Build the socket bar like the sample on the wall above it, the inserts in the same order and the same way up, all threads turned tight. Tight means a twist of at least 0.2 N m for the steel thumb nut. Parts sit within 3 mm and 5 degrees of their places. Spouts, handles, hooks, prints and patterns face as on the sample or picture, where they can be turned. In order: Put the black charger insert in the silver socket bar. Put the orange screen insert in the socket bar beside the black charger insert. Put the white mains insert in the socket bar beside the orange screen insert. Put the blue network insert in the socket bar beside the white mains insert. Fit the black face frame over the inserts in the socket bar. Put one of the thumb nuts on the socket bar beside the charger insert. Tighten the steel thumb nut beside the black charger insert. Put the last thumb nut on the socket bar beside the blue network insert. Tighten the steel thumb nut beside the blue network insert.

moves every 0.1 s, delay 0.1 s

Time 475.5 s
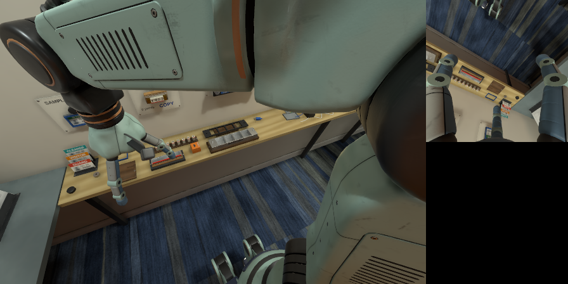C548 R456584302500600500409500459142t500418647i571541647m429541647e535512266

hold
B500499500
B501497500
B502494499
B504491499
B505488499
B506485499
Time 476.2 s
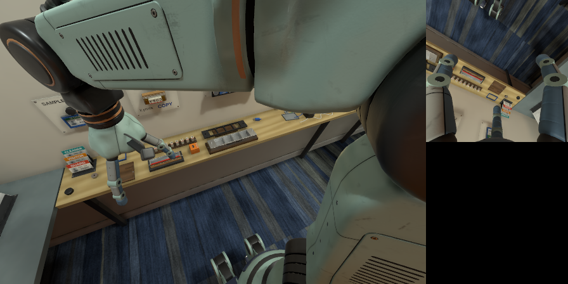C548 R456584302500600501409500459142t500418647i571541647m429541647e535512266

B507483499
B508480499
B509477498
B509475498
B510472498
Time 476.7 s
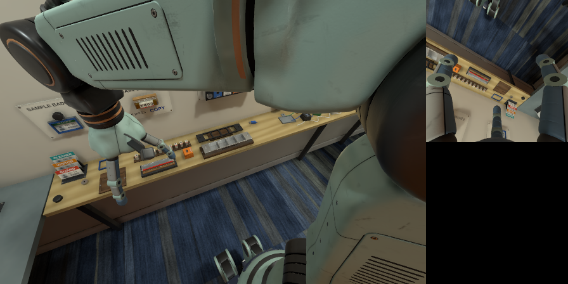C548 R456584302500600501409500459142t500418647i571541647m429541647e536512267

B511471497
B513469497
B513467497
B514465497
B514464497
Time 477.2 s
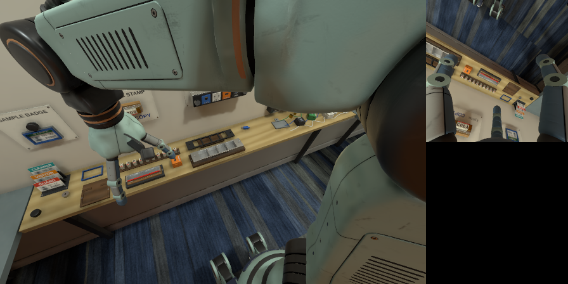C548 R456584302500600500409500459142t500418647i571541647m429541647e537512267

B514463497
B514461497
B515461497
B516460497
B515461497
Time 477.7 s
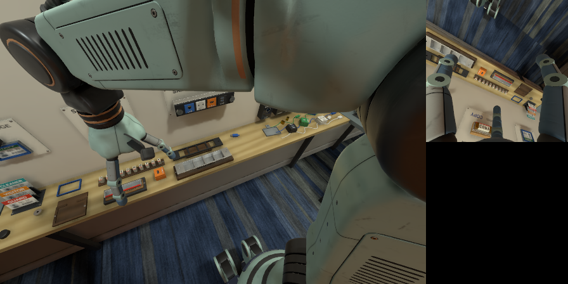C548 R455584302500600500409500459142t500418647i571541647m429541647e536512267

B515461497
B515461497
B515461497
B515462497
B515463497
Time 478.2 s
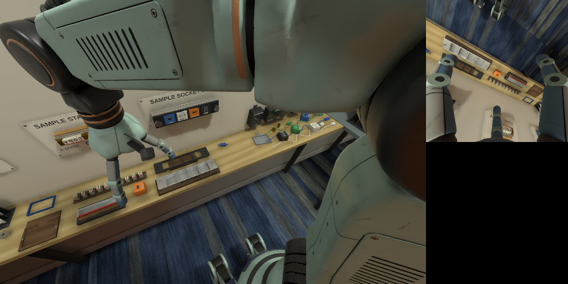C548 R455584302500600500409500459142t500418647i571541647m429541647e536512267

B514463497
B513464497
B513466497
B513468497
B512470497
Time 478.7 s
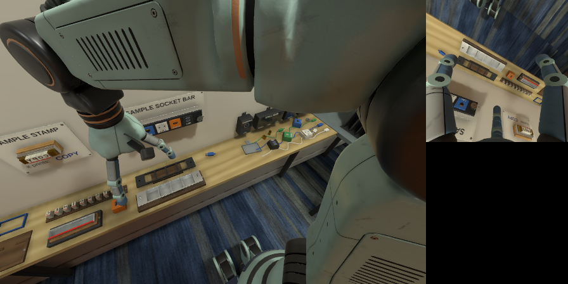C548 R455584302500600500409500459142t500418647i571541647m429541647e536512267

B511472498
B510475498
B509476498
B508479498
B507481499
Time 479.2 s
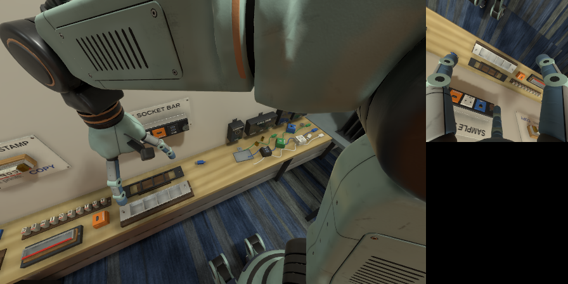C548 R456584302500600500409500459142t500418647i571541647m429541647e536512266

B506484499
B505487499
B504490499
B503493499
B502496500
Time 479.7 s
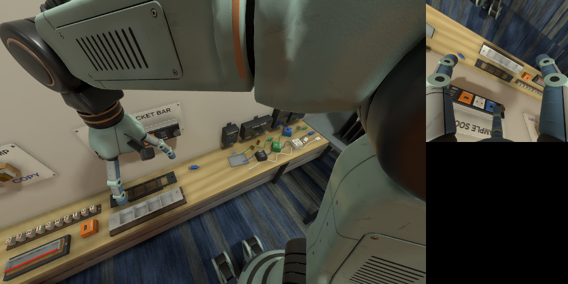C548 R455584302500600500409500459142t500418647i571541647m429541647e535512266

hold
hold
R507504504t500502500i498499500m502499500
R515508509500499500500t500512500i490494500m510494500
R524512514500498500500i490494500m510494500
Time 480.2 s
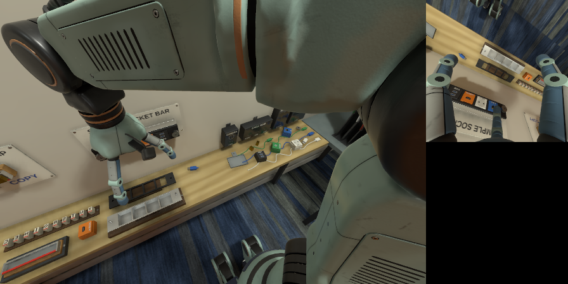C548 R457585302500600500409500459142t500419647i570540647m430540647e536512266

R532516519500497500500t500510499i491495499m509495499
R537519522500497500500t500506499i491495499m509495499
R540520523500497500500t500505500i490495500m510495500
R540521523500497499500t500505500i489494500m511494500
R541521524501497499500t500507500i489494500m511494500
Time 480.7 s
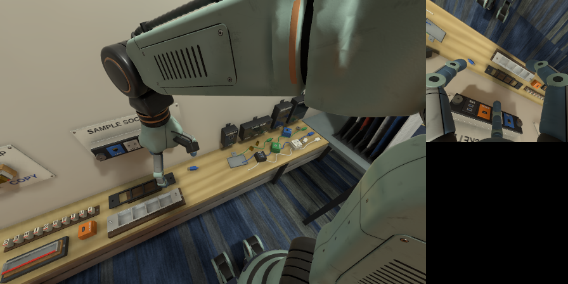C548 R474594312499600500411499454111t500434646i554531646m446531646e543510262

R540521524501497500500t500508500i490494500m510494500
R540521524500497500500t500509500i496497500m504497500
R542522525500497499500t500509500i496497500m504497500
R541522525501497499500t500509500
R541521525501497499500t500499500i496498500m504498500
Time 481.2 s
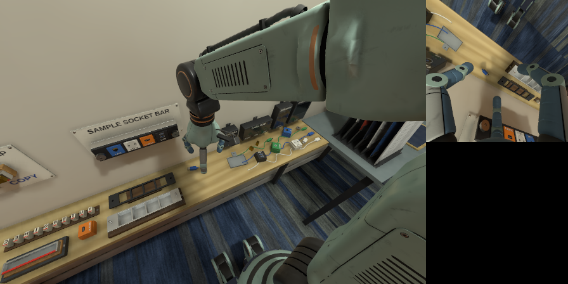C548 R497605325499600499414499449084t500447646i542524647m458524647e544510260

R540520524501497499500t500511499i481490496m519490496
R540521524500497499500t500505500i495497500m505497500
R540521525500497499500t500516498i487493497m513493497
R540521525501497499500t500498501i510505502m490505502
R542522525501497499500
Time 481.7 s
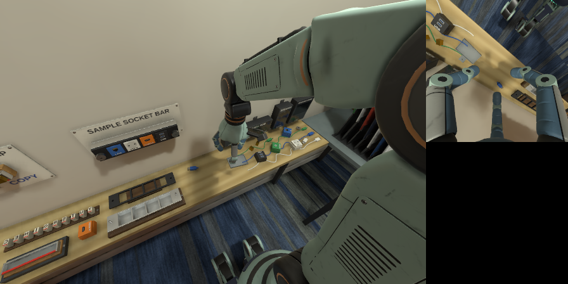C548 R522618340499600499417499444054t500461646i528517645m472517645e541512268

R541522525501497499500t500493501
R541522526501497500500
R540521525500496500500
R541521524500496499500
R540522525501497499500
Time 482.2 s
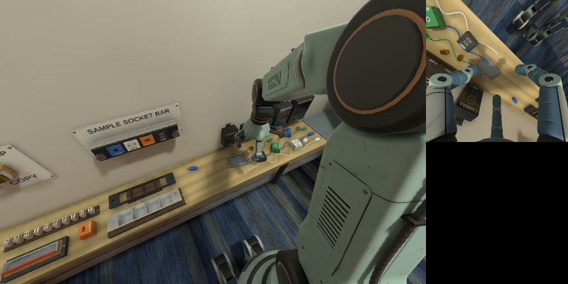C548 R542628351499600499421499439075t500454647i540522647m460522647e542515280

R538523524501498499500
R531528519501498499500
R520531513
R509527506
R503519502500499500500
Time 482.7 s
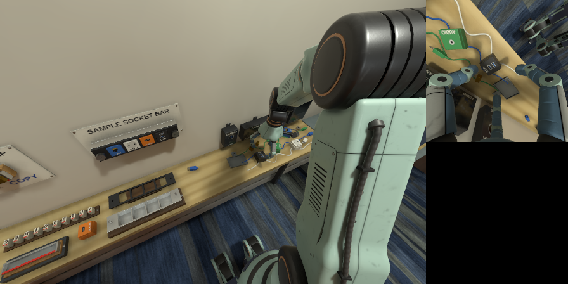C548 R561644362500600500423500436076t500454647i540522647m460522647e548524299

R500510500
hold
hold
hold
hold
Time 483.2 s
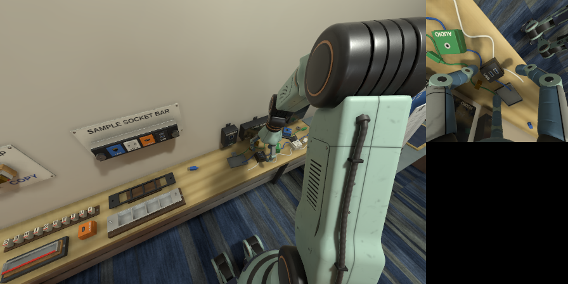C548 R561648362500600500424500435076t500454647i540522647m460522647e548525300

R499506505500499500500t500505500i495498500m505498500
R498512509500497500500
R498515508500497500500t500505500i495498500m505498500
R499516505500498500500t500506500i495497500m505497500
R500515502t500501499i499499499m501499499
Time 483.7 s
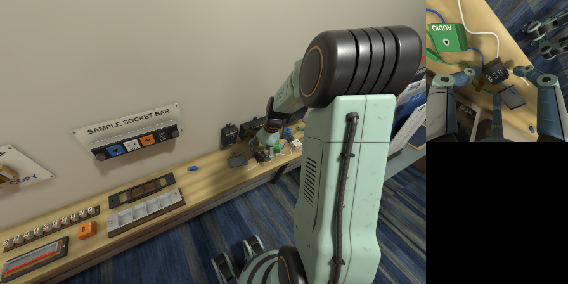C548 R560654365500600499426499432063t500460647i534520647m466520647e548529305

R500513500t500506499i493496498m507496498
R500508500t500501500i499499500m501499500
Rt500506499i492496498m508495498
Rt500501500i500500501m500500501
Rt500505501i497498501m504498501
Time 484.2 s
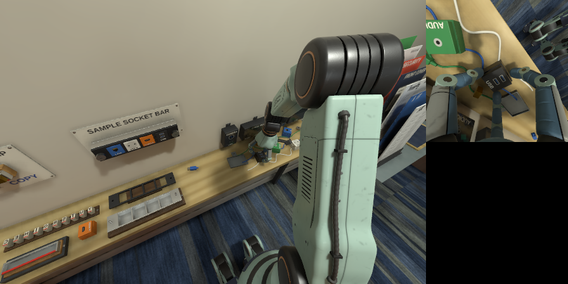C548 R560658365500600500427499432051t500466646i528517645m472516646e549531308

Rt500510501i492495501m509495501
Rt500511500i490494500m510494500
Rt500499500i489494500m499500500
Rt500507497i493496497m508494496
Rt500514494i487492493m516490492
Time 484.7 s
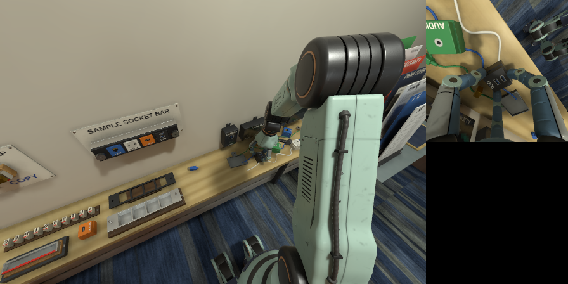C548 R561657365500600500427500432042t500469647i521513648m474516647e549531308

Ri491495494m517490493
Rm515489493
Rt500514496i489494495m516487493
Rt500515495i487492494m517485492
Rt500517494i485491493m519484490
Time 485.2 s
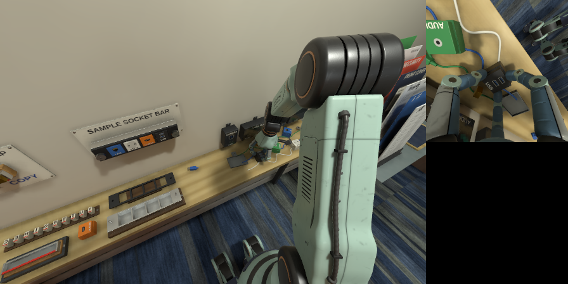C548 R560658365500600500427500432039t500471647i521513646m475516647e549531308

R500499500
R500491500i486492493m519483490
R500481500
R498469499500501500500
R494462497500504500500
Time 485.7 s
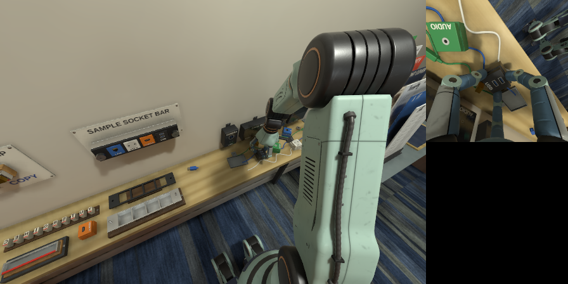C548 R560652365500600500426499432039t500471647i521512645m475516647e548529305

R482463490500514499500
R470470484500525499500
R460483479500532500500i487492494m518483490
R456495477499535500500
R454500476499537500500
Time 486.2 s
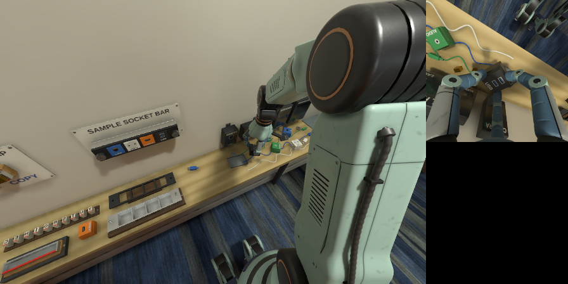C548 R543637357501600500404501473039t500471647i520512645m475515647e542519289

R455501476500537501500
R455500476500537501500
R455500476499536501500
R455500477499537500500i488492495m518482490
R455500477500537500500
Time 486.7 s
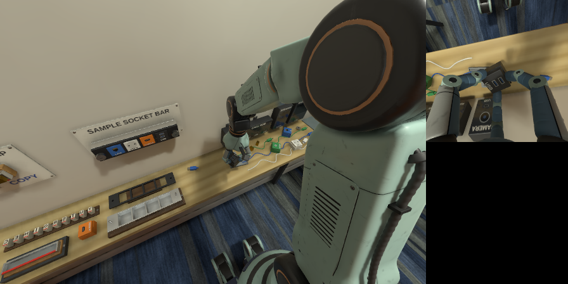C548 R521637345501600500406501534039t500471647i520512645m475515647e537517282

R454500476500537501500
R454500476500537501500
R454500477500537501500i489493495
R454501477500538501500
R454501476499538501500
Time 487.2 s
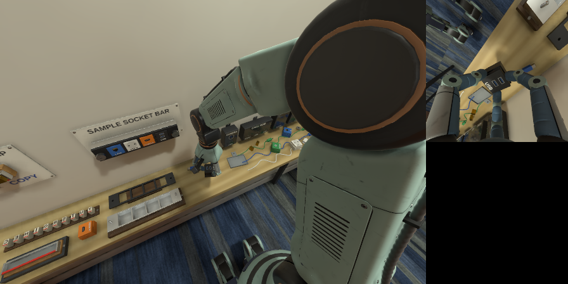C548 R493637331501600501456499590039t500471647i520513645m474515647e531516278

R454500476499537501500
R454500477500537500500t499517493i490493495
R454500477500537500500
R453500476500538501500
R455502477500536501500t499517494i491493496m518482490
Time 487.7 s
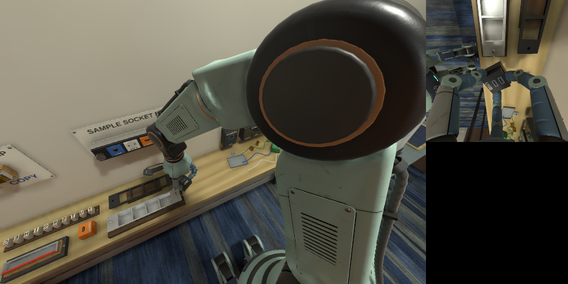C548 R470637320501600501517499598039t500471647i520512645m474515647e524518278

R460508480500532501500
R469515484500525501500
R483517491500514501500
R494516497500505501500
R499510500t499517493i492494496m518481489
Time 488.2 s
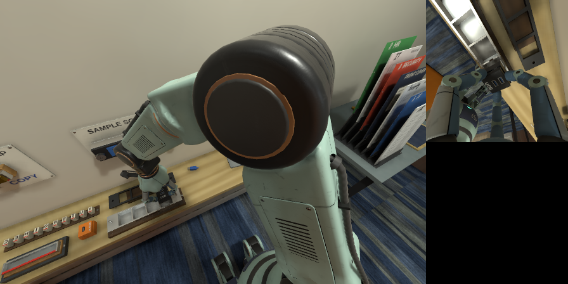C548 R454644312500600501558499581039t500471647i520512646m474515647e512523280

hold
hold
hold
hold
R500501500499500500500
R500503500t499518493i493494497
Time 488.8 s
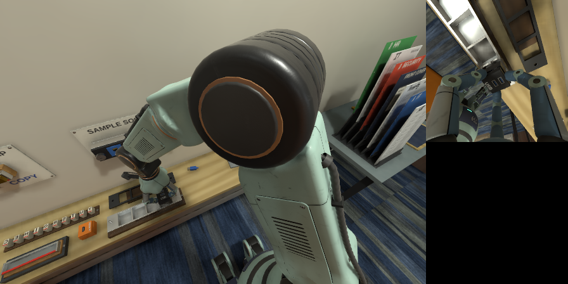C548 R454645312500600500558500581039t500471647i520512646m474515647e511524281

R500505500499500499500
R500505499499500499500
R500505499
R500505499499499500500
R500505500
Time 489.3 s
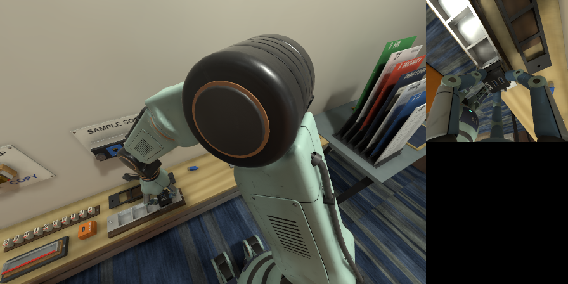C548 R454648311501600498558501582039t500471647i521512646m474515647e509525282

R500505500
R500505500
R500505500
R500506500
R500506500
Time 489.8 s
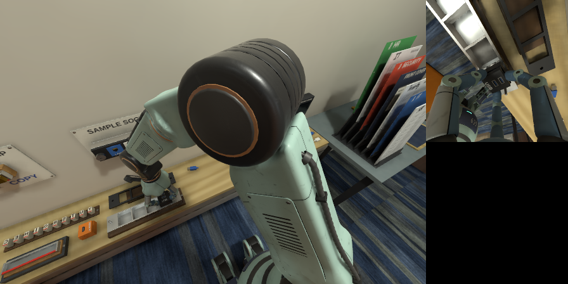C548 R454651311501600498557501582039t500471646i521512646m474515647e508526283

R500505500
R500505500
R500505500
R500505500
R500504500
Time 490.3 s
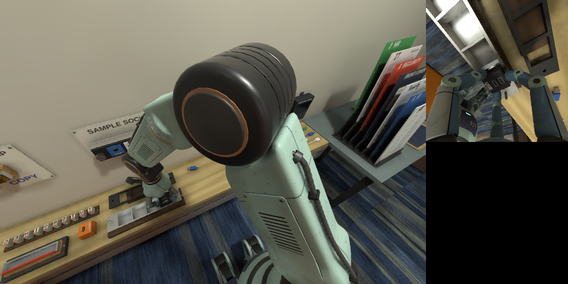C548 R454654311501600498557501582039t500471646i521512646m474515647e507528284

hold
hold
R500500500
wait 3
Rt499511497i496496499m512489495
Rt500502500i499499500m502498500
Rt500498500i501501500m498501500
Rt500497500i503502500m497502500
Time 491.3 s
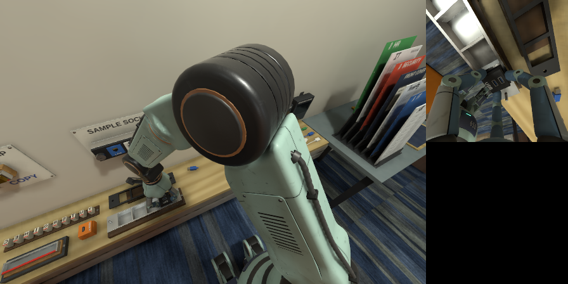C548 R454654311501600498557501582041t500469647i521512646m474515647e507528284

Rt500497499i504502499m497502499
Ri503502500m497501500
Rt500500499i503502500m498501500
Ri504502500
hold
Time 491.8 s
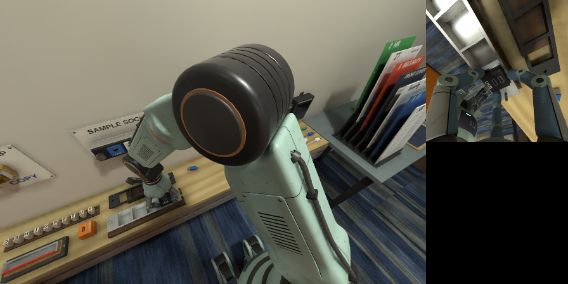C548 R454654311501600498557501582049t500466646i525515646m470517647e507528284

hold
hold
R500491500
R499481500t500493501i506504501m494503500
R494469497500497500500t500487501i511506501m490506500
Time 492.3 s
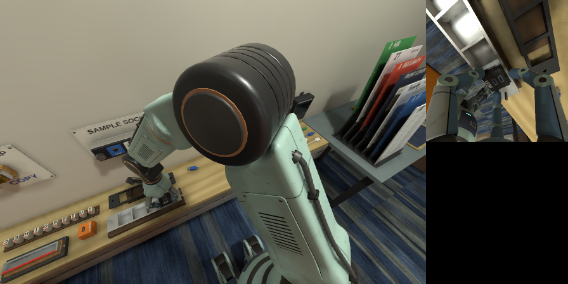C548 R454651311501600498557501582052t500466646i528517646m470517647e509526283

R485464494500493500500i510506501
R469472489500487500500
R455487484500480500500
R449497482500477500500
R448499482500477501500i501500500
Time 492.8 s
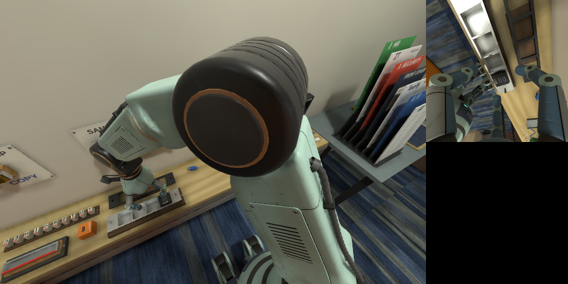C548 R438638306501600499536501593075t500454647i539523647m460523647e503528279

R449500481500477501500
R448500481500476501500
R448500481500477501500
R447500481500476501500
R447501481500476501500
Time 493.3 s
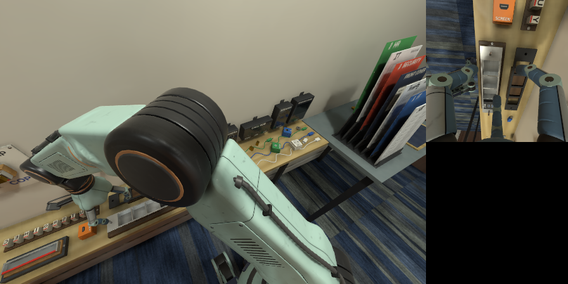C548 R410638296501600500493501600076t500454647i539523647m460523647e484541275

R450502482500478502500
R458511485500481502500
R467520489500485501500
R481522494500492501500
R494519498
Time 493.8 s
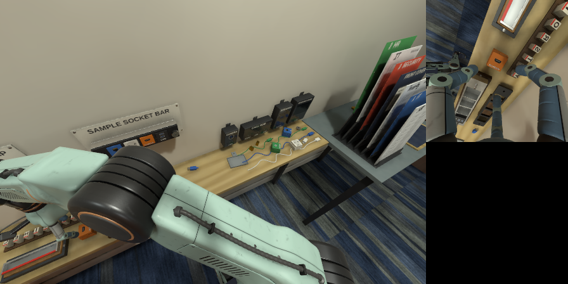C548 R387644288501600500458501591076t500454647i539523647m460523647e469560271

R500510500500500501500
hold
hold
hold
R500500500
hold
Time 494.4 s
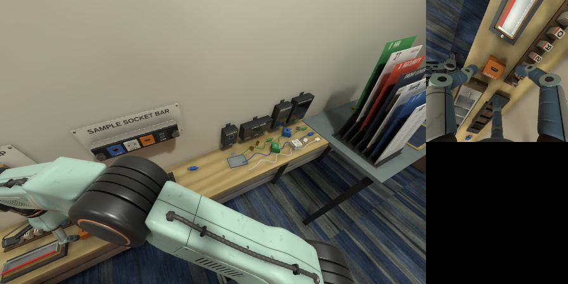C548 R387648288500600500458500591076t500454647i539523647m460523647e469561272

hold
R502506498500501500500t500505500i495498500m504497500
R504513497
R503516497500501500500t500505500i496497500m504497500
R502516498t500506500i495497500m504498500
R501515499i496497500m505498500
R500513500t500502499i498499499m502499499
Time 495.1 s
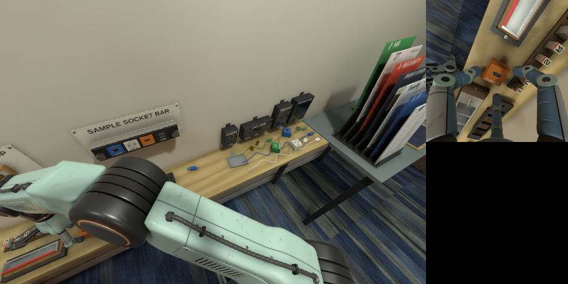C548 R388654287500600500459500591064t500460647i534520647m465520647e469562272

R500507500t500507498i491495498m509495498
R500502500t500504499i496498499m504498499
Rt500507499i491495498m508495499
Rt500503501i497498501m503499501
Rt500510501i502501501m498501501
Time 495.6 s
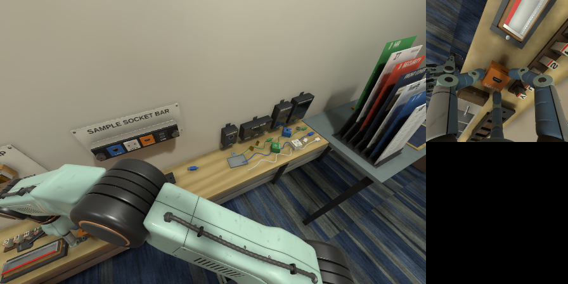C548 R388658286500600500459500591048t500468646i527516646m472516645e468563272

Rt500500501i498500500m502500500
Rt500504498i489495496m510494497
Rt500508495i483490493m517490493
Rt500511495i482490492m519490492
Rm518492493
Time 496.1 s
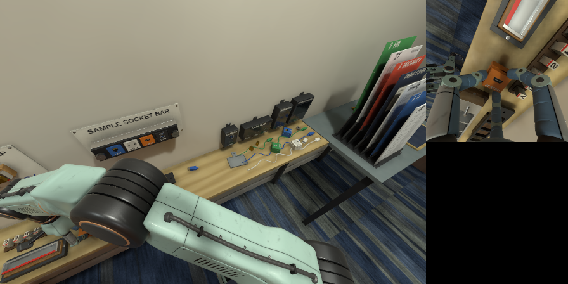C548 R388658286500600500459500591041t500473645i525513646m473513646e468563272

Ri482492493
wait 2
R500491500m518493493
R500481500
R500469500
R502462499500501500500
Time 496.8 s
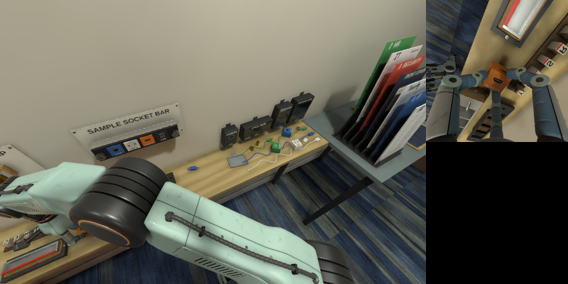C548 R388654286500600500459500591040t500474645i525513646m474513646e469561272

R513463496500505500500
R526469493500512500500
R537482496500521499500
R543493502500529499500t500509497i481493492
R542500510500533499500
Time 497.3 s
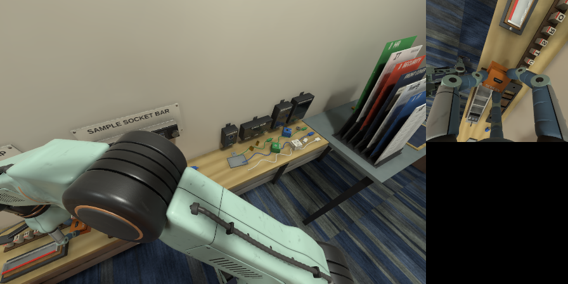C548 R400637285500600500481500598040t500474645i526513646m474513646e482541271

R540500516500536499500
R537500518500536500500
R536500517500536500500
R537500517500537499500
R537500518500537499500
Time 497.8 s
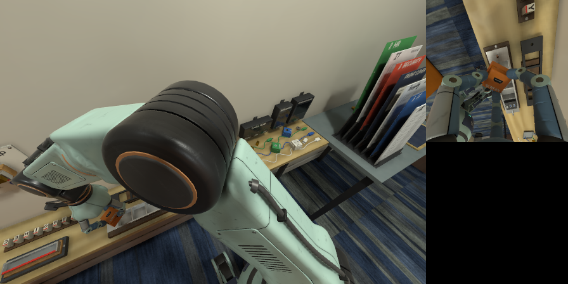C548 R420637292499600500541500591040t500474645i525513646m473513646e494532274

R537500519500536500500
R537501521500534500500t500508497i481494492m519494493
R532507521500526499500
R525514519500519499500
R512517511500510499500
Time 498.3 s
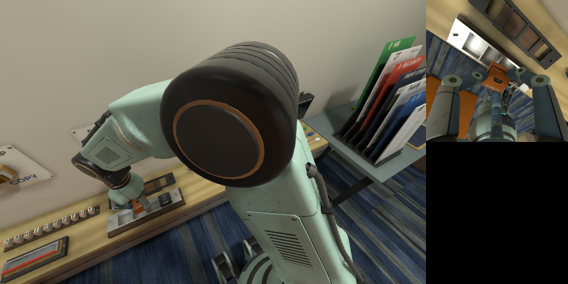C548 R441639303499600500588501547040t500474645i525513646m474514646e507525278

R504516504
R500510501
hold
R500500500
hold
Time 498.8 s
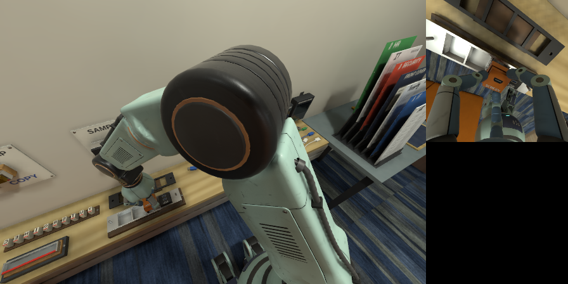C548 R443645305500600500591500542040t500474645i525513646m473514646e505527280

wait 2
R500502500501499500500
R500504500
R500505499501499500500
R500505500501499500500
R500505500501499500500
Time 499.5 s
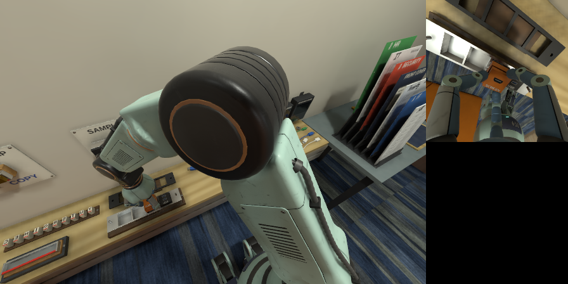C548 R443647305500600501590499543040t500474645i525513646m473514646e504527280

R500505500i480494491m520494492
R500505500
R500506500
R499506500
R499505500t500507497
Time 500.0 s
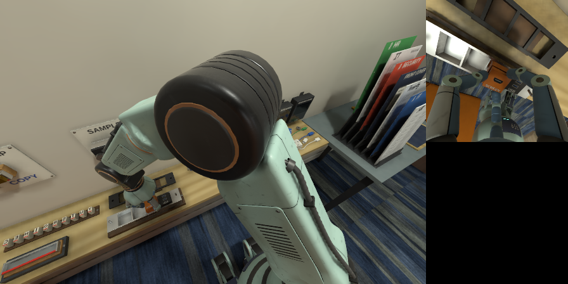C548 R443650305500600502590499544040t500474645i525513645m473514646e502528280

R500504500
R500505500t500507498i480494492m521495492
R500505500
R500505500
R500505500
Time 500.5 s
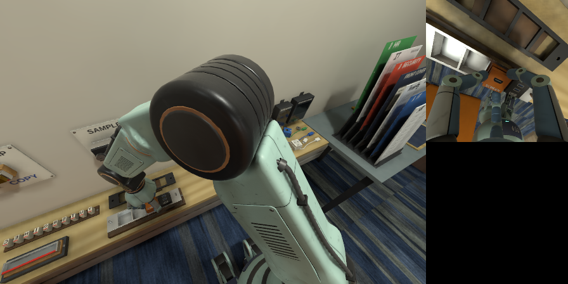C548 R443652305500600502590499544040t500474645i525514646m473514646e501530281

R500505500
R500503500i479494491
hold
hold
R500501500t500503499i489497497m511497497
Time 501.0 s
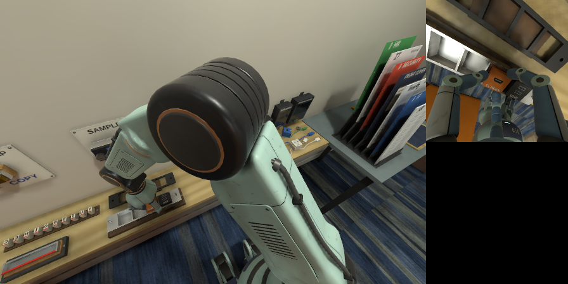C548 R443654305500600502590499544040t500474645i525514646m474514646e501530281

Rt500499500i499500500m501500500
Rt500498500i502501500m498501500
Rt500497500i502501500m497502500
hold
Rt500499500i501501500
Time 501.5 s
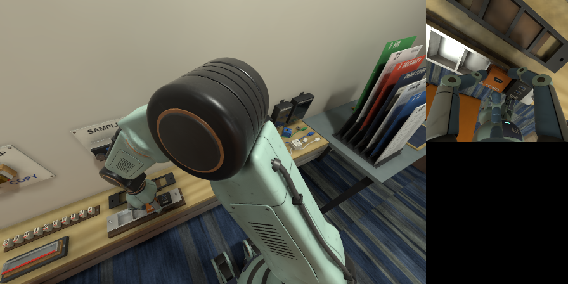C548 R443654305500600502590499544045t500472645i528515646m472515645e501530281

hold
hold
R500491500i501501500m498501501
R501481500t500493500i506504500m493504501
R506469500t500485501i511507501m490507501
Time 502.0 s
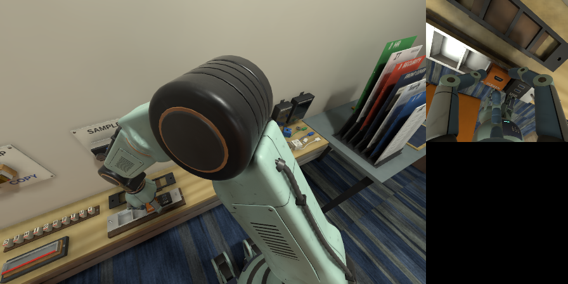C548 R443650305500600502590499544051t500469645i530516646m469517646e503528280

R515463501t500486501
R531472503500501500500
R546486505t500496500i503502500
R553496508500501499500
R553499510500501499500m499501500
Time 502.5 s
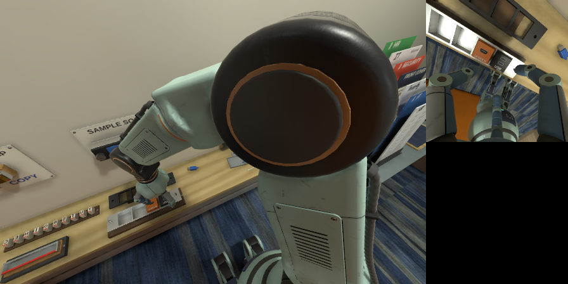C548 R461638307500600502591499542075t500454646i539522647m461522647e520518276

R553500512500501499500
R551500515500501500500
R551500518500502500500
R550500520500502499500
R549501522500502499500
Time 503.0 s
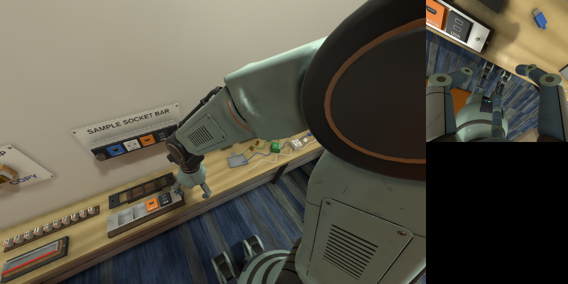C548 R490638316499600502592500540076t500454646i540523647m461523647e534513271

R550501524
R550500525500501499500
R549500524500502499500
R549500524500502499500
R549500524500502499500
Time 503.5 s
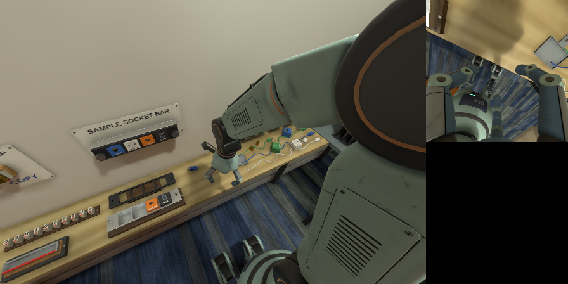C548 R517638328499600501593500537076t500454646i540523647m460523647e539513271

R549500524
R549500524500501499500
R548500524500502499500
R549500525500502499500
R550501526500502499500
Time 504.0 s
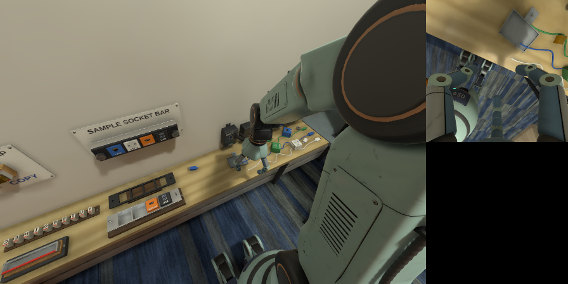C548 R544638340499600501594500534076t500454646i540523647m460523647e542514278

R551501525
R549500524500501499500
R549500524500502499500
R549501525500502499500
R550501526
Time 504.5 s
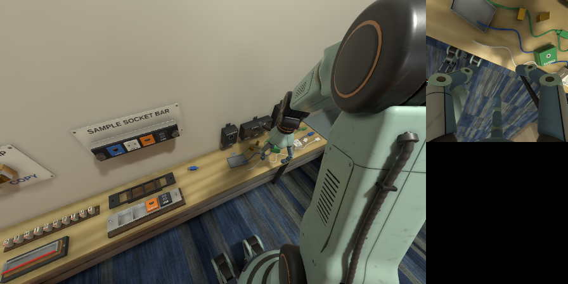C548 R568638352499600500595500531076t500454646i540523647m460523647e548518287

R549500527500501499500
R546500528500502499500
R544500532
R542500536500501500500
R538501538500501500500
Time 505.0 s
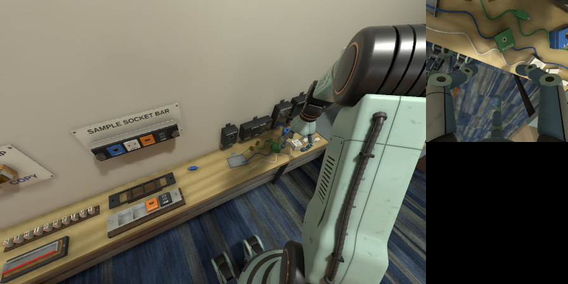C548 R596638369499600499596501529076t500454646i540523647m460523647e562529304

R536503539501501499500
R530511534501501499500
R521520525
R512523515
R504519505
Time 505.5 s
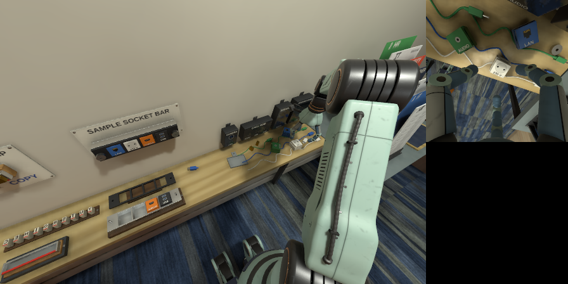C548 R610645384500600499596501528076t500454646i540523647m460523647e572544316

R500511501
hold
hold
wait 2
R502506499500499500500t500510500i496498500m504497500
R503512498500498500500
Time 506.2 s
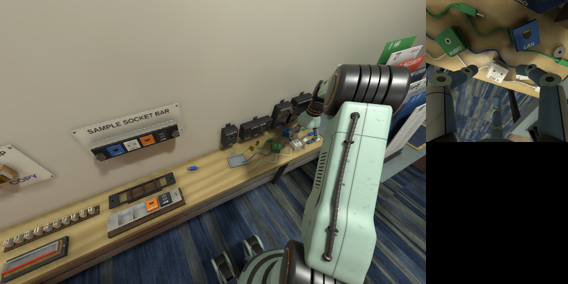C548 R611648385500600500596500528075t500454646i540523647m461523647e573545318

R503515498500498500500t500505500i496498500m504497500
R502515499500498500500t500503500i496498500m504498500
R501514499i496498500m504498500
R500513499t500500501i499499500m501500500
R500507500t500504499i494497499m506497499
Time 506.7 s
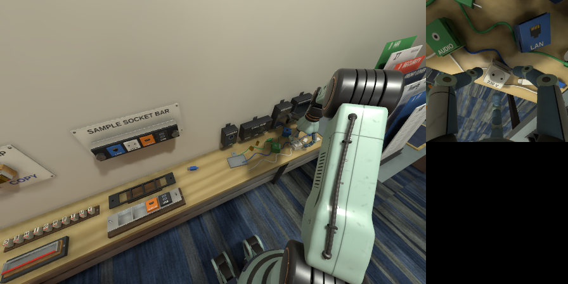C548 R612656384500600500595500531060t500464646i534519647m467519647e574548320

Rt500501500i497499500m502499500
R500500500t500505499i494496499m506496499
Rt500505500i496497500m504498500
Rt500511500i490494500m510494500
Rt500511501i490495501m509495501
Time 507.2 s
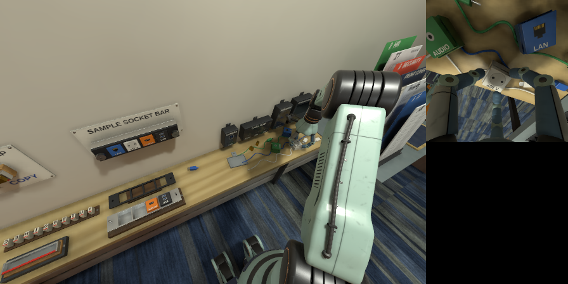C548 R612657384500600500595500531049t500468646i528516646m472516646e574549320

Rt500501500i499500500m501500500
R500501500t500504497i492496496m508496496
Rt500510494i484491492m516491492
Rt500514494i480489491m520489491
hold
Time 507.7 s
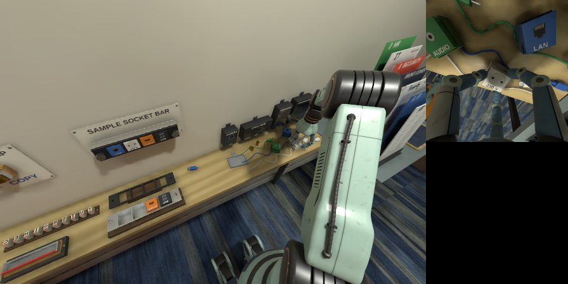C548 R612658384500600500595500531042t500472646i526514646m474514646e574549320

hold
R500490500
R500479500
R498466498m519491491
R494459494
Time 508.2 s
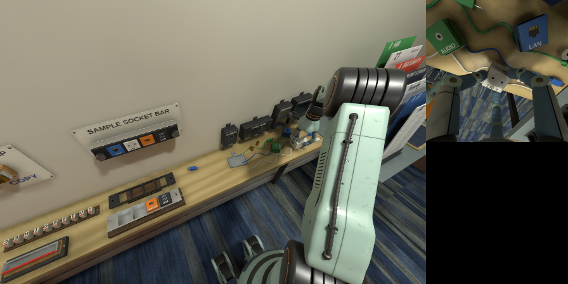C548 R612652384500600500595500531041t500473646i526514646m474514646e574547319

R483462482
R472473471
R465486465500499500500
R461495463
R458500464i480491491m519491492
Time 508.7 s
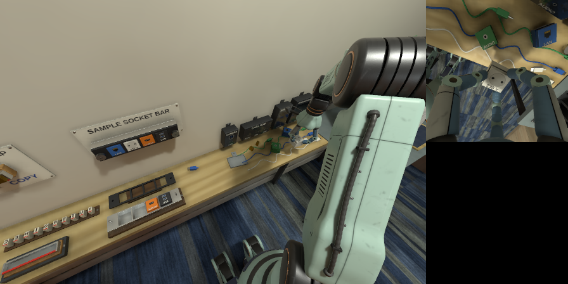C548 R599637371500600501595499532041t500473646i526514646m474514646e564531306

R456500466
R455500470499499501500
R453500472
R451500474499499500500
R451499475499499500500
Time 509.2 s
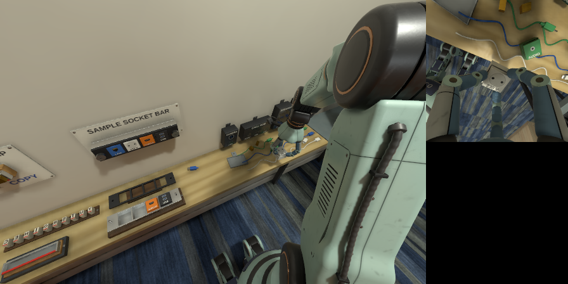C548 R573637354500600500595500533041t500473646i526514646m474514646e551520291

R451500476499499501500
R450500477500499501500
R451500477500499501500i480492491m519492492
R450499477499499501500
R450499477499499501500
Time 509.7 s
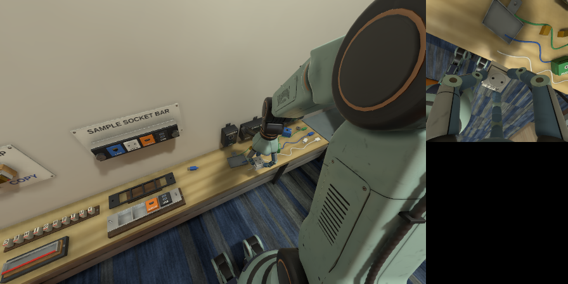C548 R546637341501600500594499534041t500473646i526514646m474514646e543515279

R450500477500499500500
R450500476500499500500
R450500477499499501500
R451500477499499501500
R450499477
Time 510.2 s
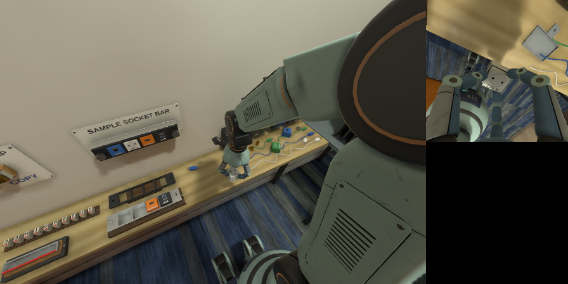C548 R519637329501600500593499536041t500473646i526514646m474514646e539513271

R450499478500499501500
R449500477499498501500
R449500477
R448500477499499501500t500512496i479492491m520492492
R450500478500499501500
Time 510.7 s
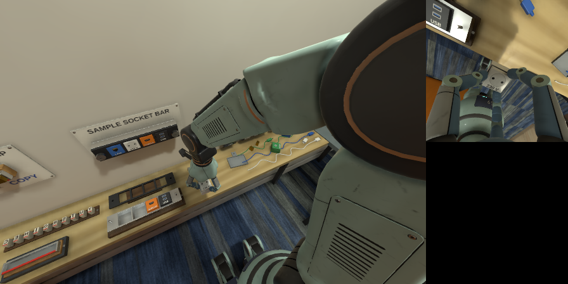C548 R489637315501600500592499539041t500474646i526514646m474515646e533514272

R449500478500499501500
R449500480
R447500481499499501500
R446500484
R446500487
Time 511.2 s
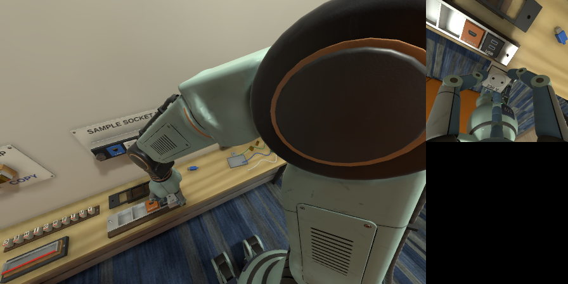C548 R460637304501600500591500541041t500474646i526515646m474515646e520518275

R445500490500499501500
R446501492
R452506494
R461513495
R476517498
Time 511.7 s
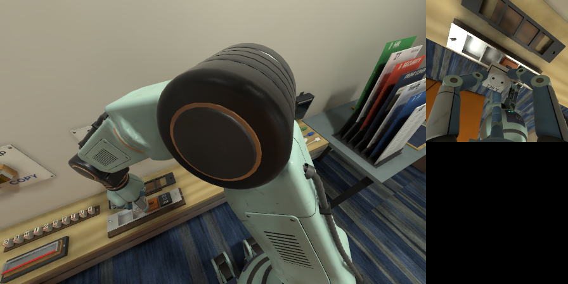C548 R436639300501600500591500541041t500474646i526515646m474515646e505525277

R491517499t500511496i479492491m521493491
R499511500
hold
hold
hold
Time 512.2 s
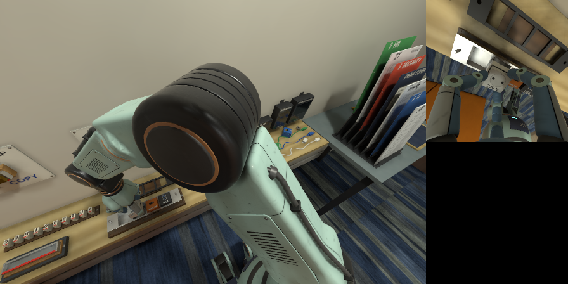C548 R431645300500600500591500541041t500474646i526515646m474515646e498530278

hold
R501501500500499500500
R501503501
R500505502501500500500
R500505502501500500500
R500505501
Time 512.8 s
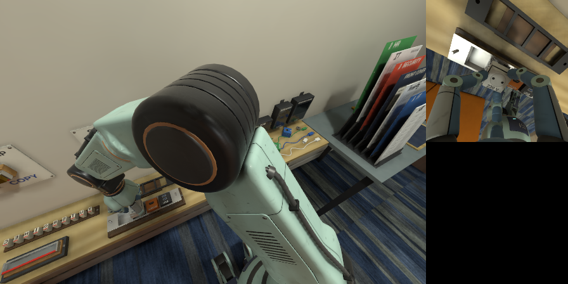C548 R432646300500600500591500542041t500474646i526515646m474515646e498531278

R500506501
R500506500501500500500
R500505500
R500504500
R500505500
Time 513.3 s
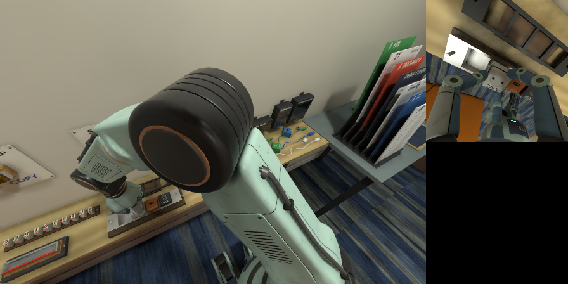C548 R432649300500600501591500542041t500474646i526515646m474515646e497532279

R500506500
R500506500
R500505500
R500505500t500510496i478492490m522493491
R500506500
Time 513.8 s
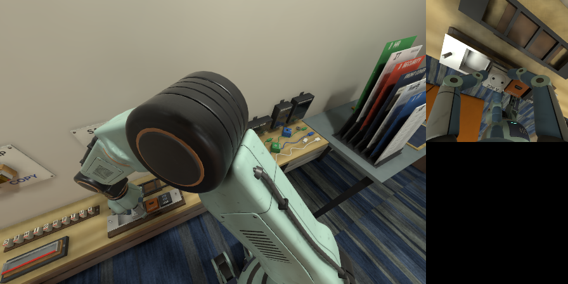C548 R432652300500600501591500542041t500474646i526515646m474515646e495533279

R500506500
R500504500
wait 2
Rt500505498i488496496m511497496
Rt500501500i499500500m501500500
Rt500498500i502501500m498501500
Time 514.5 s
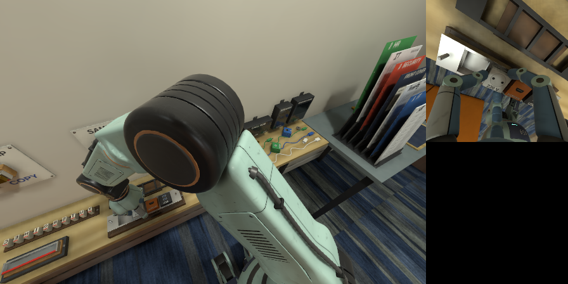C548 R432654300500600501591500542042t500474646i526515646m474515646e494534280

Rt500496500i503502500m497502500
hold
Rm498501500
Ri501501500
Ri501501500m498501501
hold
Ri501500500
Ri500499500
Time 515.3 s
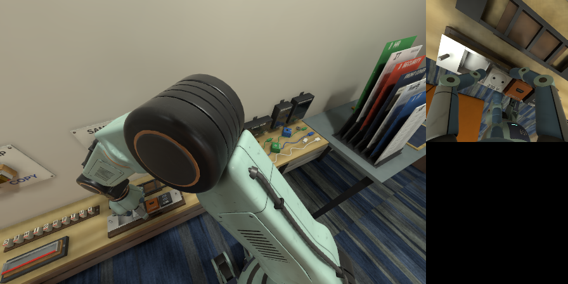C548 R432654300500600501591500542050t500469646i530518646m471517646e495534280

Ri499499500m498501500
hold
R500496500
R500487500m498501501
R504474502t500487500i510506500m489506500
R510464505500499500500t500478500i517510500m485509500
R522467510500498500500t500481500
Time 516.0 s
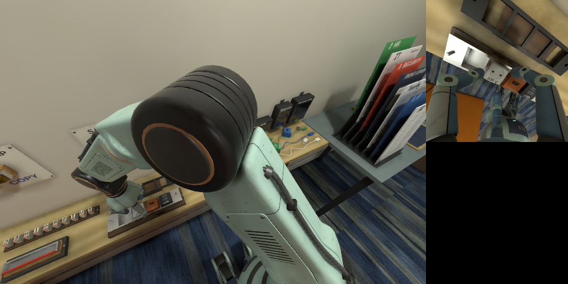C548 R434644301500600501590500543071t500457646i537521647m461522647e500529278

R537480517500498500500t500490500m493504500
R546493523500498500500
R549498524500497499500
R550500524500496499500
R549501524500496499500
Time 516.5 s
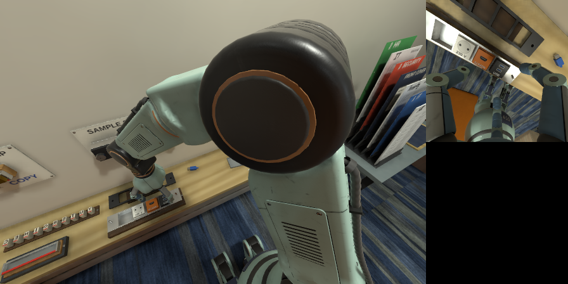C548 R455638311499600501588500547089t500447646i545526646m455526647e514521278

R550500525500496499500
R548500524500496500500
R548500524500496500500
R549500525500496499500
R550500526500496499500
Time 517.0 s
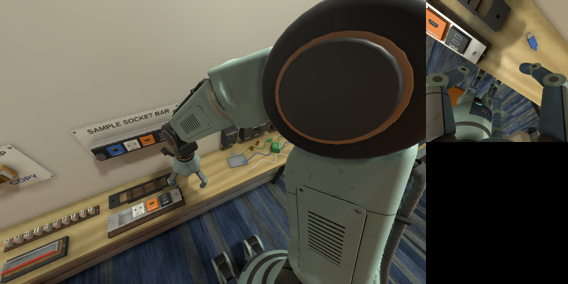C548 R485638326499600501584501554089t500447646i546526646m455526647e529516278

R549501525500496499500
R550500526500495499500
R549500526500495499500
R549500526501495499500
R549501526501495499500
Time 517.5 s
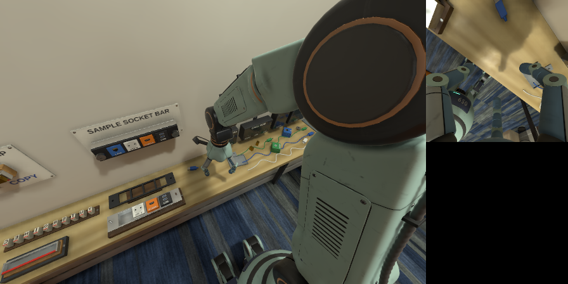C548 R513638339499600500579500561089t500447646i546526646m455526647e536516280

R548501525500496499500
R550500526500496499500
R550500526500495499500
R549500525500495499500
R549500526500495499500
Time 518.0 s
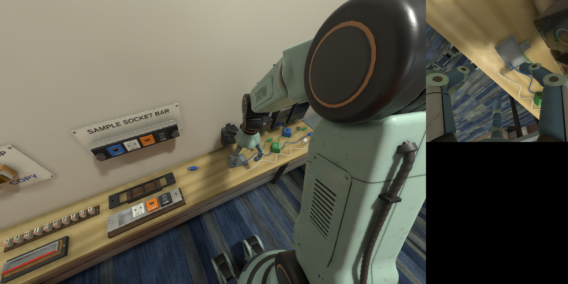C548 R537638351499600500574501567089t500447646i546526646m455526647e540517285

R548500526500495499500
R548501526501496499500
R549501526501496500500
R548500526500495500500
R548500525500495499500
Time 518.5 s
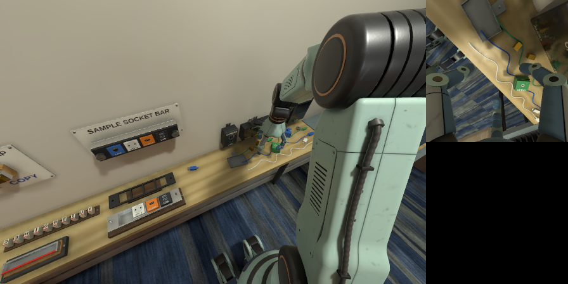C548 R567639366499600500567501574089t500447646i546526646m455526647e550524298

R549500526500496499500
R548500527501496499500
R546500529501496499500
R545500530500497499500
R545501532500497499500
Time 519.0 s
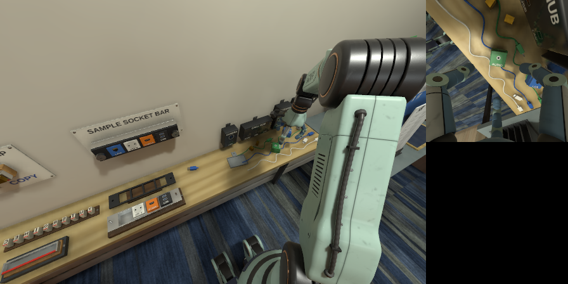C548 R593638381500600499561501579089t500447646i546526646m455526647e563535311

R544501533501497500500
R540506531501498500500
R532516525501498499500
R521522517
R510522508
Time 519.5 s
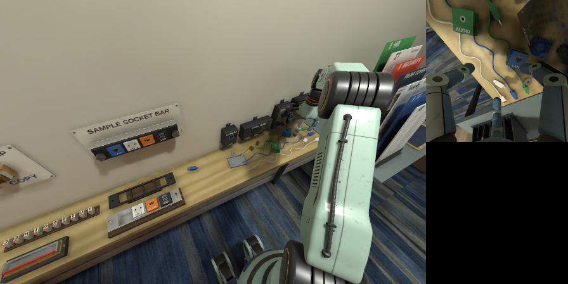C548 R612644395500600499558501581089t500447646i546526646m455526647e575553322

R502515502
R499507500
hold
hold
hold
hold
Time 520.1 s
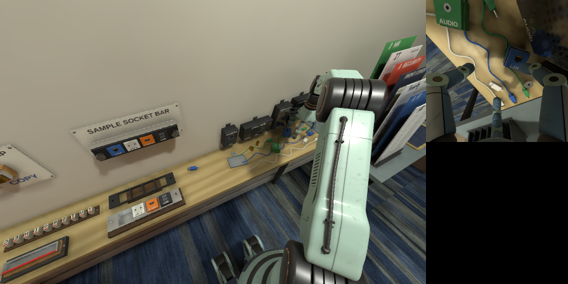C548 R613648396500600500558500581089t500447646i546526646m455526647e575554324

R499506499
R499512499
R499515499
R499513500
R500509500
R501505499
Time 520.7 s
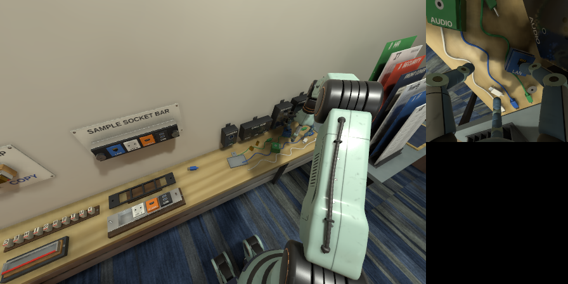C548 R612654396500600500558500581089t500447646i546526646m455526647e576557325

R502503495
R504502492
R505502489i498499501
R505502488i497498501
R505502488
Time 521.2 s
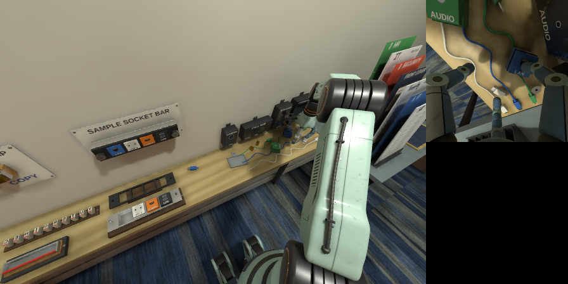C548 R614655392500600501558499581092t500447646i549528646m455526647e576554323

R505502489i495497501
hold
R502502497i494496501
hold
Ri494496500
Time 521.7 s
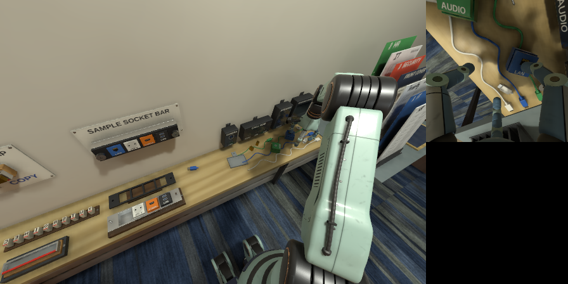C548 R616655389500600501558499581091t500447646i548527647m455526647e577552321

R500501499
R500494500
R500486501499498500500t500505500i493496500m504497500
R497483505499490500500i496498500
R495485509500481500500t500505500m504497500
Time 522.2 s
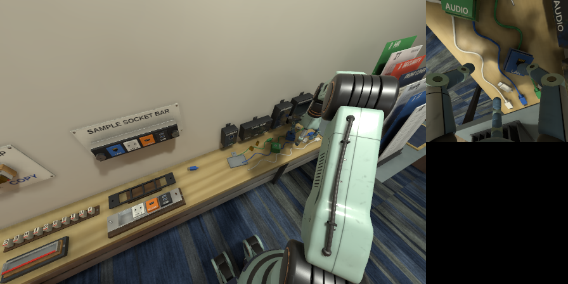C548 R616651389500600500555500583082t500450646i541523647m456525647e576551321

R493492514500473500500i496498500m503498500
R492497518500467500500t500507500i490495499m510495499
R492500518500467500500t500501500i501501500m501500500
R493500515500471500500
R495500511500478500500
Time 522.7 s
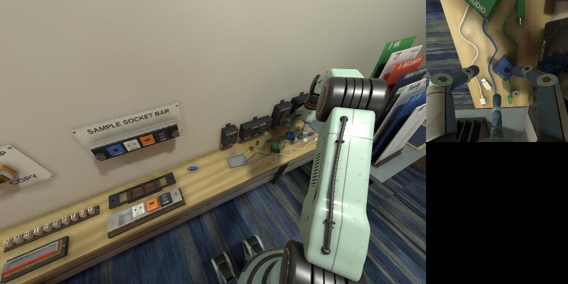C548 R612648396500600500511500599068t500456646i534520646m464521646e575555324

R497500507500486500500
R498500504500493500500
hold
hold
hold
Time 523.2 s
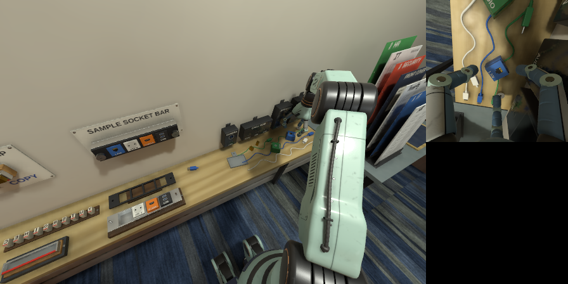C548 R610648400500600500487500599076t500454646i540523647m460523647e575558326

hold
R500506500t500510500i496497500m504497500
R500513501
R500516501t500505500i496497500m504498500
R500516501t500502500i496498500m505498500
R500515500i495498500m505498500
R500512500i499500500m501499500
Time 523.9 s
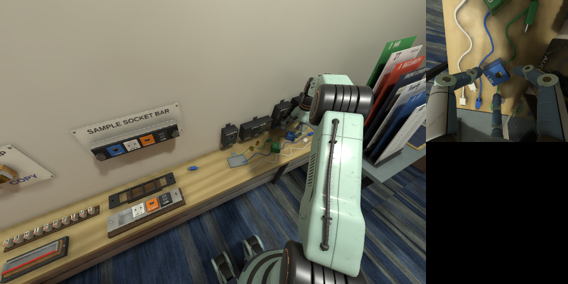C548 R610655400500600499487501599062t500463646i535520647m466520647e575561327

R500507500t500505499i494497498m506497498
Rt500500501i499499500m501499500
Rt500505499i493496498m507496498
Rt500505501i497498501m503498501
Rt500512500i491495501m509495501
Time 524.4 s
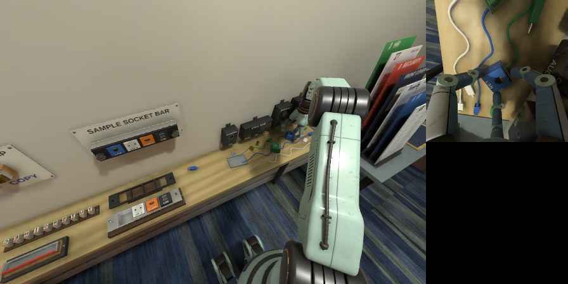C548 R610657400500600500487500599050t500467646i529517645m472517645e576562328

Rt500502500i492495501m502498501
Rt500497500i490494500m498501500
R500501500500499500500t500506498i497498498m506495498
Rt500514496i493496496m514492495
Rt500519494i486492492m520488492
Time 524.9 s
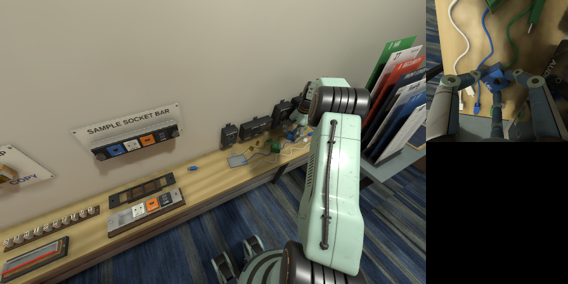C548 R610658400500600500486500599041t500471647i521512646m473516647e575562328

Ri483491491m520486490
Rt500516494m519485491
hold
Ri485492493
hold
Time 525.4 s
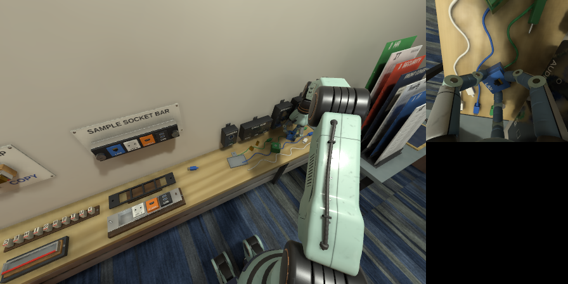C548 R610657400500600500486500599038t500473647i519512645m475517647e575562328

hold
R500491500
R500480500
R498468499m519484490
R494460497500501500500
R482463489500503500500
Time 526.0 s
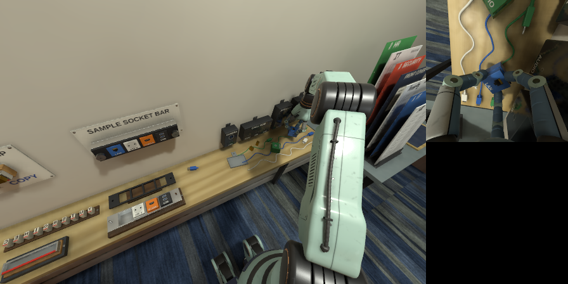C548 R609645400500600500487500599038t500473647i519512645m475517647e574555325

R468471481500504500500i486493493
R458484476500504500500
R455494474499505500500
R454499474499506500500
R453500474500505501500
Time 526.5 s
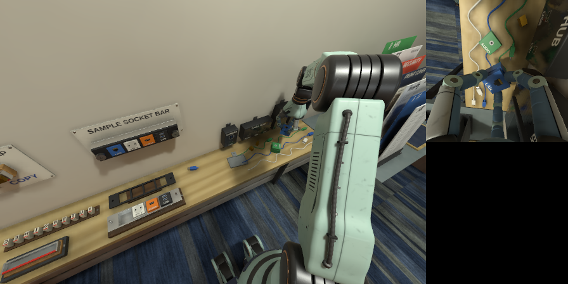C548 R588637388501600500496500600038t500473647i519512645m475517647e560537313

R453500473500505501500
R454500473499505500500
R453500473499505500500
R454500474499506501500t500517493i486494494
R454500474499506501500
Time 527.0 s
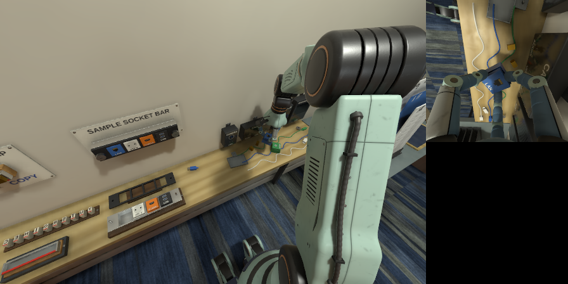C548 R565637375501600500504500600038t500473647i519512645m475517647e550528304

R454500474500505500500
R454499473500505500500
R453499473499505501500
R454500474499505501500
R454500474499506500500
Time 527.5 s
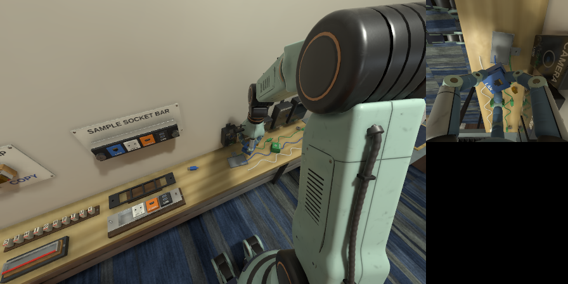C548 R539637361501600500514500599038t500473646i519512645m474517647e541521293

R453500473500506500500
R453499473500505501500
R455499474499505501500
R454500474499505501500i487493495
R453500474500505501500
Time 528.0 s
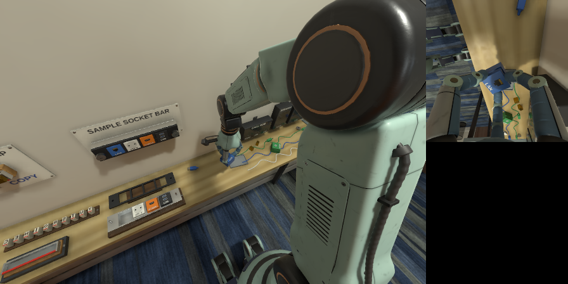C548 R511637345501600500525500597038t500473646i519512645m474517647e534518283

R454500474500506500500
R454500474499506500500
R454500474499505501500
R453500474500505501500
R454500475500505501500
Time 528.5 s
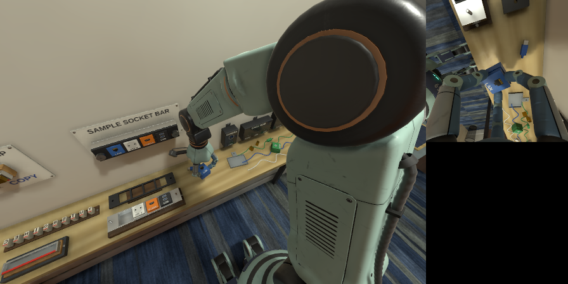C548 R485637331501600500535500594038t500473646i519512646m474517647e528518280

R453500474500505501500
R453500474499505500500
R454500474499506500500
R453500474500506501500
R454499474500505501500
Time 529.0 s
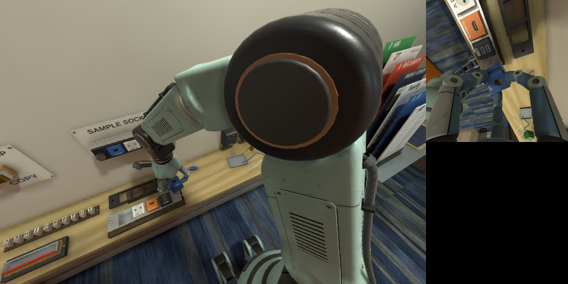C548 R462637318501600500544500590038t500473646i519512646m474517647e519520280

R453499473500505501500
R454500474500505501500
R454500474499505501500
R454500474499505500500
R455501475500505500500i487494494
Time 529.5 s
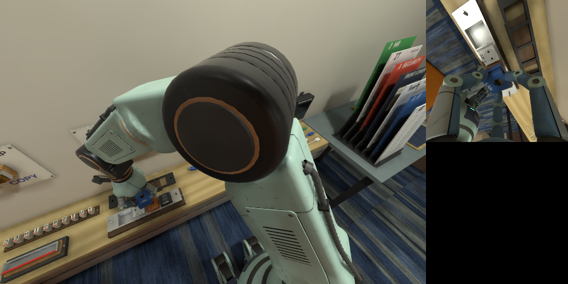C548 R436637304501600499552500585038t500473646i519512646m474517647e506526278

R461508479500505501500
R468514482500504501500
R483517490
R494517496
R500510500
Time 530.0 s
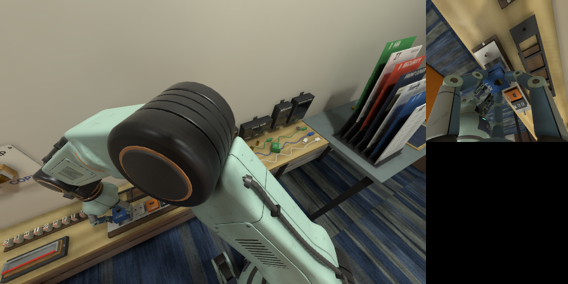C548 R420643295501600500558500582038t500473646i519512646m474517647e492534276

R500504501
hold
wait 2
R500500500
R499503500499500500500i487495495m520483489
R498505501
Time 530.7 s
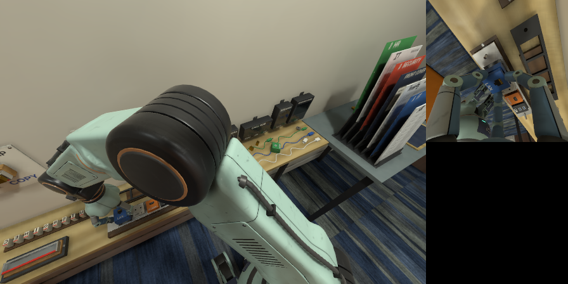C548 R420646295500600499557501582038t500473646i519513646m474517647e491536277

R498505501
R499505501
R500506501
R500506500499500500500
R500505500
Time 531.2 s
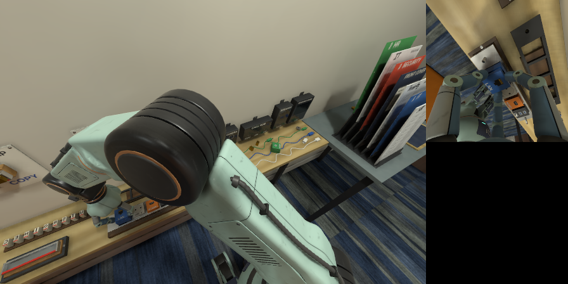C548 R420648296501600498557501582038t500473646i519513646m474517647e489537277

R500505500
R500506500
R500505500
R500505500
R500504500
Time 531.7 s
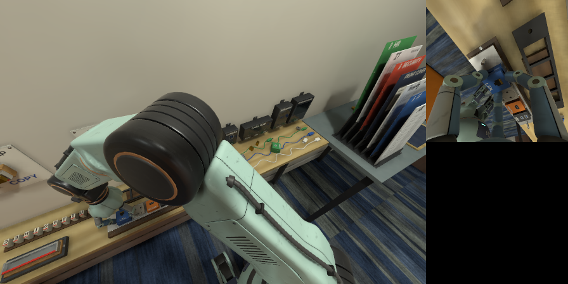C548 R419652296500600498557502582038t500473646i519513646m474517647e488539278

hold
Ri488494495m521484489
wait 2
Rt500508497i494497498m511491496
Rt500499500i499500500m500499500
Rt500498500i502501500m498501500
R500501500t500497500i503502500m496502500
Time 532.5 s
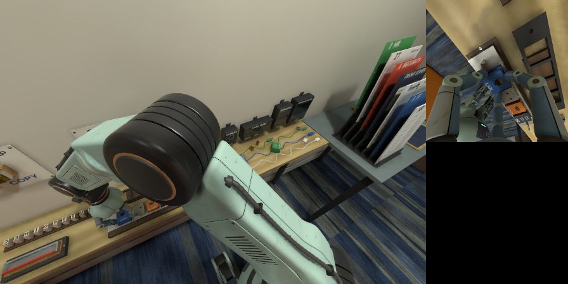C548 R419652296501600498558501582039t500472647i520513646m474517647e488539278

Rt500495500i508504500m495503500
Rm494502500
Rm493502501
Ri503501500m493502501
Rm493502501
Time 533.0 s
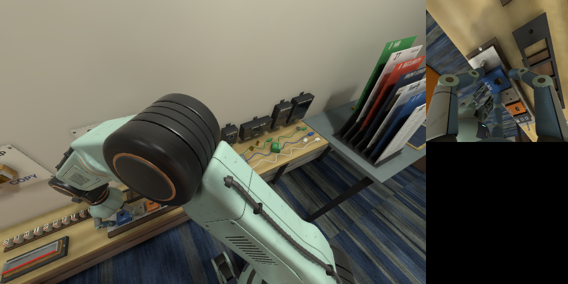C548 R419652296501600498557501582051t500466647i528517646m471518646e488539278

Rm492502502
hold
Rm493503502
Rm493504502
R501497500
R501489500m493505502
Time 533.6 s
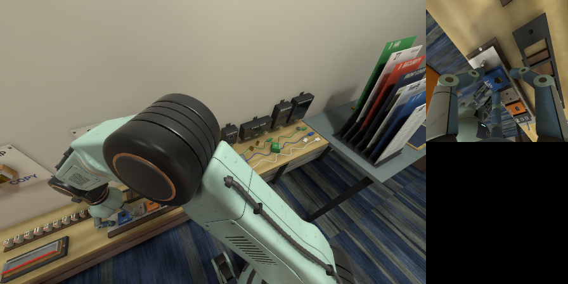C548 R419651296501600498558501582054t500466647i529517646m467517647e488539278

R500481500500497500500t500488500i511506501m483512500
R497475499500490500500t500485500i513507500m491506499
R495479500500480500500i511506500m497503499
R493490502501472500500m502499499
R491498505501467500500
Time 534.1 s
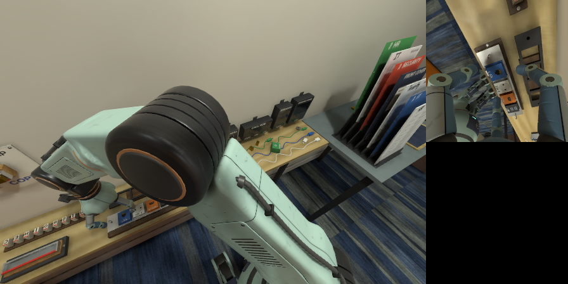C548 R418642296501600498539501592082t500452647i541524647m456525647e491536277

R490500508501465500500
R490500511501465500500
R490500511501465500500
R490501511502465499500
R490500511502466499500
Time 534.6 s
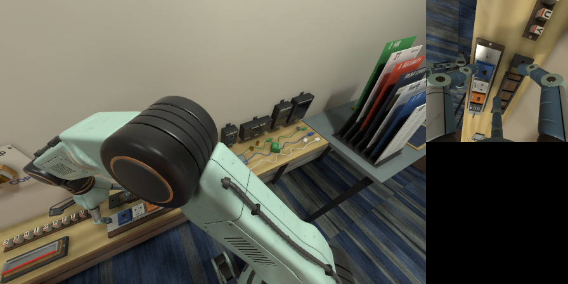C548 R412642301502600502468499595082t500451647i542524647m457525646e486540278

R488500514501465499500
R485500520501465499500
R483506523500470499500
R485516521500478499500
R490521515500486500500
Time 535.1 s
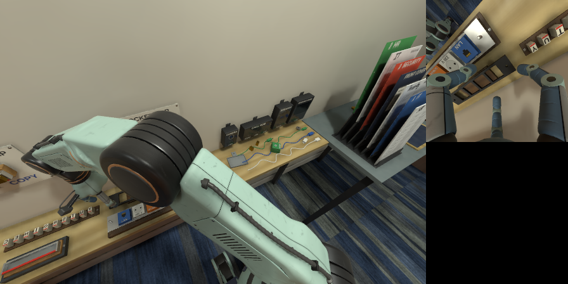C548 R405645312503600504422499562082t500451647i542524647m457525646e480550282

R496519506
R499513501
hold
R500501500
hold
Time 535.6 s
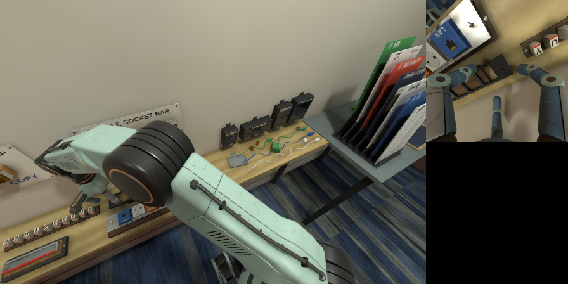C548 R404651313502600504419499559082t500451647i542524647m457525646e478554283

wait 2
R499508500t500503500i497498500m504498500
R498515500t500508499i490494499m510494499
R499518500t500504500i495497500m505498500
R499518500t500498500i502501500m498501500
R500515500t500496500
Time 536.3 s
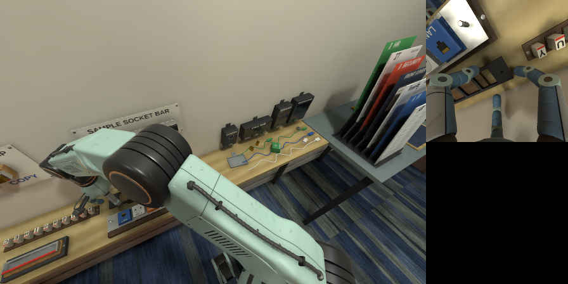C548 R403656313502600504419499559068t500457646i536521646m464521646e476556284

R500513500
R500508500
hold
hold
Rt500506500i495497500m505497500
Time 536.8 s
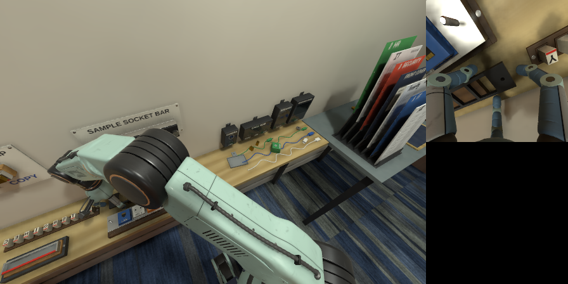C548 R403662313502600504419499559078t500453646i540523646m459523646e475559284

Rt500512500i490494500m510494500
Rt500512500i490494500m510494500
Rt500512500i490494500m510494500
Rt500498500i490494500m498500500
Rt500504499i496498499m505496499
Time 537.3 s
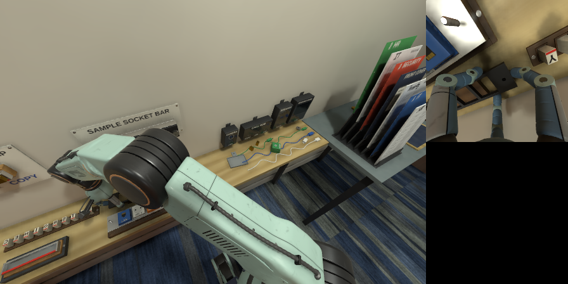C548 R403661313502600504419499559059t500463647i530518647m466521647e475559284

Rt500512496i489494495m514490495
Rt500519494i484491492m524486491
Rt500520494i482490492m525485491
Rm523484491
hold
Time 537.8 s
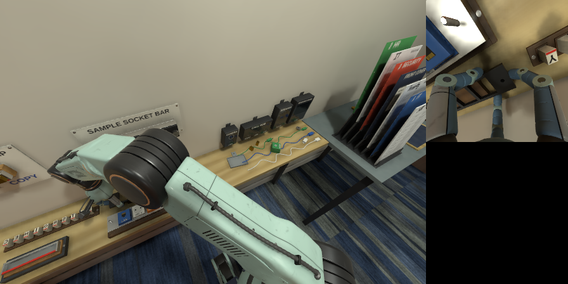C548 R403662313502600504419499559055t500464646i527516646m467521646e475559284

Rm522483491
hold
R500499500
R500493499500500499500
R501485498m522482491
R501478497501500498500
R503474495501500497500
R505477489501500497500
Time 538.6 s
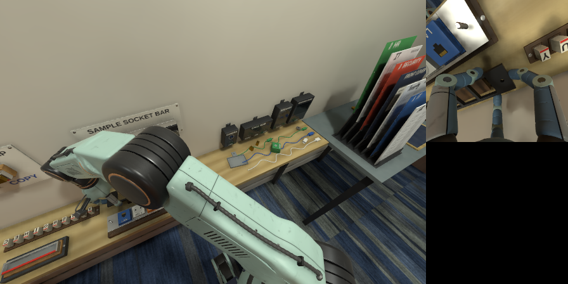C548 R404656313503600505419500559055t500464646i526515645m467520646e476556283

R508482481
R512490474i484491494m522481491
R514498471500500499500
R514502470
R513502472m521482491
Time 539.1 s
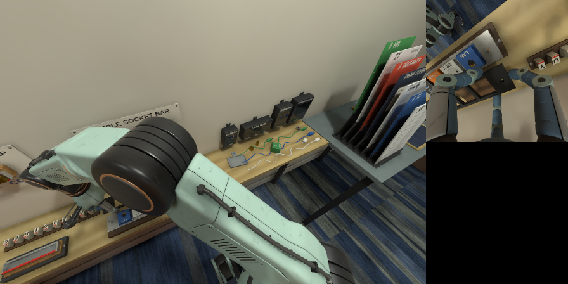C548 R409648300506600506419501559055t500463646i526515645m466520646e481545276

R510501478
R507501485
R503501492
hold
hold
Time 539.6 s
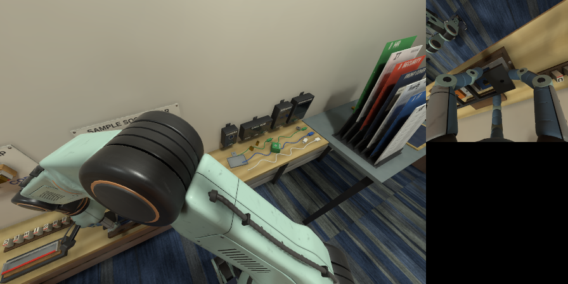C548 R413649291506600506419502559055t500463646i526515645m466520646e483542274

hold
hold
Ri485492495m521482491
R500502499
R500504499499499500500
R499505500
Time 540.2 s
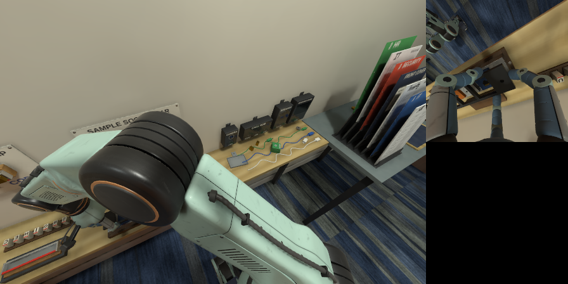C548 R413650291506600505419502558055t500463646i526516645m466520646e483542274

R499505501t499519494i486492495
R500504500
R500504500
R500504501
R500504501
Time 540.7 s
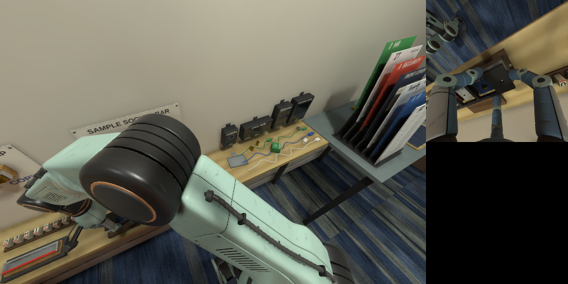C548 R413652291506600505418502558055t500463646i526516646m466520646e482543274

R501503498t499519494i487492495
R501502498
R499501501
R499501502
R501501499500501500500
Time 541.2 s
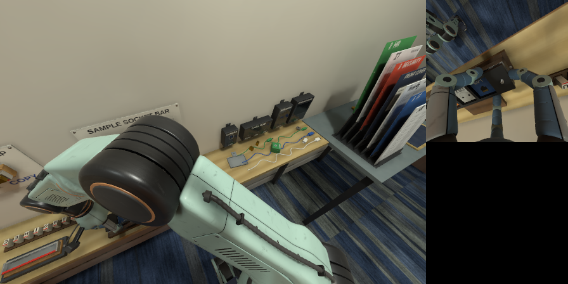C548 R413653291506600505418502558055t500463646i526515646m466520646e481544274

R501502498t499519494i488493496m521481491
R500502500
R499503501t499520493
R499504500t499519494i488493496
R500503500
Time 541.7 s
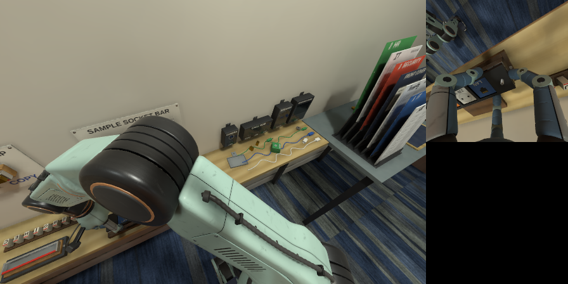C548 R413655291506600505419502558055t500463646i526515646m466520646e481545274

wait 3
Rt499510498i494496499m511490497
Rt500501500i499500500m501500500
Rt500498500i502501500m498501500
R500501500500499500500t500496500i503502500m497502500
Rt500493500i511506500m494503500
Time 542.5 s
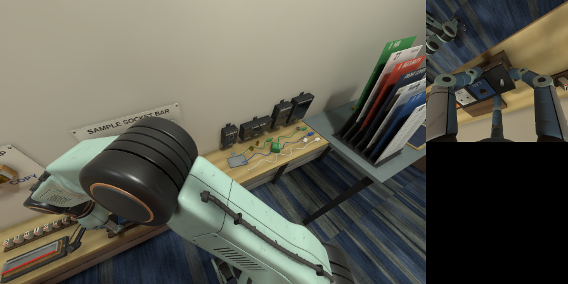C548 R413655291506600505419502558060t500461647i528516646m464521647e481545274

Rt500493500i511506501m494503500
Rt500497500m498501500
Ri503502500m501499500
hold
hold
R500490500
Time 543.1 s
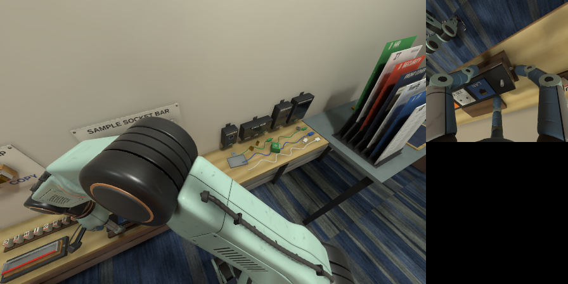C548 R413655291506600505418502558074t500455647i538522646m461523647e481545274

R501480499
R502470495499500502500
R504465492497500503500
R505471491496500503500
R505481492497500503500
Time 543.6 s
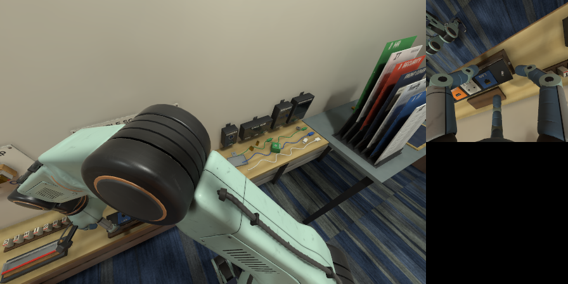C548 R414642289502600502418501558074t500455647i538522646m461523647e488536273

R503490495
hold
hold
hold
B500498500
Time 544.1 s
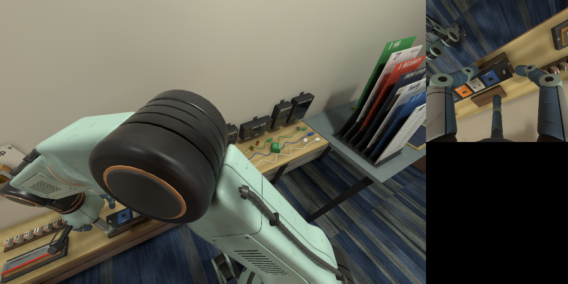C548 R415638287500600500418500558074t500455647i538522646m461523647e490534272

B500492500
B499485500
B499477500
B499472500
B499469500
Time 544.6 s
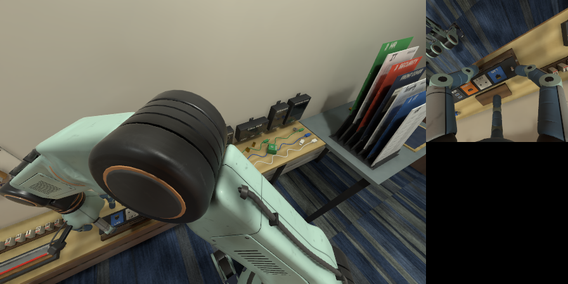C548 R415638287501600500418500558074t500455647i538522646m461523647e490534272

B499469500
B499471500
B499475500
R499500500 B499481500
B500489500
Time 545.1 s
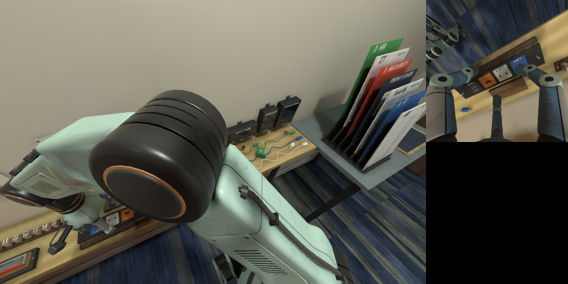C548 R415638287500600500418500558074t500455647i538522646m461523647e490534272

hold
hold
hold
hold
hold
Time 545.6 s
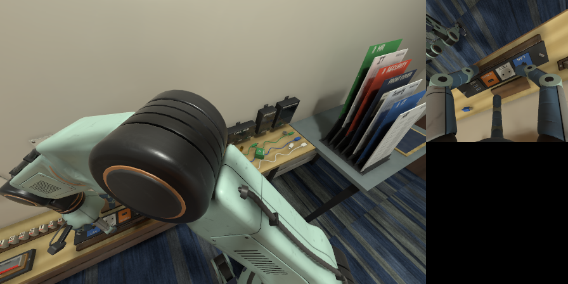C548 R415638287500600500418500558074t500455647i538522646m461523647e490534272

hold
hold
R508500504t500492500i507504500m493504500
R517500510
R528500517
R537500521
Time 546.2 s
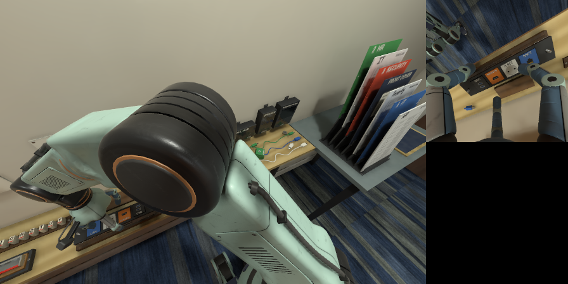C548 R422638291500600500418500558088t500448647i544526646m455526647e495531274

R543500524
R546500526
R547500528
R546500527
R546500527
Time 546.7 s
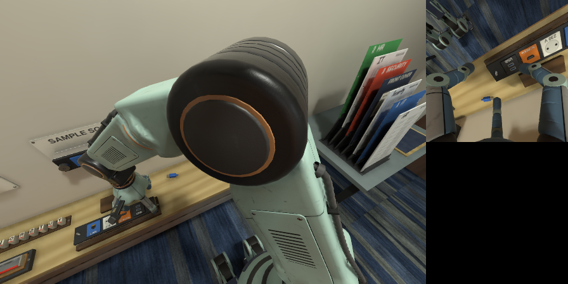C548 R446638305500600500418500558089t500447647i545526646m454527647e510523277

R546500527
R546500527
R547500527
R547500527
R546500527
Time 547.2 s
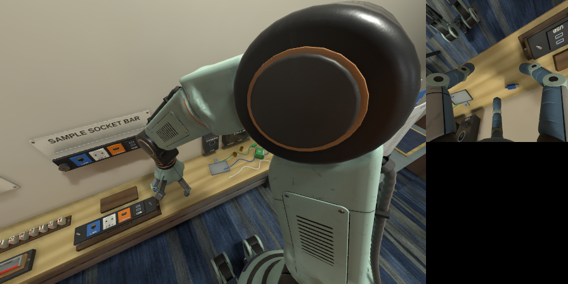C548 R472638319500600500418500558089t500447647i545526646m454527647e523518278

R546500526
R546500526
R545500527
R545500527
R546500528
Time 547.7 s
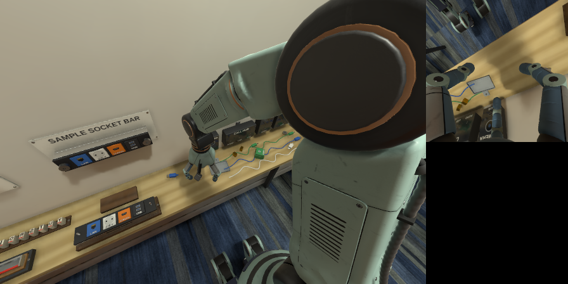C548 R497638334500600500418500558089t500447647i545526646m454527647e532516279

R546500527500500500500
R546500527
R546500527
R546500527
R547500528
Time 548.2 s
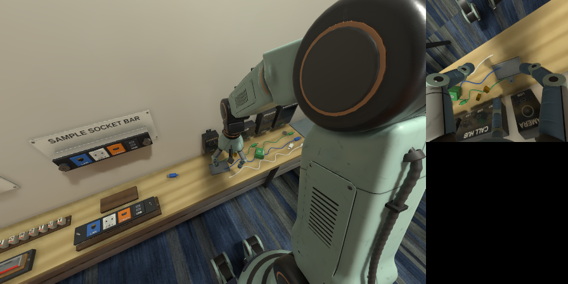C548 R520638346499600500418500558089t500447647i545526646m454527647e536517283

R546500528
R545500528
R546500528
R547500527
R546500527
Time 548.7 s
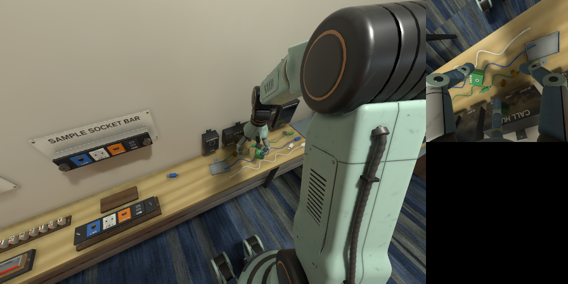C548 R549638362500600500418500558089t500447647i545526646m454527647e544522294

R546500527
R546500528
R545500527
R546500527501501500500
R546500527
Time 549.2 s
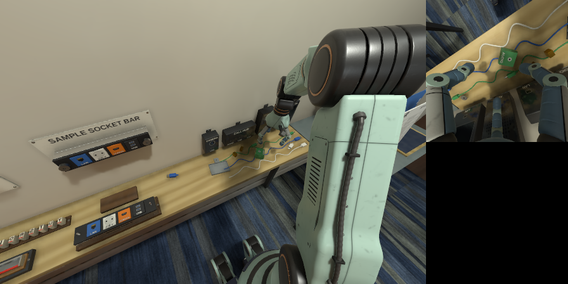C548 R574638377499600500419500558089t500447647i545526646m454527647e554529306

R546500527
R546501527
R546503527
R543507526
R534519520
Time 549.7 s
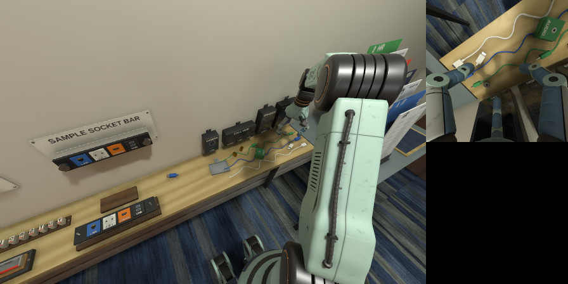C548 R599639391499600500419500558089t500447647i545526646m454527647e567543318

R522530513
R509528506i501500500
R503521502
R500510500
hold
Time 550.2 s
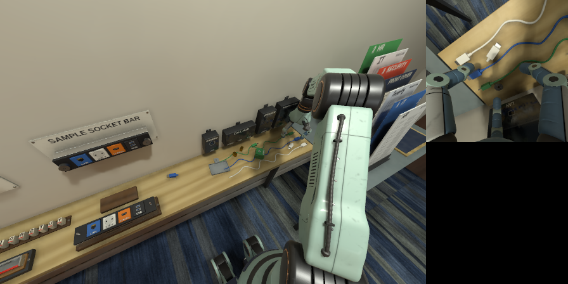C548 R605651395500600500419500558090t500447647i546526646m454527647e572552323

hold
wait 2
R498507501
R497514503
R497517503
R498516502
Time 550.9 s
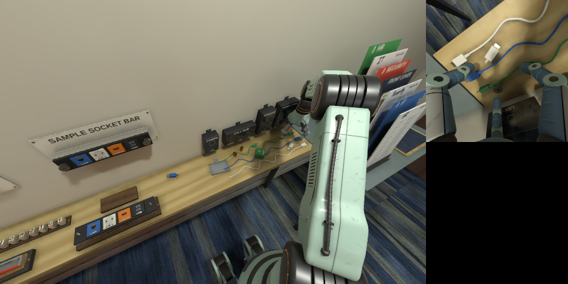C548 R605654395500600500419500558090t500447647i546526646m454527647e572553324

R499513500
R500510499
R500505499
R499503497
R498503493
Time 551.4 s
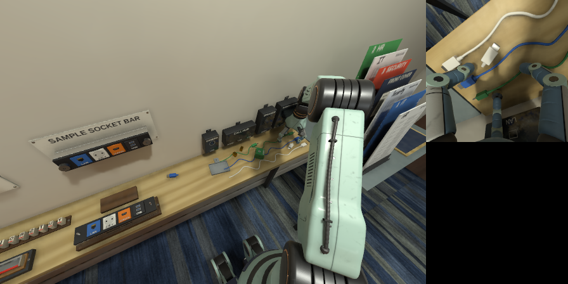C548 R604660395500600501419500558090t500447647i546526646m454527646e572556325

R497502489
R496502487m504498501
R496502486m506497501
R497502487m507497501
R497502488m508497500
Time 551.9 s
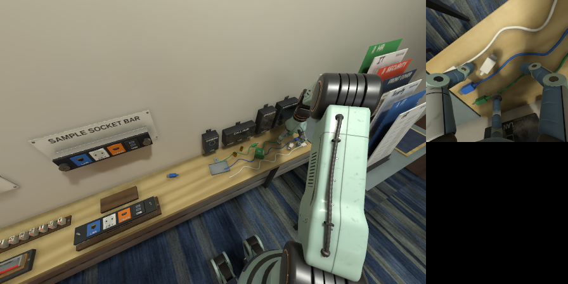C548 R602660390500600502419499558093t500447647i546526646m449529646e570550322

Rm509496500
Rm509496500
R500502498
Rm507497501
hold
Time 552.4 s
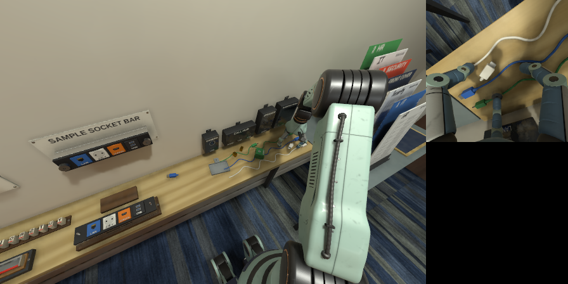C548 R602660388500600502419499558090t500447647i546526646m454527646e570549321

R500496499
R500490500t500504500i496498500m507496500
R501483505499502500500t500512500i489494500m511493500
R502480511499504500500
R503486520499508500500t500512500i489494500m504497500
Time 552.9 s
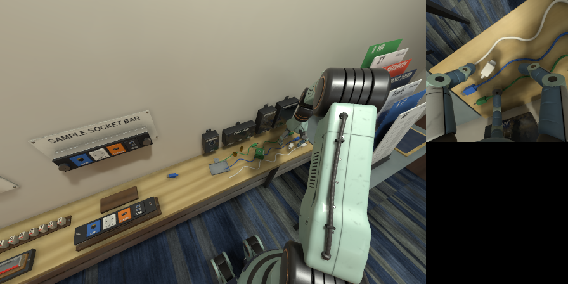C548 R602656388500600501419500559077t500452647i542524646m463522647e569548321

R503496525500510500500t500505500i496498500m503498500
R502500524500509500500t500505500i496498500
R501500517500507500500t500505499i495497499m507496498
R501500508t500502500i498499500m501500500
R501500502
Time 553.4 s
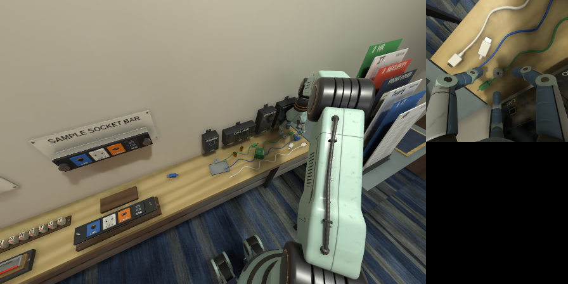C548 R603653399500600500430500571053t500465647i531518646m471517646e571556326

hold
hold
Rm499500500
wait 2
R499507501t500506500i496498500m505497500
R499515502
R499519502t500506500i496498500m505497500
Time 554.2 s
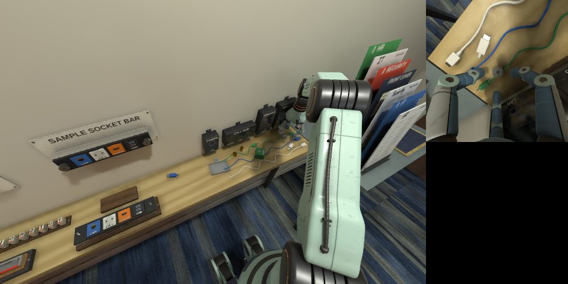C548 R603656400500600500430500571048t500469647i528517646m472516647e572558327

R500518501i496497500m503498500
R500515501t500504499i496497499m505497499
R500512500t500501500i498499500m501499500
R500508500
Rt500499500
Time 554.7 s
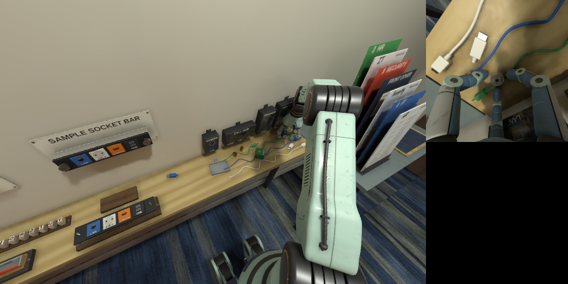C548 R603663400500600500430500571039t500473647i524514646m476513647e572562329

hold
Rt500506500i495497500m505497500
Rt500512500i490494500m510494500
Rt500512500i490494500m511494500
Rt500511500i490494500m511494500
Rt500502499i498499499m502499499
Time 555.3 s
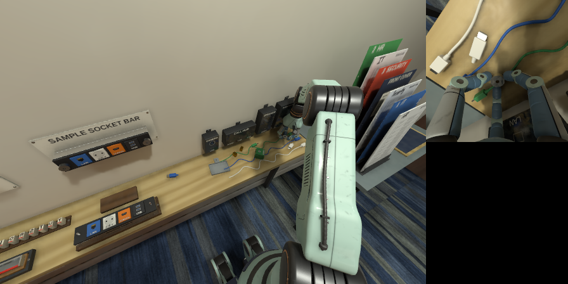C548 R603663400500600500430500571022t500482647i517510647m484509647e572561329

Rt500506496i492495495m508496495
Rt500511493i486491491m514492491
Rt500514493i483490490m517490490
Rm515490491
hold
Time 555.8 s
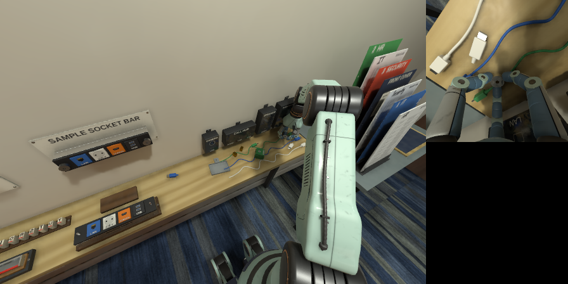C548 R603663400500600500430500571019t500483646i516510646m485509646e572561329

Ri485490491
hold
hold
R500490500
R499479500
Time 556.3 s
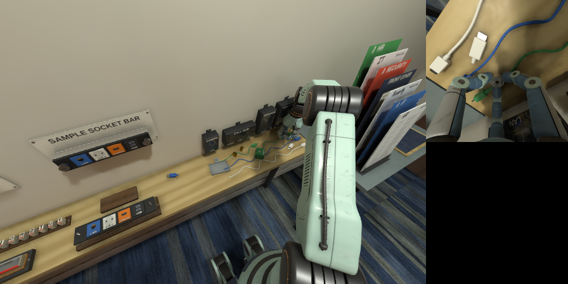C548 R603663400500600500430500571019t500483646i516510646m485509646e572562329

R498466499
R496458496500498500500
R485458490500492500500
R472465483500485500500
R461478477500479500500
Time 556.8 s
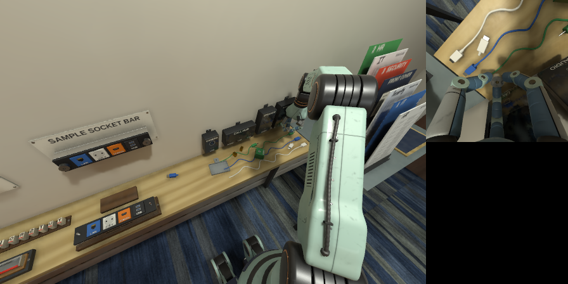C548 R598644397500600501424500565019t500483646i516510646m485509646e566546320

R455491473499476500500i486489492
R453498472499475500500
R453500472500475500500
R453500471500475501500
R453500471499475501500
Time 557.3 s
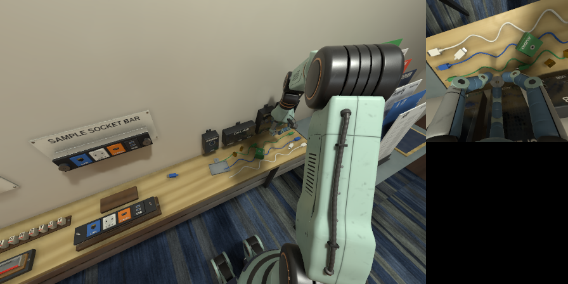C548 R576640385501600501404500529019t500483646i516509646m485509646e555534311

R453500472499475500500
R454500472499476500500
R453500472499475500500
R452500471500475501500
R453500472500475501500
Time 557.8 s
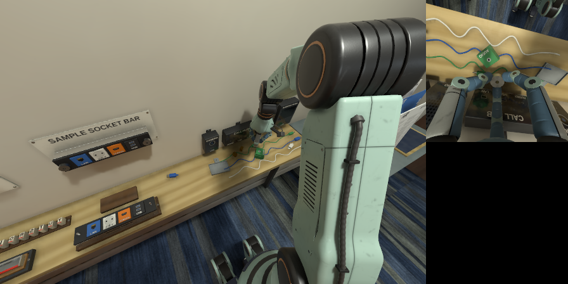C548 R547640368501600500403501478019t500483646i516509646m485509646e542523297

R454500472499475501500
R454500472499476500500
R454500472500476500500
R454500472500475501500
R453499472499475501500
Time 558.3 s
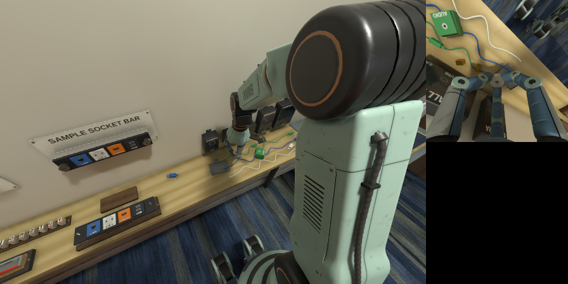C548 R524640354501600501420501440019t500483646i516509646m485509646e536520289

R452499472499475501500m514489491
R454500473500475501500
R453500472500475501500
R454500472499476500500
R453500472499475500500
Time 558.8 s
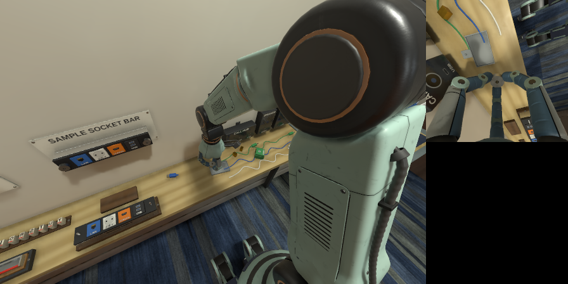C548 R498640339500600501457501410019t500483647i516509646m485508646e530518283

R452500472500474501500
R453500472500475501500
R453500472499475501500
R453500472499476501500
R453500473499476501500
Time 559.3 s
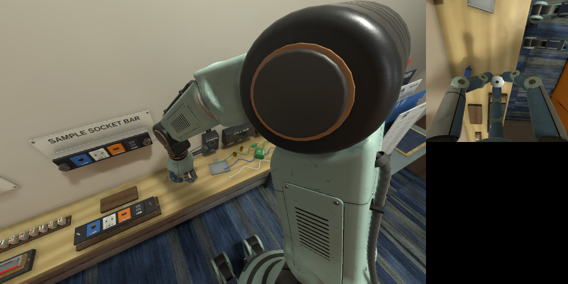C548 R472640324501600501504501400019t500483647i516509646m485508646e522519281

R453500472500475501500
R455501473500476500500
R459506476499478500500
R466513480499482501500
R480517488500490501500
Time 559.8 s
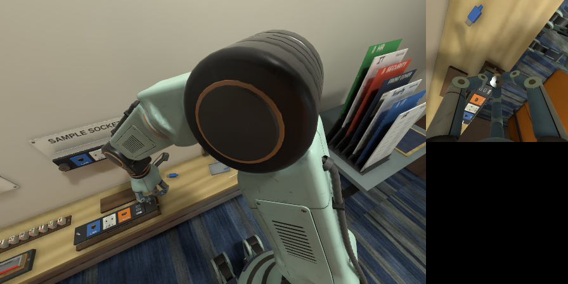C548 R447641309501600500547500412019t500483647i516509646m485508646e509524280

R493516497500497501500
R499511500
hold
Ri487489492
hold
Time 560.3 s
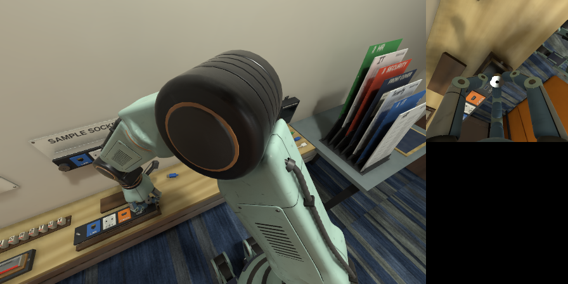C548 R442647306500600500555500417019t500483647i516509646m485508646e503528280

hold
R500501500
R499503499
R499505499
R499505500
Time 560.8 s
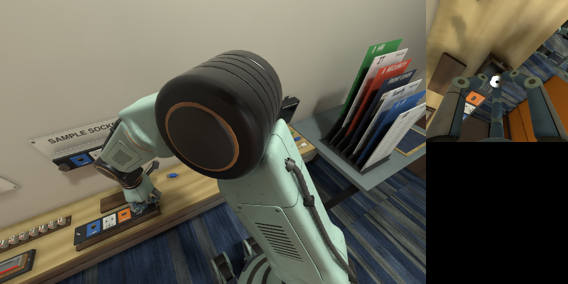C548 R442648306500600500555500417019t500483647i516509646m485508646e503528281

R500505500
R500505500
R500505500t500514493i486490492m513489492
R500505500
R500504500
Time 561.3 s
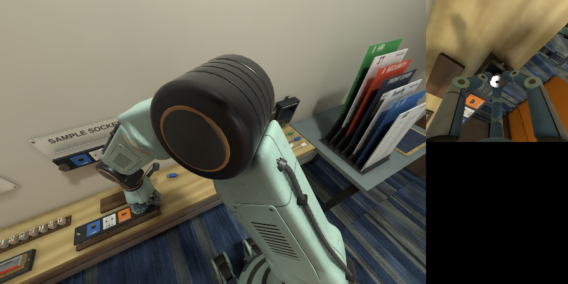C548 R442651306500600500555500417019t500482647i517509646m485508646e502529281

hold
hold
R500502500500505500500t500515492i484488490m515488490
R500502500500514500500t500516492
R500503500500531500500i483489490
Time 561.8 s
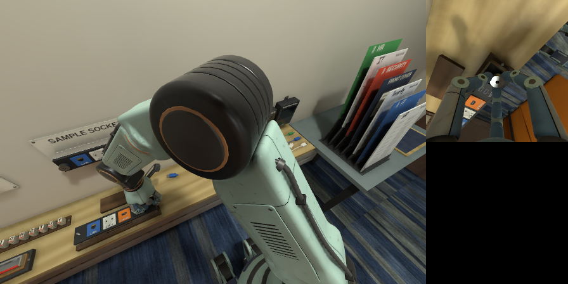C548 R441651306500600500547501412019t500483646i517508646m485508646e501529281

R500502500500546500500
R501502500500553500500
R501503500499555500500
R501502499499556500500
R501502499500556499500
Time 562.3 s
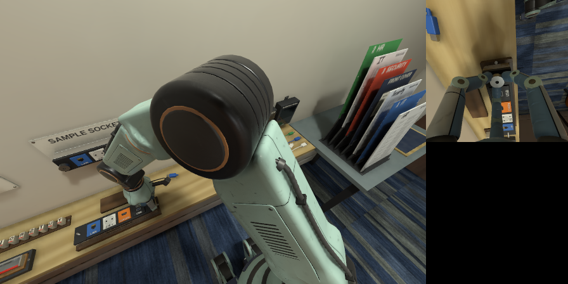C548 R441651306499600500456500410019t500483646i516508646m485508646e502529281

R500503499500555499500
R500502499500554500500
R501502499500556500500
R500503499499556500500
R500502499499555500500
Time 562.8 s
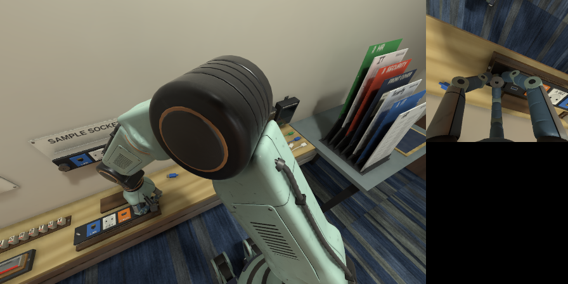C548 R442651306500600500400500492019t500482646i516509646m485507646e501530281

R500502499500555500500
R500503498500555500500
R500502498500555500500
R500502499500556500500i485488491m516488490
R499503499500554500500
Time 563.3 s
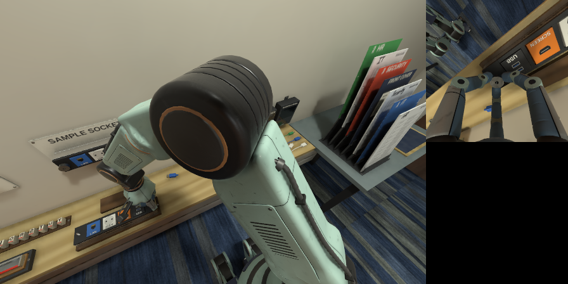C548 R442651306500600500442500581019t500483646i515509646m484508646e501530281

R499502499500554500500
R499502499500555500500
R499503499500556500500
R499502499500555500500
R499502499500554500500
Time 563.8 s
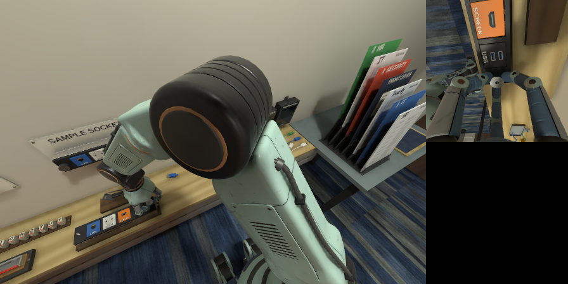C548 R442651306500600500538500593019t500483646i516509646m484508646e501530281

R499503499500556500500
R499502499501556500500
R499502499501556500500
R499503499500555500500
R499503500500551500500
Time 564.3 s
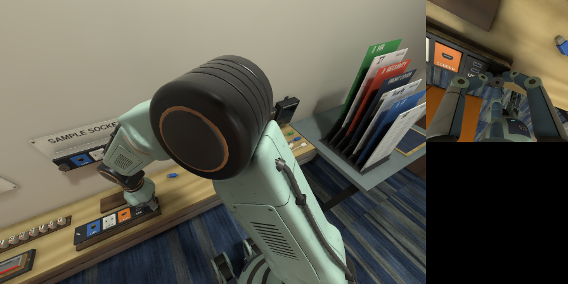C548 R442651306500600500599500515019t500483646i516509646m485508646e501529281

R499502500500533500500
R499502500500513500500
hold
hold
R500500500
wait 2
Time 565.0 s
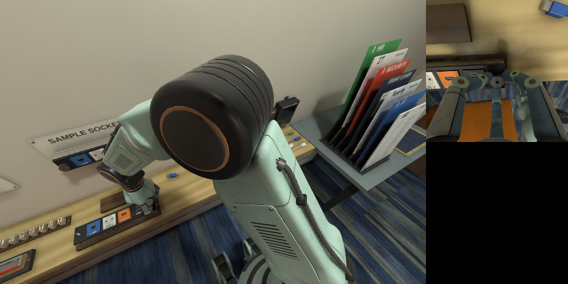C548 R442651306500600500599500486019t500483646i516509646m485508646e502529281

hold
R499502500500499500500t500514493i486490492m514490492
R499503500500496500500t500506497i494496497m506496497
R499502500500486500500t500499500i501500500m499500500
R500501500500475499500t500497500i502501500m497501500
R500501500500465499500t500495500i504501500m496502500
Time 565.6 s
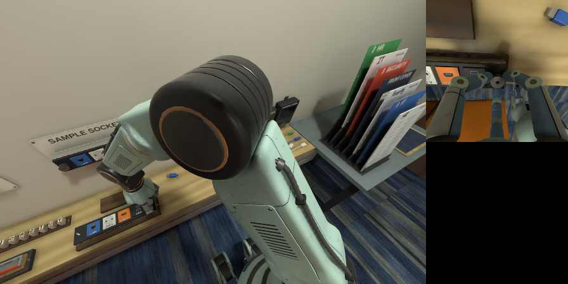C548 R442651306500600501600500506023t500481646i518511646m483509646e501530281

R500501500499462500500t500493500i505502500m495503500
R500502500499475500500m496503500
R500504500t500494501i502501500
R500504500500499500500t500494502
Rt500493503m499501501
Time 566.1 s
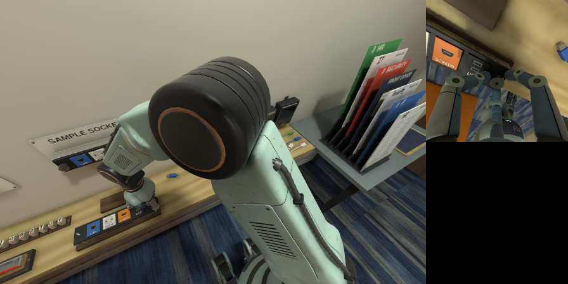C548 R442652306500600500591500542031t500478645i521512646m478512646e501530281

Rt500492503i501501501
Rm499502501
Rt500491503m499502501
Ri501502501
R499503499t500494502i501501501m500501501
R499500499t500500501i496498499m504498499
R499497499500497500500t500504499i492496497m509495497
R499496499500478500500t500498501i500500501m499501500
R500498500500458500500
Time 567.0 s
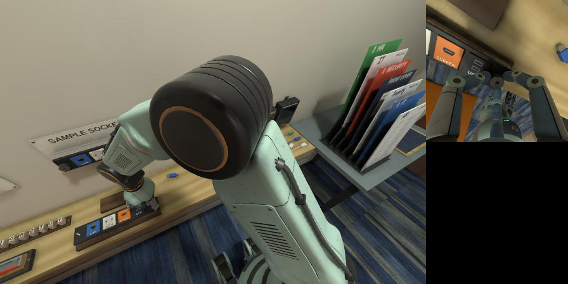C548 R442651306500600500588500547024t500479645i517510645m483509645e501530281

R499499500500448500500i504502502m495503502
R500500500500446500500m498501501
R500500500500445500500
R500500500499446500500
R500500500499447500500
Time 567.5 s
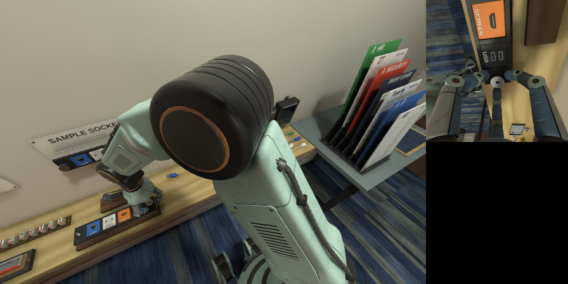C548 R442651305500600500510500600033t500476646i521512647m479512647e502529281

R500500500500447500500
R500500500500447500500
R500500500500446500500
R500500500500445500500
R500500500500445500500
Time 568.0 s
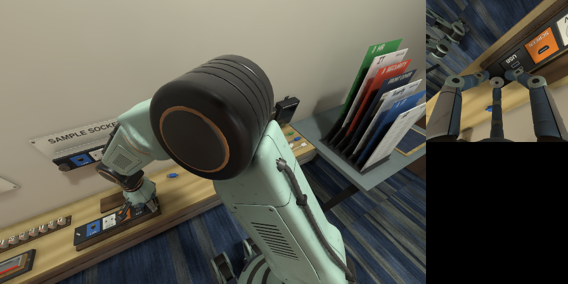C548 R442651305500600500416500554033t500476646i521512647m479512647e502529281

R500500500499446500500
R500500500499447500500
R500500500500446500500
R500500500500445500500
R500500500500445500500
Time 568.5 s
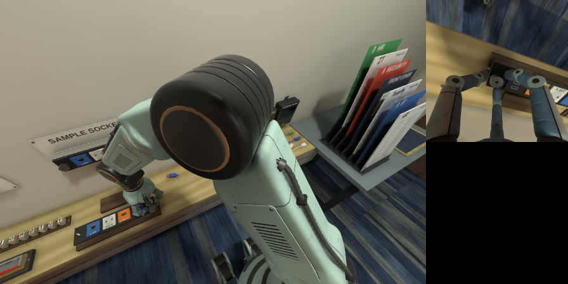C548 R442651305500600500406500466033t500476646i521512647m479512647e502529281

R500500500500446500500
R500500500500447500500
R500500500500447500500
R500500500500446500500
R500500500500446500500
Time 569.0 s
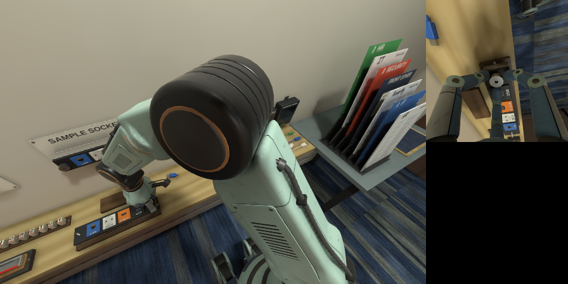C548 R442651305500600500489500401033t500476646i521512647m479512647e502529281

R500500500500446500500
R500500500500445500500
R500500500500445500500
R500501500500449500500t500504500i495497499m504498500
R500501500500469500500
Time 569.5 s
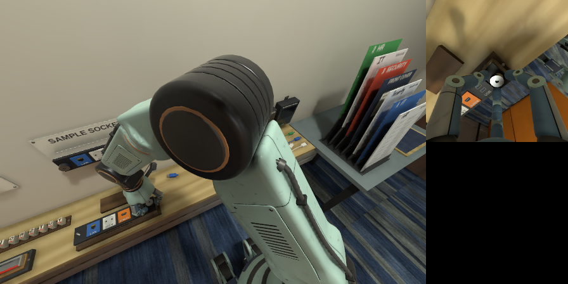C548 R442651305500600501578500437031t500477646i521512647m479512647e501529281

R500500500500492500500t500505500i495497500m505497500
R500500500500511500500t500504500i496498500m505497500
R500500500500524500500t500499500i500501500m505497500
R500500500500538500500t500499500m505497500
R500500500500548500500t500506498i492496497m506496497
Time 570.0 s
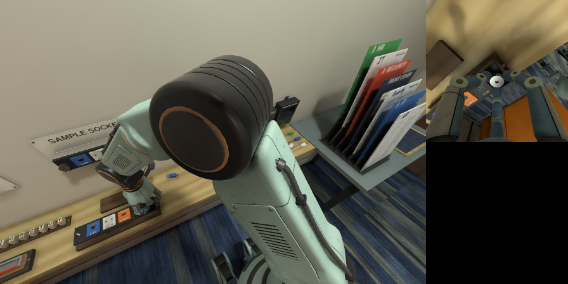C548 R442651305500600500567500426023t500480647i518510647m485510647e501529281

R500500500500553500500t500511496i487492494m510493493
R500500501500553500500t500515494i483490491m515489490
R500500501500553500500t500516493i483490490m516488489
R500500500500554500500t500516492i484489490m517488489
R501500500500555500500i484488490
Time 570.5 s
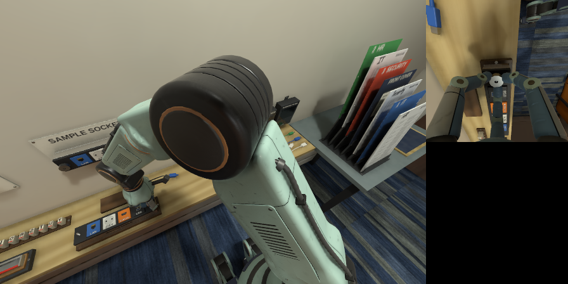C548 R442651306500600500465500406018t500481647i513510646m487509646e501529281

R501500500500553500500
R500500500500554500500
R500500500500554500500
R500500500500554500500
R500500499500553500500
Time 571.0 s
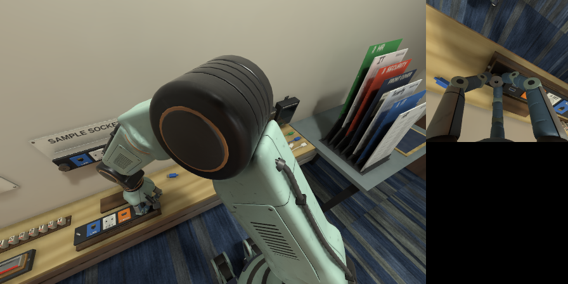C548 R442651306500600500402500479018t500481646i514510646m487510646e501529281

R500500499500554500500
R500500499500553500500m516487489
R500500499500553500500
R500500499500554500500
R500500499500554500500
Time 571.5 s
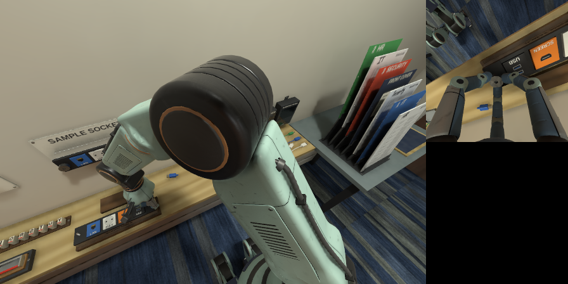C548 R442651306500600500424500565018t500481646i513510646m486509646e501529281

R500500499500553500500i486487491
R500500499500553500500
R499500498500554500500
R499500498500555500500
R499500499500554500500
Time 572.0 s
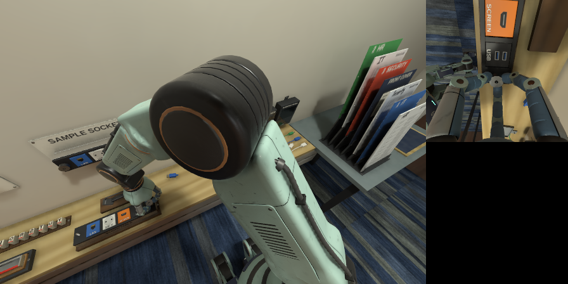C548 R442651306500600500523500597018t500482646i513510646m487510646e501530281

R499500499500554500500
R499500499500554500500
R499500499501553500500
R499500499501554500500
R499500500500553500500
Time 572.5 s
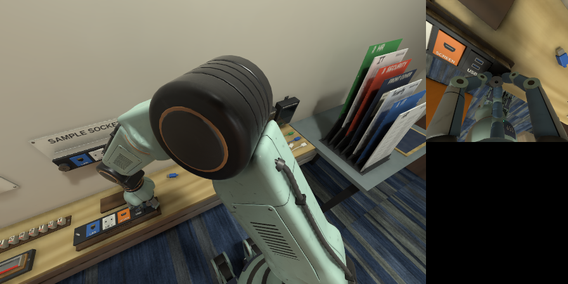C548 R442651306500600500591499542018t500482646i513510646m487510646e501530281

R499500500500550500500
R499500500500532500500
Rt499515493i485486490m515486490
hold
hold
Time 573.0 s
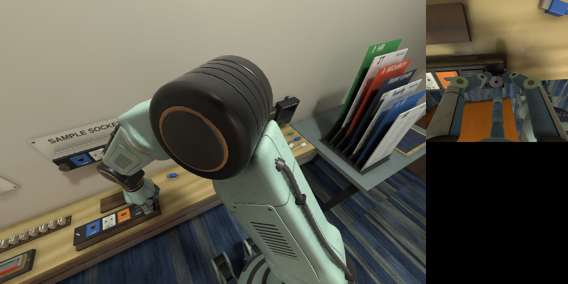C548 R442651305500600500599500485018t500481646i514509646m487509646e501530281

Rt500508496i492493495m508493495
R499500500500496500500t500501500i499500500m501500500
R499499500500485500500t500498500i502501500m498501500
R499498500500473500500t500496500i504502500m497502500
R499499500500461501500t500495500i506501500m494503500
R500500500500452501500t500497500i506501500m494502500
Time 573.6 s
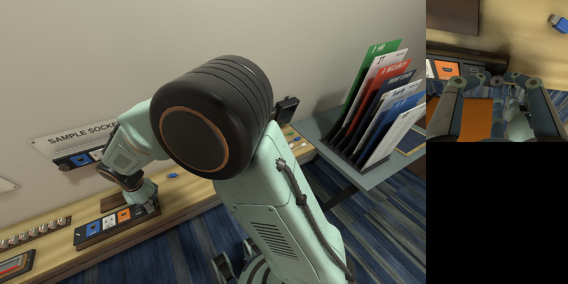C548 R442651305500600500598500522027t500477647i518512646m483512647e502529281

R500500500500448500500i504500500m496501500
R500500500500448500500
R500500500500447500500
R500500500500447500500
R500500500500447500500
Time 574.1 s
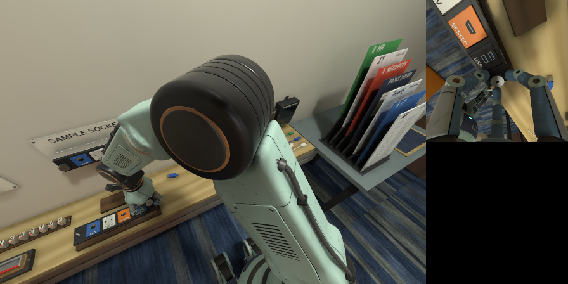C548 R442651305500600500545500589033t500476647i521512646m479513647e502529281

R500500500500446500500
R500500500500446500500
R500500500500446500500
R500500500500448500500
R500500500500448499500
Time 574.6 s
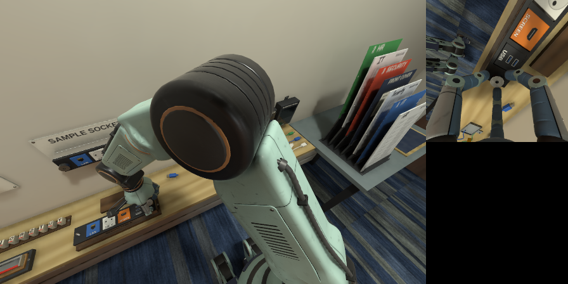C548 R442651305500600501440499580033t500476647i522512646m479513647e502529281

R500500500500447499500
R500500500499446500500
R500499501499446500500
R500499501500446500500
R500500500500447500500
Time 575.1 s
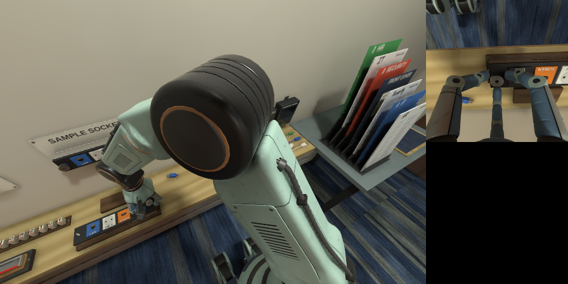C548 R442650306500600500400500502033t500476647i522512646m479513647e502529281

R500500499500447500500
R500500500500446500500
R500500500500446500500
R500500500500446500500
R500500500500447500500
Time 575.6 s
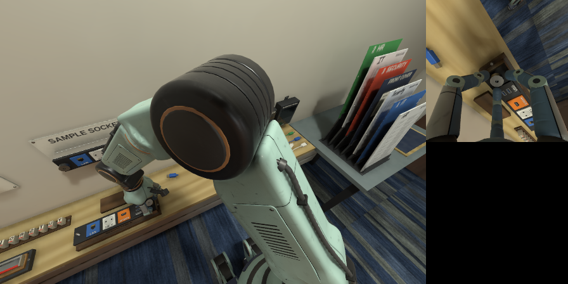C548 R442650306500600500453500412033t500476647i522512646m479513647e502529281

R500500500500447500500
R500500500500447500500
R500500500500446500500
R500500500500447500500
R500500500500446500500
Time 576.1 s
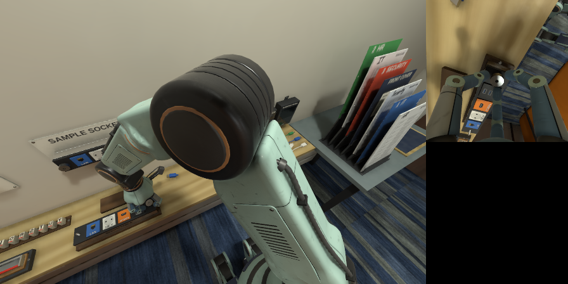C548 R442650306500600500548500412033t500476647i522512646m479513647e502529281

R500501500500448500500t500505500i496498500m504497500
R500501500500469500500
R500500500500492500500t500505500i496498500m504497500
R500500500500511500500t500505500i496498500m505497500
R500500500500525500500t500499500i496498500m505497500
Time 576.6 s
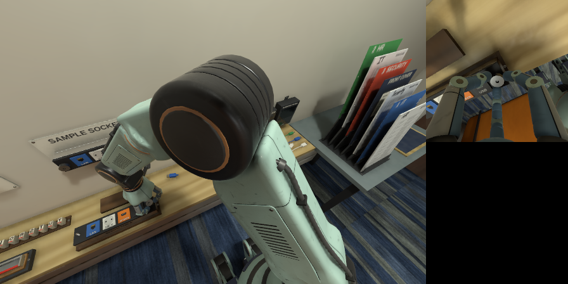C548 R442651306500600500579500439023t500481647i518510647m483510647e502529281

R500500500500538500500t500501499i499499499m501499499
R500500500500548500500t500507497i492496496m507495496
R500500500500553500500t500513495i487493493m513490492
R500500500500553500500t500517492i482490490m518487488
R500500500500554500500
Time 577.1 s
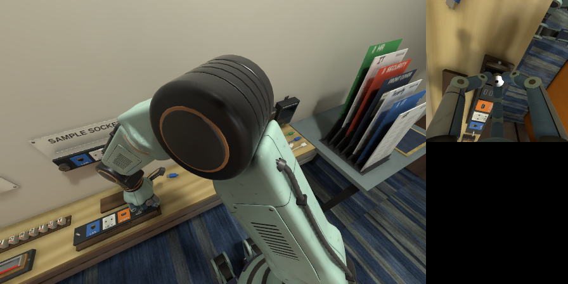C548 R442651305500600500505500400019t500482646i515509646m486510646e502529281

R500500500500554500500m516487489
R500500500500553500500i484490491
R501500500500553500500
R501500500500553500500
R500500500500554500500m516486489
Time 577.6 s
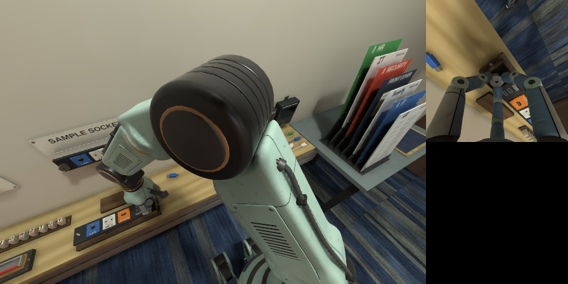C548 R442651306500600500418500442019t500482646i515509646m486510646e502529281

R500500500500554500500
R500500500500554500500
R500500500500554500500t500515493m515485490
R500500500500554500500
R500500500500554500500
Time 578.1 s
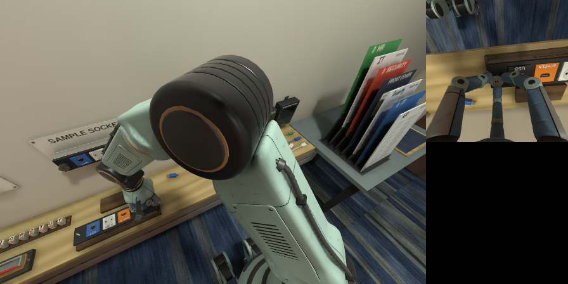C548 R442651306500600500404500528019t500482646i514509646m486509646e502529281

R501500500500555500500
R501500500500553500500
R500500499500554500500i486489491m516485489
R500500499500555500500
R500500499500554500500
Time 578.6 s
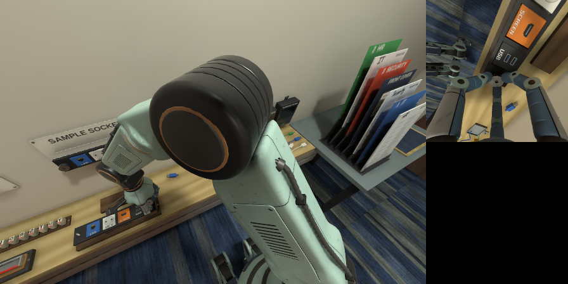C548 R442651306500600500483500599019t500482646i514509646m485509646e501529281

R500500499500554500500
R500500499500553500500
R500500499501553500500
R500500499501554500500
R499500499500554500500
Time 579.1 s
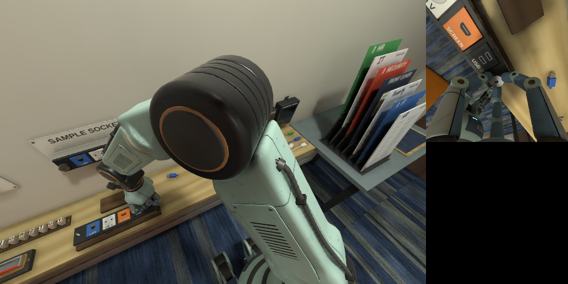C548 R442651306500600500567500574019t500482646i514509646m485509646e501529281

R499500500500554500500
R499500500500554500500
R499500500500550500500
R499500500500530500500
R499500500501512500500i487489492m515484489
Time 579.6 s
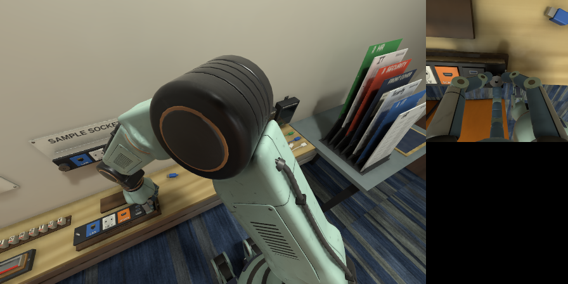C548 R442651306500600500599500490019t500482646i514509646m485509646e501529281

hold
hold
R499500500500498500500t500512494i490491494m513489492
R499500500500496500500t500504498i497497498m504496497
R499499500500486500500t500499500i501500500m499501500
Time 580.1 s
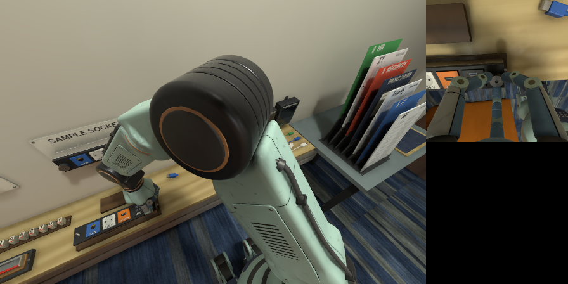C548 R442651305500600500599500487020t500482646i515509646m485509646e501529281

R499499500500473500500t500497500i503501500m497501500
R499499500500461500500t500495500i504502500m496502500
R500499500500452500500t500495500i505502500m495503500
R500500500499447500500i504501500m497502500
R500500500499447500500t500499500
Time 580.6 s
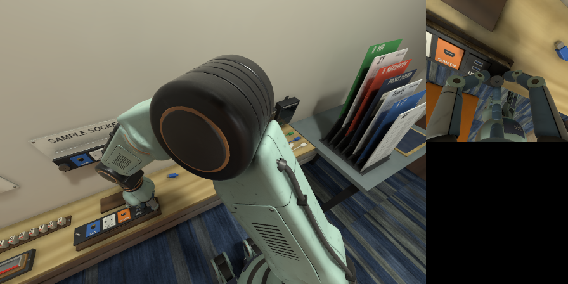C548 R442651305500600500582500558032t500476647i520512646m479512647e502529281

R500500500500446500500
R500500500500446500500
R500500500500447500500
R500500500500447500500
R500500500499447500500
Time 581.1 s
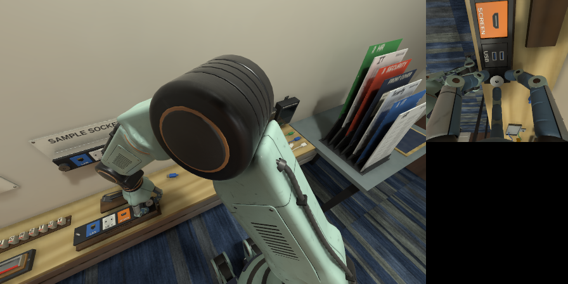C548 R442651305500600501505499600033t500475647i521512646m479512647e502529281

R500500500499447500500
R500500500500447500500
R500500500500447500500
R500500500500447500500
R500500500500448500500
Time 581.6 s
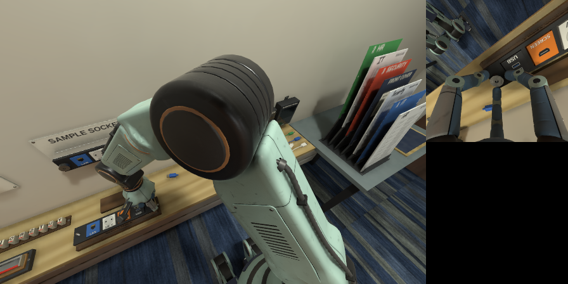C548 R442651305500600500413500550033t500475647i521512646m479512647e502529281

R500500500500446500500
R500500500500446500500
R500500500500447500500
R500500500500447500500
R500500500500447500500
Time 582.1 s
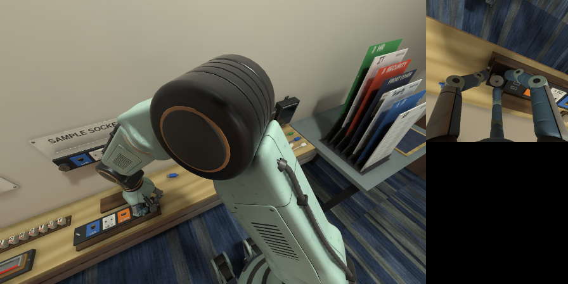C548 R442651305500600500411500454033t500475647i521512646m479512647e502529281

R500500500500446500500
R500500500500446500500
R500500500500446500500
R500500500500447500500
R500500500500446500500
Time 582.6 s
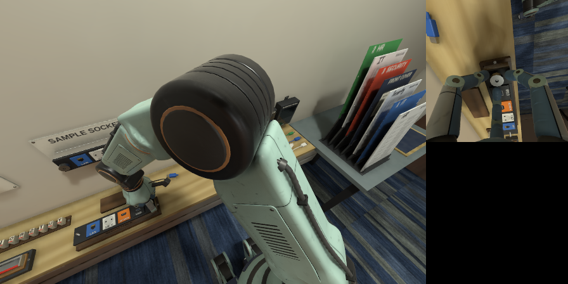C548 R442650305500600500492500400033t500475647i521512646m479512647e502529281

R500500500500447500500
R500500500500447500500
R500501500500447500500
R500502500500450500500t500505500i497498500m504498500
R500501500500469500500
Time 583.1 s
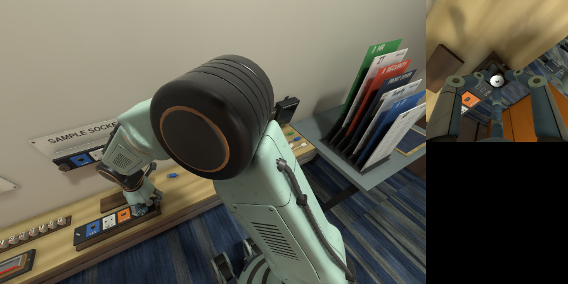C548 R442651305500600500573500432033t500476647i521512646m479512647e502529281

R500500500500492500500t500505500i497498500m504498500
R500500500500511500500t500505500i497498500m504498500
R500500500500525500500t500501500i497498501m504498500
R501500500500538500500i499500501m504497500
R501500500500548500500t500506497i493497497m506495496
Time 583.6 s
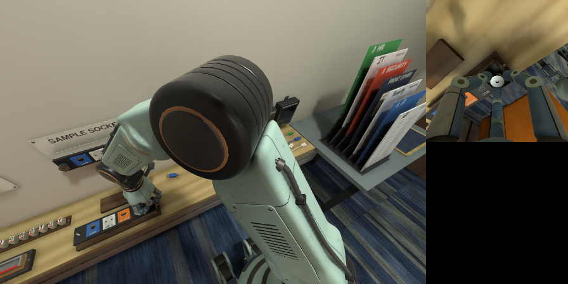C548 R442651305500600500560500420023t500481647i518510647m485510647e502529281

R500501501500552500500t500512495i488494493m511491493
R500501501500553500500t500517492i483490489m517488488
R500500500500553500500i484490491m517487489
R500500500500554499500i485490491
R500499500500553499500
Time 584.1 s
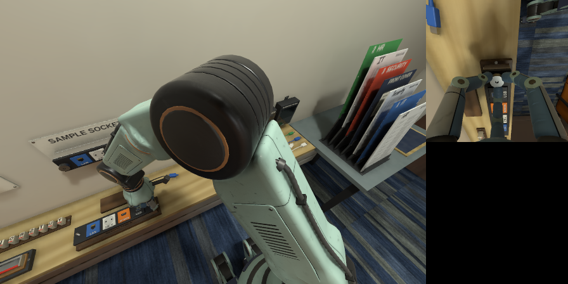C548 R442651305500600500476500403019t500483646i515509645m486510646e502529281

R500499500500553500500m516486489
R500500500500554500500
R500500500500553500500
R500499500500553500500
R501499500500554500500
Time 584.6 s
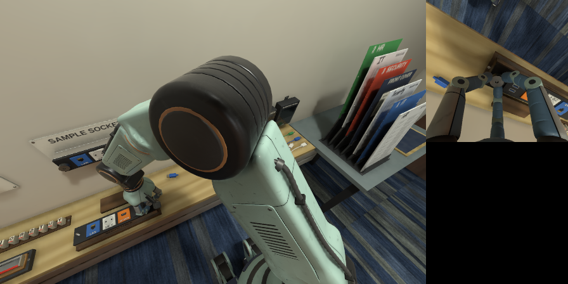C548 R442651306500600500405500468019t500482646i515509645m486510646e501530281

R500500500500554500500m515485489
R500500500500554500500
R500500500500554500500
R500500500500554500500i486490492
R500500499500553500500
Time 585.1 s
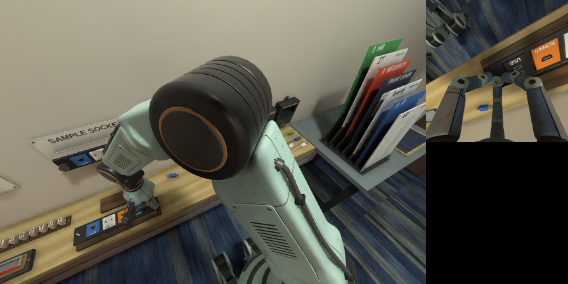C548 R442651306500600500429500570019t500482646i515509645m486509646e501530281

R500500499500554500500
R500500500500554500500
R500500500500555500500
R500500499501554500500
R500500499501554500500
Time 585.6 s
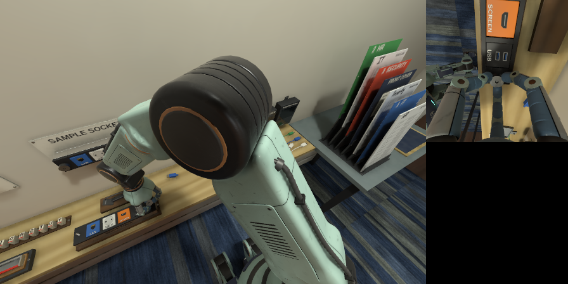C548 R442651306500600500523500597019t500483646i515509645m486510646e501530281

R500500500500553500500t500516492i487490492m515484489
R499500500500554500500
R499500500500554500500
R499500500500553500500
R499500500500554500500
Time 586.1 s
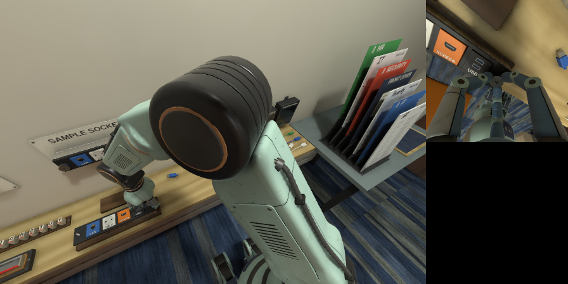C548 R442651306500600500594500534019t500483646i515509645m486509646e501530281

R499500500501551500500
R499500500501531500500
hold
R500500500500502500500
Ri488489493
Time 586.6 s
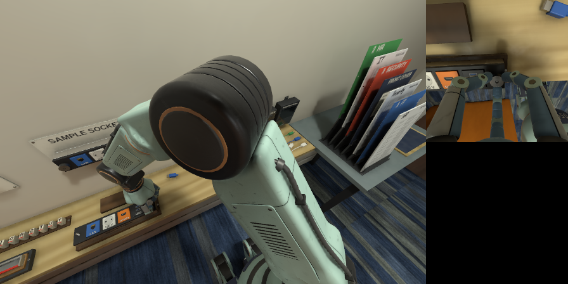C548 R442651305500600500599500486019t500482646i515509645m486509646e501529281

Rt500514493i491491495m512486491
R499500500500499500500t500509496i495495497m508492495
R499500500500498500500t500503499i498498499m502497499
R500500500500496500500t500499500i500501500m499500500
R500499500500486500500t500497500i502501500m498501500
R500499500500474500500t500495500i504502500m496502500
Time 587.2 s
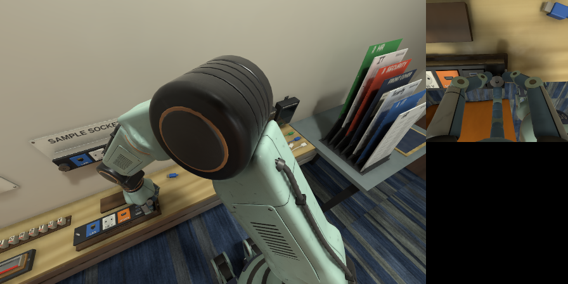C548 R442651305500600500600500491022t500481647i516511646m484510647e502529281

R500499500500461500500
R500499500500452500500
R500500500500447500500t500499500i501500500m498501500
R500500500500447500500t500499500i501500500m498500500
R500500500500447500500
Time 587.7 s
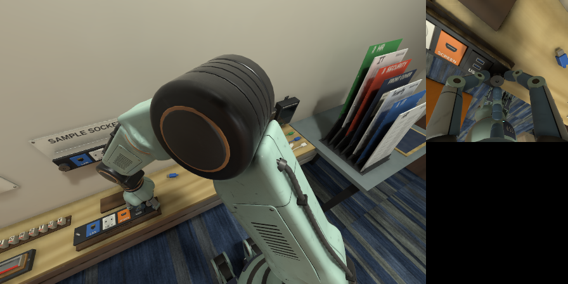C548 R442651305500600500574500567031t500476647i520512646m480512646e502529281

R500500500500448500500
R500500500500447500500
R500500500500447500500i501500501
R500500500500446499500
R500500500500447499500
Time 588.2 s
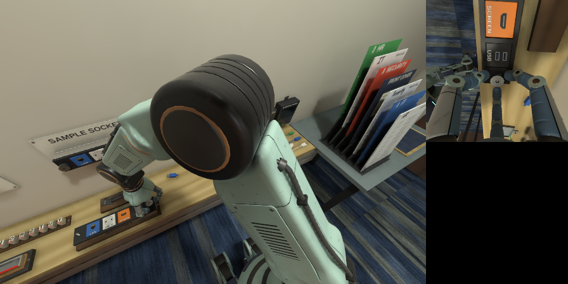C548 R442651305500600501484499599032t500476647i521512647m479512647e502529281

R500500500499447500500
R500500500499447500500
R500500501500447500500
R500500500500447500500
R500499500500447500500
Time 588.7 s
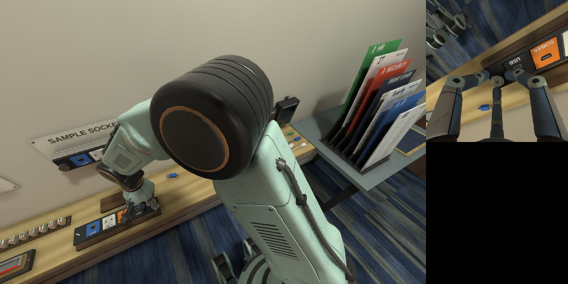C548 R442651306500600500409500540033t500476647i521512647m479512647e502529281

R500499500500446500500
R500500500500446500500
R500500500500446500500
R500500500500447500500
R500500500500447500500
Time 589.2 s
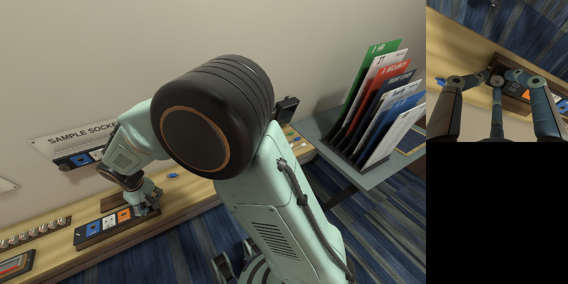C548 R442651306500600500417500444033t500476647i521512647m479512647e502529281

R500500500500447500500
R500500500500447500500
R500500500500447500500
R500500500500447500500
R500500500500446500500
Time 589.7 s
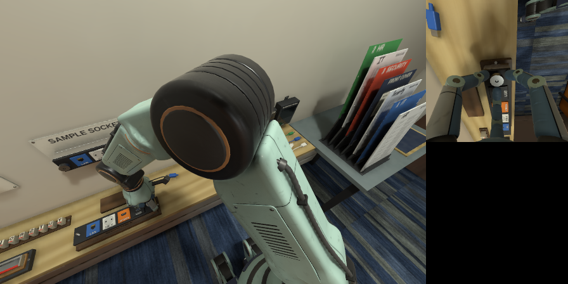C548 R442651306500600500491500400033t500476647i521512647m479512647e502529281

R500500500500448500500
R500501500500446500500
R500501500500449500500t500505500i495497500m504498500
R500501500500469500500
R500500500500492500500t500506500i495497500m504498500
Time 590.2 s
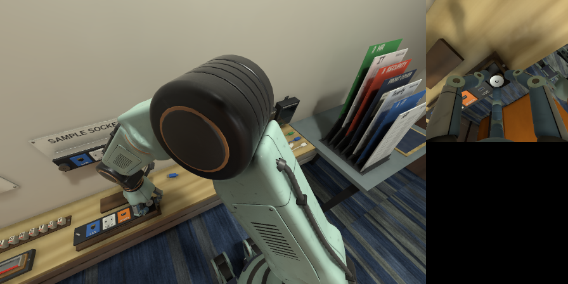C548 R442651306500600500579500439031t500477647i520512647m480512647e502529281

R500500500500511500500t500506500i494497500m504497500
R500500500500525500500t500500499i498499499m504497500
R500500500500538500500t500502499i497499499m501499500
R500501500500547500500t500508497i490495495m508495496
R500501500500550500500t500514495i483492492m514492492
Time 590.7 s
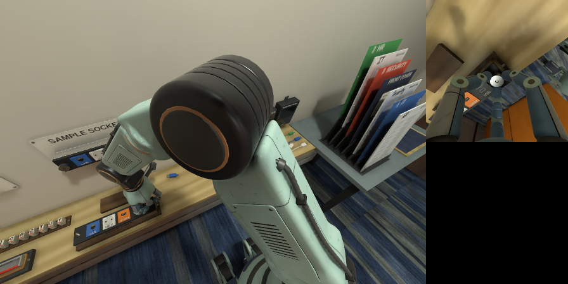C548 R442651306500600500554500416022t500481647i517509647m484510647e501529281

R500500500500552500500t500517492i478489487m519488488
R500500499500551500500
R500500499500552500500t500515492i479491488
R499500500500551500500
R499500500500551500500i479492488m518487488
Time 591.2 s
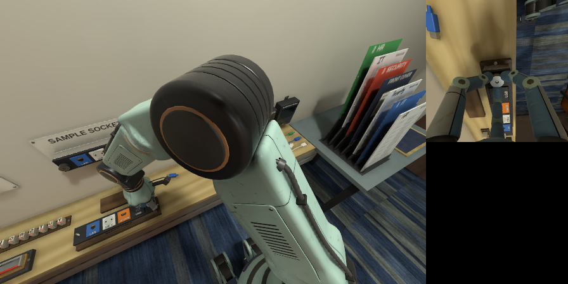C548 R442651306500600500470500405019t500483647i516507647m485510646e502529281

R499500500500551500500
R499500500500551500500
R499500500500551500500
R499500500500551500500
R500500500500552500500i479493489
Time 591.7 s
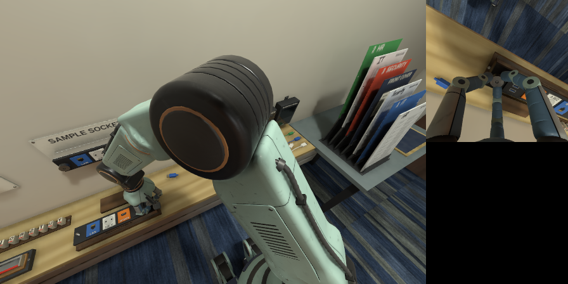C548 R442651305500600500402500480018t500483646i516507647m485509646e501529281

R500500501500550500500
R500500501500543500500
R500500500500535500500
R500500500500531500500t500512495i482494491m515489491
R500500500500530500500t500511495i483495492m514490492
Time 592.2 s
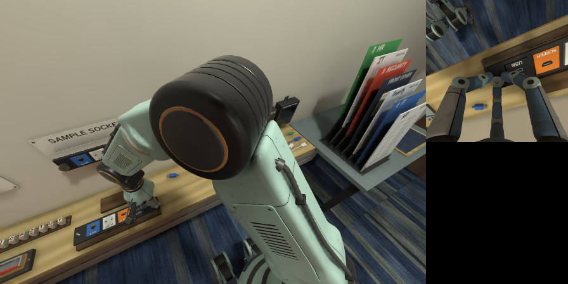C548 R442651305500600500417500556019t500483646i515508647m484509646e501530281

R500500500500530500500t500510496i484496493m513490492
R500500500500530500500m514490492
R501500501500529500500
R501500501500530500500
R501500500500530500500t500511495i484494492m515490491
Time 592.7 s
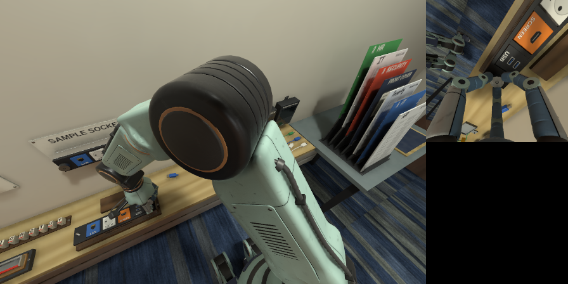C548 R442651306500600500460500592019t500483647i515509647m484509647e501529281

R500500500500529500500t500510496i485494493
R500500500500530500500
R500500500500530500500i485495493
R500500500500530500500
R500500500500530500500t500511495i483496492
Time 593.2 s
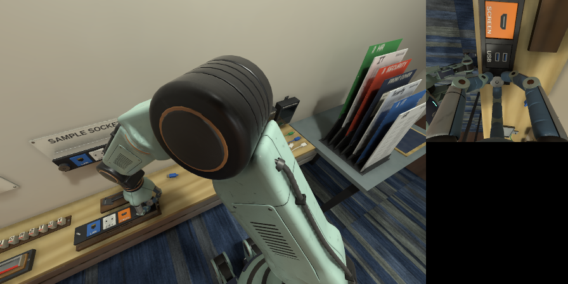C548 R442651306500600500515500599019t500483647i515508647m484510646e501530281

R500500500500531500500t500512494i480495490m516487490
R500500500500529500500t500514493i478495489m517486489
R500500500500522500500i477494488m518484488
R500500500500500500500t500514493i477495488m517483488
hold
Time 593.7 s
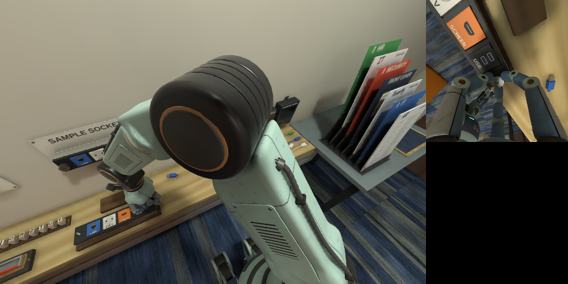C548 R442651306500600500557500582019t500484647i516507647m486512646e501530281

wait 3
Ri477496488m516482488
Rt500522487i468490479m525477478
R500500500500501500500t500529481i461484469m533474468
R500500500500507500500t500530480i461484468m534473467
R500499500500513500500i463482469
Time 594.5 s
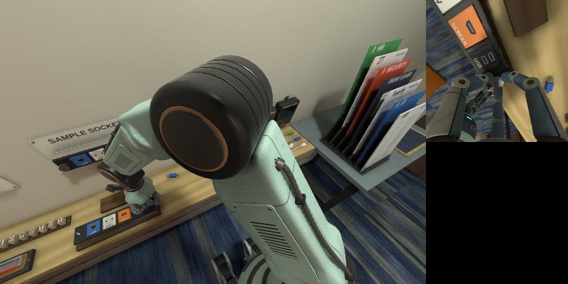C548 R442651306500600500553500585017t500484646i511511646m486511645e501530281

R500499500500516500500i466479470
R500499500500516500500i467478470
R500499500500517500500
R500499500500516500500
R500499500500512500500m531472469
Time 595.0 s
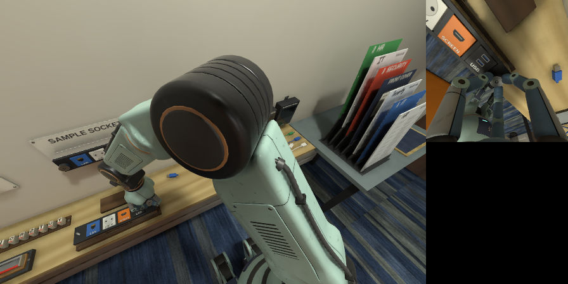C548 R442651306499600500575501566017t500483646i512510646m488511645e502529281

R500500500500508499500
R499500500500506499500
R499499500500506500500
R499499500500506500500i465480471m529471469
R499500500500506500500
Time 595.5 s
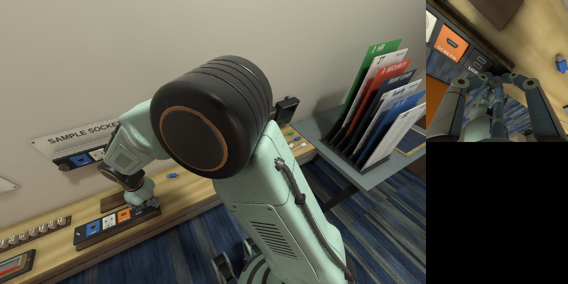C548 R442651306499600499583501556017t500483647i513510646m488511645e501530281

R499500500500506500500
R499499500500506500500
R499499500500506500500
R500500500500498500500
Rt500532479i466480471m528470469
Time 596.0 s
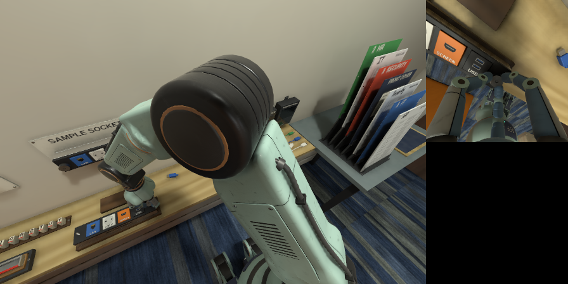C548 R442651306499600499587501549017t500483647i513509646m488511645e502529281

hold
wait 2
Rt500517491i481489488m518484486
Rt500501500i499500500m501500500
Rt500498500i501501500m498501500
Rt500496500i503502500m496501500
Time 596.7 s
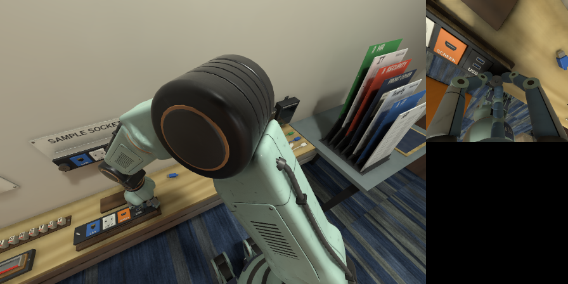C548 R442651306499600499585501552020t500481647i515510647m487512646e502529281

Rt500494500i505503500m494501500
Rt500495499i506503499m492500500
Rt500497500i504501500m495500501
Rt500498500
hold
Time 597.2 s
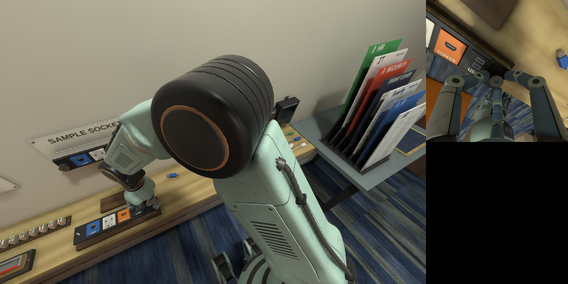C548 R442651306499600499585501552033t500476646i521513647m479512647e502529281

Rm500499500
Rt500501500
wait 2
R500491500
R500482500500498500500
R501477498500490500500
R502478496500480500500
R503483494500471500500
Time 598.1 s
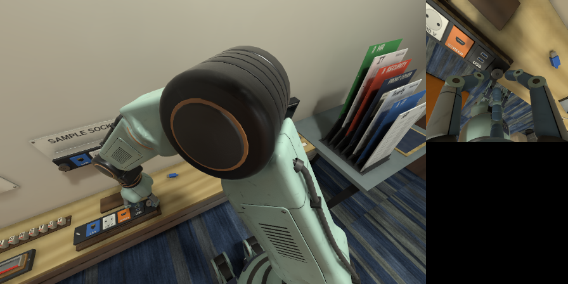C548 R442644305499600499580501560033t500476646i521513647m479512647e505527280

R503489493500466500500
R503493493500467500500
R503495494500470500500
R502497496500477500500
R501497497500484500500
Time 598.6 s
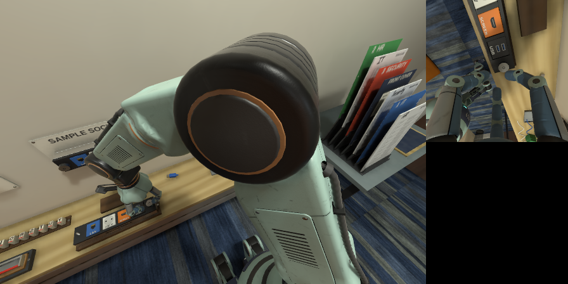C548 R444639302500600500533501594033t500476646i521513647m479512647e509523277

R501498499500492500500
hold
hold
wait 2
B500502500
B500505500
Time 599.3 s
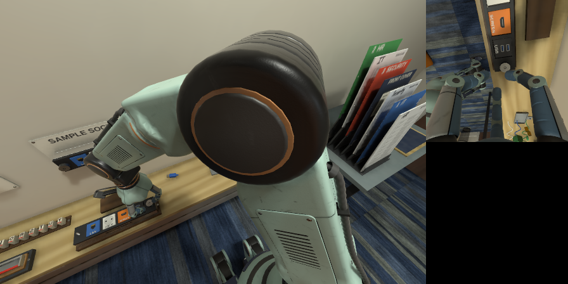C548 R444638301500600500523501597033t500476646i521513647m479512647e509523276

B500507500
B500509500
B500512500
B500514500
R499501499 B500516500
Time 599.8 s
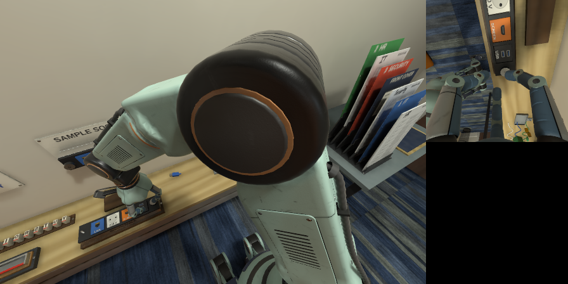C548 R444638301500600500523501597033t500476646i521513647m479512647e509523276

B500518500
B500520500
B500522500
R499500500 B500524500
B500526500
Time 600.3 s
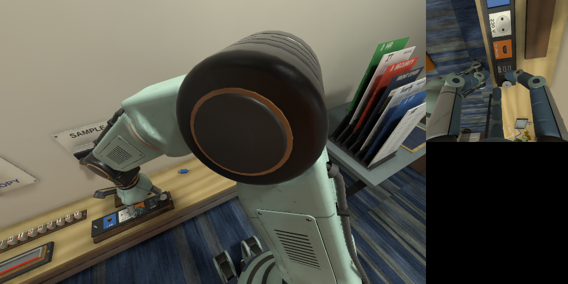C548 R444638301500600500523501597033t500476646i521513647m479512647e508523276

B500528500
B500529500
B500531500
B500532500
B500534500
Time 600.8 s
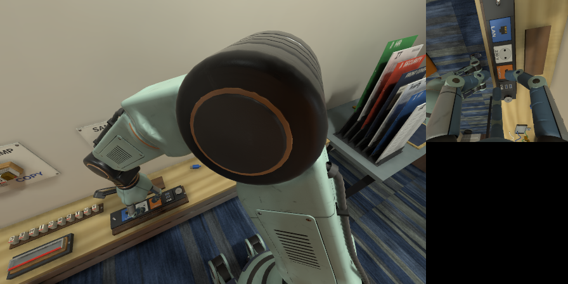C548 R444638301500600500523501597033t500476646i521513647m479512647e508523276

B500535500
B500537500
B500537500
B500538500
B500539499
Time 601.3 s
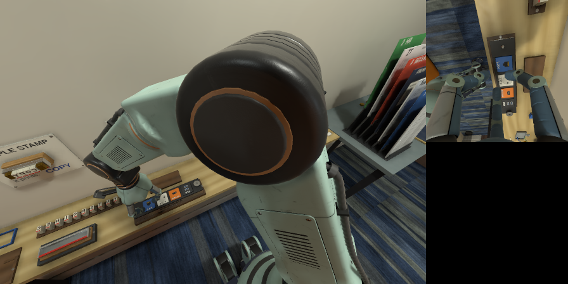C548 R444638301500600500523501597033t500476646i521513647m479512647e507523275

B500539499
B500539500
B500540500
B500540500
B500540500
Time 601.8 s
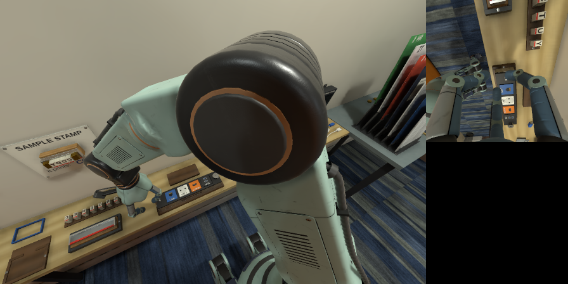C548 R444638301500600500523500597033t500476646i521513647m479512647e507523276

B500540500
B500540500
B500540500
B500539500
B500539500
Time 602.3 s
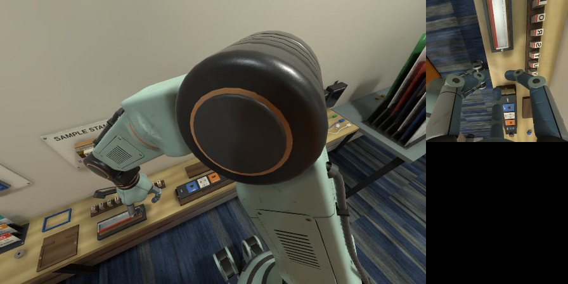C548 R444638301500600500523500597033t500476646i521513647m479512647e509523276

B500538500
B500537500
B500535500
B500534500
B500534500
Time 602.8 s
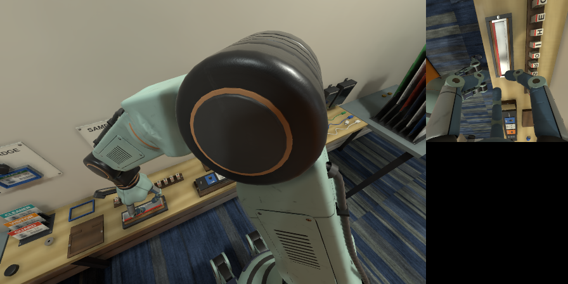C548 R444638301500600500523501597033t500476646i521513647m479512647e508523276

B500532500
B500530500
B500529500
B500527500
B500525500
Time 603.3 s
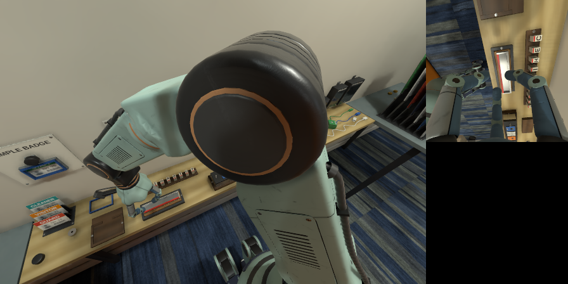C548 R444638301500600500523500597033t500476646i521513647m479512647e508523276

B500523500
B500521500
B500519500
B500517500
B500515500
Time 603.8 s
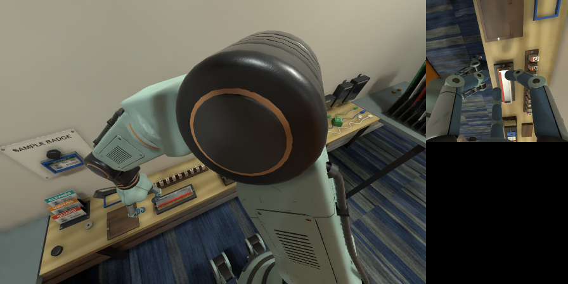C548 R444638301500600500523500597033t500476646i521513647m479512647e509523276

B500512500
B500510500
B500508500
B500506500
hold
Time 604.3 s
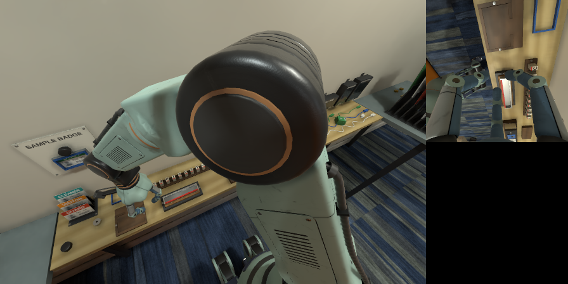C548 R444638301500600500523500597033t500476646i521513647m479512647e509523276

hold
hold
R492500499500496500500t500491500i508504500m493504500
R481500497500491500500t500488500i510505500m490506500
R468500495500485500500
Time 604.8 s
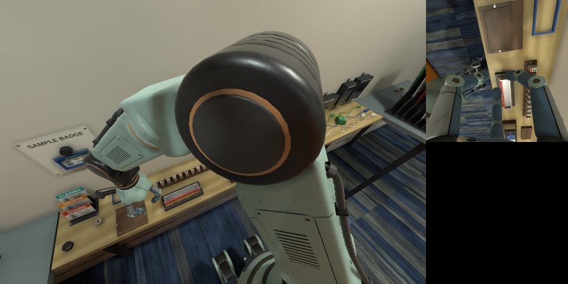C548 R443638301500600500521501598036t500474646i522513647m478513647e508524276

R459500494500481500500
R453500493500478500500
R449500492500475500500
R448500492500475501500
R448501493500475501500
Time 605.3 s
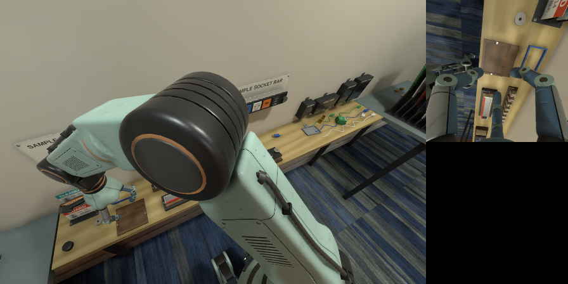C548 R420638298501600500485500599056t500464646i531518647m469518647e493533277

R450505493500476501500
R453512493500478501500
R465524495500484501500
R480532498501491501500
R491529499501496501500
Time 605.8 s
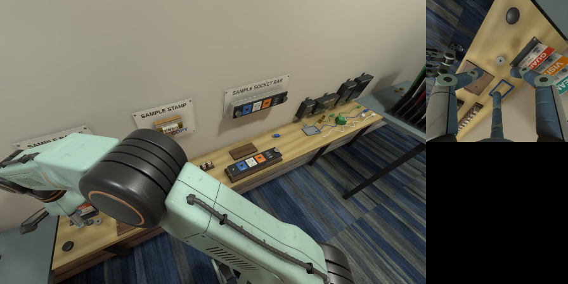C548 R395646295501600500445501584056t500464646i531518647m469518647e473555275

R497519500500499501500
R500510500
hold
hold
R500500500
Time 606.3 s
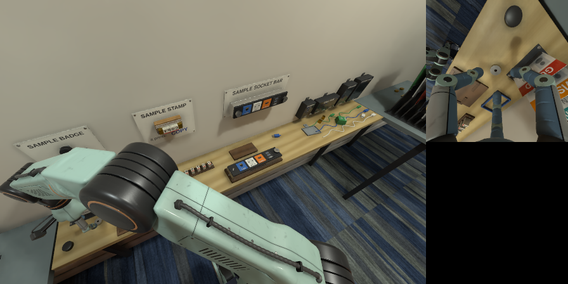C548 R393653294500600500443500582056t500464646i531518647m469518647e472558276

hold
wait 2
R501507499t500504500i496498500m504497500
R501514498
R501517498t500504500i496498500m504498500
R501516499t500504500i496498500m504498500
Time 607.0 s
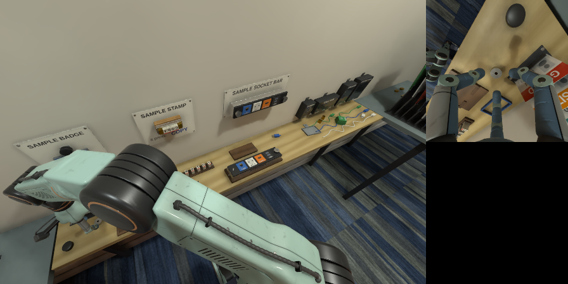C548 R393657294500600500443500582048t500468646i528516647m472516647e471559276

R500515500t500501500i498499500m502499500
R499513500t500505499i493496498m507496498
R500507500t500502500i497498499m503498499
Rt500507498i492495497m508495497
Rt500501500i498499500m502499500
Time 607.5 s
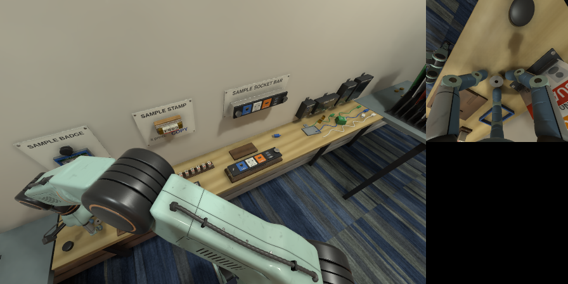C548 R394663294500600500443500582034t500473646i521512645m479512645e470562276

Rt500503501i498499502m502499502
Rt500509501i494496502m506496502
Rt500510501i492495501m508495501
Rt500512500i491495500m509495500
Rt500501498i496498497m503498497
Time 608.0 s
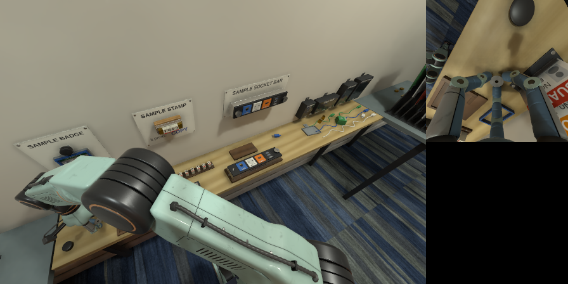C548 R393663294500600500443500582021t500481647i516509648m484509648e470562276

Rt500506495i490493493m509494493
Rt500511493i484490489m515491490
Rt500512494i485491491
hold
Ri487491492
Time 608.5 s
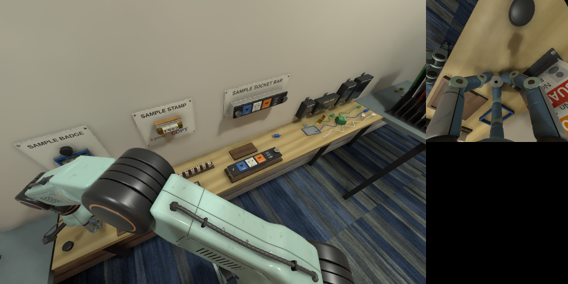C548 R393663294500600500443500582019t500481646i514509646m485508646e470562276

hold
hold
R500490500
R500479500
R502466500500499500500
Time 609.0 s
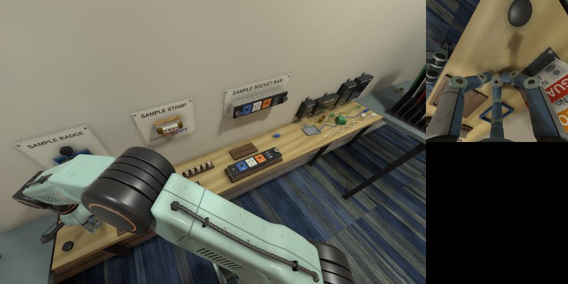C548 R394659294500600500443500582019t500481646i515509646m485508646e471560276

R505458502500497500500
R518458506500491500500
R531464512500484499500
R543477517500479499500
R549492520500476500500
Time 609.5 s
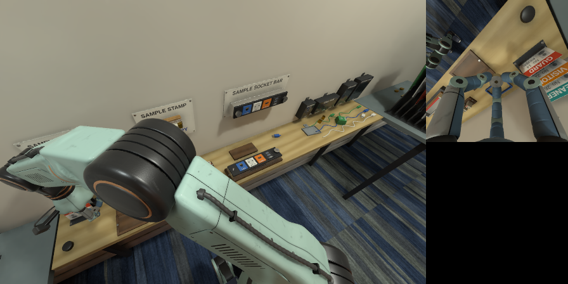C548 R403640297500600500430499571019t500481646i515509646m485508646e480547276

R551499520500474500500
R552500520500473499500
R552500521500473499500
R552500521500473499500i487490492m513491493
R552500520500473499500
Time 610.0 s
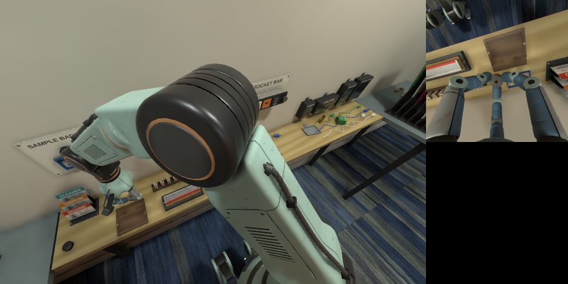C548 R434640309499600500403499524019t500481646i515508646m485508646e502529280

R551500520500474499500
R551500520500474499500
R550500520500474499500
R552500520500473499500
R551500520500473500500
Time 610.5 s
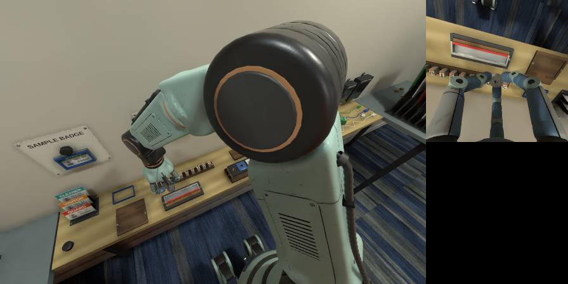C548 R462640320500600500403500475019t500481646i515508646m485508646e518521281

R551500520500473500500
R551500520500474499500
R550500520501474499500
R550500520501473499500
R552500520500473499500
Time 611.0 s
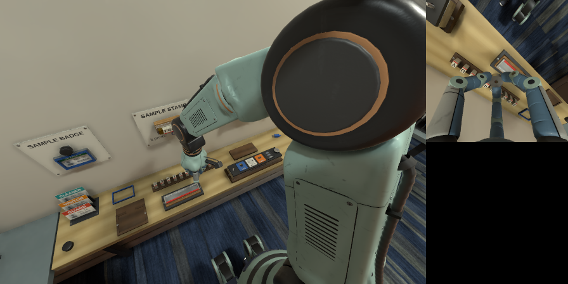C548 R491640330499600500427500432019t500481646i515508646m485508646e530517280

R552500521500473499500
R550500521500473500500
R550501520501474500500
R545505518501476499500
R538511516501480499500
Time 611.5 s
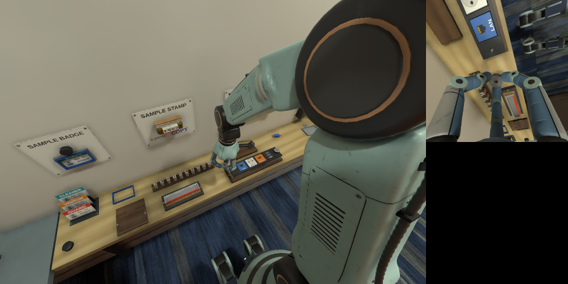C548 R516640340499600500463500407019t500481646i515508646m486508646e535516280

R521516510500488499500t500512494i487490492m512491493
R508517504
R501511501
R500504500
hold
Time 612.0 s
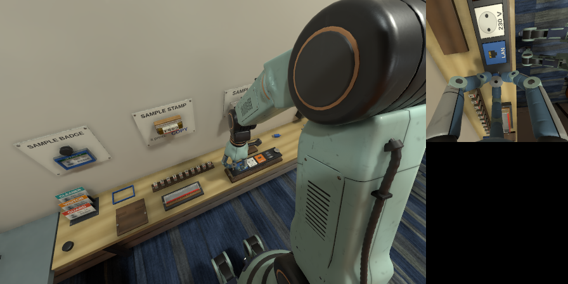C548 R524647343500600500477500403019t500481646i515508646m485507646e536518287

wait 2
R500501499
R500502498
R500503498
R500504498
R500504499
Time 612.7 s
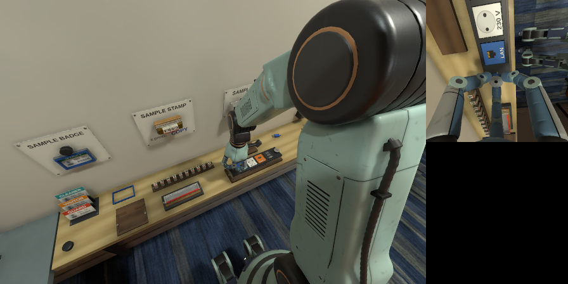C548 R524648342500600500477500403019t500481646i515508646m485507646e536519287

R500504500
R500504500
R500505500
R500505500
R500504500
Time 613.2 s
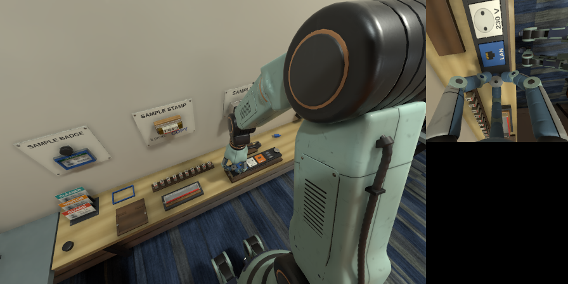C548 R524650342500600500477500403019t500481646i515508646m485507646e536519288

R500503500t500513494i488489492m511491493
hold
hold
R500500500
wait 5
R500501500500505500500t500514493i486488491m513490492
R500501500500514500500t500515493m514490492
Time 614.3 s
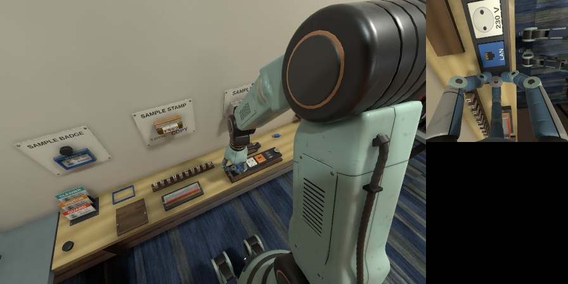C548 R524651342500600500476500403019t500481646i515508646m485507646e536520289

R500500500500530500500
R500501500500544500500i485489491
R500501500500552500500
R501500500500552500500
R501501499499553500500
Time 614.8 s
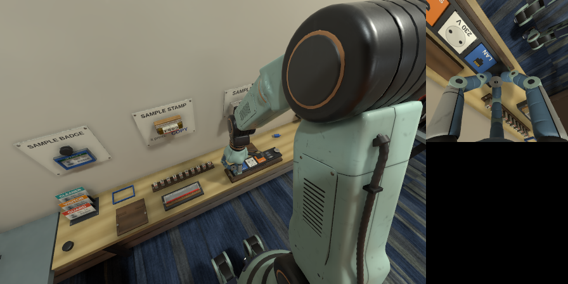C548 R524651342500600501419500441019t500481646i515507646m485508646e536520289

R501501499499553500500
R500501500500552500500
R500501500500553500500
R500501499500553500500
R500501499499552500500
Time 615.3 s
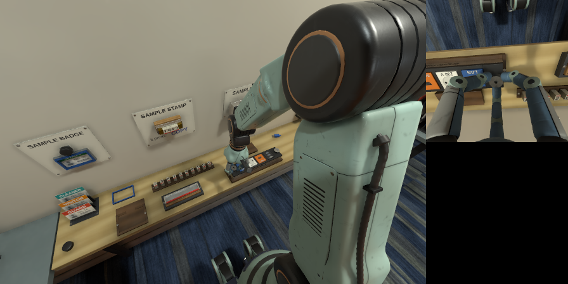C548 R524651342500600500403500526019t500481646i515508646m485508646e536520289

R500501499499553500500
R500501499500553500500
R500501498500552500500m513488492
R500501498500553500500
R499501498499552500500
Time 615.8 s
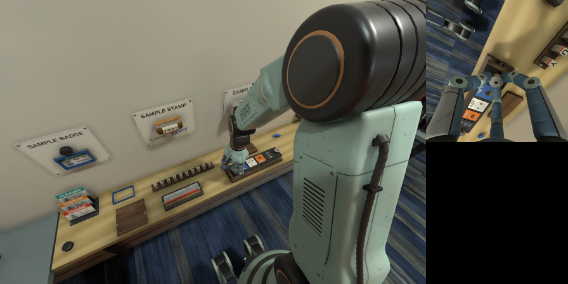C548 R524651342500600501477499597019t500482646i515508646m485508646e536520289

R499501498499553500500
R499501498500554500500
R499501498500553500500
R499501499500552500500
R499501499499552500500
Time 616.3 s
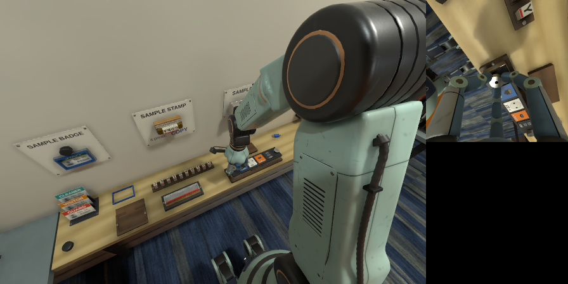C548 R524651342500600500569500572019t500482645i515509646m485508646e535520289

R499501499500553500500
R498501499500552500500
R498501499500552500500
R498501500500552500500
R498501500500553500500
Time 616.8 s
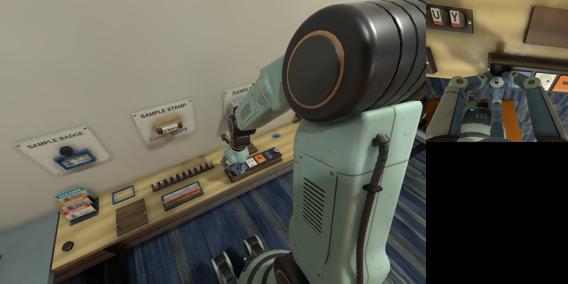C548 R524651342500600500598500482019t500482645i515509646m485508646e535520289

R498501500500553500500
R498501500500553500500
R499501500500548500500
R499501500500530500500
R499501501500511500500
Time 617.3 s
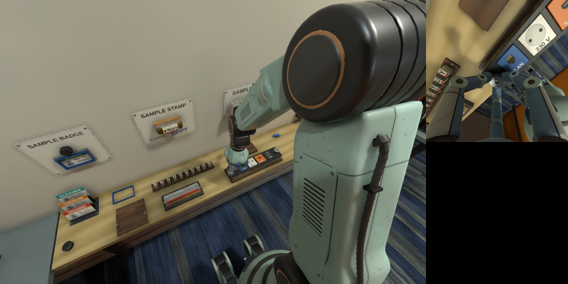C548 R524651342500600500550500413019t500482645i515508646m485508646e536520289

hold
R499501501500500500500
hold
hold
R500500500500500500500
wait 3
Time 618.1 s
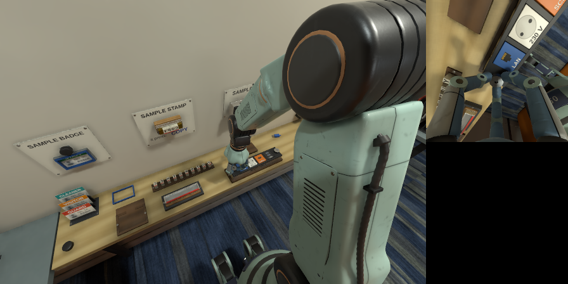C548 R524651342500600500541500409019t500482646i515508646m485508646e536520289

R499501501500498500500t500512494i487489492m512490493
R499501501500495500500t500505498i495495497m505496497
R499501501500486500500t500499500i501500500m499500500
R499500501500475500500t500497500i502501500m498501500
R499500501500468500500t500495500i504501500m496502500
R499501501500466500500i503501500
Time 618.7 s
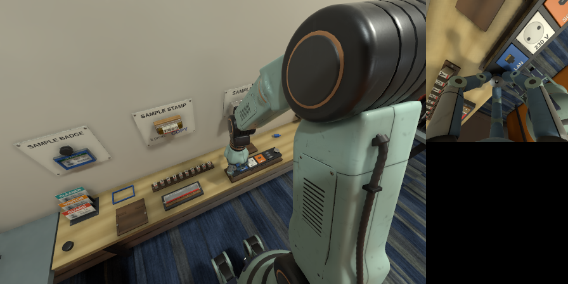C548 R524651342500600500558500419023t500480646i517510646m484509646e536520289

R500503500500478500500t500499500
R500505500t500499500i502502500m497502500
Ri502501500m497502500
Rt500499501i503502501
Rt500498501i504502501m497502501
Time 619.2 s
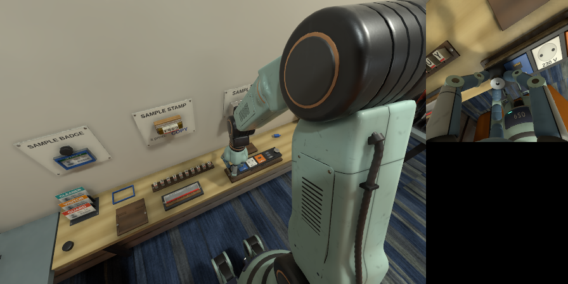C548 R524652342500600500581500442030t500477646i520512646m479511646e535520290

hold
Ri504502501m498502501
Rt500497501i505502501m497502501
R501502500t500498501i502501501m499501501
R501499499t500502500i497498499m504498499
R501496499500496500500t500506498i492495497m509495497
R501496500500477501500t500499501i501501501m499501501
R501498500500457501500
R500499500500459500500i505503502
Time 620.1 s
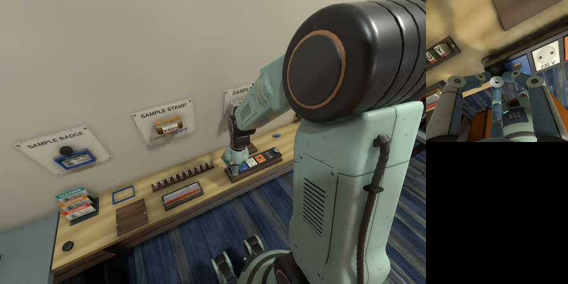C548 R524650342500600500593500463027t500478646i518511645m482510646e536520289

R500500500500479500500i502501501
R500500500
hold
R500500500500500500500t500499500i501500500
hold
R500499500
R500497500
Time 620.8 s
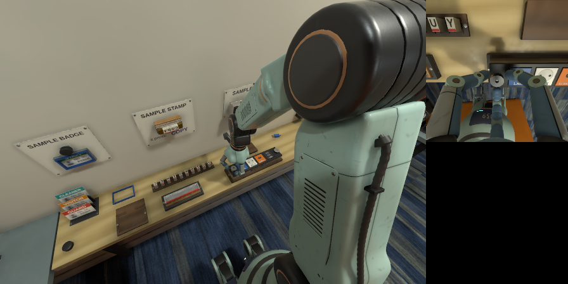C548 R524650342500600500600500491034t500475647i522512647m479512647e536519288

R500496500
R500494500
R500492500
R500492500
R500493500t500499500m499501500
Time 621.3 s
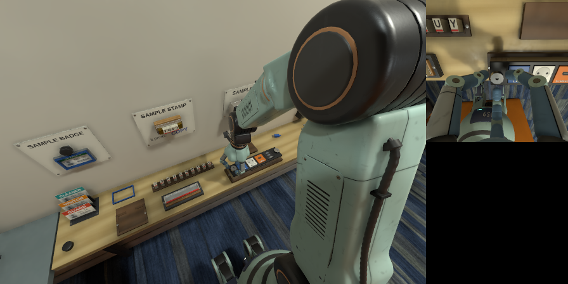C548 R524648342500600500600500491034t500475647i522513647m479512647e536518286

R500495500
R500496500
R500497500
hold
hold
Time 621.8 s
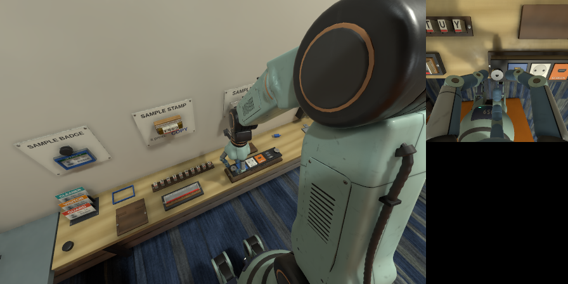C548 R524645342500600500600500491036t500474647i522513647m478513647e537517284

R500511500t500502500i499500500m501499500
R501520500500496500500
R501515500500478500500
R500504500500459500500
R500500499500449500500
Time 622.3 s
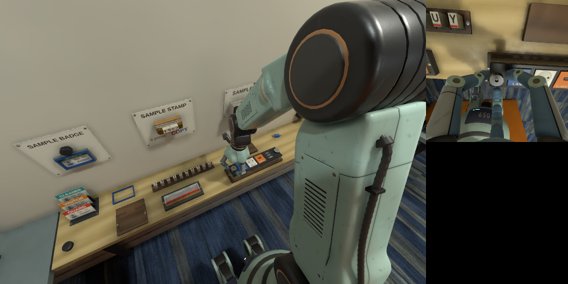C548 R525650342500600500600500504033t500476647i522513647m478512647e536519288

R500500500500447501500
R500500500500448501500
R500500500501448500500
R500500500501447500500
R500500500500446500500
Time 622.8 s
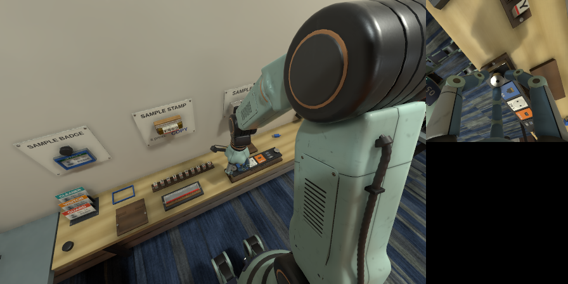C548 R525650342500600501544500590033t500476647i521512647m479512647e536519288

R500500500500447500500
R500500500500448500500
R500500500500447500500
R500500500500446500500
R500500500500447500500
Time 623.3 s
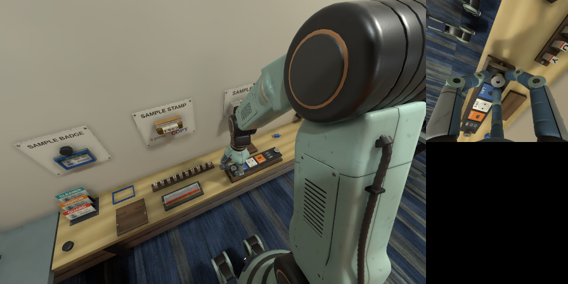C548 R525650342500600500447500585033t500476647i521512647m479512647e536519288

R500500500500448500500
R500500500500447500500
R500500500500446500500
R500500500500448501500
R500500500500447501500
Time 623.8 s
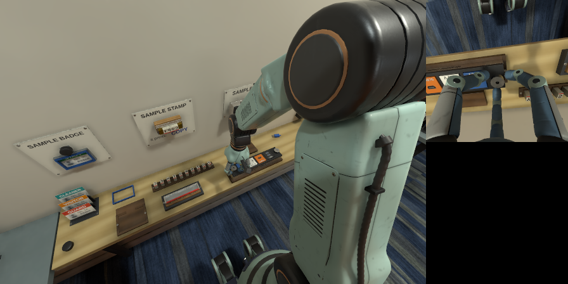C548 R525650342500600500400500502033t500476647i521512647m479512647e536519288

R500500500500447500500
R500500500501446500500
R500500500501447500500
R500500500500446500500
R500500500500447500500
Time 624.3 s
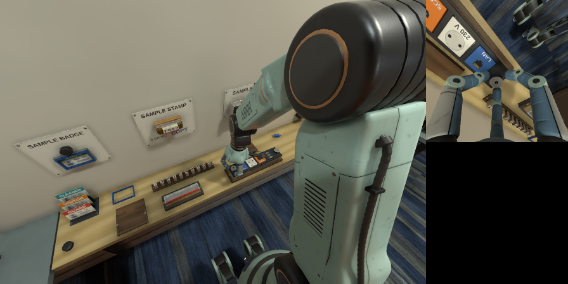C548 R525650342500600500444500417033t500476647i521512647m479512647e536519288

R500500500500450500500t500506500i496497500m505497500
R500500500500469500500
R500500500500492500500t500506500i495497500m505497500
R500500500500511500500t500500499i495498500m505497500
R500500500500525500500t500500499i495498500m501500500
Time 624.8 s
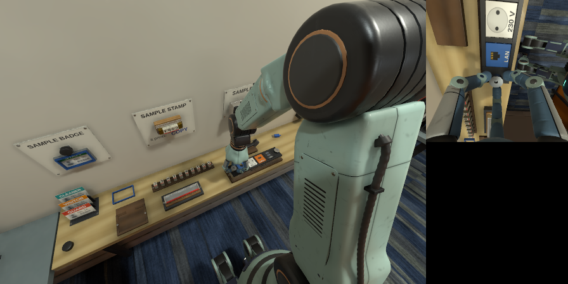C548 R525650342500600500495500400023t500480648i517510647m483510647e536519288

R500501500500539500500i495497500
R500501500500548500500t500508498i494496497m508494496
R500500500500552500500t500513495i488493492m515489491
R500500500500554500500t500517492i482490488m521485487
R500500500500553500500m520485487
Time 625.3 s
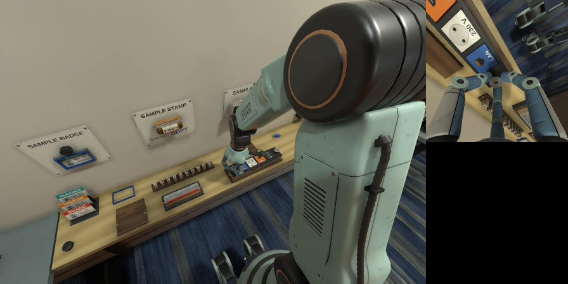C548 R524650342500600500424500435019t500482647i514508646m485511647e536519288

R501500500500553500500m519485488
R501499500499554500500t500515493m518484488
R501499500499553500500
R501500500499553499500
R501500500499553499500
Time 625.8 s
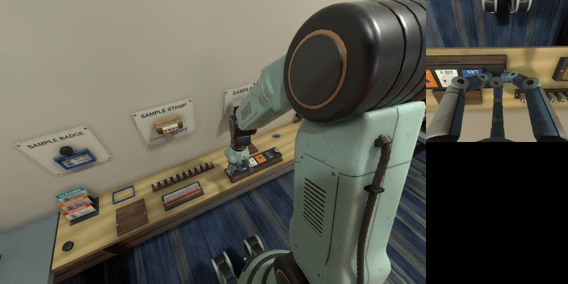C548 R524651342499600500402499520019t500482646i514508646m485511647e536519288

R501499499500554500500
R501499499500553500500
R501500499499553500500i483490489m517483488
R501500499499554500500
R501500499500554500500
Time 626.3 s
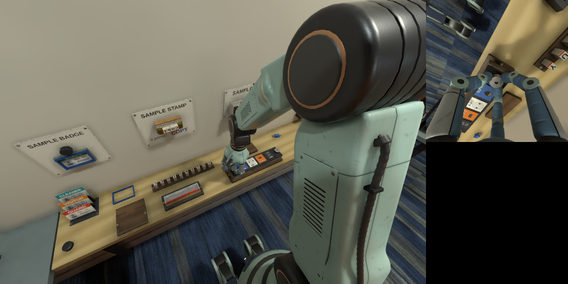C548 R524651342500600500473500596019t500482646i514508646m485511647e536520289

R501500498500554500500
R501500498499553500500
R501500498499554500500
R500500498499554500500
R500500498499554500500
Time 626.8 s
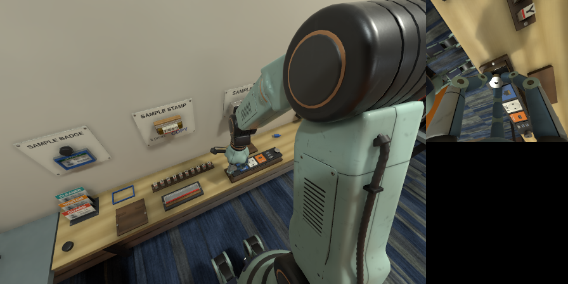C548 R525651342500600500568500574019t500482646i513509646m485510647e536520289

R500500498499553500500m517482488
R500500498500553499500
R500500498500554499500
R500500498499554500500
R500500498499554500500
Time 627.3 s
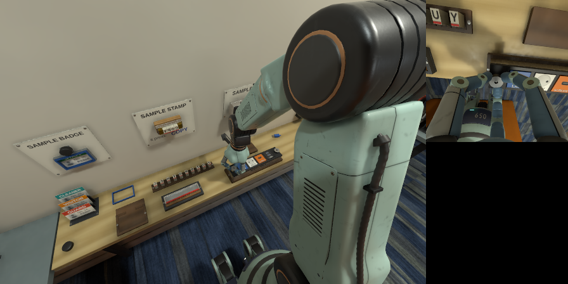C548 R525651342500600500599500483018t500482647i514508646m485510647e536520289

R499500498500554500500
R499500498500554500500
R499500499500550500500
R499500499499531499500
hold
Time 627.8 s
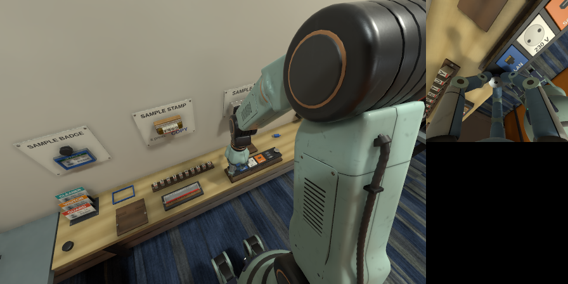C548 R525651342499600501549501413018t500481647i513508646m485509647e536520289

R500500500500502500500
hold
Rt500514494i487493493m514484490
Rt500510496i490494495m512490493
R499500500500498500500t500504498i497498498m504496498
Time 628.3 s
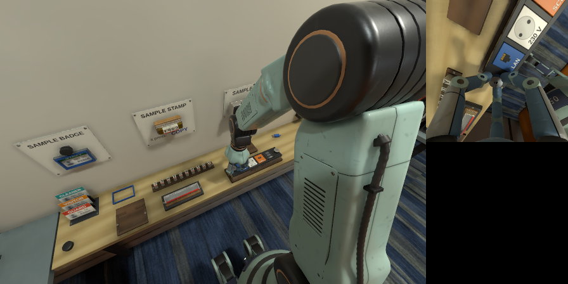C548 R525651342500600500540500408019t500481647i513508646m485509647e536520289

R499500500500496500500t500499500i501500500m499501500
R499499500500486500500t500497500i502501500m497501500
R500498500500474500500t500495500i504502500m496502500
R500499500500462500500t500495500i506503500m495503500
R500500500500452500500t500498500
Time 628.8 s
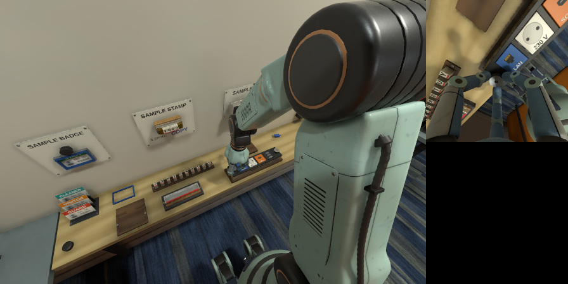C548 R525650342500600500564500423027t500477647i517511646m481511647e536519288

R500500500500448500500m498501500
R500500500500447500500i501500500
R500500500500447500500
R500500500500446501500
R500500500500447501500
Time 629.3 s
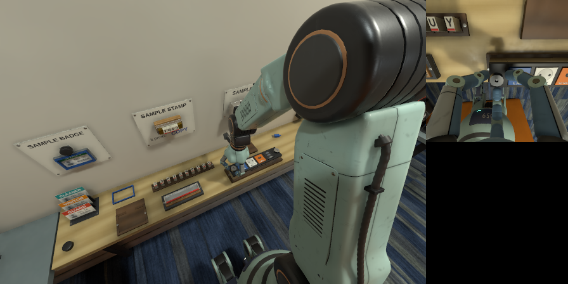C548 R525650342500600500599500511033t500476647i521512647m479512647e536520288

R500500500500447500500
R500500500501447500500
R499500500500447501500
R500500500500448500500
R500500500500446500500
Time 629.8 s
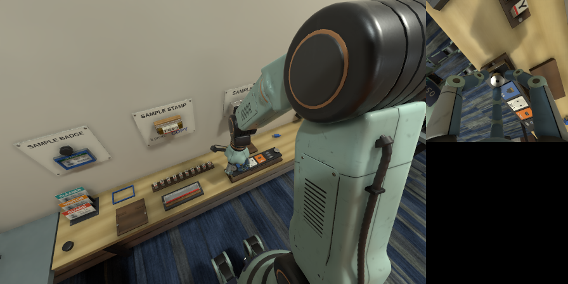C548 R524650342500600500554500584033t500476647i521512647m479512647e536519288

R500500500500447500500
R500500500500447500500
R500500500500447501500
R500500500500447501500
R500500500500447500500
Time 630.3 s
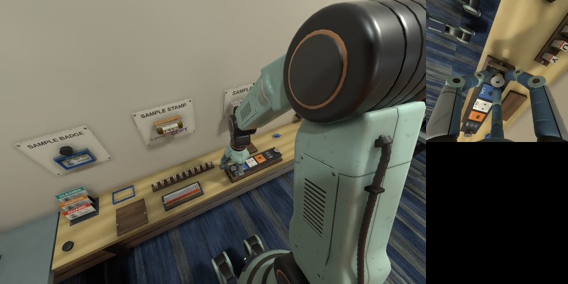C548 R524650342499600500449500586033t500476647i521512647m479512647e536519288

R500500500501446500500
R499500500501447500500
R500500500500447500500
R500500500500448500500
R500500500500447500500
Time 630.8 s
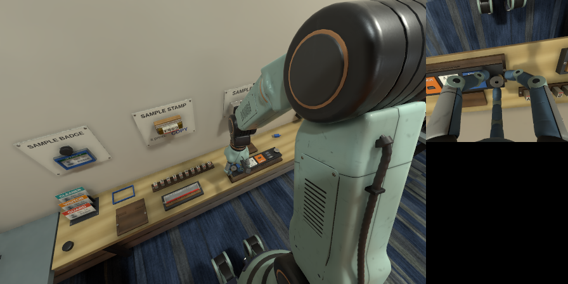C548 R524650342500600500401500513033t500476647i521512647m479512647e536519288

R500500500500446500500
R500500500500447500500
R500500500501448500500
R499500500501447501500
R499500500500446500500
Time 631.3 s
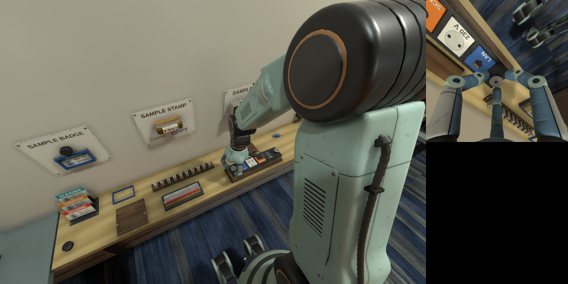C548 R524650342500600500443500418033t500476647i521512647m479512647e536519288

R500501500500449500500t500506500i496498500m505497500
R500501500500468500500
R500500500500491500500t500506499i496498500m505497499
R500500500500511500500t500501499i496497500m506497499
R500500499500525500500i496497500m505497500
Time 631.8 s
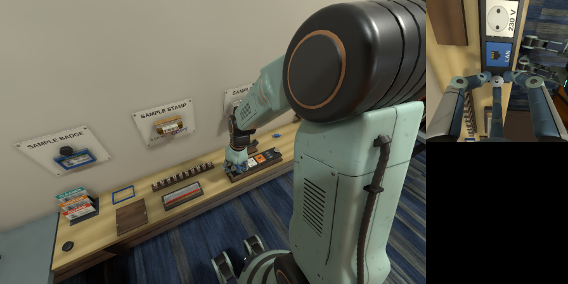C548 R524650342500600500495500400024t500480647i517510647m484510647e536520289

R500500499500538500500t500502499i499500499m501499499
R500500500500547500500t500508497i492497496m506495496
R500500501500553500500t500514495i487493493m512491492
R501500500499553500500t500517492i483490490m517487489
R501500500499554500500
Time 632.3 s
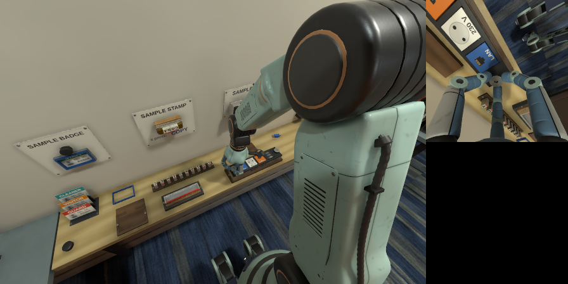C548 R524651342500600500424500435019t500482646i514509646m486510646e536520289

R500500500500554500500
R500500499500553499500t500515493m516486489
R501500499499553500500i485489491
R501500499499554500500
R501500499499553500500
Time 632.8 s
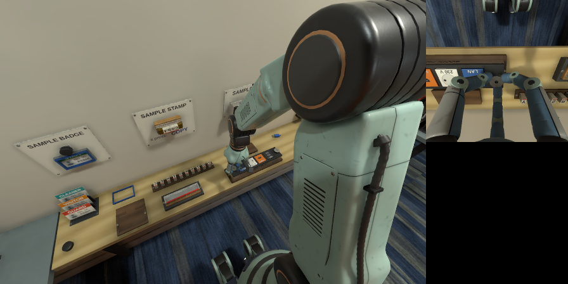C548 R524651342500600500402500520018t500482646i514509646m486510646e536520289

R500500499500554500500
R500500499500554500500
R501500498499554500500
R501500498499553500500i486488491m516485489
R500500498499553500500
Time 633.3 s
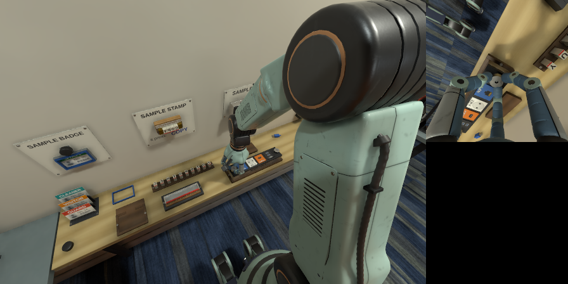C548 R524651342499600500464499593018t500482646i514510646m486510646e536520289

R500500498499554500500
R500500498499554500500
R500500498500554499500m515484488
R500500498500553499500
R499500498500554500500
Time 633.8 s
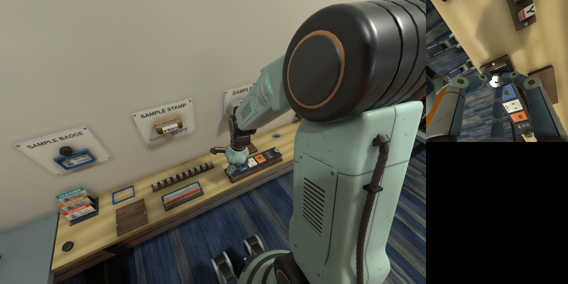C548 R524651342500600500560500580018t500482646i514509646m486510646e536520289

R499500498499553500500
R499500499499553500500
R499500499500555500500
R499500499500554500500i485489491m514483489
R499500499500554500500
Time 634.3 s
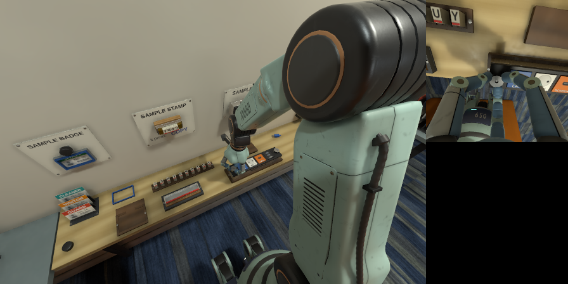C548 R524651342500600500598500482018t500482646i515509646m487510646e536520289

R499500499499553500500
R499500500499553500500
R499500500500551499500
R499500500500531499500
hold
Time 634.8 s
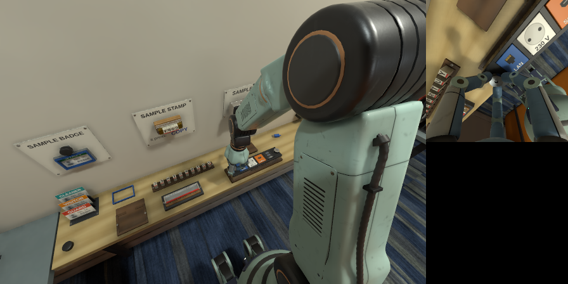C548 R524651342500600500543500410018t500482646i514509646m486509646e536520289

hold
Rt500513494i489491494m511486492
Rt500508497i494495497m508492496
Rt500503499i498498499m502497499
R499500500500496500500t500499500i501500500m499500500
R499499500500486500500t500497500i502501500m498501500
R500499500500474501500t500495500i504502500m496502500
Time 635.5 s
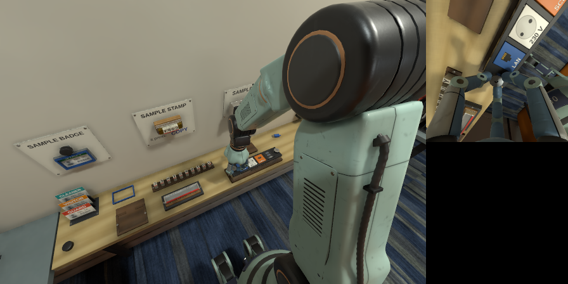C548 R524651342500600500542500409021t500480647i515510646m485510646e536520289

R500499500500461501500m497502499
R500500500500451500500
R500500500500448500500m498501500
R500500500500448500500i501500500m497501501
R500500501501447500500i502500500
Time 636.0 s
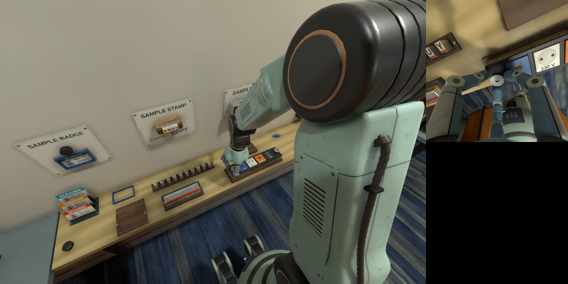C548 R524650342500600500596500471030t500475647i519512646m481512646e536520289

R500500501501447501500
R500500500500446501500
R500500500500446500500
R500500500500448500500
R500500500500447500500
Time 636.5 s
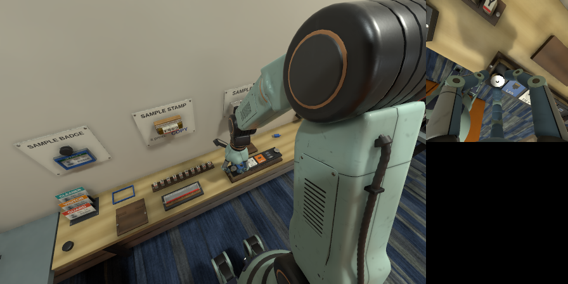C548 R524650342500600500576500565032t500475647i521512646m479512646e536520289

R500500500500447500500
R500500500500446500500
R500499500500447500500
R500499500500447500500
R500500500500446501500
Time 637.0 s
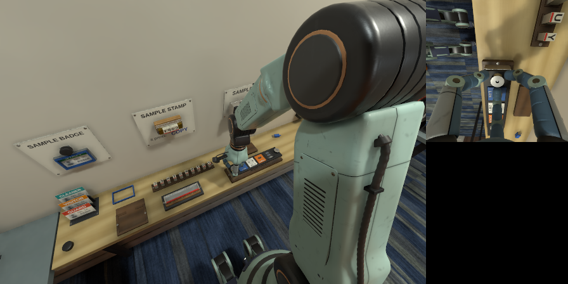C548 R524650342500600500486500599032t500475647i521512646m479512646e536519288

R500500500500447501500
R500500501500447500500
R500500501501446500500
R500500500501447500500
R500500500500447500500
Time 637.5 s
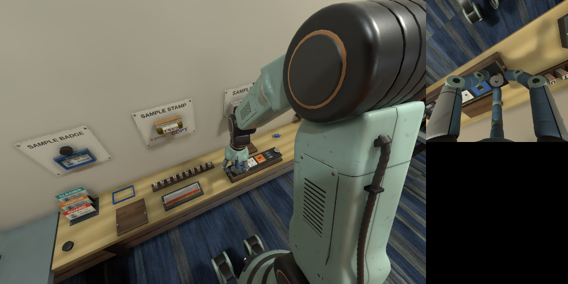C548 R524650342500600500409499541032t500475647i521512646m479512646e536519288

R500500500500447500500
R500500500500446500500
R500500500500446500500
R500500500500446500500
R500500500500447500500
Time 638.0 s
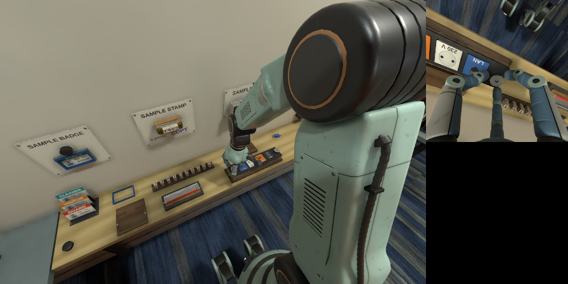C548 R524650342500600500411500454032t500475647i521512646m479512646e536520289

R500500500500447501500
R500501500501446501500
R500501500501450500500t500506499i496498500m504497500
R500501500500469500500
R500500500500492500500t500505500i496498500m504497500
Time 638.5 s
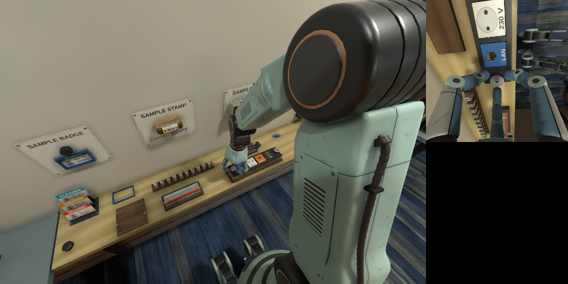C548 R524650342500600500495500400028t500479646i519511646m481511647e536520289

R500500500500511500500t500499500i496498500m504498500
R500500500500525500500i496498500m504498500
R500500500500538500500t500501500i499500500m501500500
R500500500500548500500t500507498i492497496m507495496
R499500500500553500500t500513495i485493492m514491492
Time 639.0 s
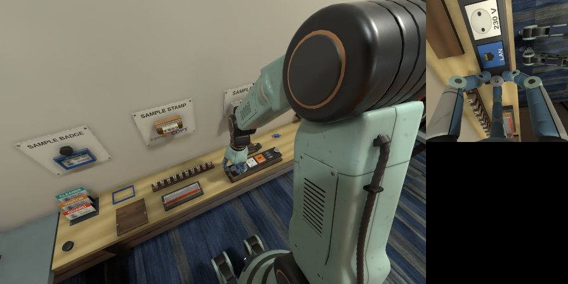C548 R524650342500600500455500411023t500480647i517509647m485511647e536520289

R500500500499553500500t500516493i482490489m518487488
R500500500499554500500t500515493
R500500500500553499500i484490490
R500500500500554499500
R500500500499553500500
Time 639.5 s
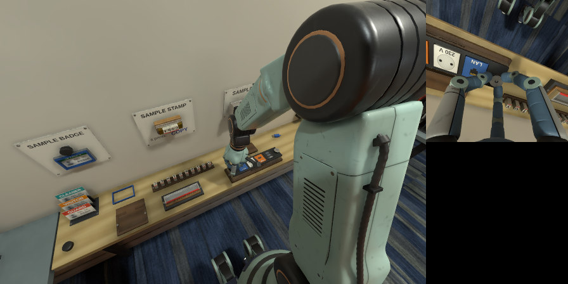C548 R524651342500600501401500489019t500482646i515508646m487510646e536520289

R500500500499554500500
R500500500500554500500
R500500499500554500500
R500500499500554500500
R500500499500554500500
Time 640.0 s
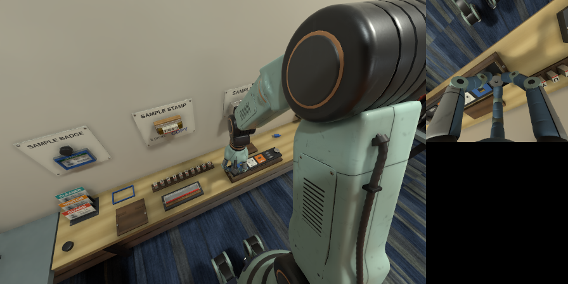C548 R524651342500600500438500578018t500482646i514508645m487510646e536520289

R500500499500553500500
R500500499500554500500i485490491m515487490
R500500499500554500500
R499500499500553500500
R499500499499553500500
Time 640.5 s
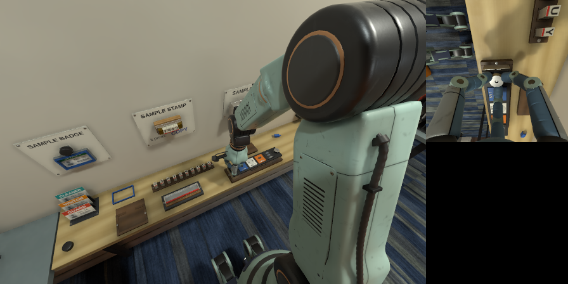C548 R524651342500600500523500597019t500482646i515508646m487510646e536520289

R499500499499554500500
R499500499500554500500
R499500499500553500500
R499500500500554500500
R499500500500554500500
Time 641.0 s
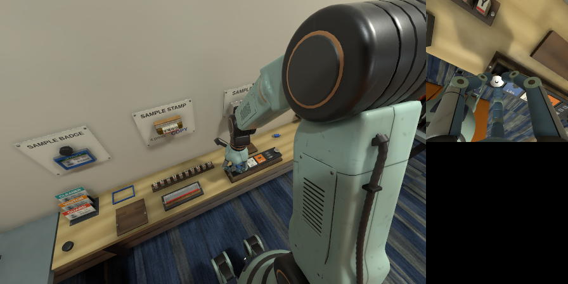C548 R524651342500600500597500523019t500482646i515509646m487511646e536520289

R499500500500554500500
R499500500500553500500
R499500500500554499500
R499500500500554499500
R499500500500550500500
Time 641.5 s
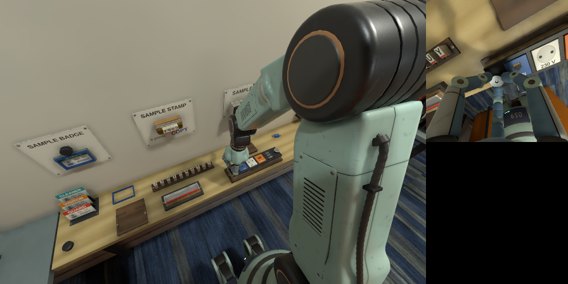C548 R524651342500600500571500430019t500482646i515509646m487510646e536520289

R499500501500530500500
R499500501500511500500t500515492m515486490
Rt500513494i488491493m512487492
R499500500500500500500t500514493i486490492m514486491
Ri485489491m515485490
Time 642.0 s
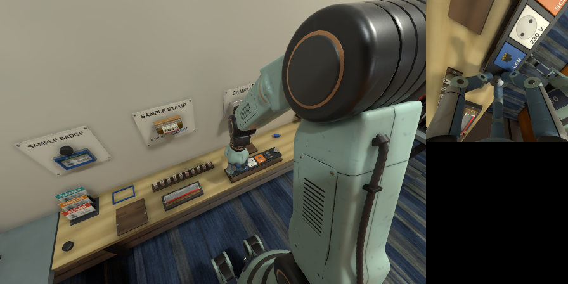C548 R524651342500600500540500408019t500482646i515508646m487510646e536520289

Rt500515492
Rt500511495i488492494m511490493
R500500501500499500500t500504498i496497498m504496498
R500500501500496500500t500499500i501501500m499501500
R499499501500486500500t500497500i503502500m497501500
R499498500500474500500t500496500i504502500m496502500
R500499500500460500500
R500500500500451501500
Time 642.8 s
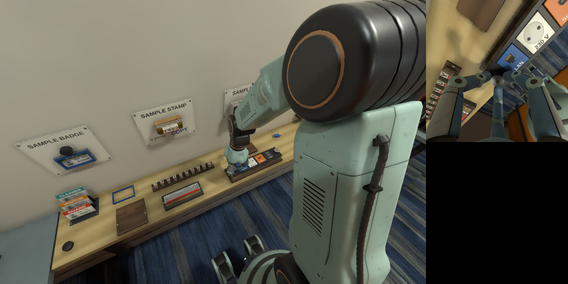C548 R524650342500600500558500418026t500479646i518511646m484512646e536520289

R500500500500448501500t500499500m498501500
R500500500500447500500t500499500i501500500m498500500
R500500500500446500500i501501500m498499500
R500500500500446500500t500499500m498499500
R501500500501446501500
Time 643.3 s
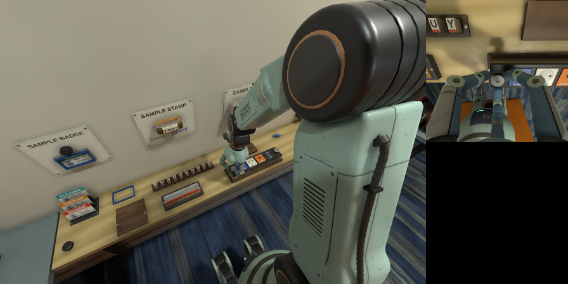C548 R524650342500600500600500501031t500477646i520512646m480513646e536520289

R500500500500447501500
R500500500500448500500i501500500
R500500500500447500500
R500499500500446500500
R500500501500447500500
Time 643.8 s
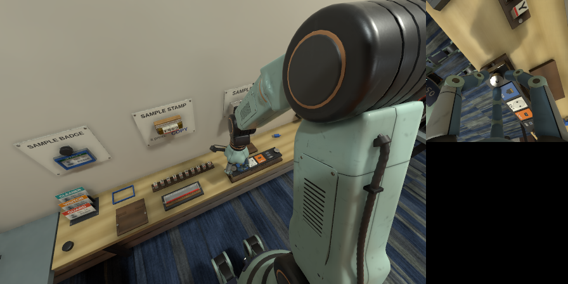C548 R524650342500600500552500585032t500476646i521512646m479512646e536520289

R500500501500447501500
R500500500500447501500
R500500500501447500500
R500500500501447500500
R500500500500446500500
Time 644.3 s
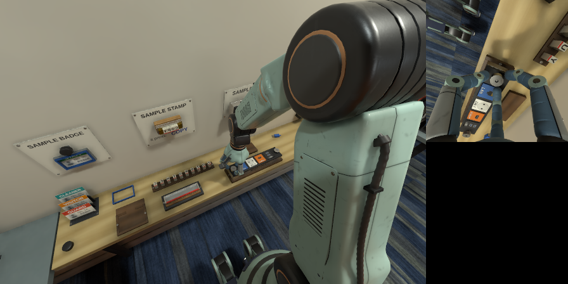C548 R524650342500600500457500590033t500476646i521512646m479512646e536520289

R501500500500447500500
R500500500500447500500
R500500500500446500500
R500500500500446500500
R500500500500446500500
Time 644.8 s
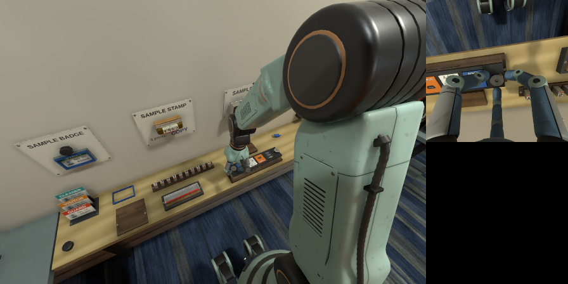C548 R524650342500600500400500502033t500476646i521512646m479512646e536520289

R500499500500447500500
R500499500500448501500
R500500500500448501500
R500501500501447500500
R500501500501445500500
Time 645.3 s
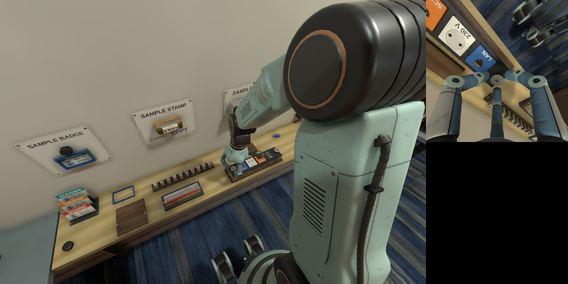C548 R524650342500600500443500418033t500476646i521512646m479512646e536520289

R500501500500448500500t500504500i496498500m504498500
R500501500500468500500
R500500500500492500500t500504500m504497500
R500500500500511500500t500504500i496498500m504497500
R500500500500524500500t500504500i496498500m504497500
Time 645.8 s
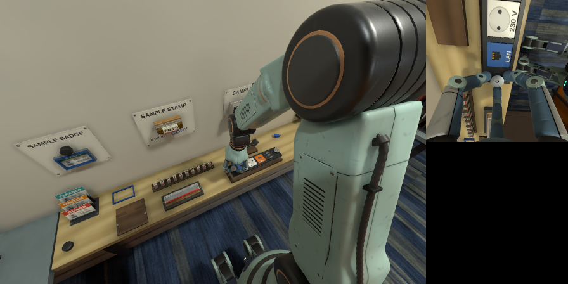C548 R524650342500600500495500400024t500480646i518510646m483510647e536520289

R500500500500536500500t500499500i499500500m501500500
R500500500500544500500t500504498i493496496m507495496
R500501500500548500500t500510495i486493492m514491492
R500500501500548500500t500515493i482490490m518487489
R501500501500547500500m516487489
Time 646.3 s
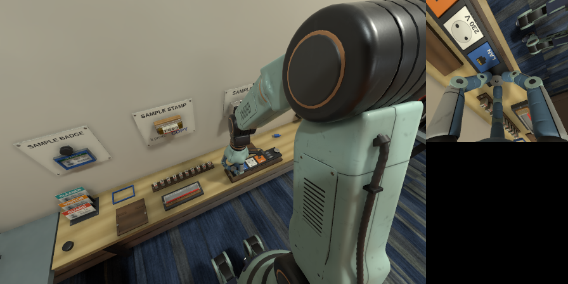C548 R524651342500600500428500430019t500482646i515509645m486510646e536520289

R501500500500548500500i484491491
R500499500499548500500m515486489
R500500500499547500500
R500500500500548500500
R500499499500548499500
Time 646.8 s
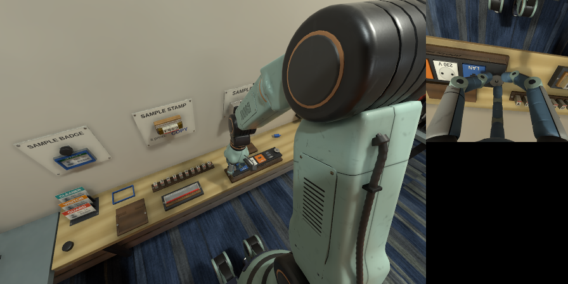C548 R524651342499600500401499513019t500482646i515509645m486510646e536520289

R500500499499549500500
R500500500499548500500
R500499500500548500500
R500500500500547500500
R500500500500541500500
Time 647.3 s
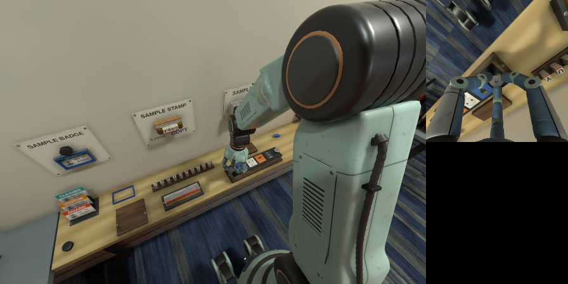C548 R524651342500600500449500586019t500482646i514509645m486509646e536520289

R500500500500533500500m515486490
R500500499500530500500t500512495i488492494m512487492
R500499499500530500500t500510496i491494496m509489494
R500500499500529500500t500510495i490493495m510488493
R500500499500529500500t500512494i488492493m513487491
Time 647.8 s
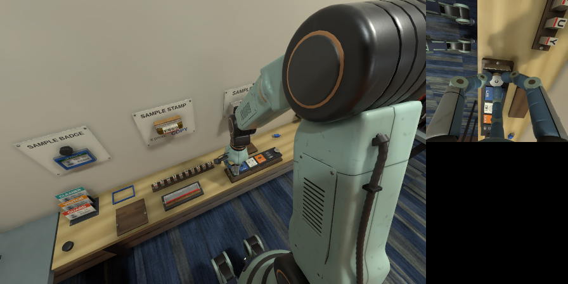C548 R524651342500600500503500600019t500482646i515509646m485509646e536520289

R500500499500529500500t500514493i486491492m515486490
R499500499500529500500i486490491m516486489
R499500499499529500500t500514493
R500500500499529500500
R500500500500530500500
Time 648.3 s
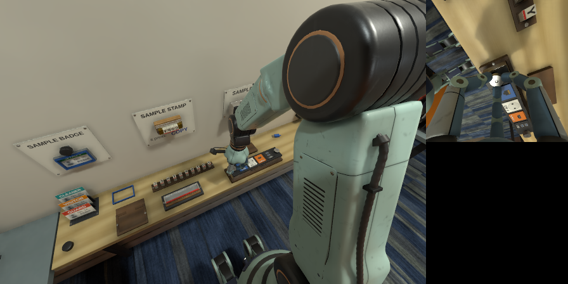C548 R524651342500600500555500584019t500482646i514509645m485509646e536520289

R499499500500529500500
R499499500500529500500t500510495i492494496m509488493
R499500500500529500500t500512495i490493495m511487492
R499500499500529500500t500513494i488492493m513486491
R500500499500529500500t500515493i486491491m515484489
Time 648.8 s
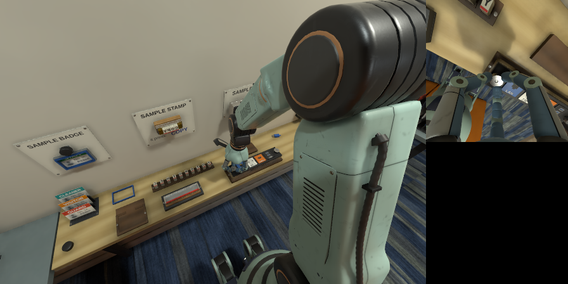C548 R524651342500600500593500538019t500482646i515508646m485509646e536520289

R499500500500530500500
R499499500500528500500m513483490
R499499500500521500500
R500500500500497500500t500514493i484493492
hold
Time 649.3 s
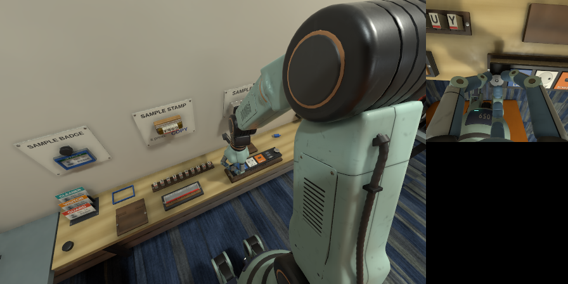C548 R524651342499600500600501495019t500482646i517507645m487510646e536520289

Ri483494492m512483490
hold
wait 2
R500500500500501500500t500523487i474488484m521478481
R500500500500507500500t500530480i466483474m530474471
R500500500500514500500i466483473m530474470
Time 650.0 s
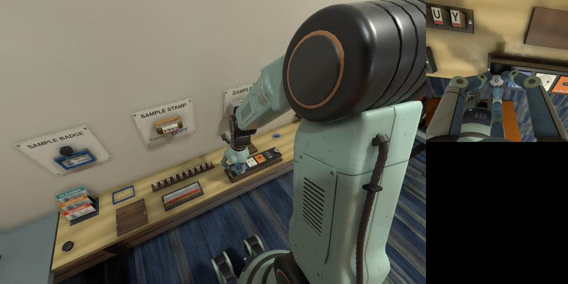C548 R524651342499600500600501502018t500482646i516507645m486509646e536520289

R500500500500517500500t500530479
R500499501500517500500t500530480i465484473
R500500501500517500500i464482471m531487477
R500502500500518500500t500522486i465481471m535491474
R500503500499518500500i468482473
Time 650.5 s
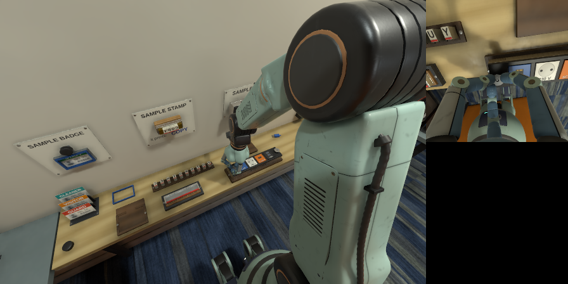C548 R524650343499600501596501472013t500488643i514507644m485497643e536519289

R500503500499517500500
R501503500500513500500
R501503500500509500500
R501503501499508500500
R500500501500498500500
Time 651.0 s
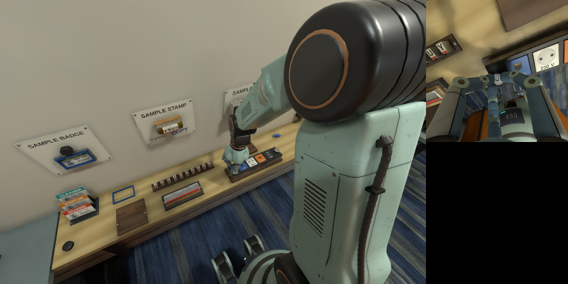C548 R524650342500600501587500451013t500487643i515506644m486498643e536519289

hold
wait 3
Rt500522486i468483474m533490474
Rt500512493i478488486m524495485
Rt500497501i495498498m506505498
Rt500488503i506505502m493512502
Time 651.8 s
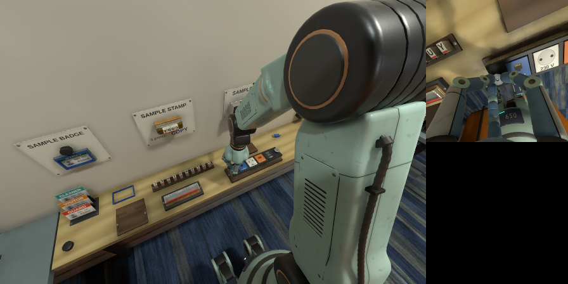C548 R524650342500600501589500454013t500488643i514507644m485498644e536519288

Rt500486504i508506503m491514503
Rt500487504i509506503m490514504
Rt500496501i504503501m497507502
Rt500501500i501500500m500502500
Rm502499500
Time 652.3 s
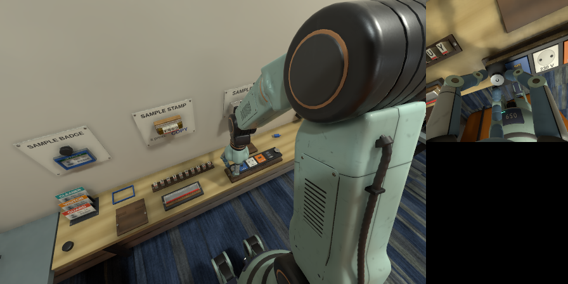C548 R524650342500600501588501453036t500473647i522513647m477513647e536519288

hold
Ri499500500
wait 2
R500501499
R500501499500498500500
R500501499500484500500
R500501499500469500500
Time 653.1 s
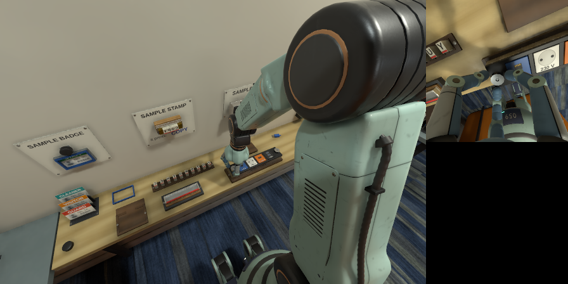C548 R524650342500600501593501462033t500475647i521512647m479512647e536519288

R500500500500463500500
R500500500500462500500
R500500500500461500500
R500500500500460500500
R500501500500454500500
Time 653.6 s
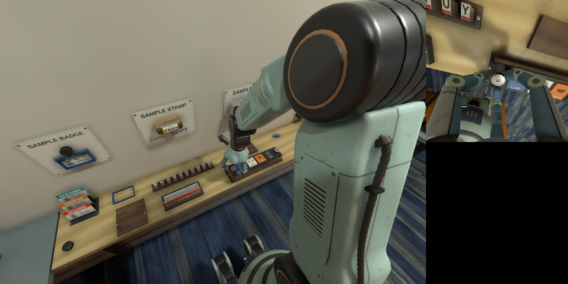C548 R524650342500600501594500533033t500475647i521512647m479512647e536519288

R500502500500453500500t500506500i496497500m505497500
R500502500500470500500
R500501500500492500500t500506500i495497500m505497500
R500500500500511500500t500506500i499500500m505497500
R500500500500521500500t500506500m501499500
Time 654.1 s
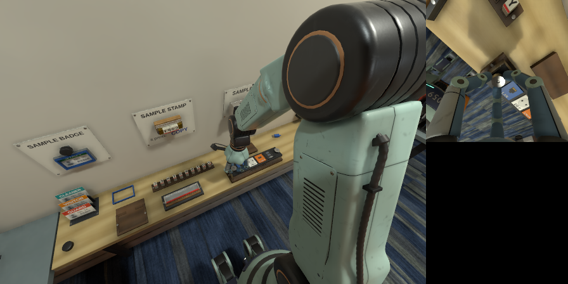C548 R524651342500600501576500565023t500483647i519510647m484510647e536520289

R500500500500515500500t500502499i496499498m503498498
R500500500500506500500t500506497i488494495m509493495
Rt500511493i481490490m516489490
Rt500515492i478488488m520487488
R500500500500501500500t500518490i475487485m523486485
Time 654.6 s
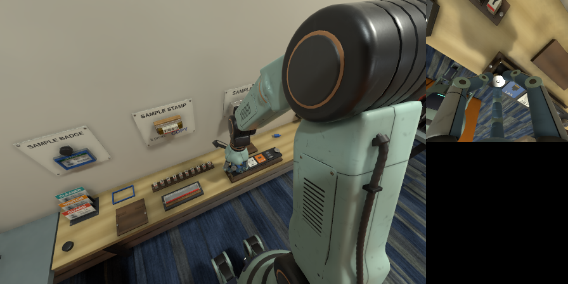C548 R524651342500600500584500554020t500484646i518510647m485509647e536520289

R500500500500504500500t500525484i466482475m532481475
R500499500500508500500t500526484i466481474m533481474
R500499500500511500500t500526484
R500499500500511500500i465481473
R500499501500511500500m532486476
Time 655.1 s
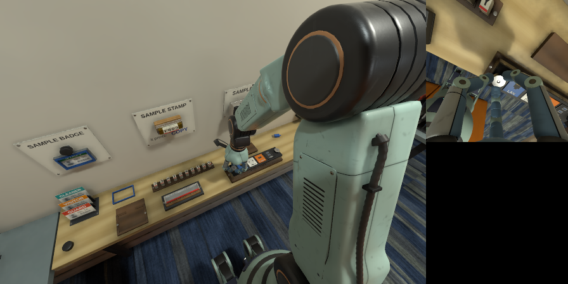C548 R524651342500600500590500543017t500485646i518509646m486506646e536520289

R500499501500511500500
R500499501500511500500
R500499501500511500500
R500499501500511500500i462485474
R501499501500511500500
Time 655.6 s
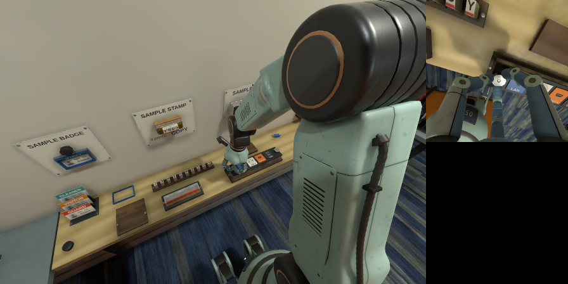C548 R524651342500600500597500524017t500486646i520506646m489508645e536520289

R501500501500511500500i460487473m528482477
R501500502500511500500
R501500502500511500500t501525484i458490472m526481478
R501500502500511500500
R501500502500508500500
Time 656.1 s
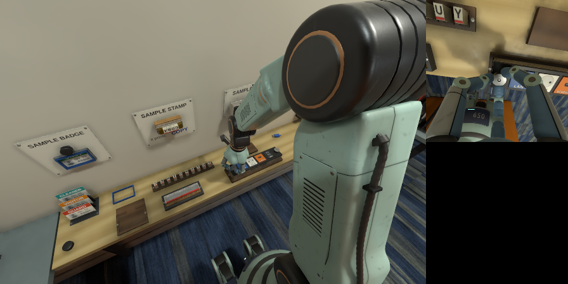C548 R524651342500600500600500504017t500486645i522503647m491510645e536520289

R501500502500506500500t501525484i456493472m523479479
R500500501500500500500
Rt501525484i455495471m522477478
R501500501t502524485m522477479
Rt502524485i454495471m522476479
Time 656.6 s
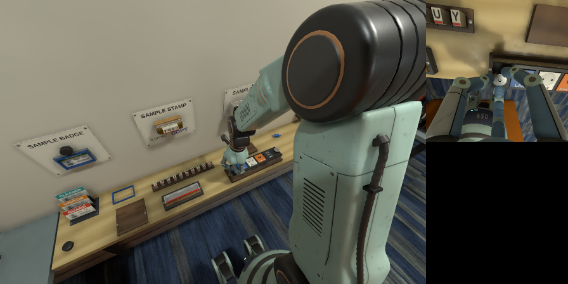C548 R524651342500600500600500501017t500486645i522504647m492510645e536520289

Rt502524485
R500500500500500500500t502524485i454496471
Rt502524485i454496470m522476478
Rt502523485i453496470m522475478
Rt503523485i453496470
Rt503523486m522475478
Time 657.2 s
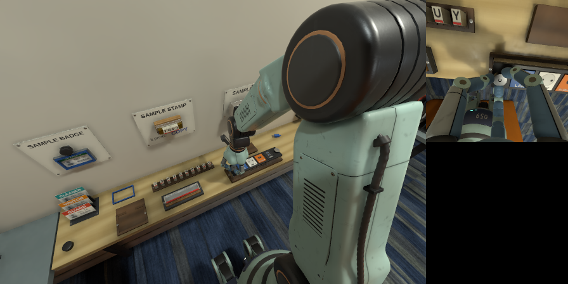C548 R524651341500600501600500502017t500487645i522505647m490509645e536520289

R500500500500500500500t503523486i453497469
Rt503523486i452497469
Rt503522486
Rt503522486
Rt502515492i463492479m518486487
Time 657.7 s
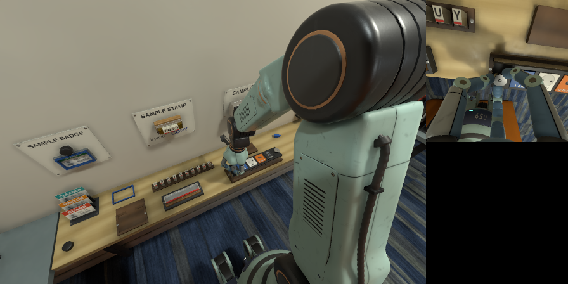C548 R524651341500600501600500503016t500487645i521507647m489508645e536520288

Rt500504498i491499497m505496497
Rt500499500i501500500m500501500
Rt500497500i503502500m498502500
Rt500493500i504504500m493503500
Rt500491500i502506499m491503500
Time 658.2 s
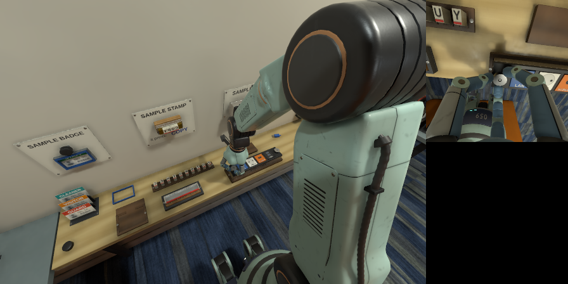C548 R524651341500600501600500502023t500484645i525507647m487510646e536520288

Rt500492501i499505500m493502501
Rt500496501i497503500
Rt500499501i496501500
hold
hold
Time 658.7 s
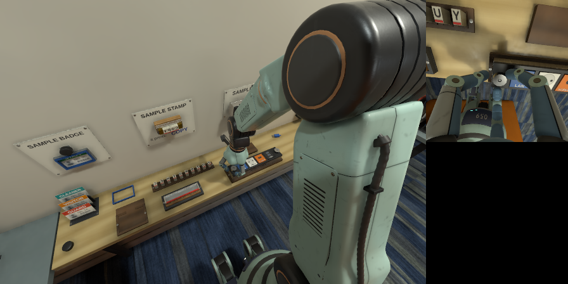C548 R524651341500600501600500502034t500475647i523513647m479512646e536520289

hold
R501491500499501500500i498499500
R501480500t500494500i503502499m494503500
R502468498500496500500t500482500i515509499m484509500
R503462495500488500500t500483500i515509500m485509500
R505470490500476500500m489506500
R506483486500467500500
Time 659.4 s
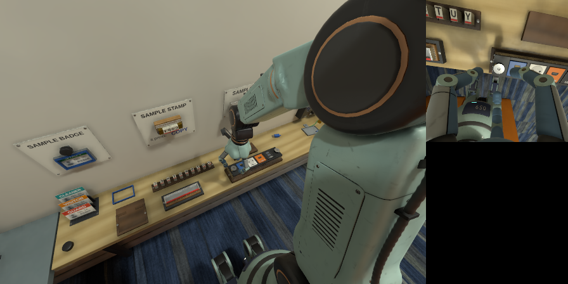C548 R525639340500600500600500510061t500461647i533519647m468519647e538515279

R507489485500463500500
R508490484500461500500
R508491484500461500500
R507491484499462500500
R507491485499464500500
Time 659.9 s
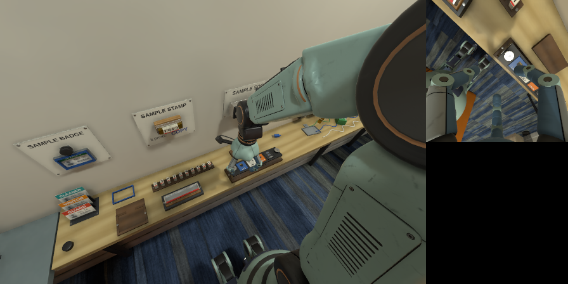C548 R529631331500600501566500575070t500457647i537521647m463521647e542511265

R506492487500468500500
R505494490500476500500
R503496493500484500500
R501498497500493500500
hold
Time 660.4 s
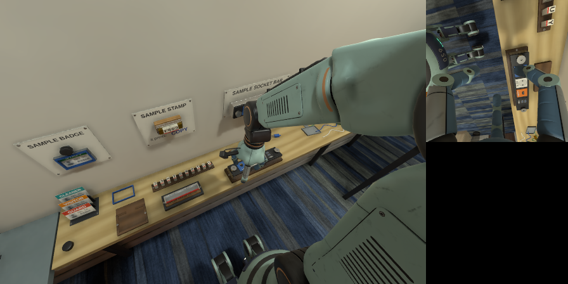C548 R531628326499600501526499597070t500457647i537521647m463521647e543510258

hold
hold
hold
hold
hold
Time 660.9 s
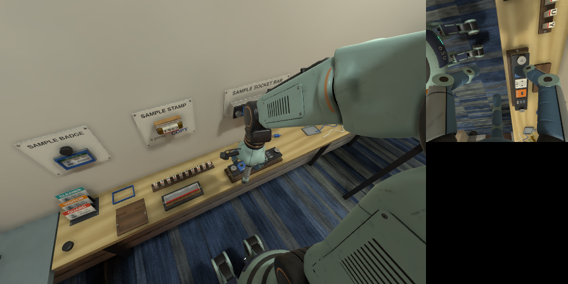C548 R531628326500600501526500597070t500457647i537521647m463521647e543510259

hold
hold
hold
hold
hold
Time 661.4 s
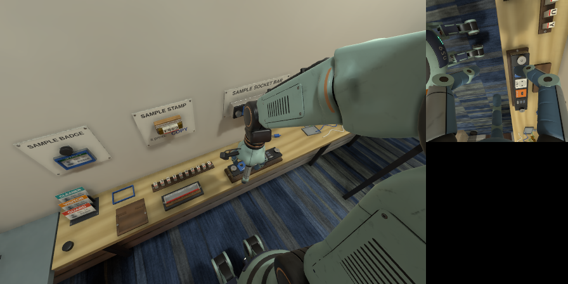C548 R531628326500600501526500597070t500457647i537521647m463521647e543510259

done
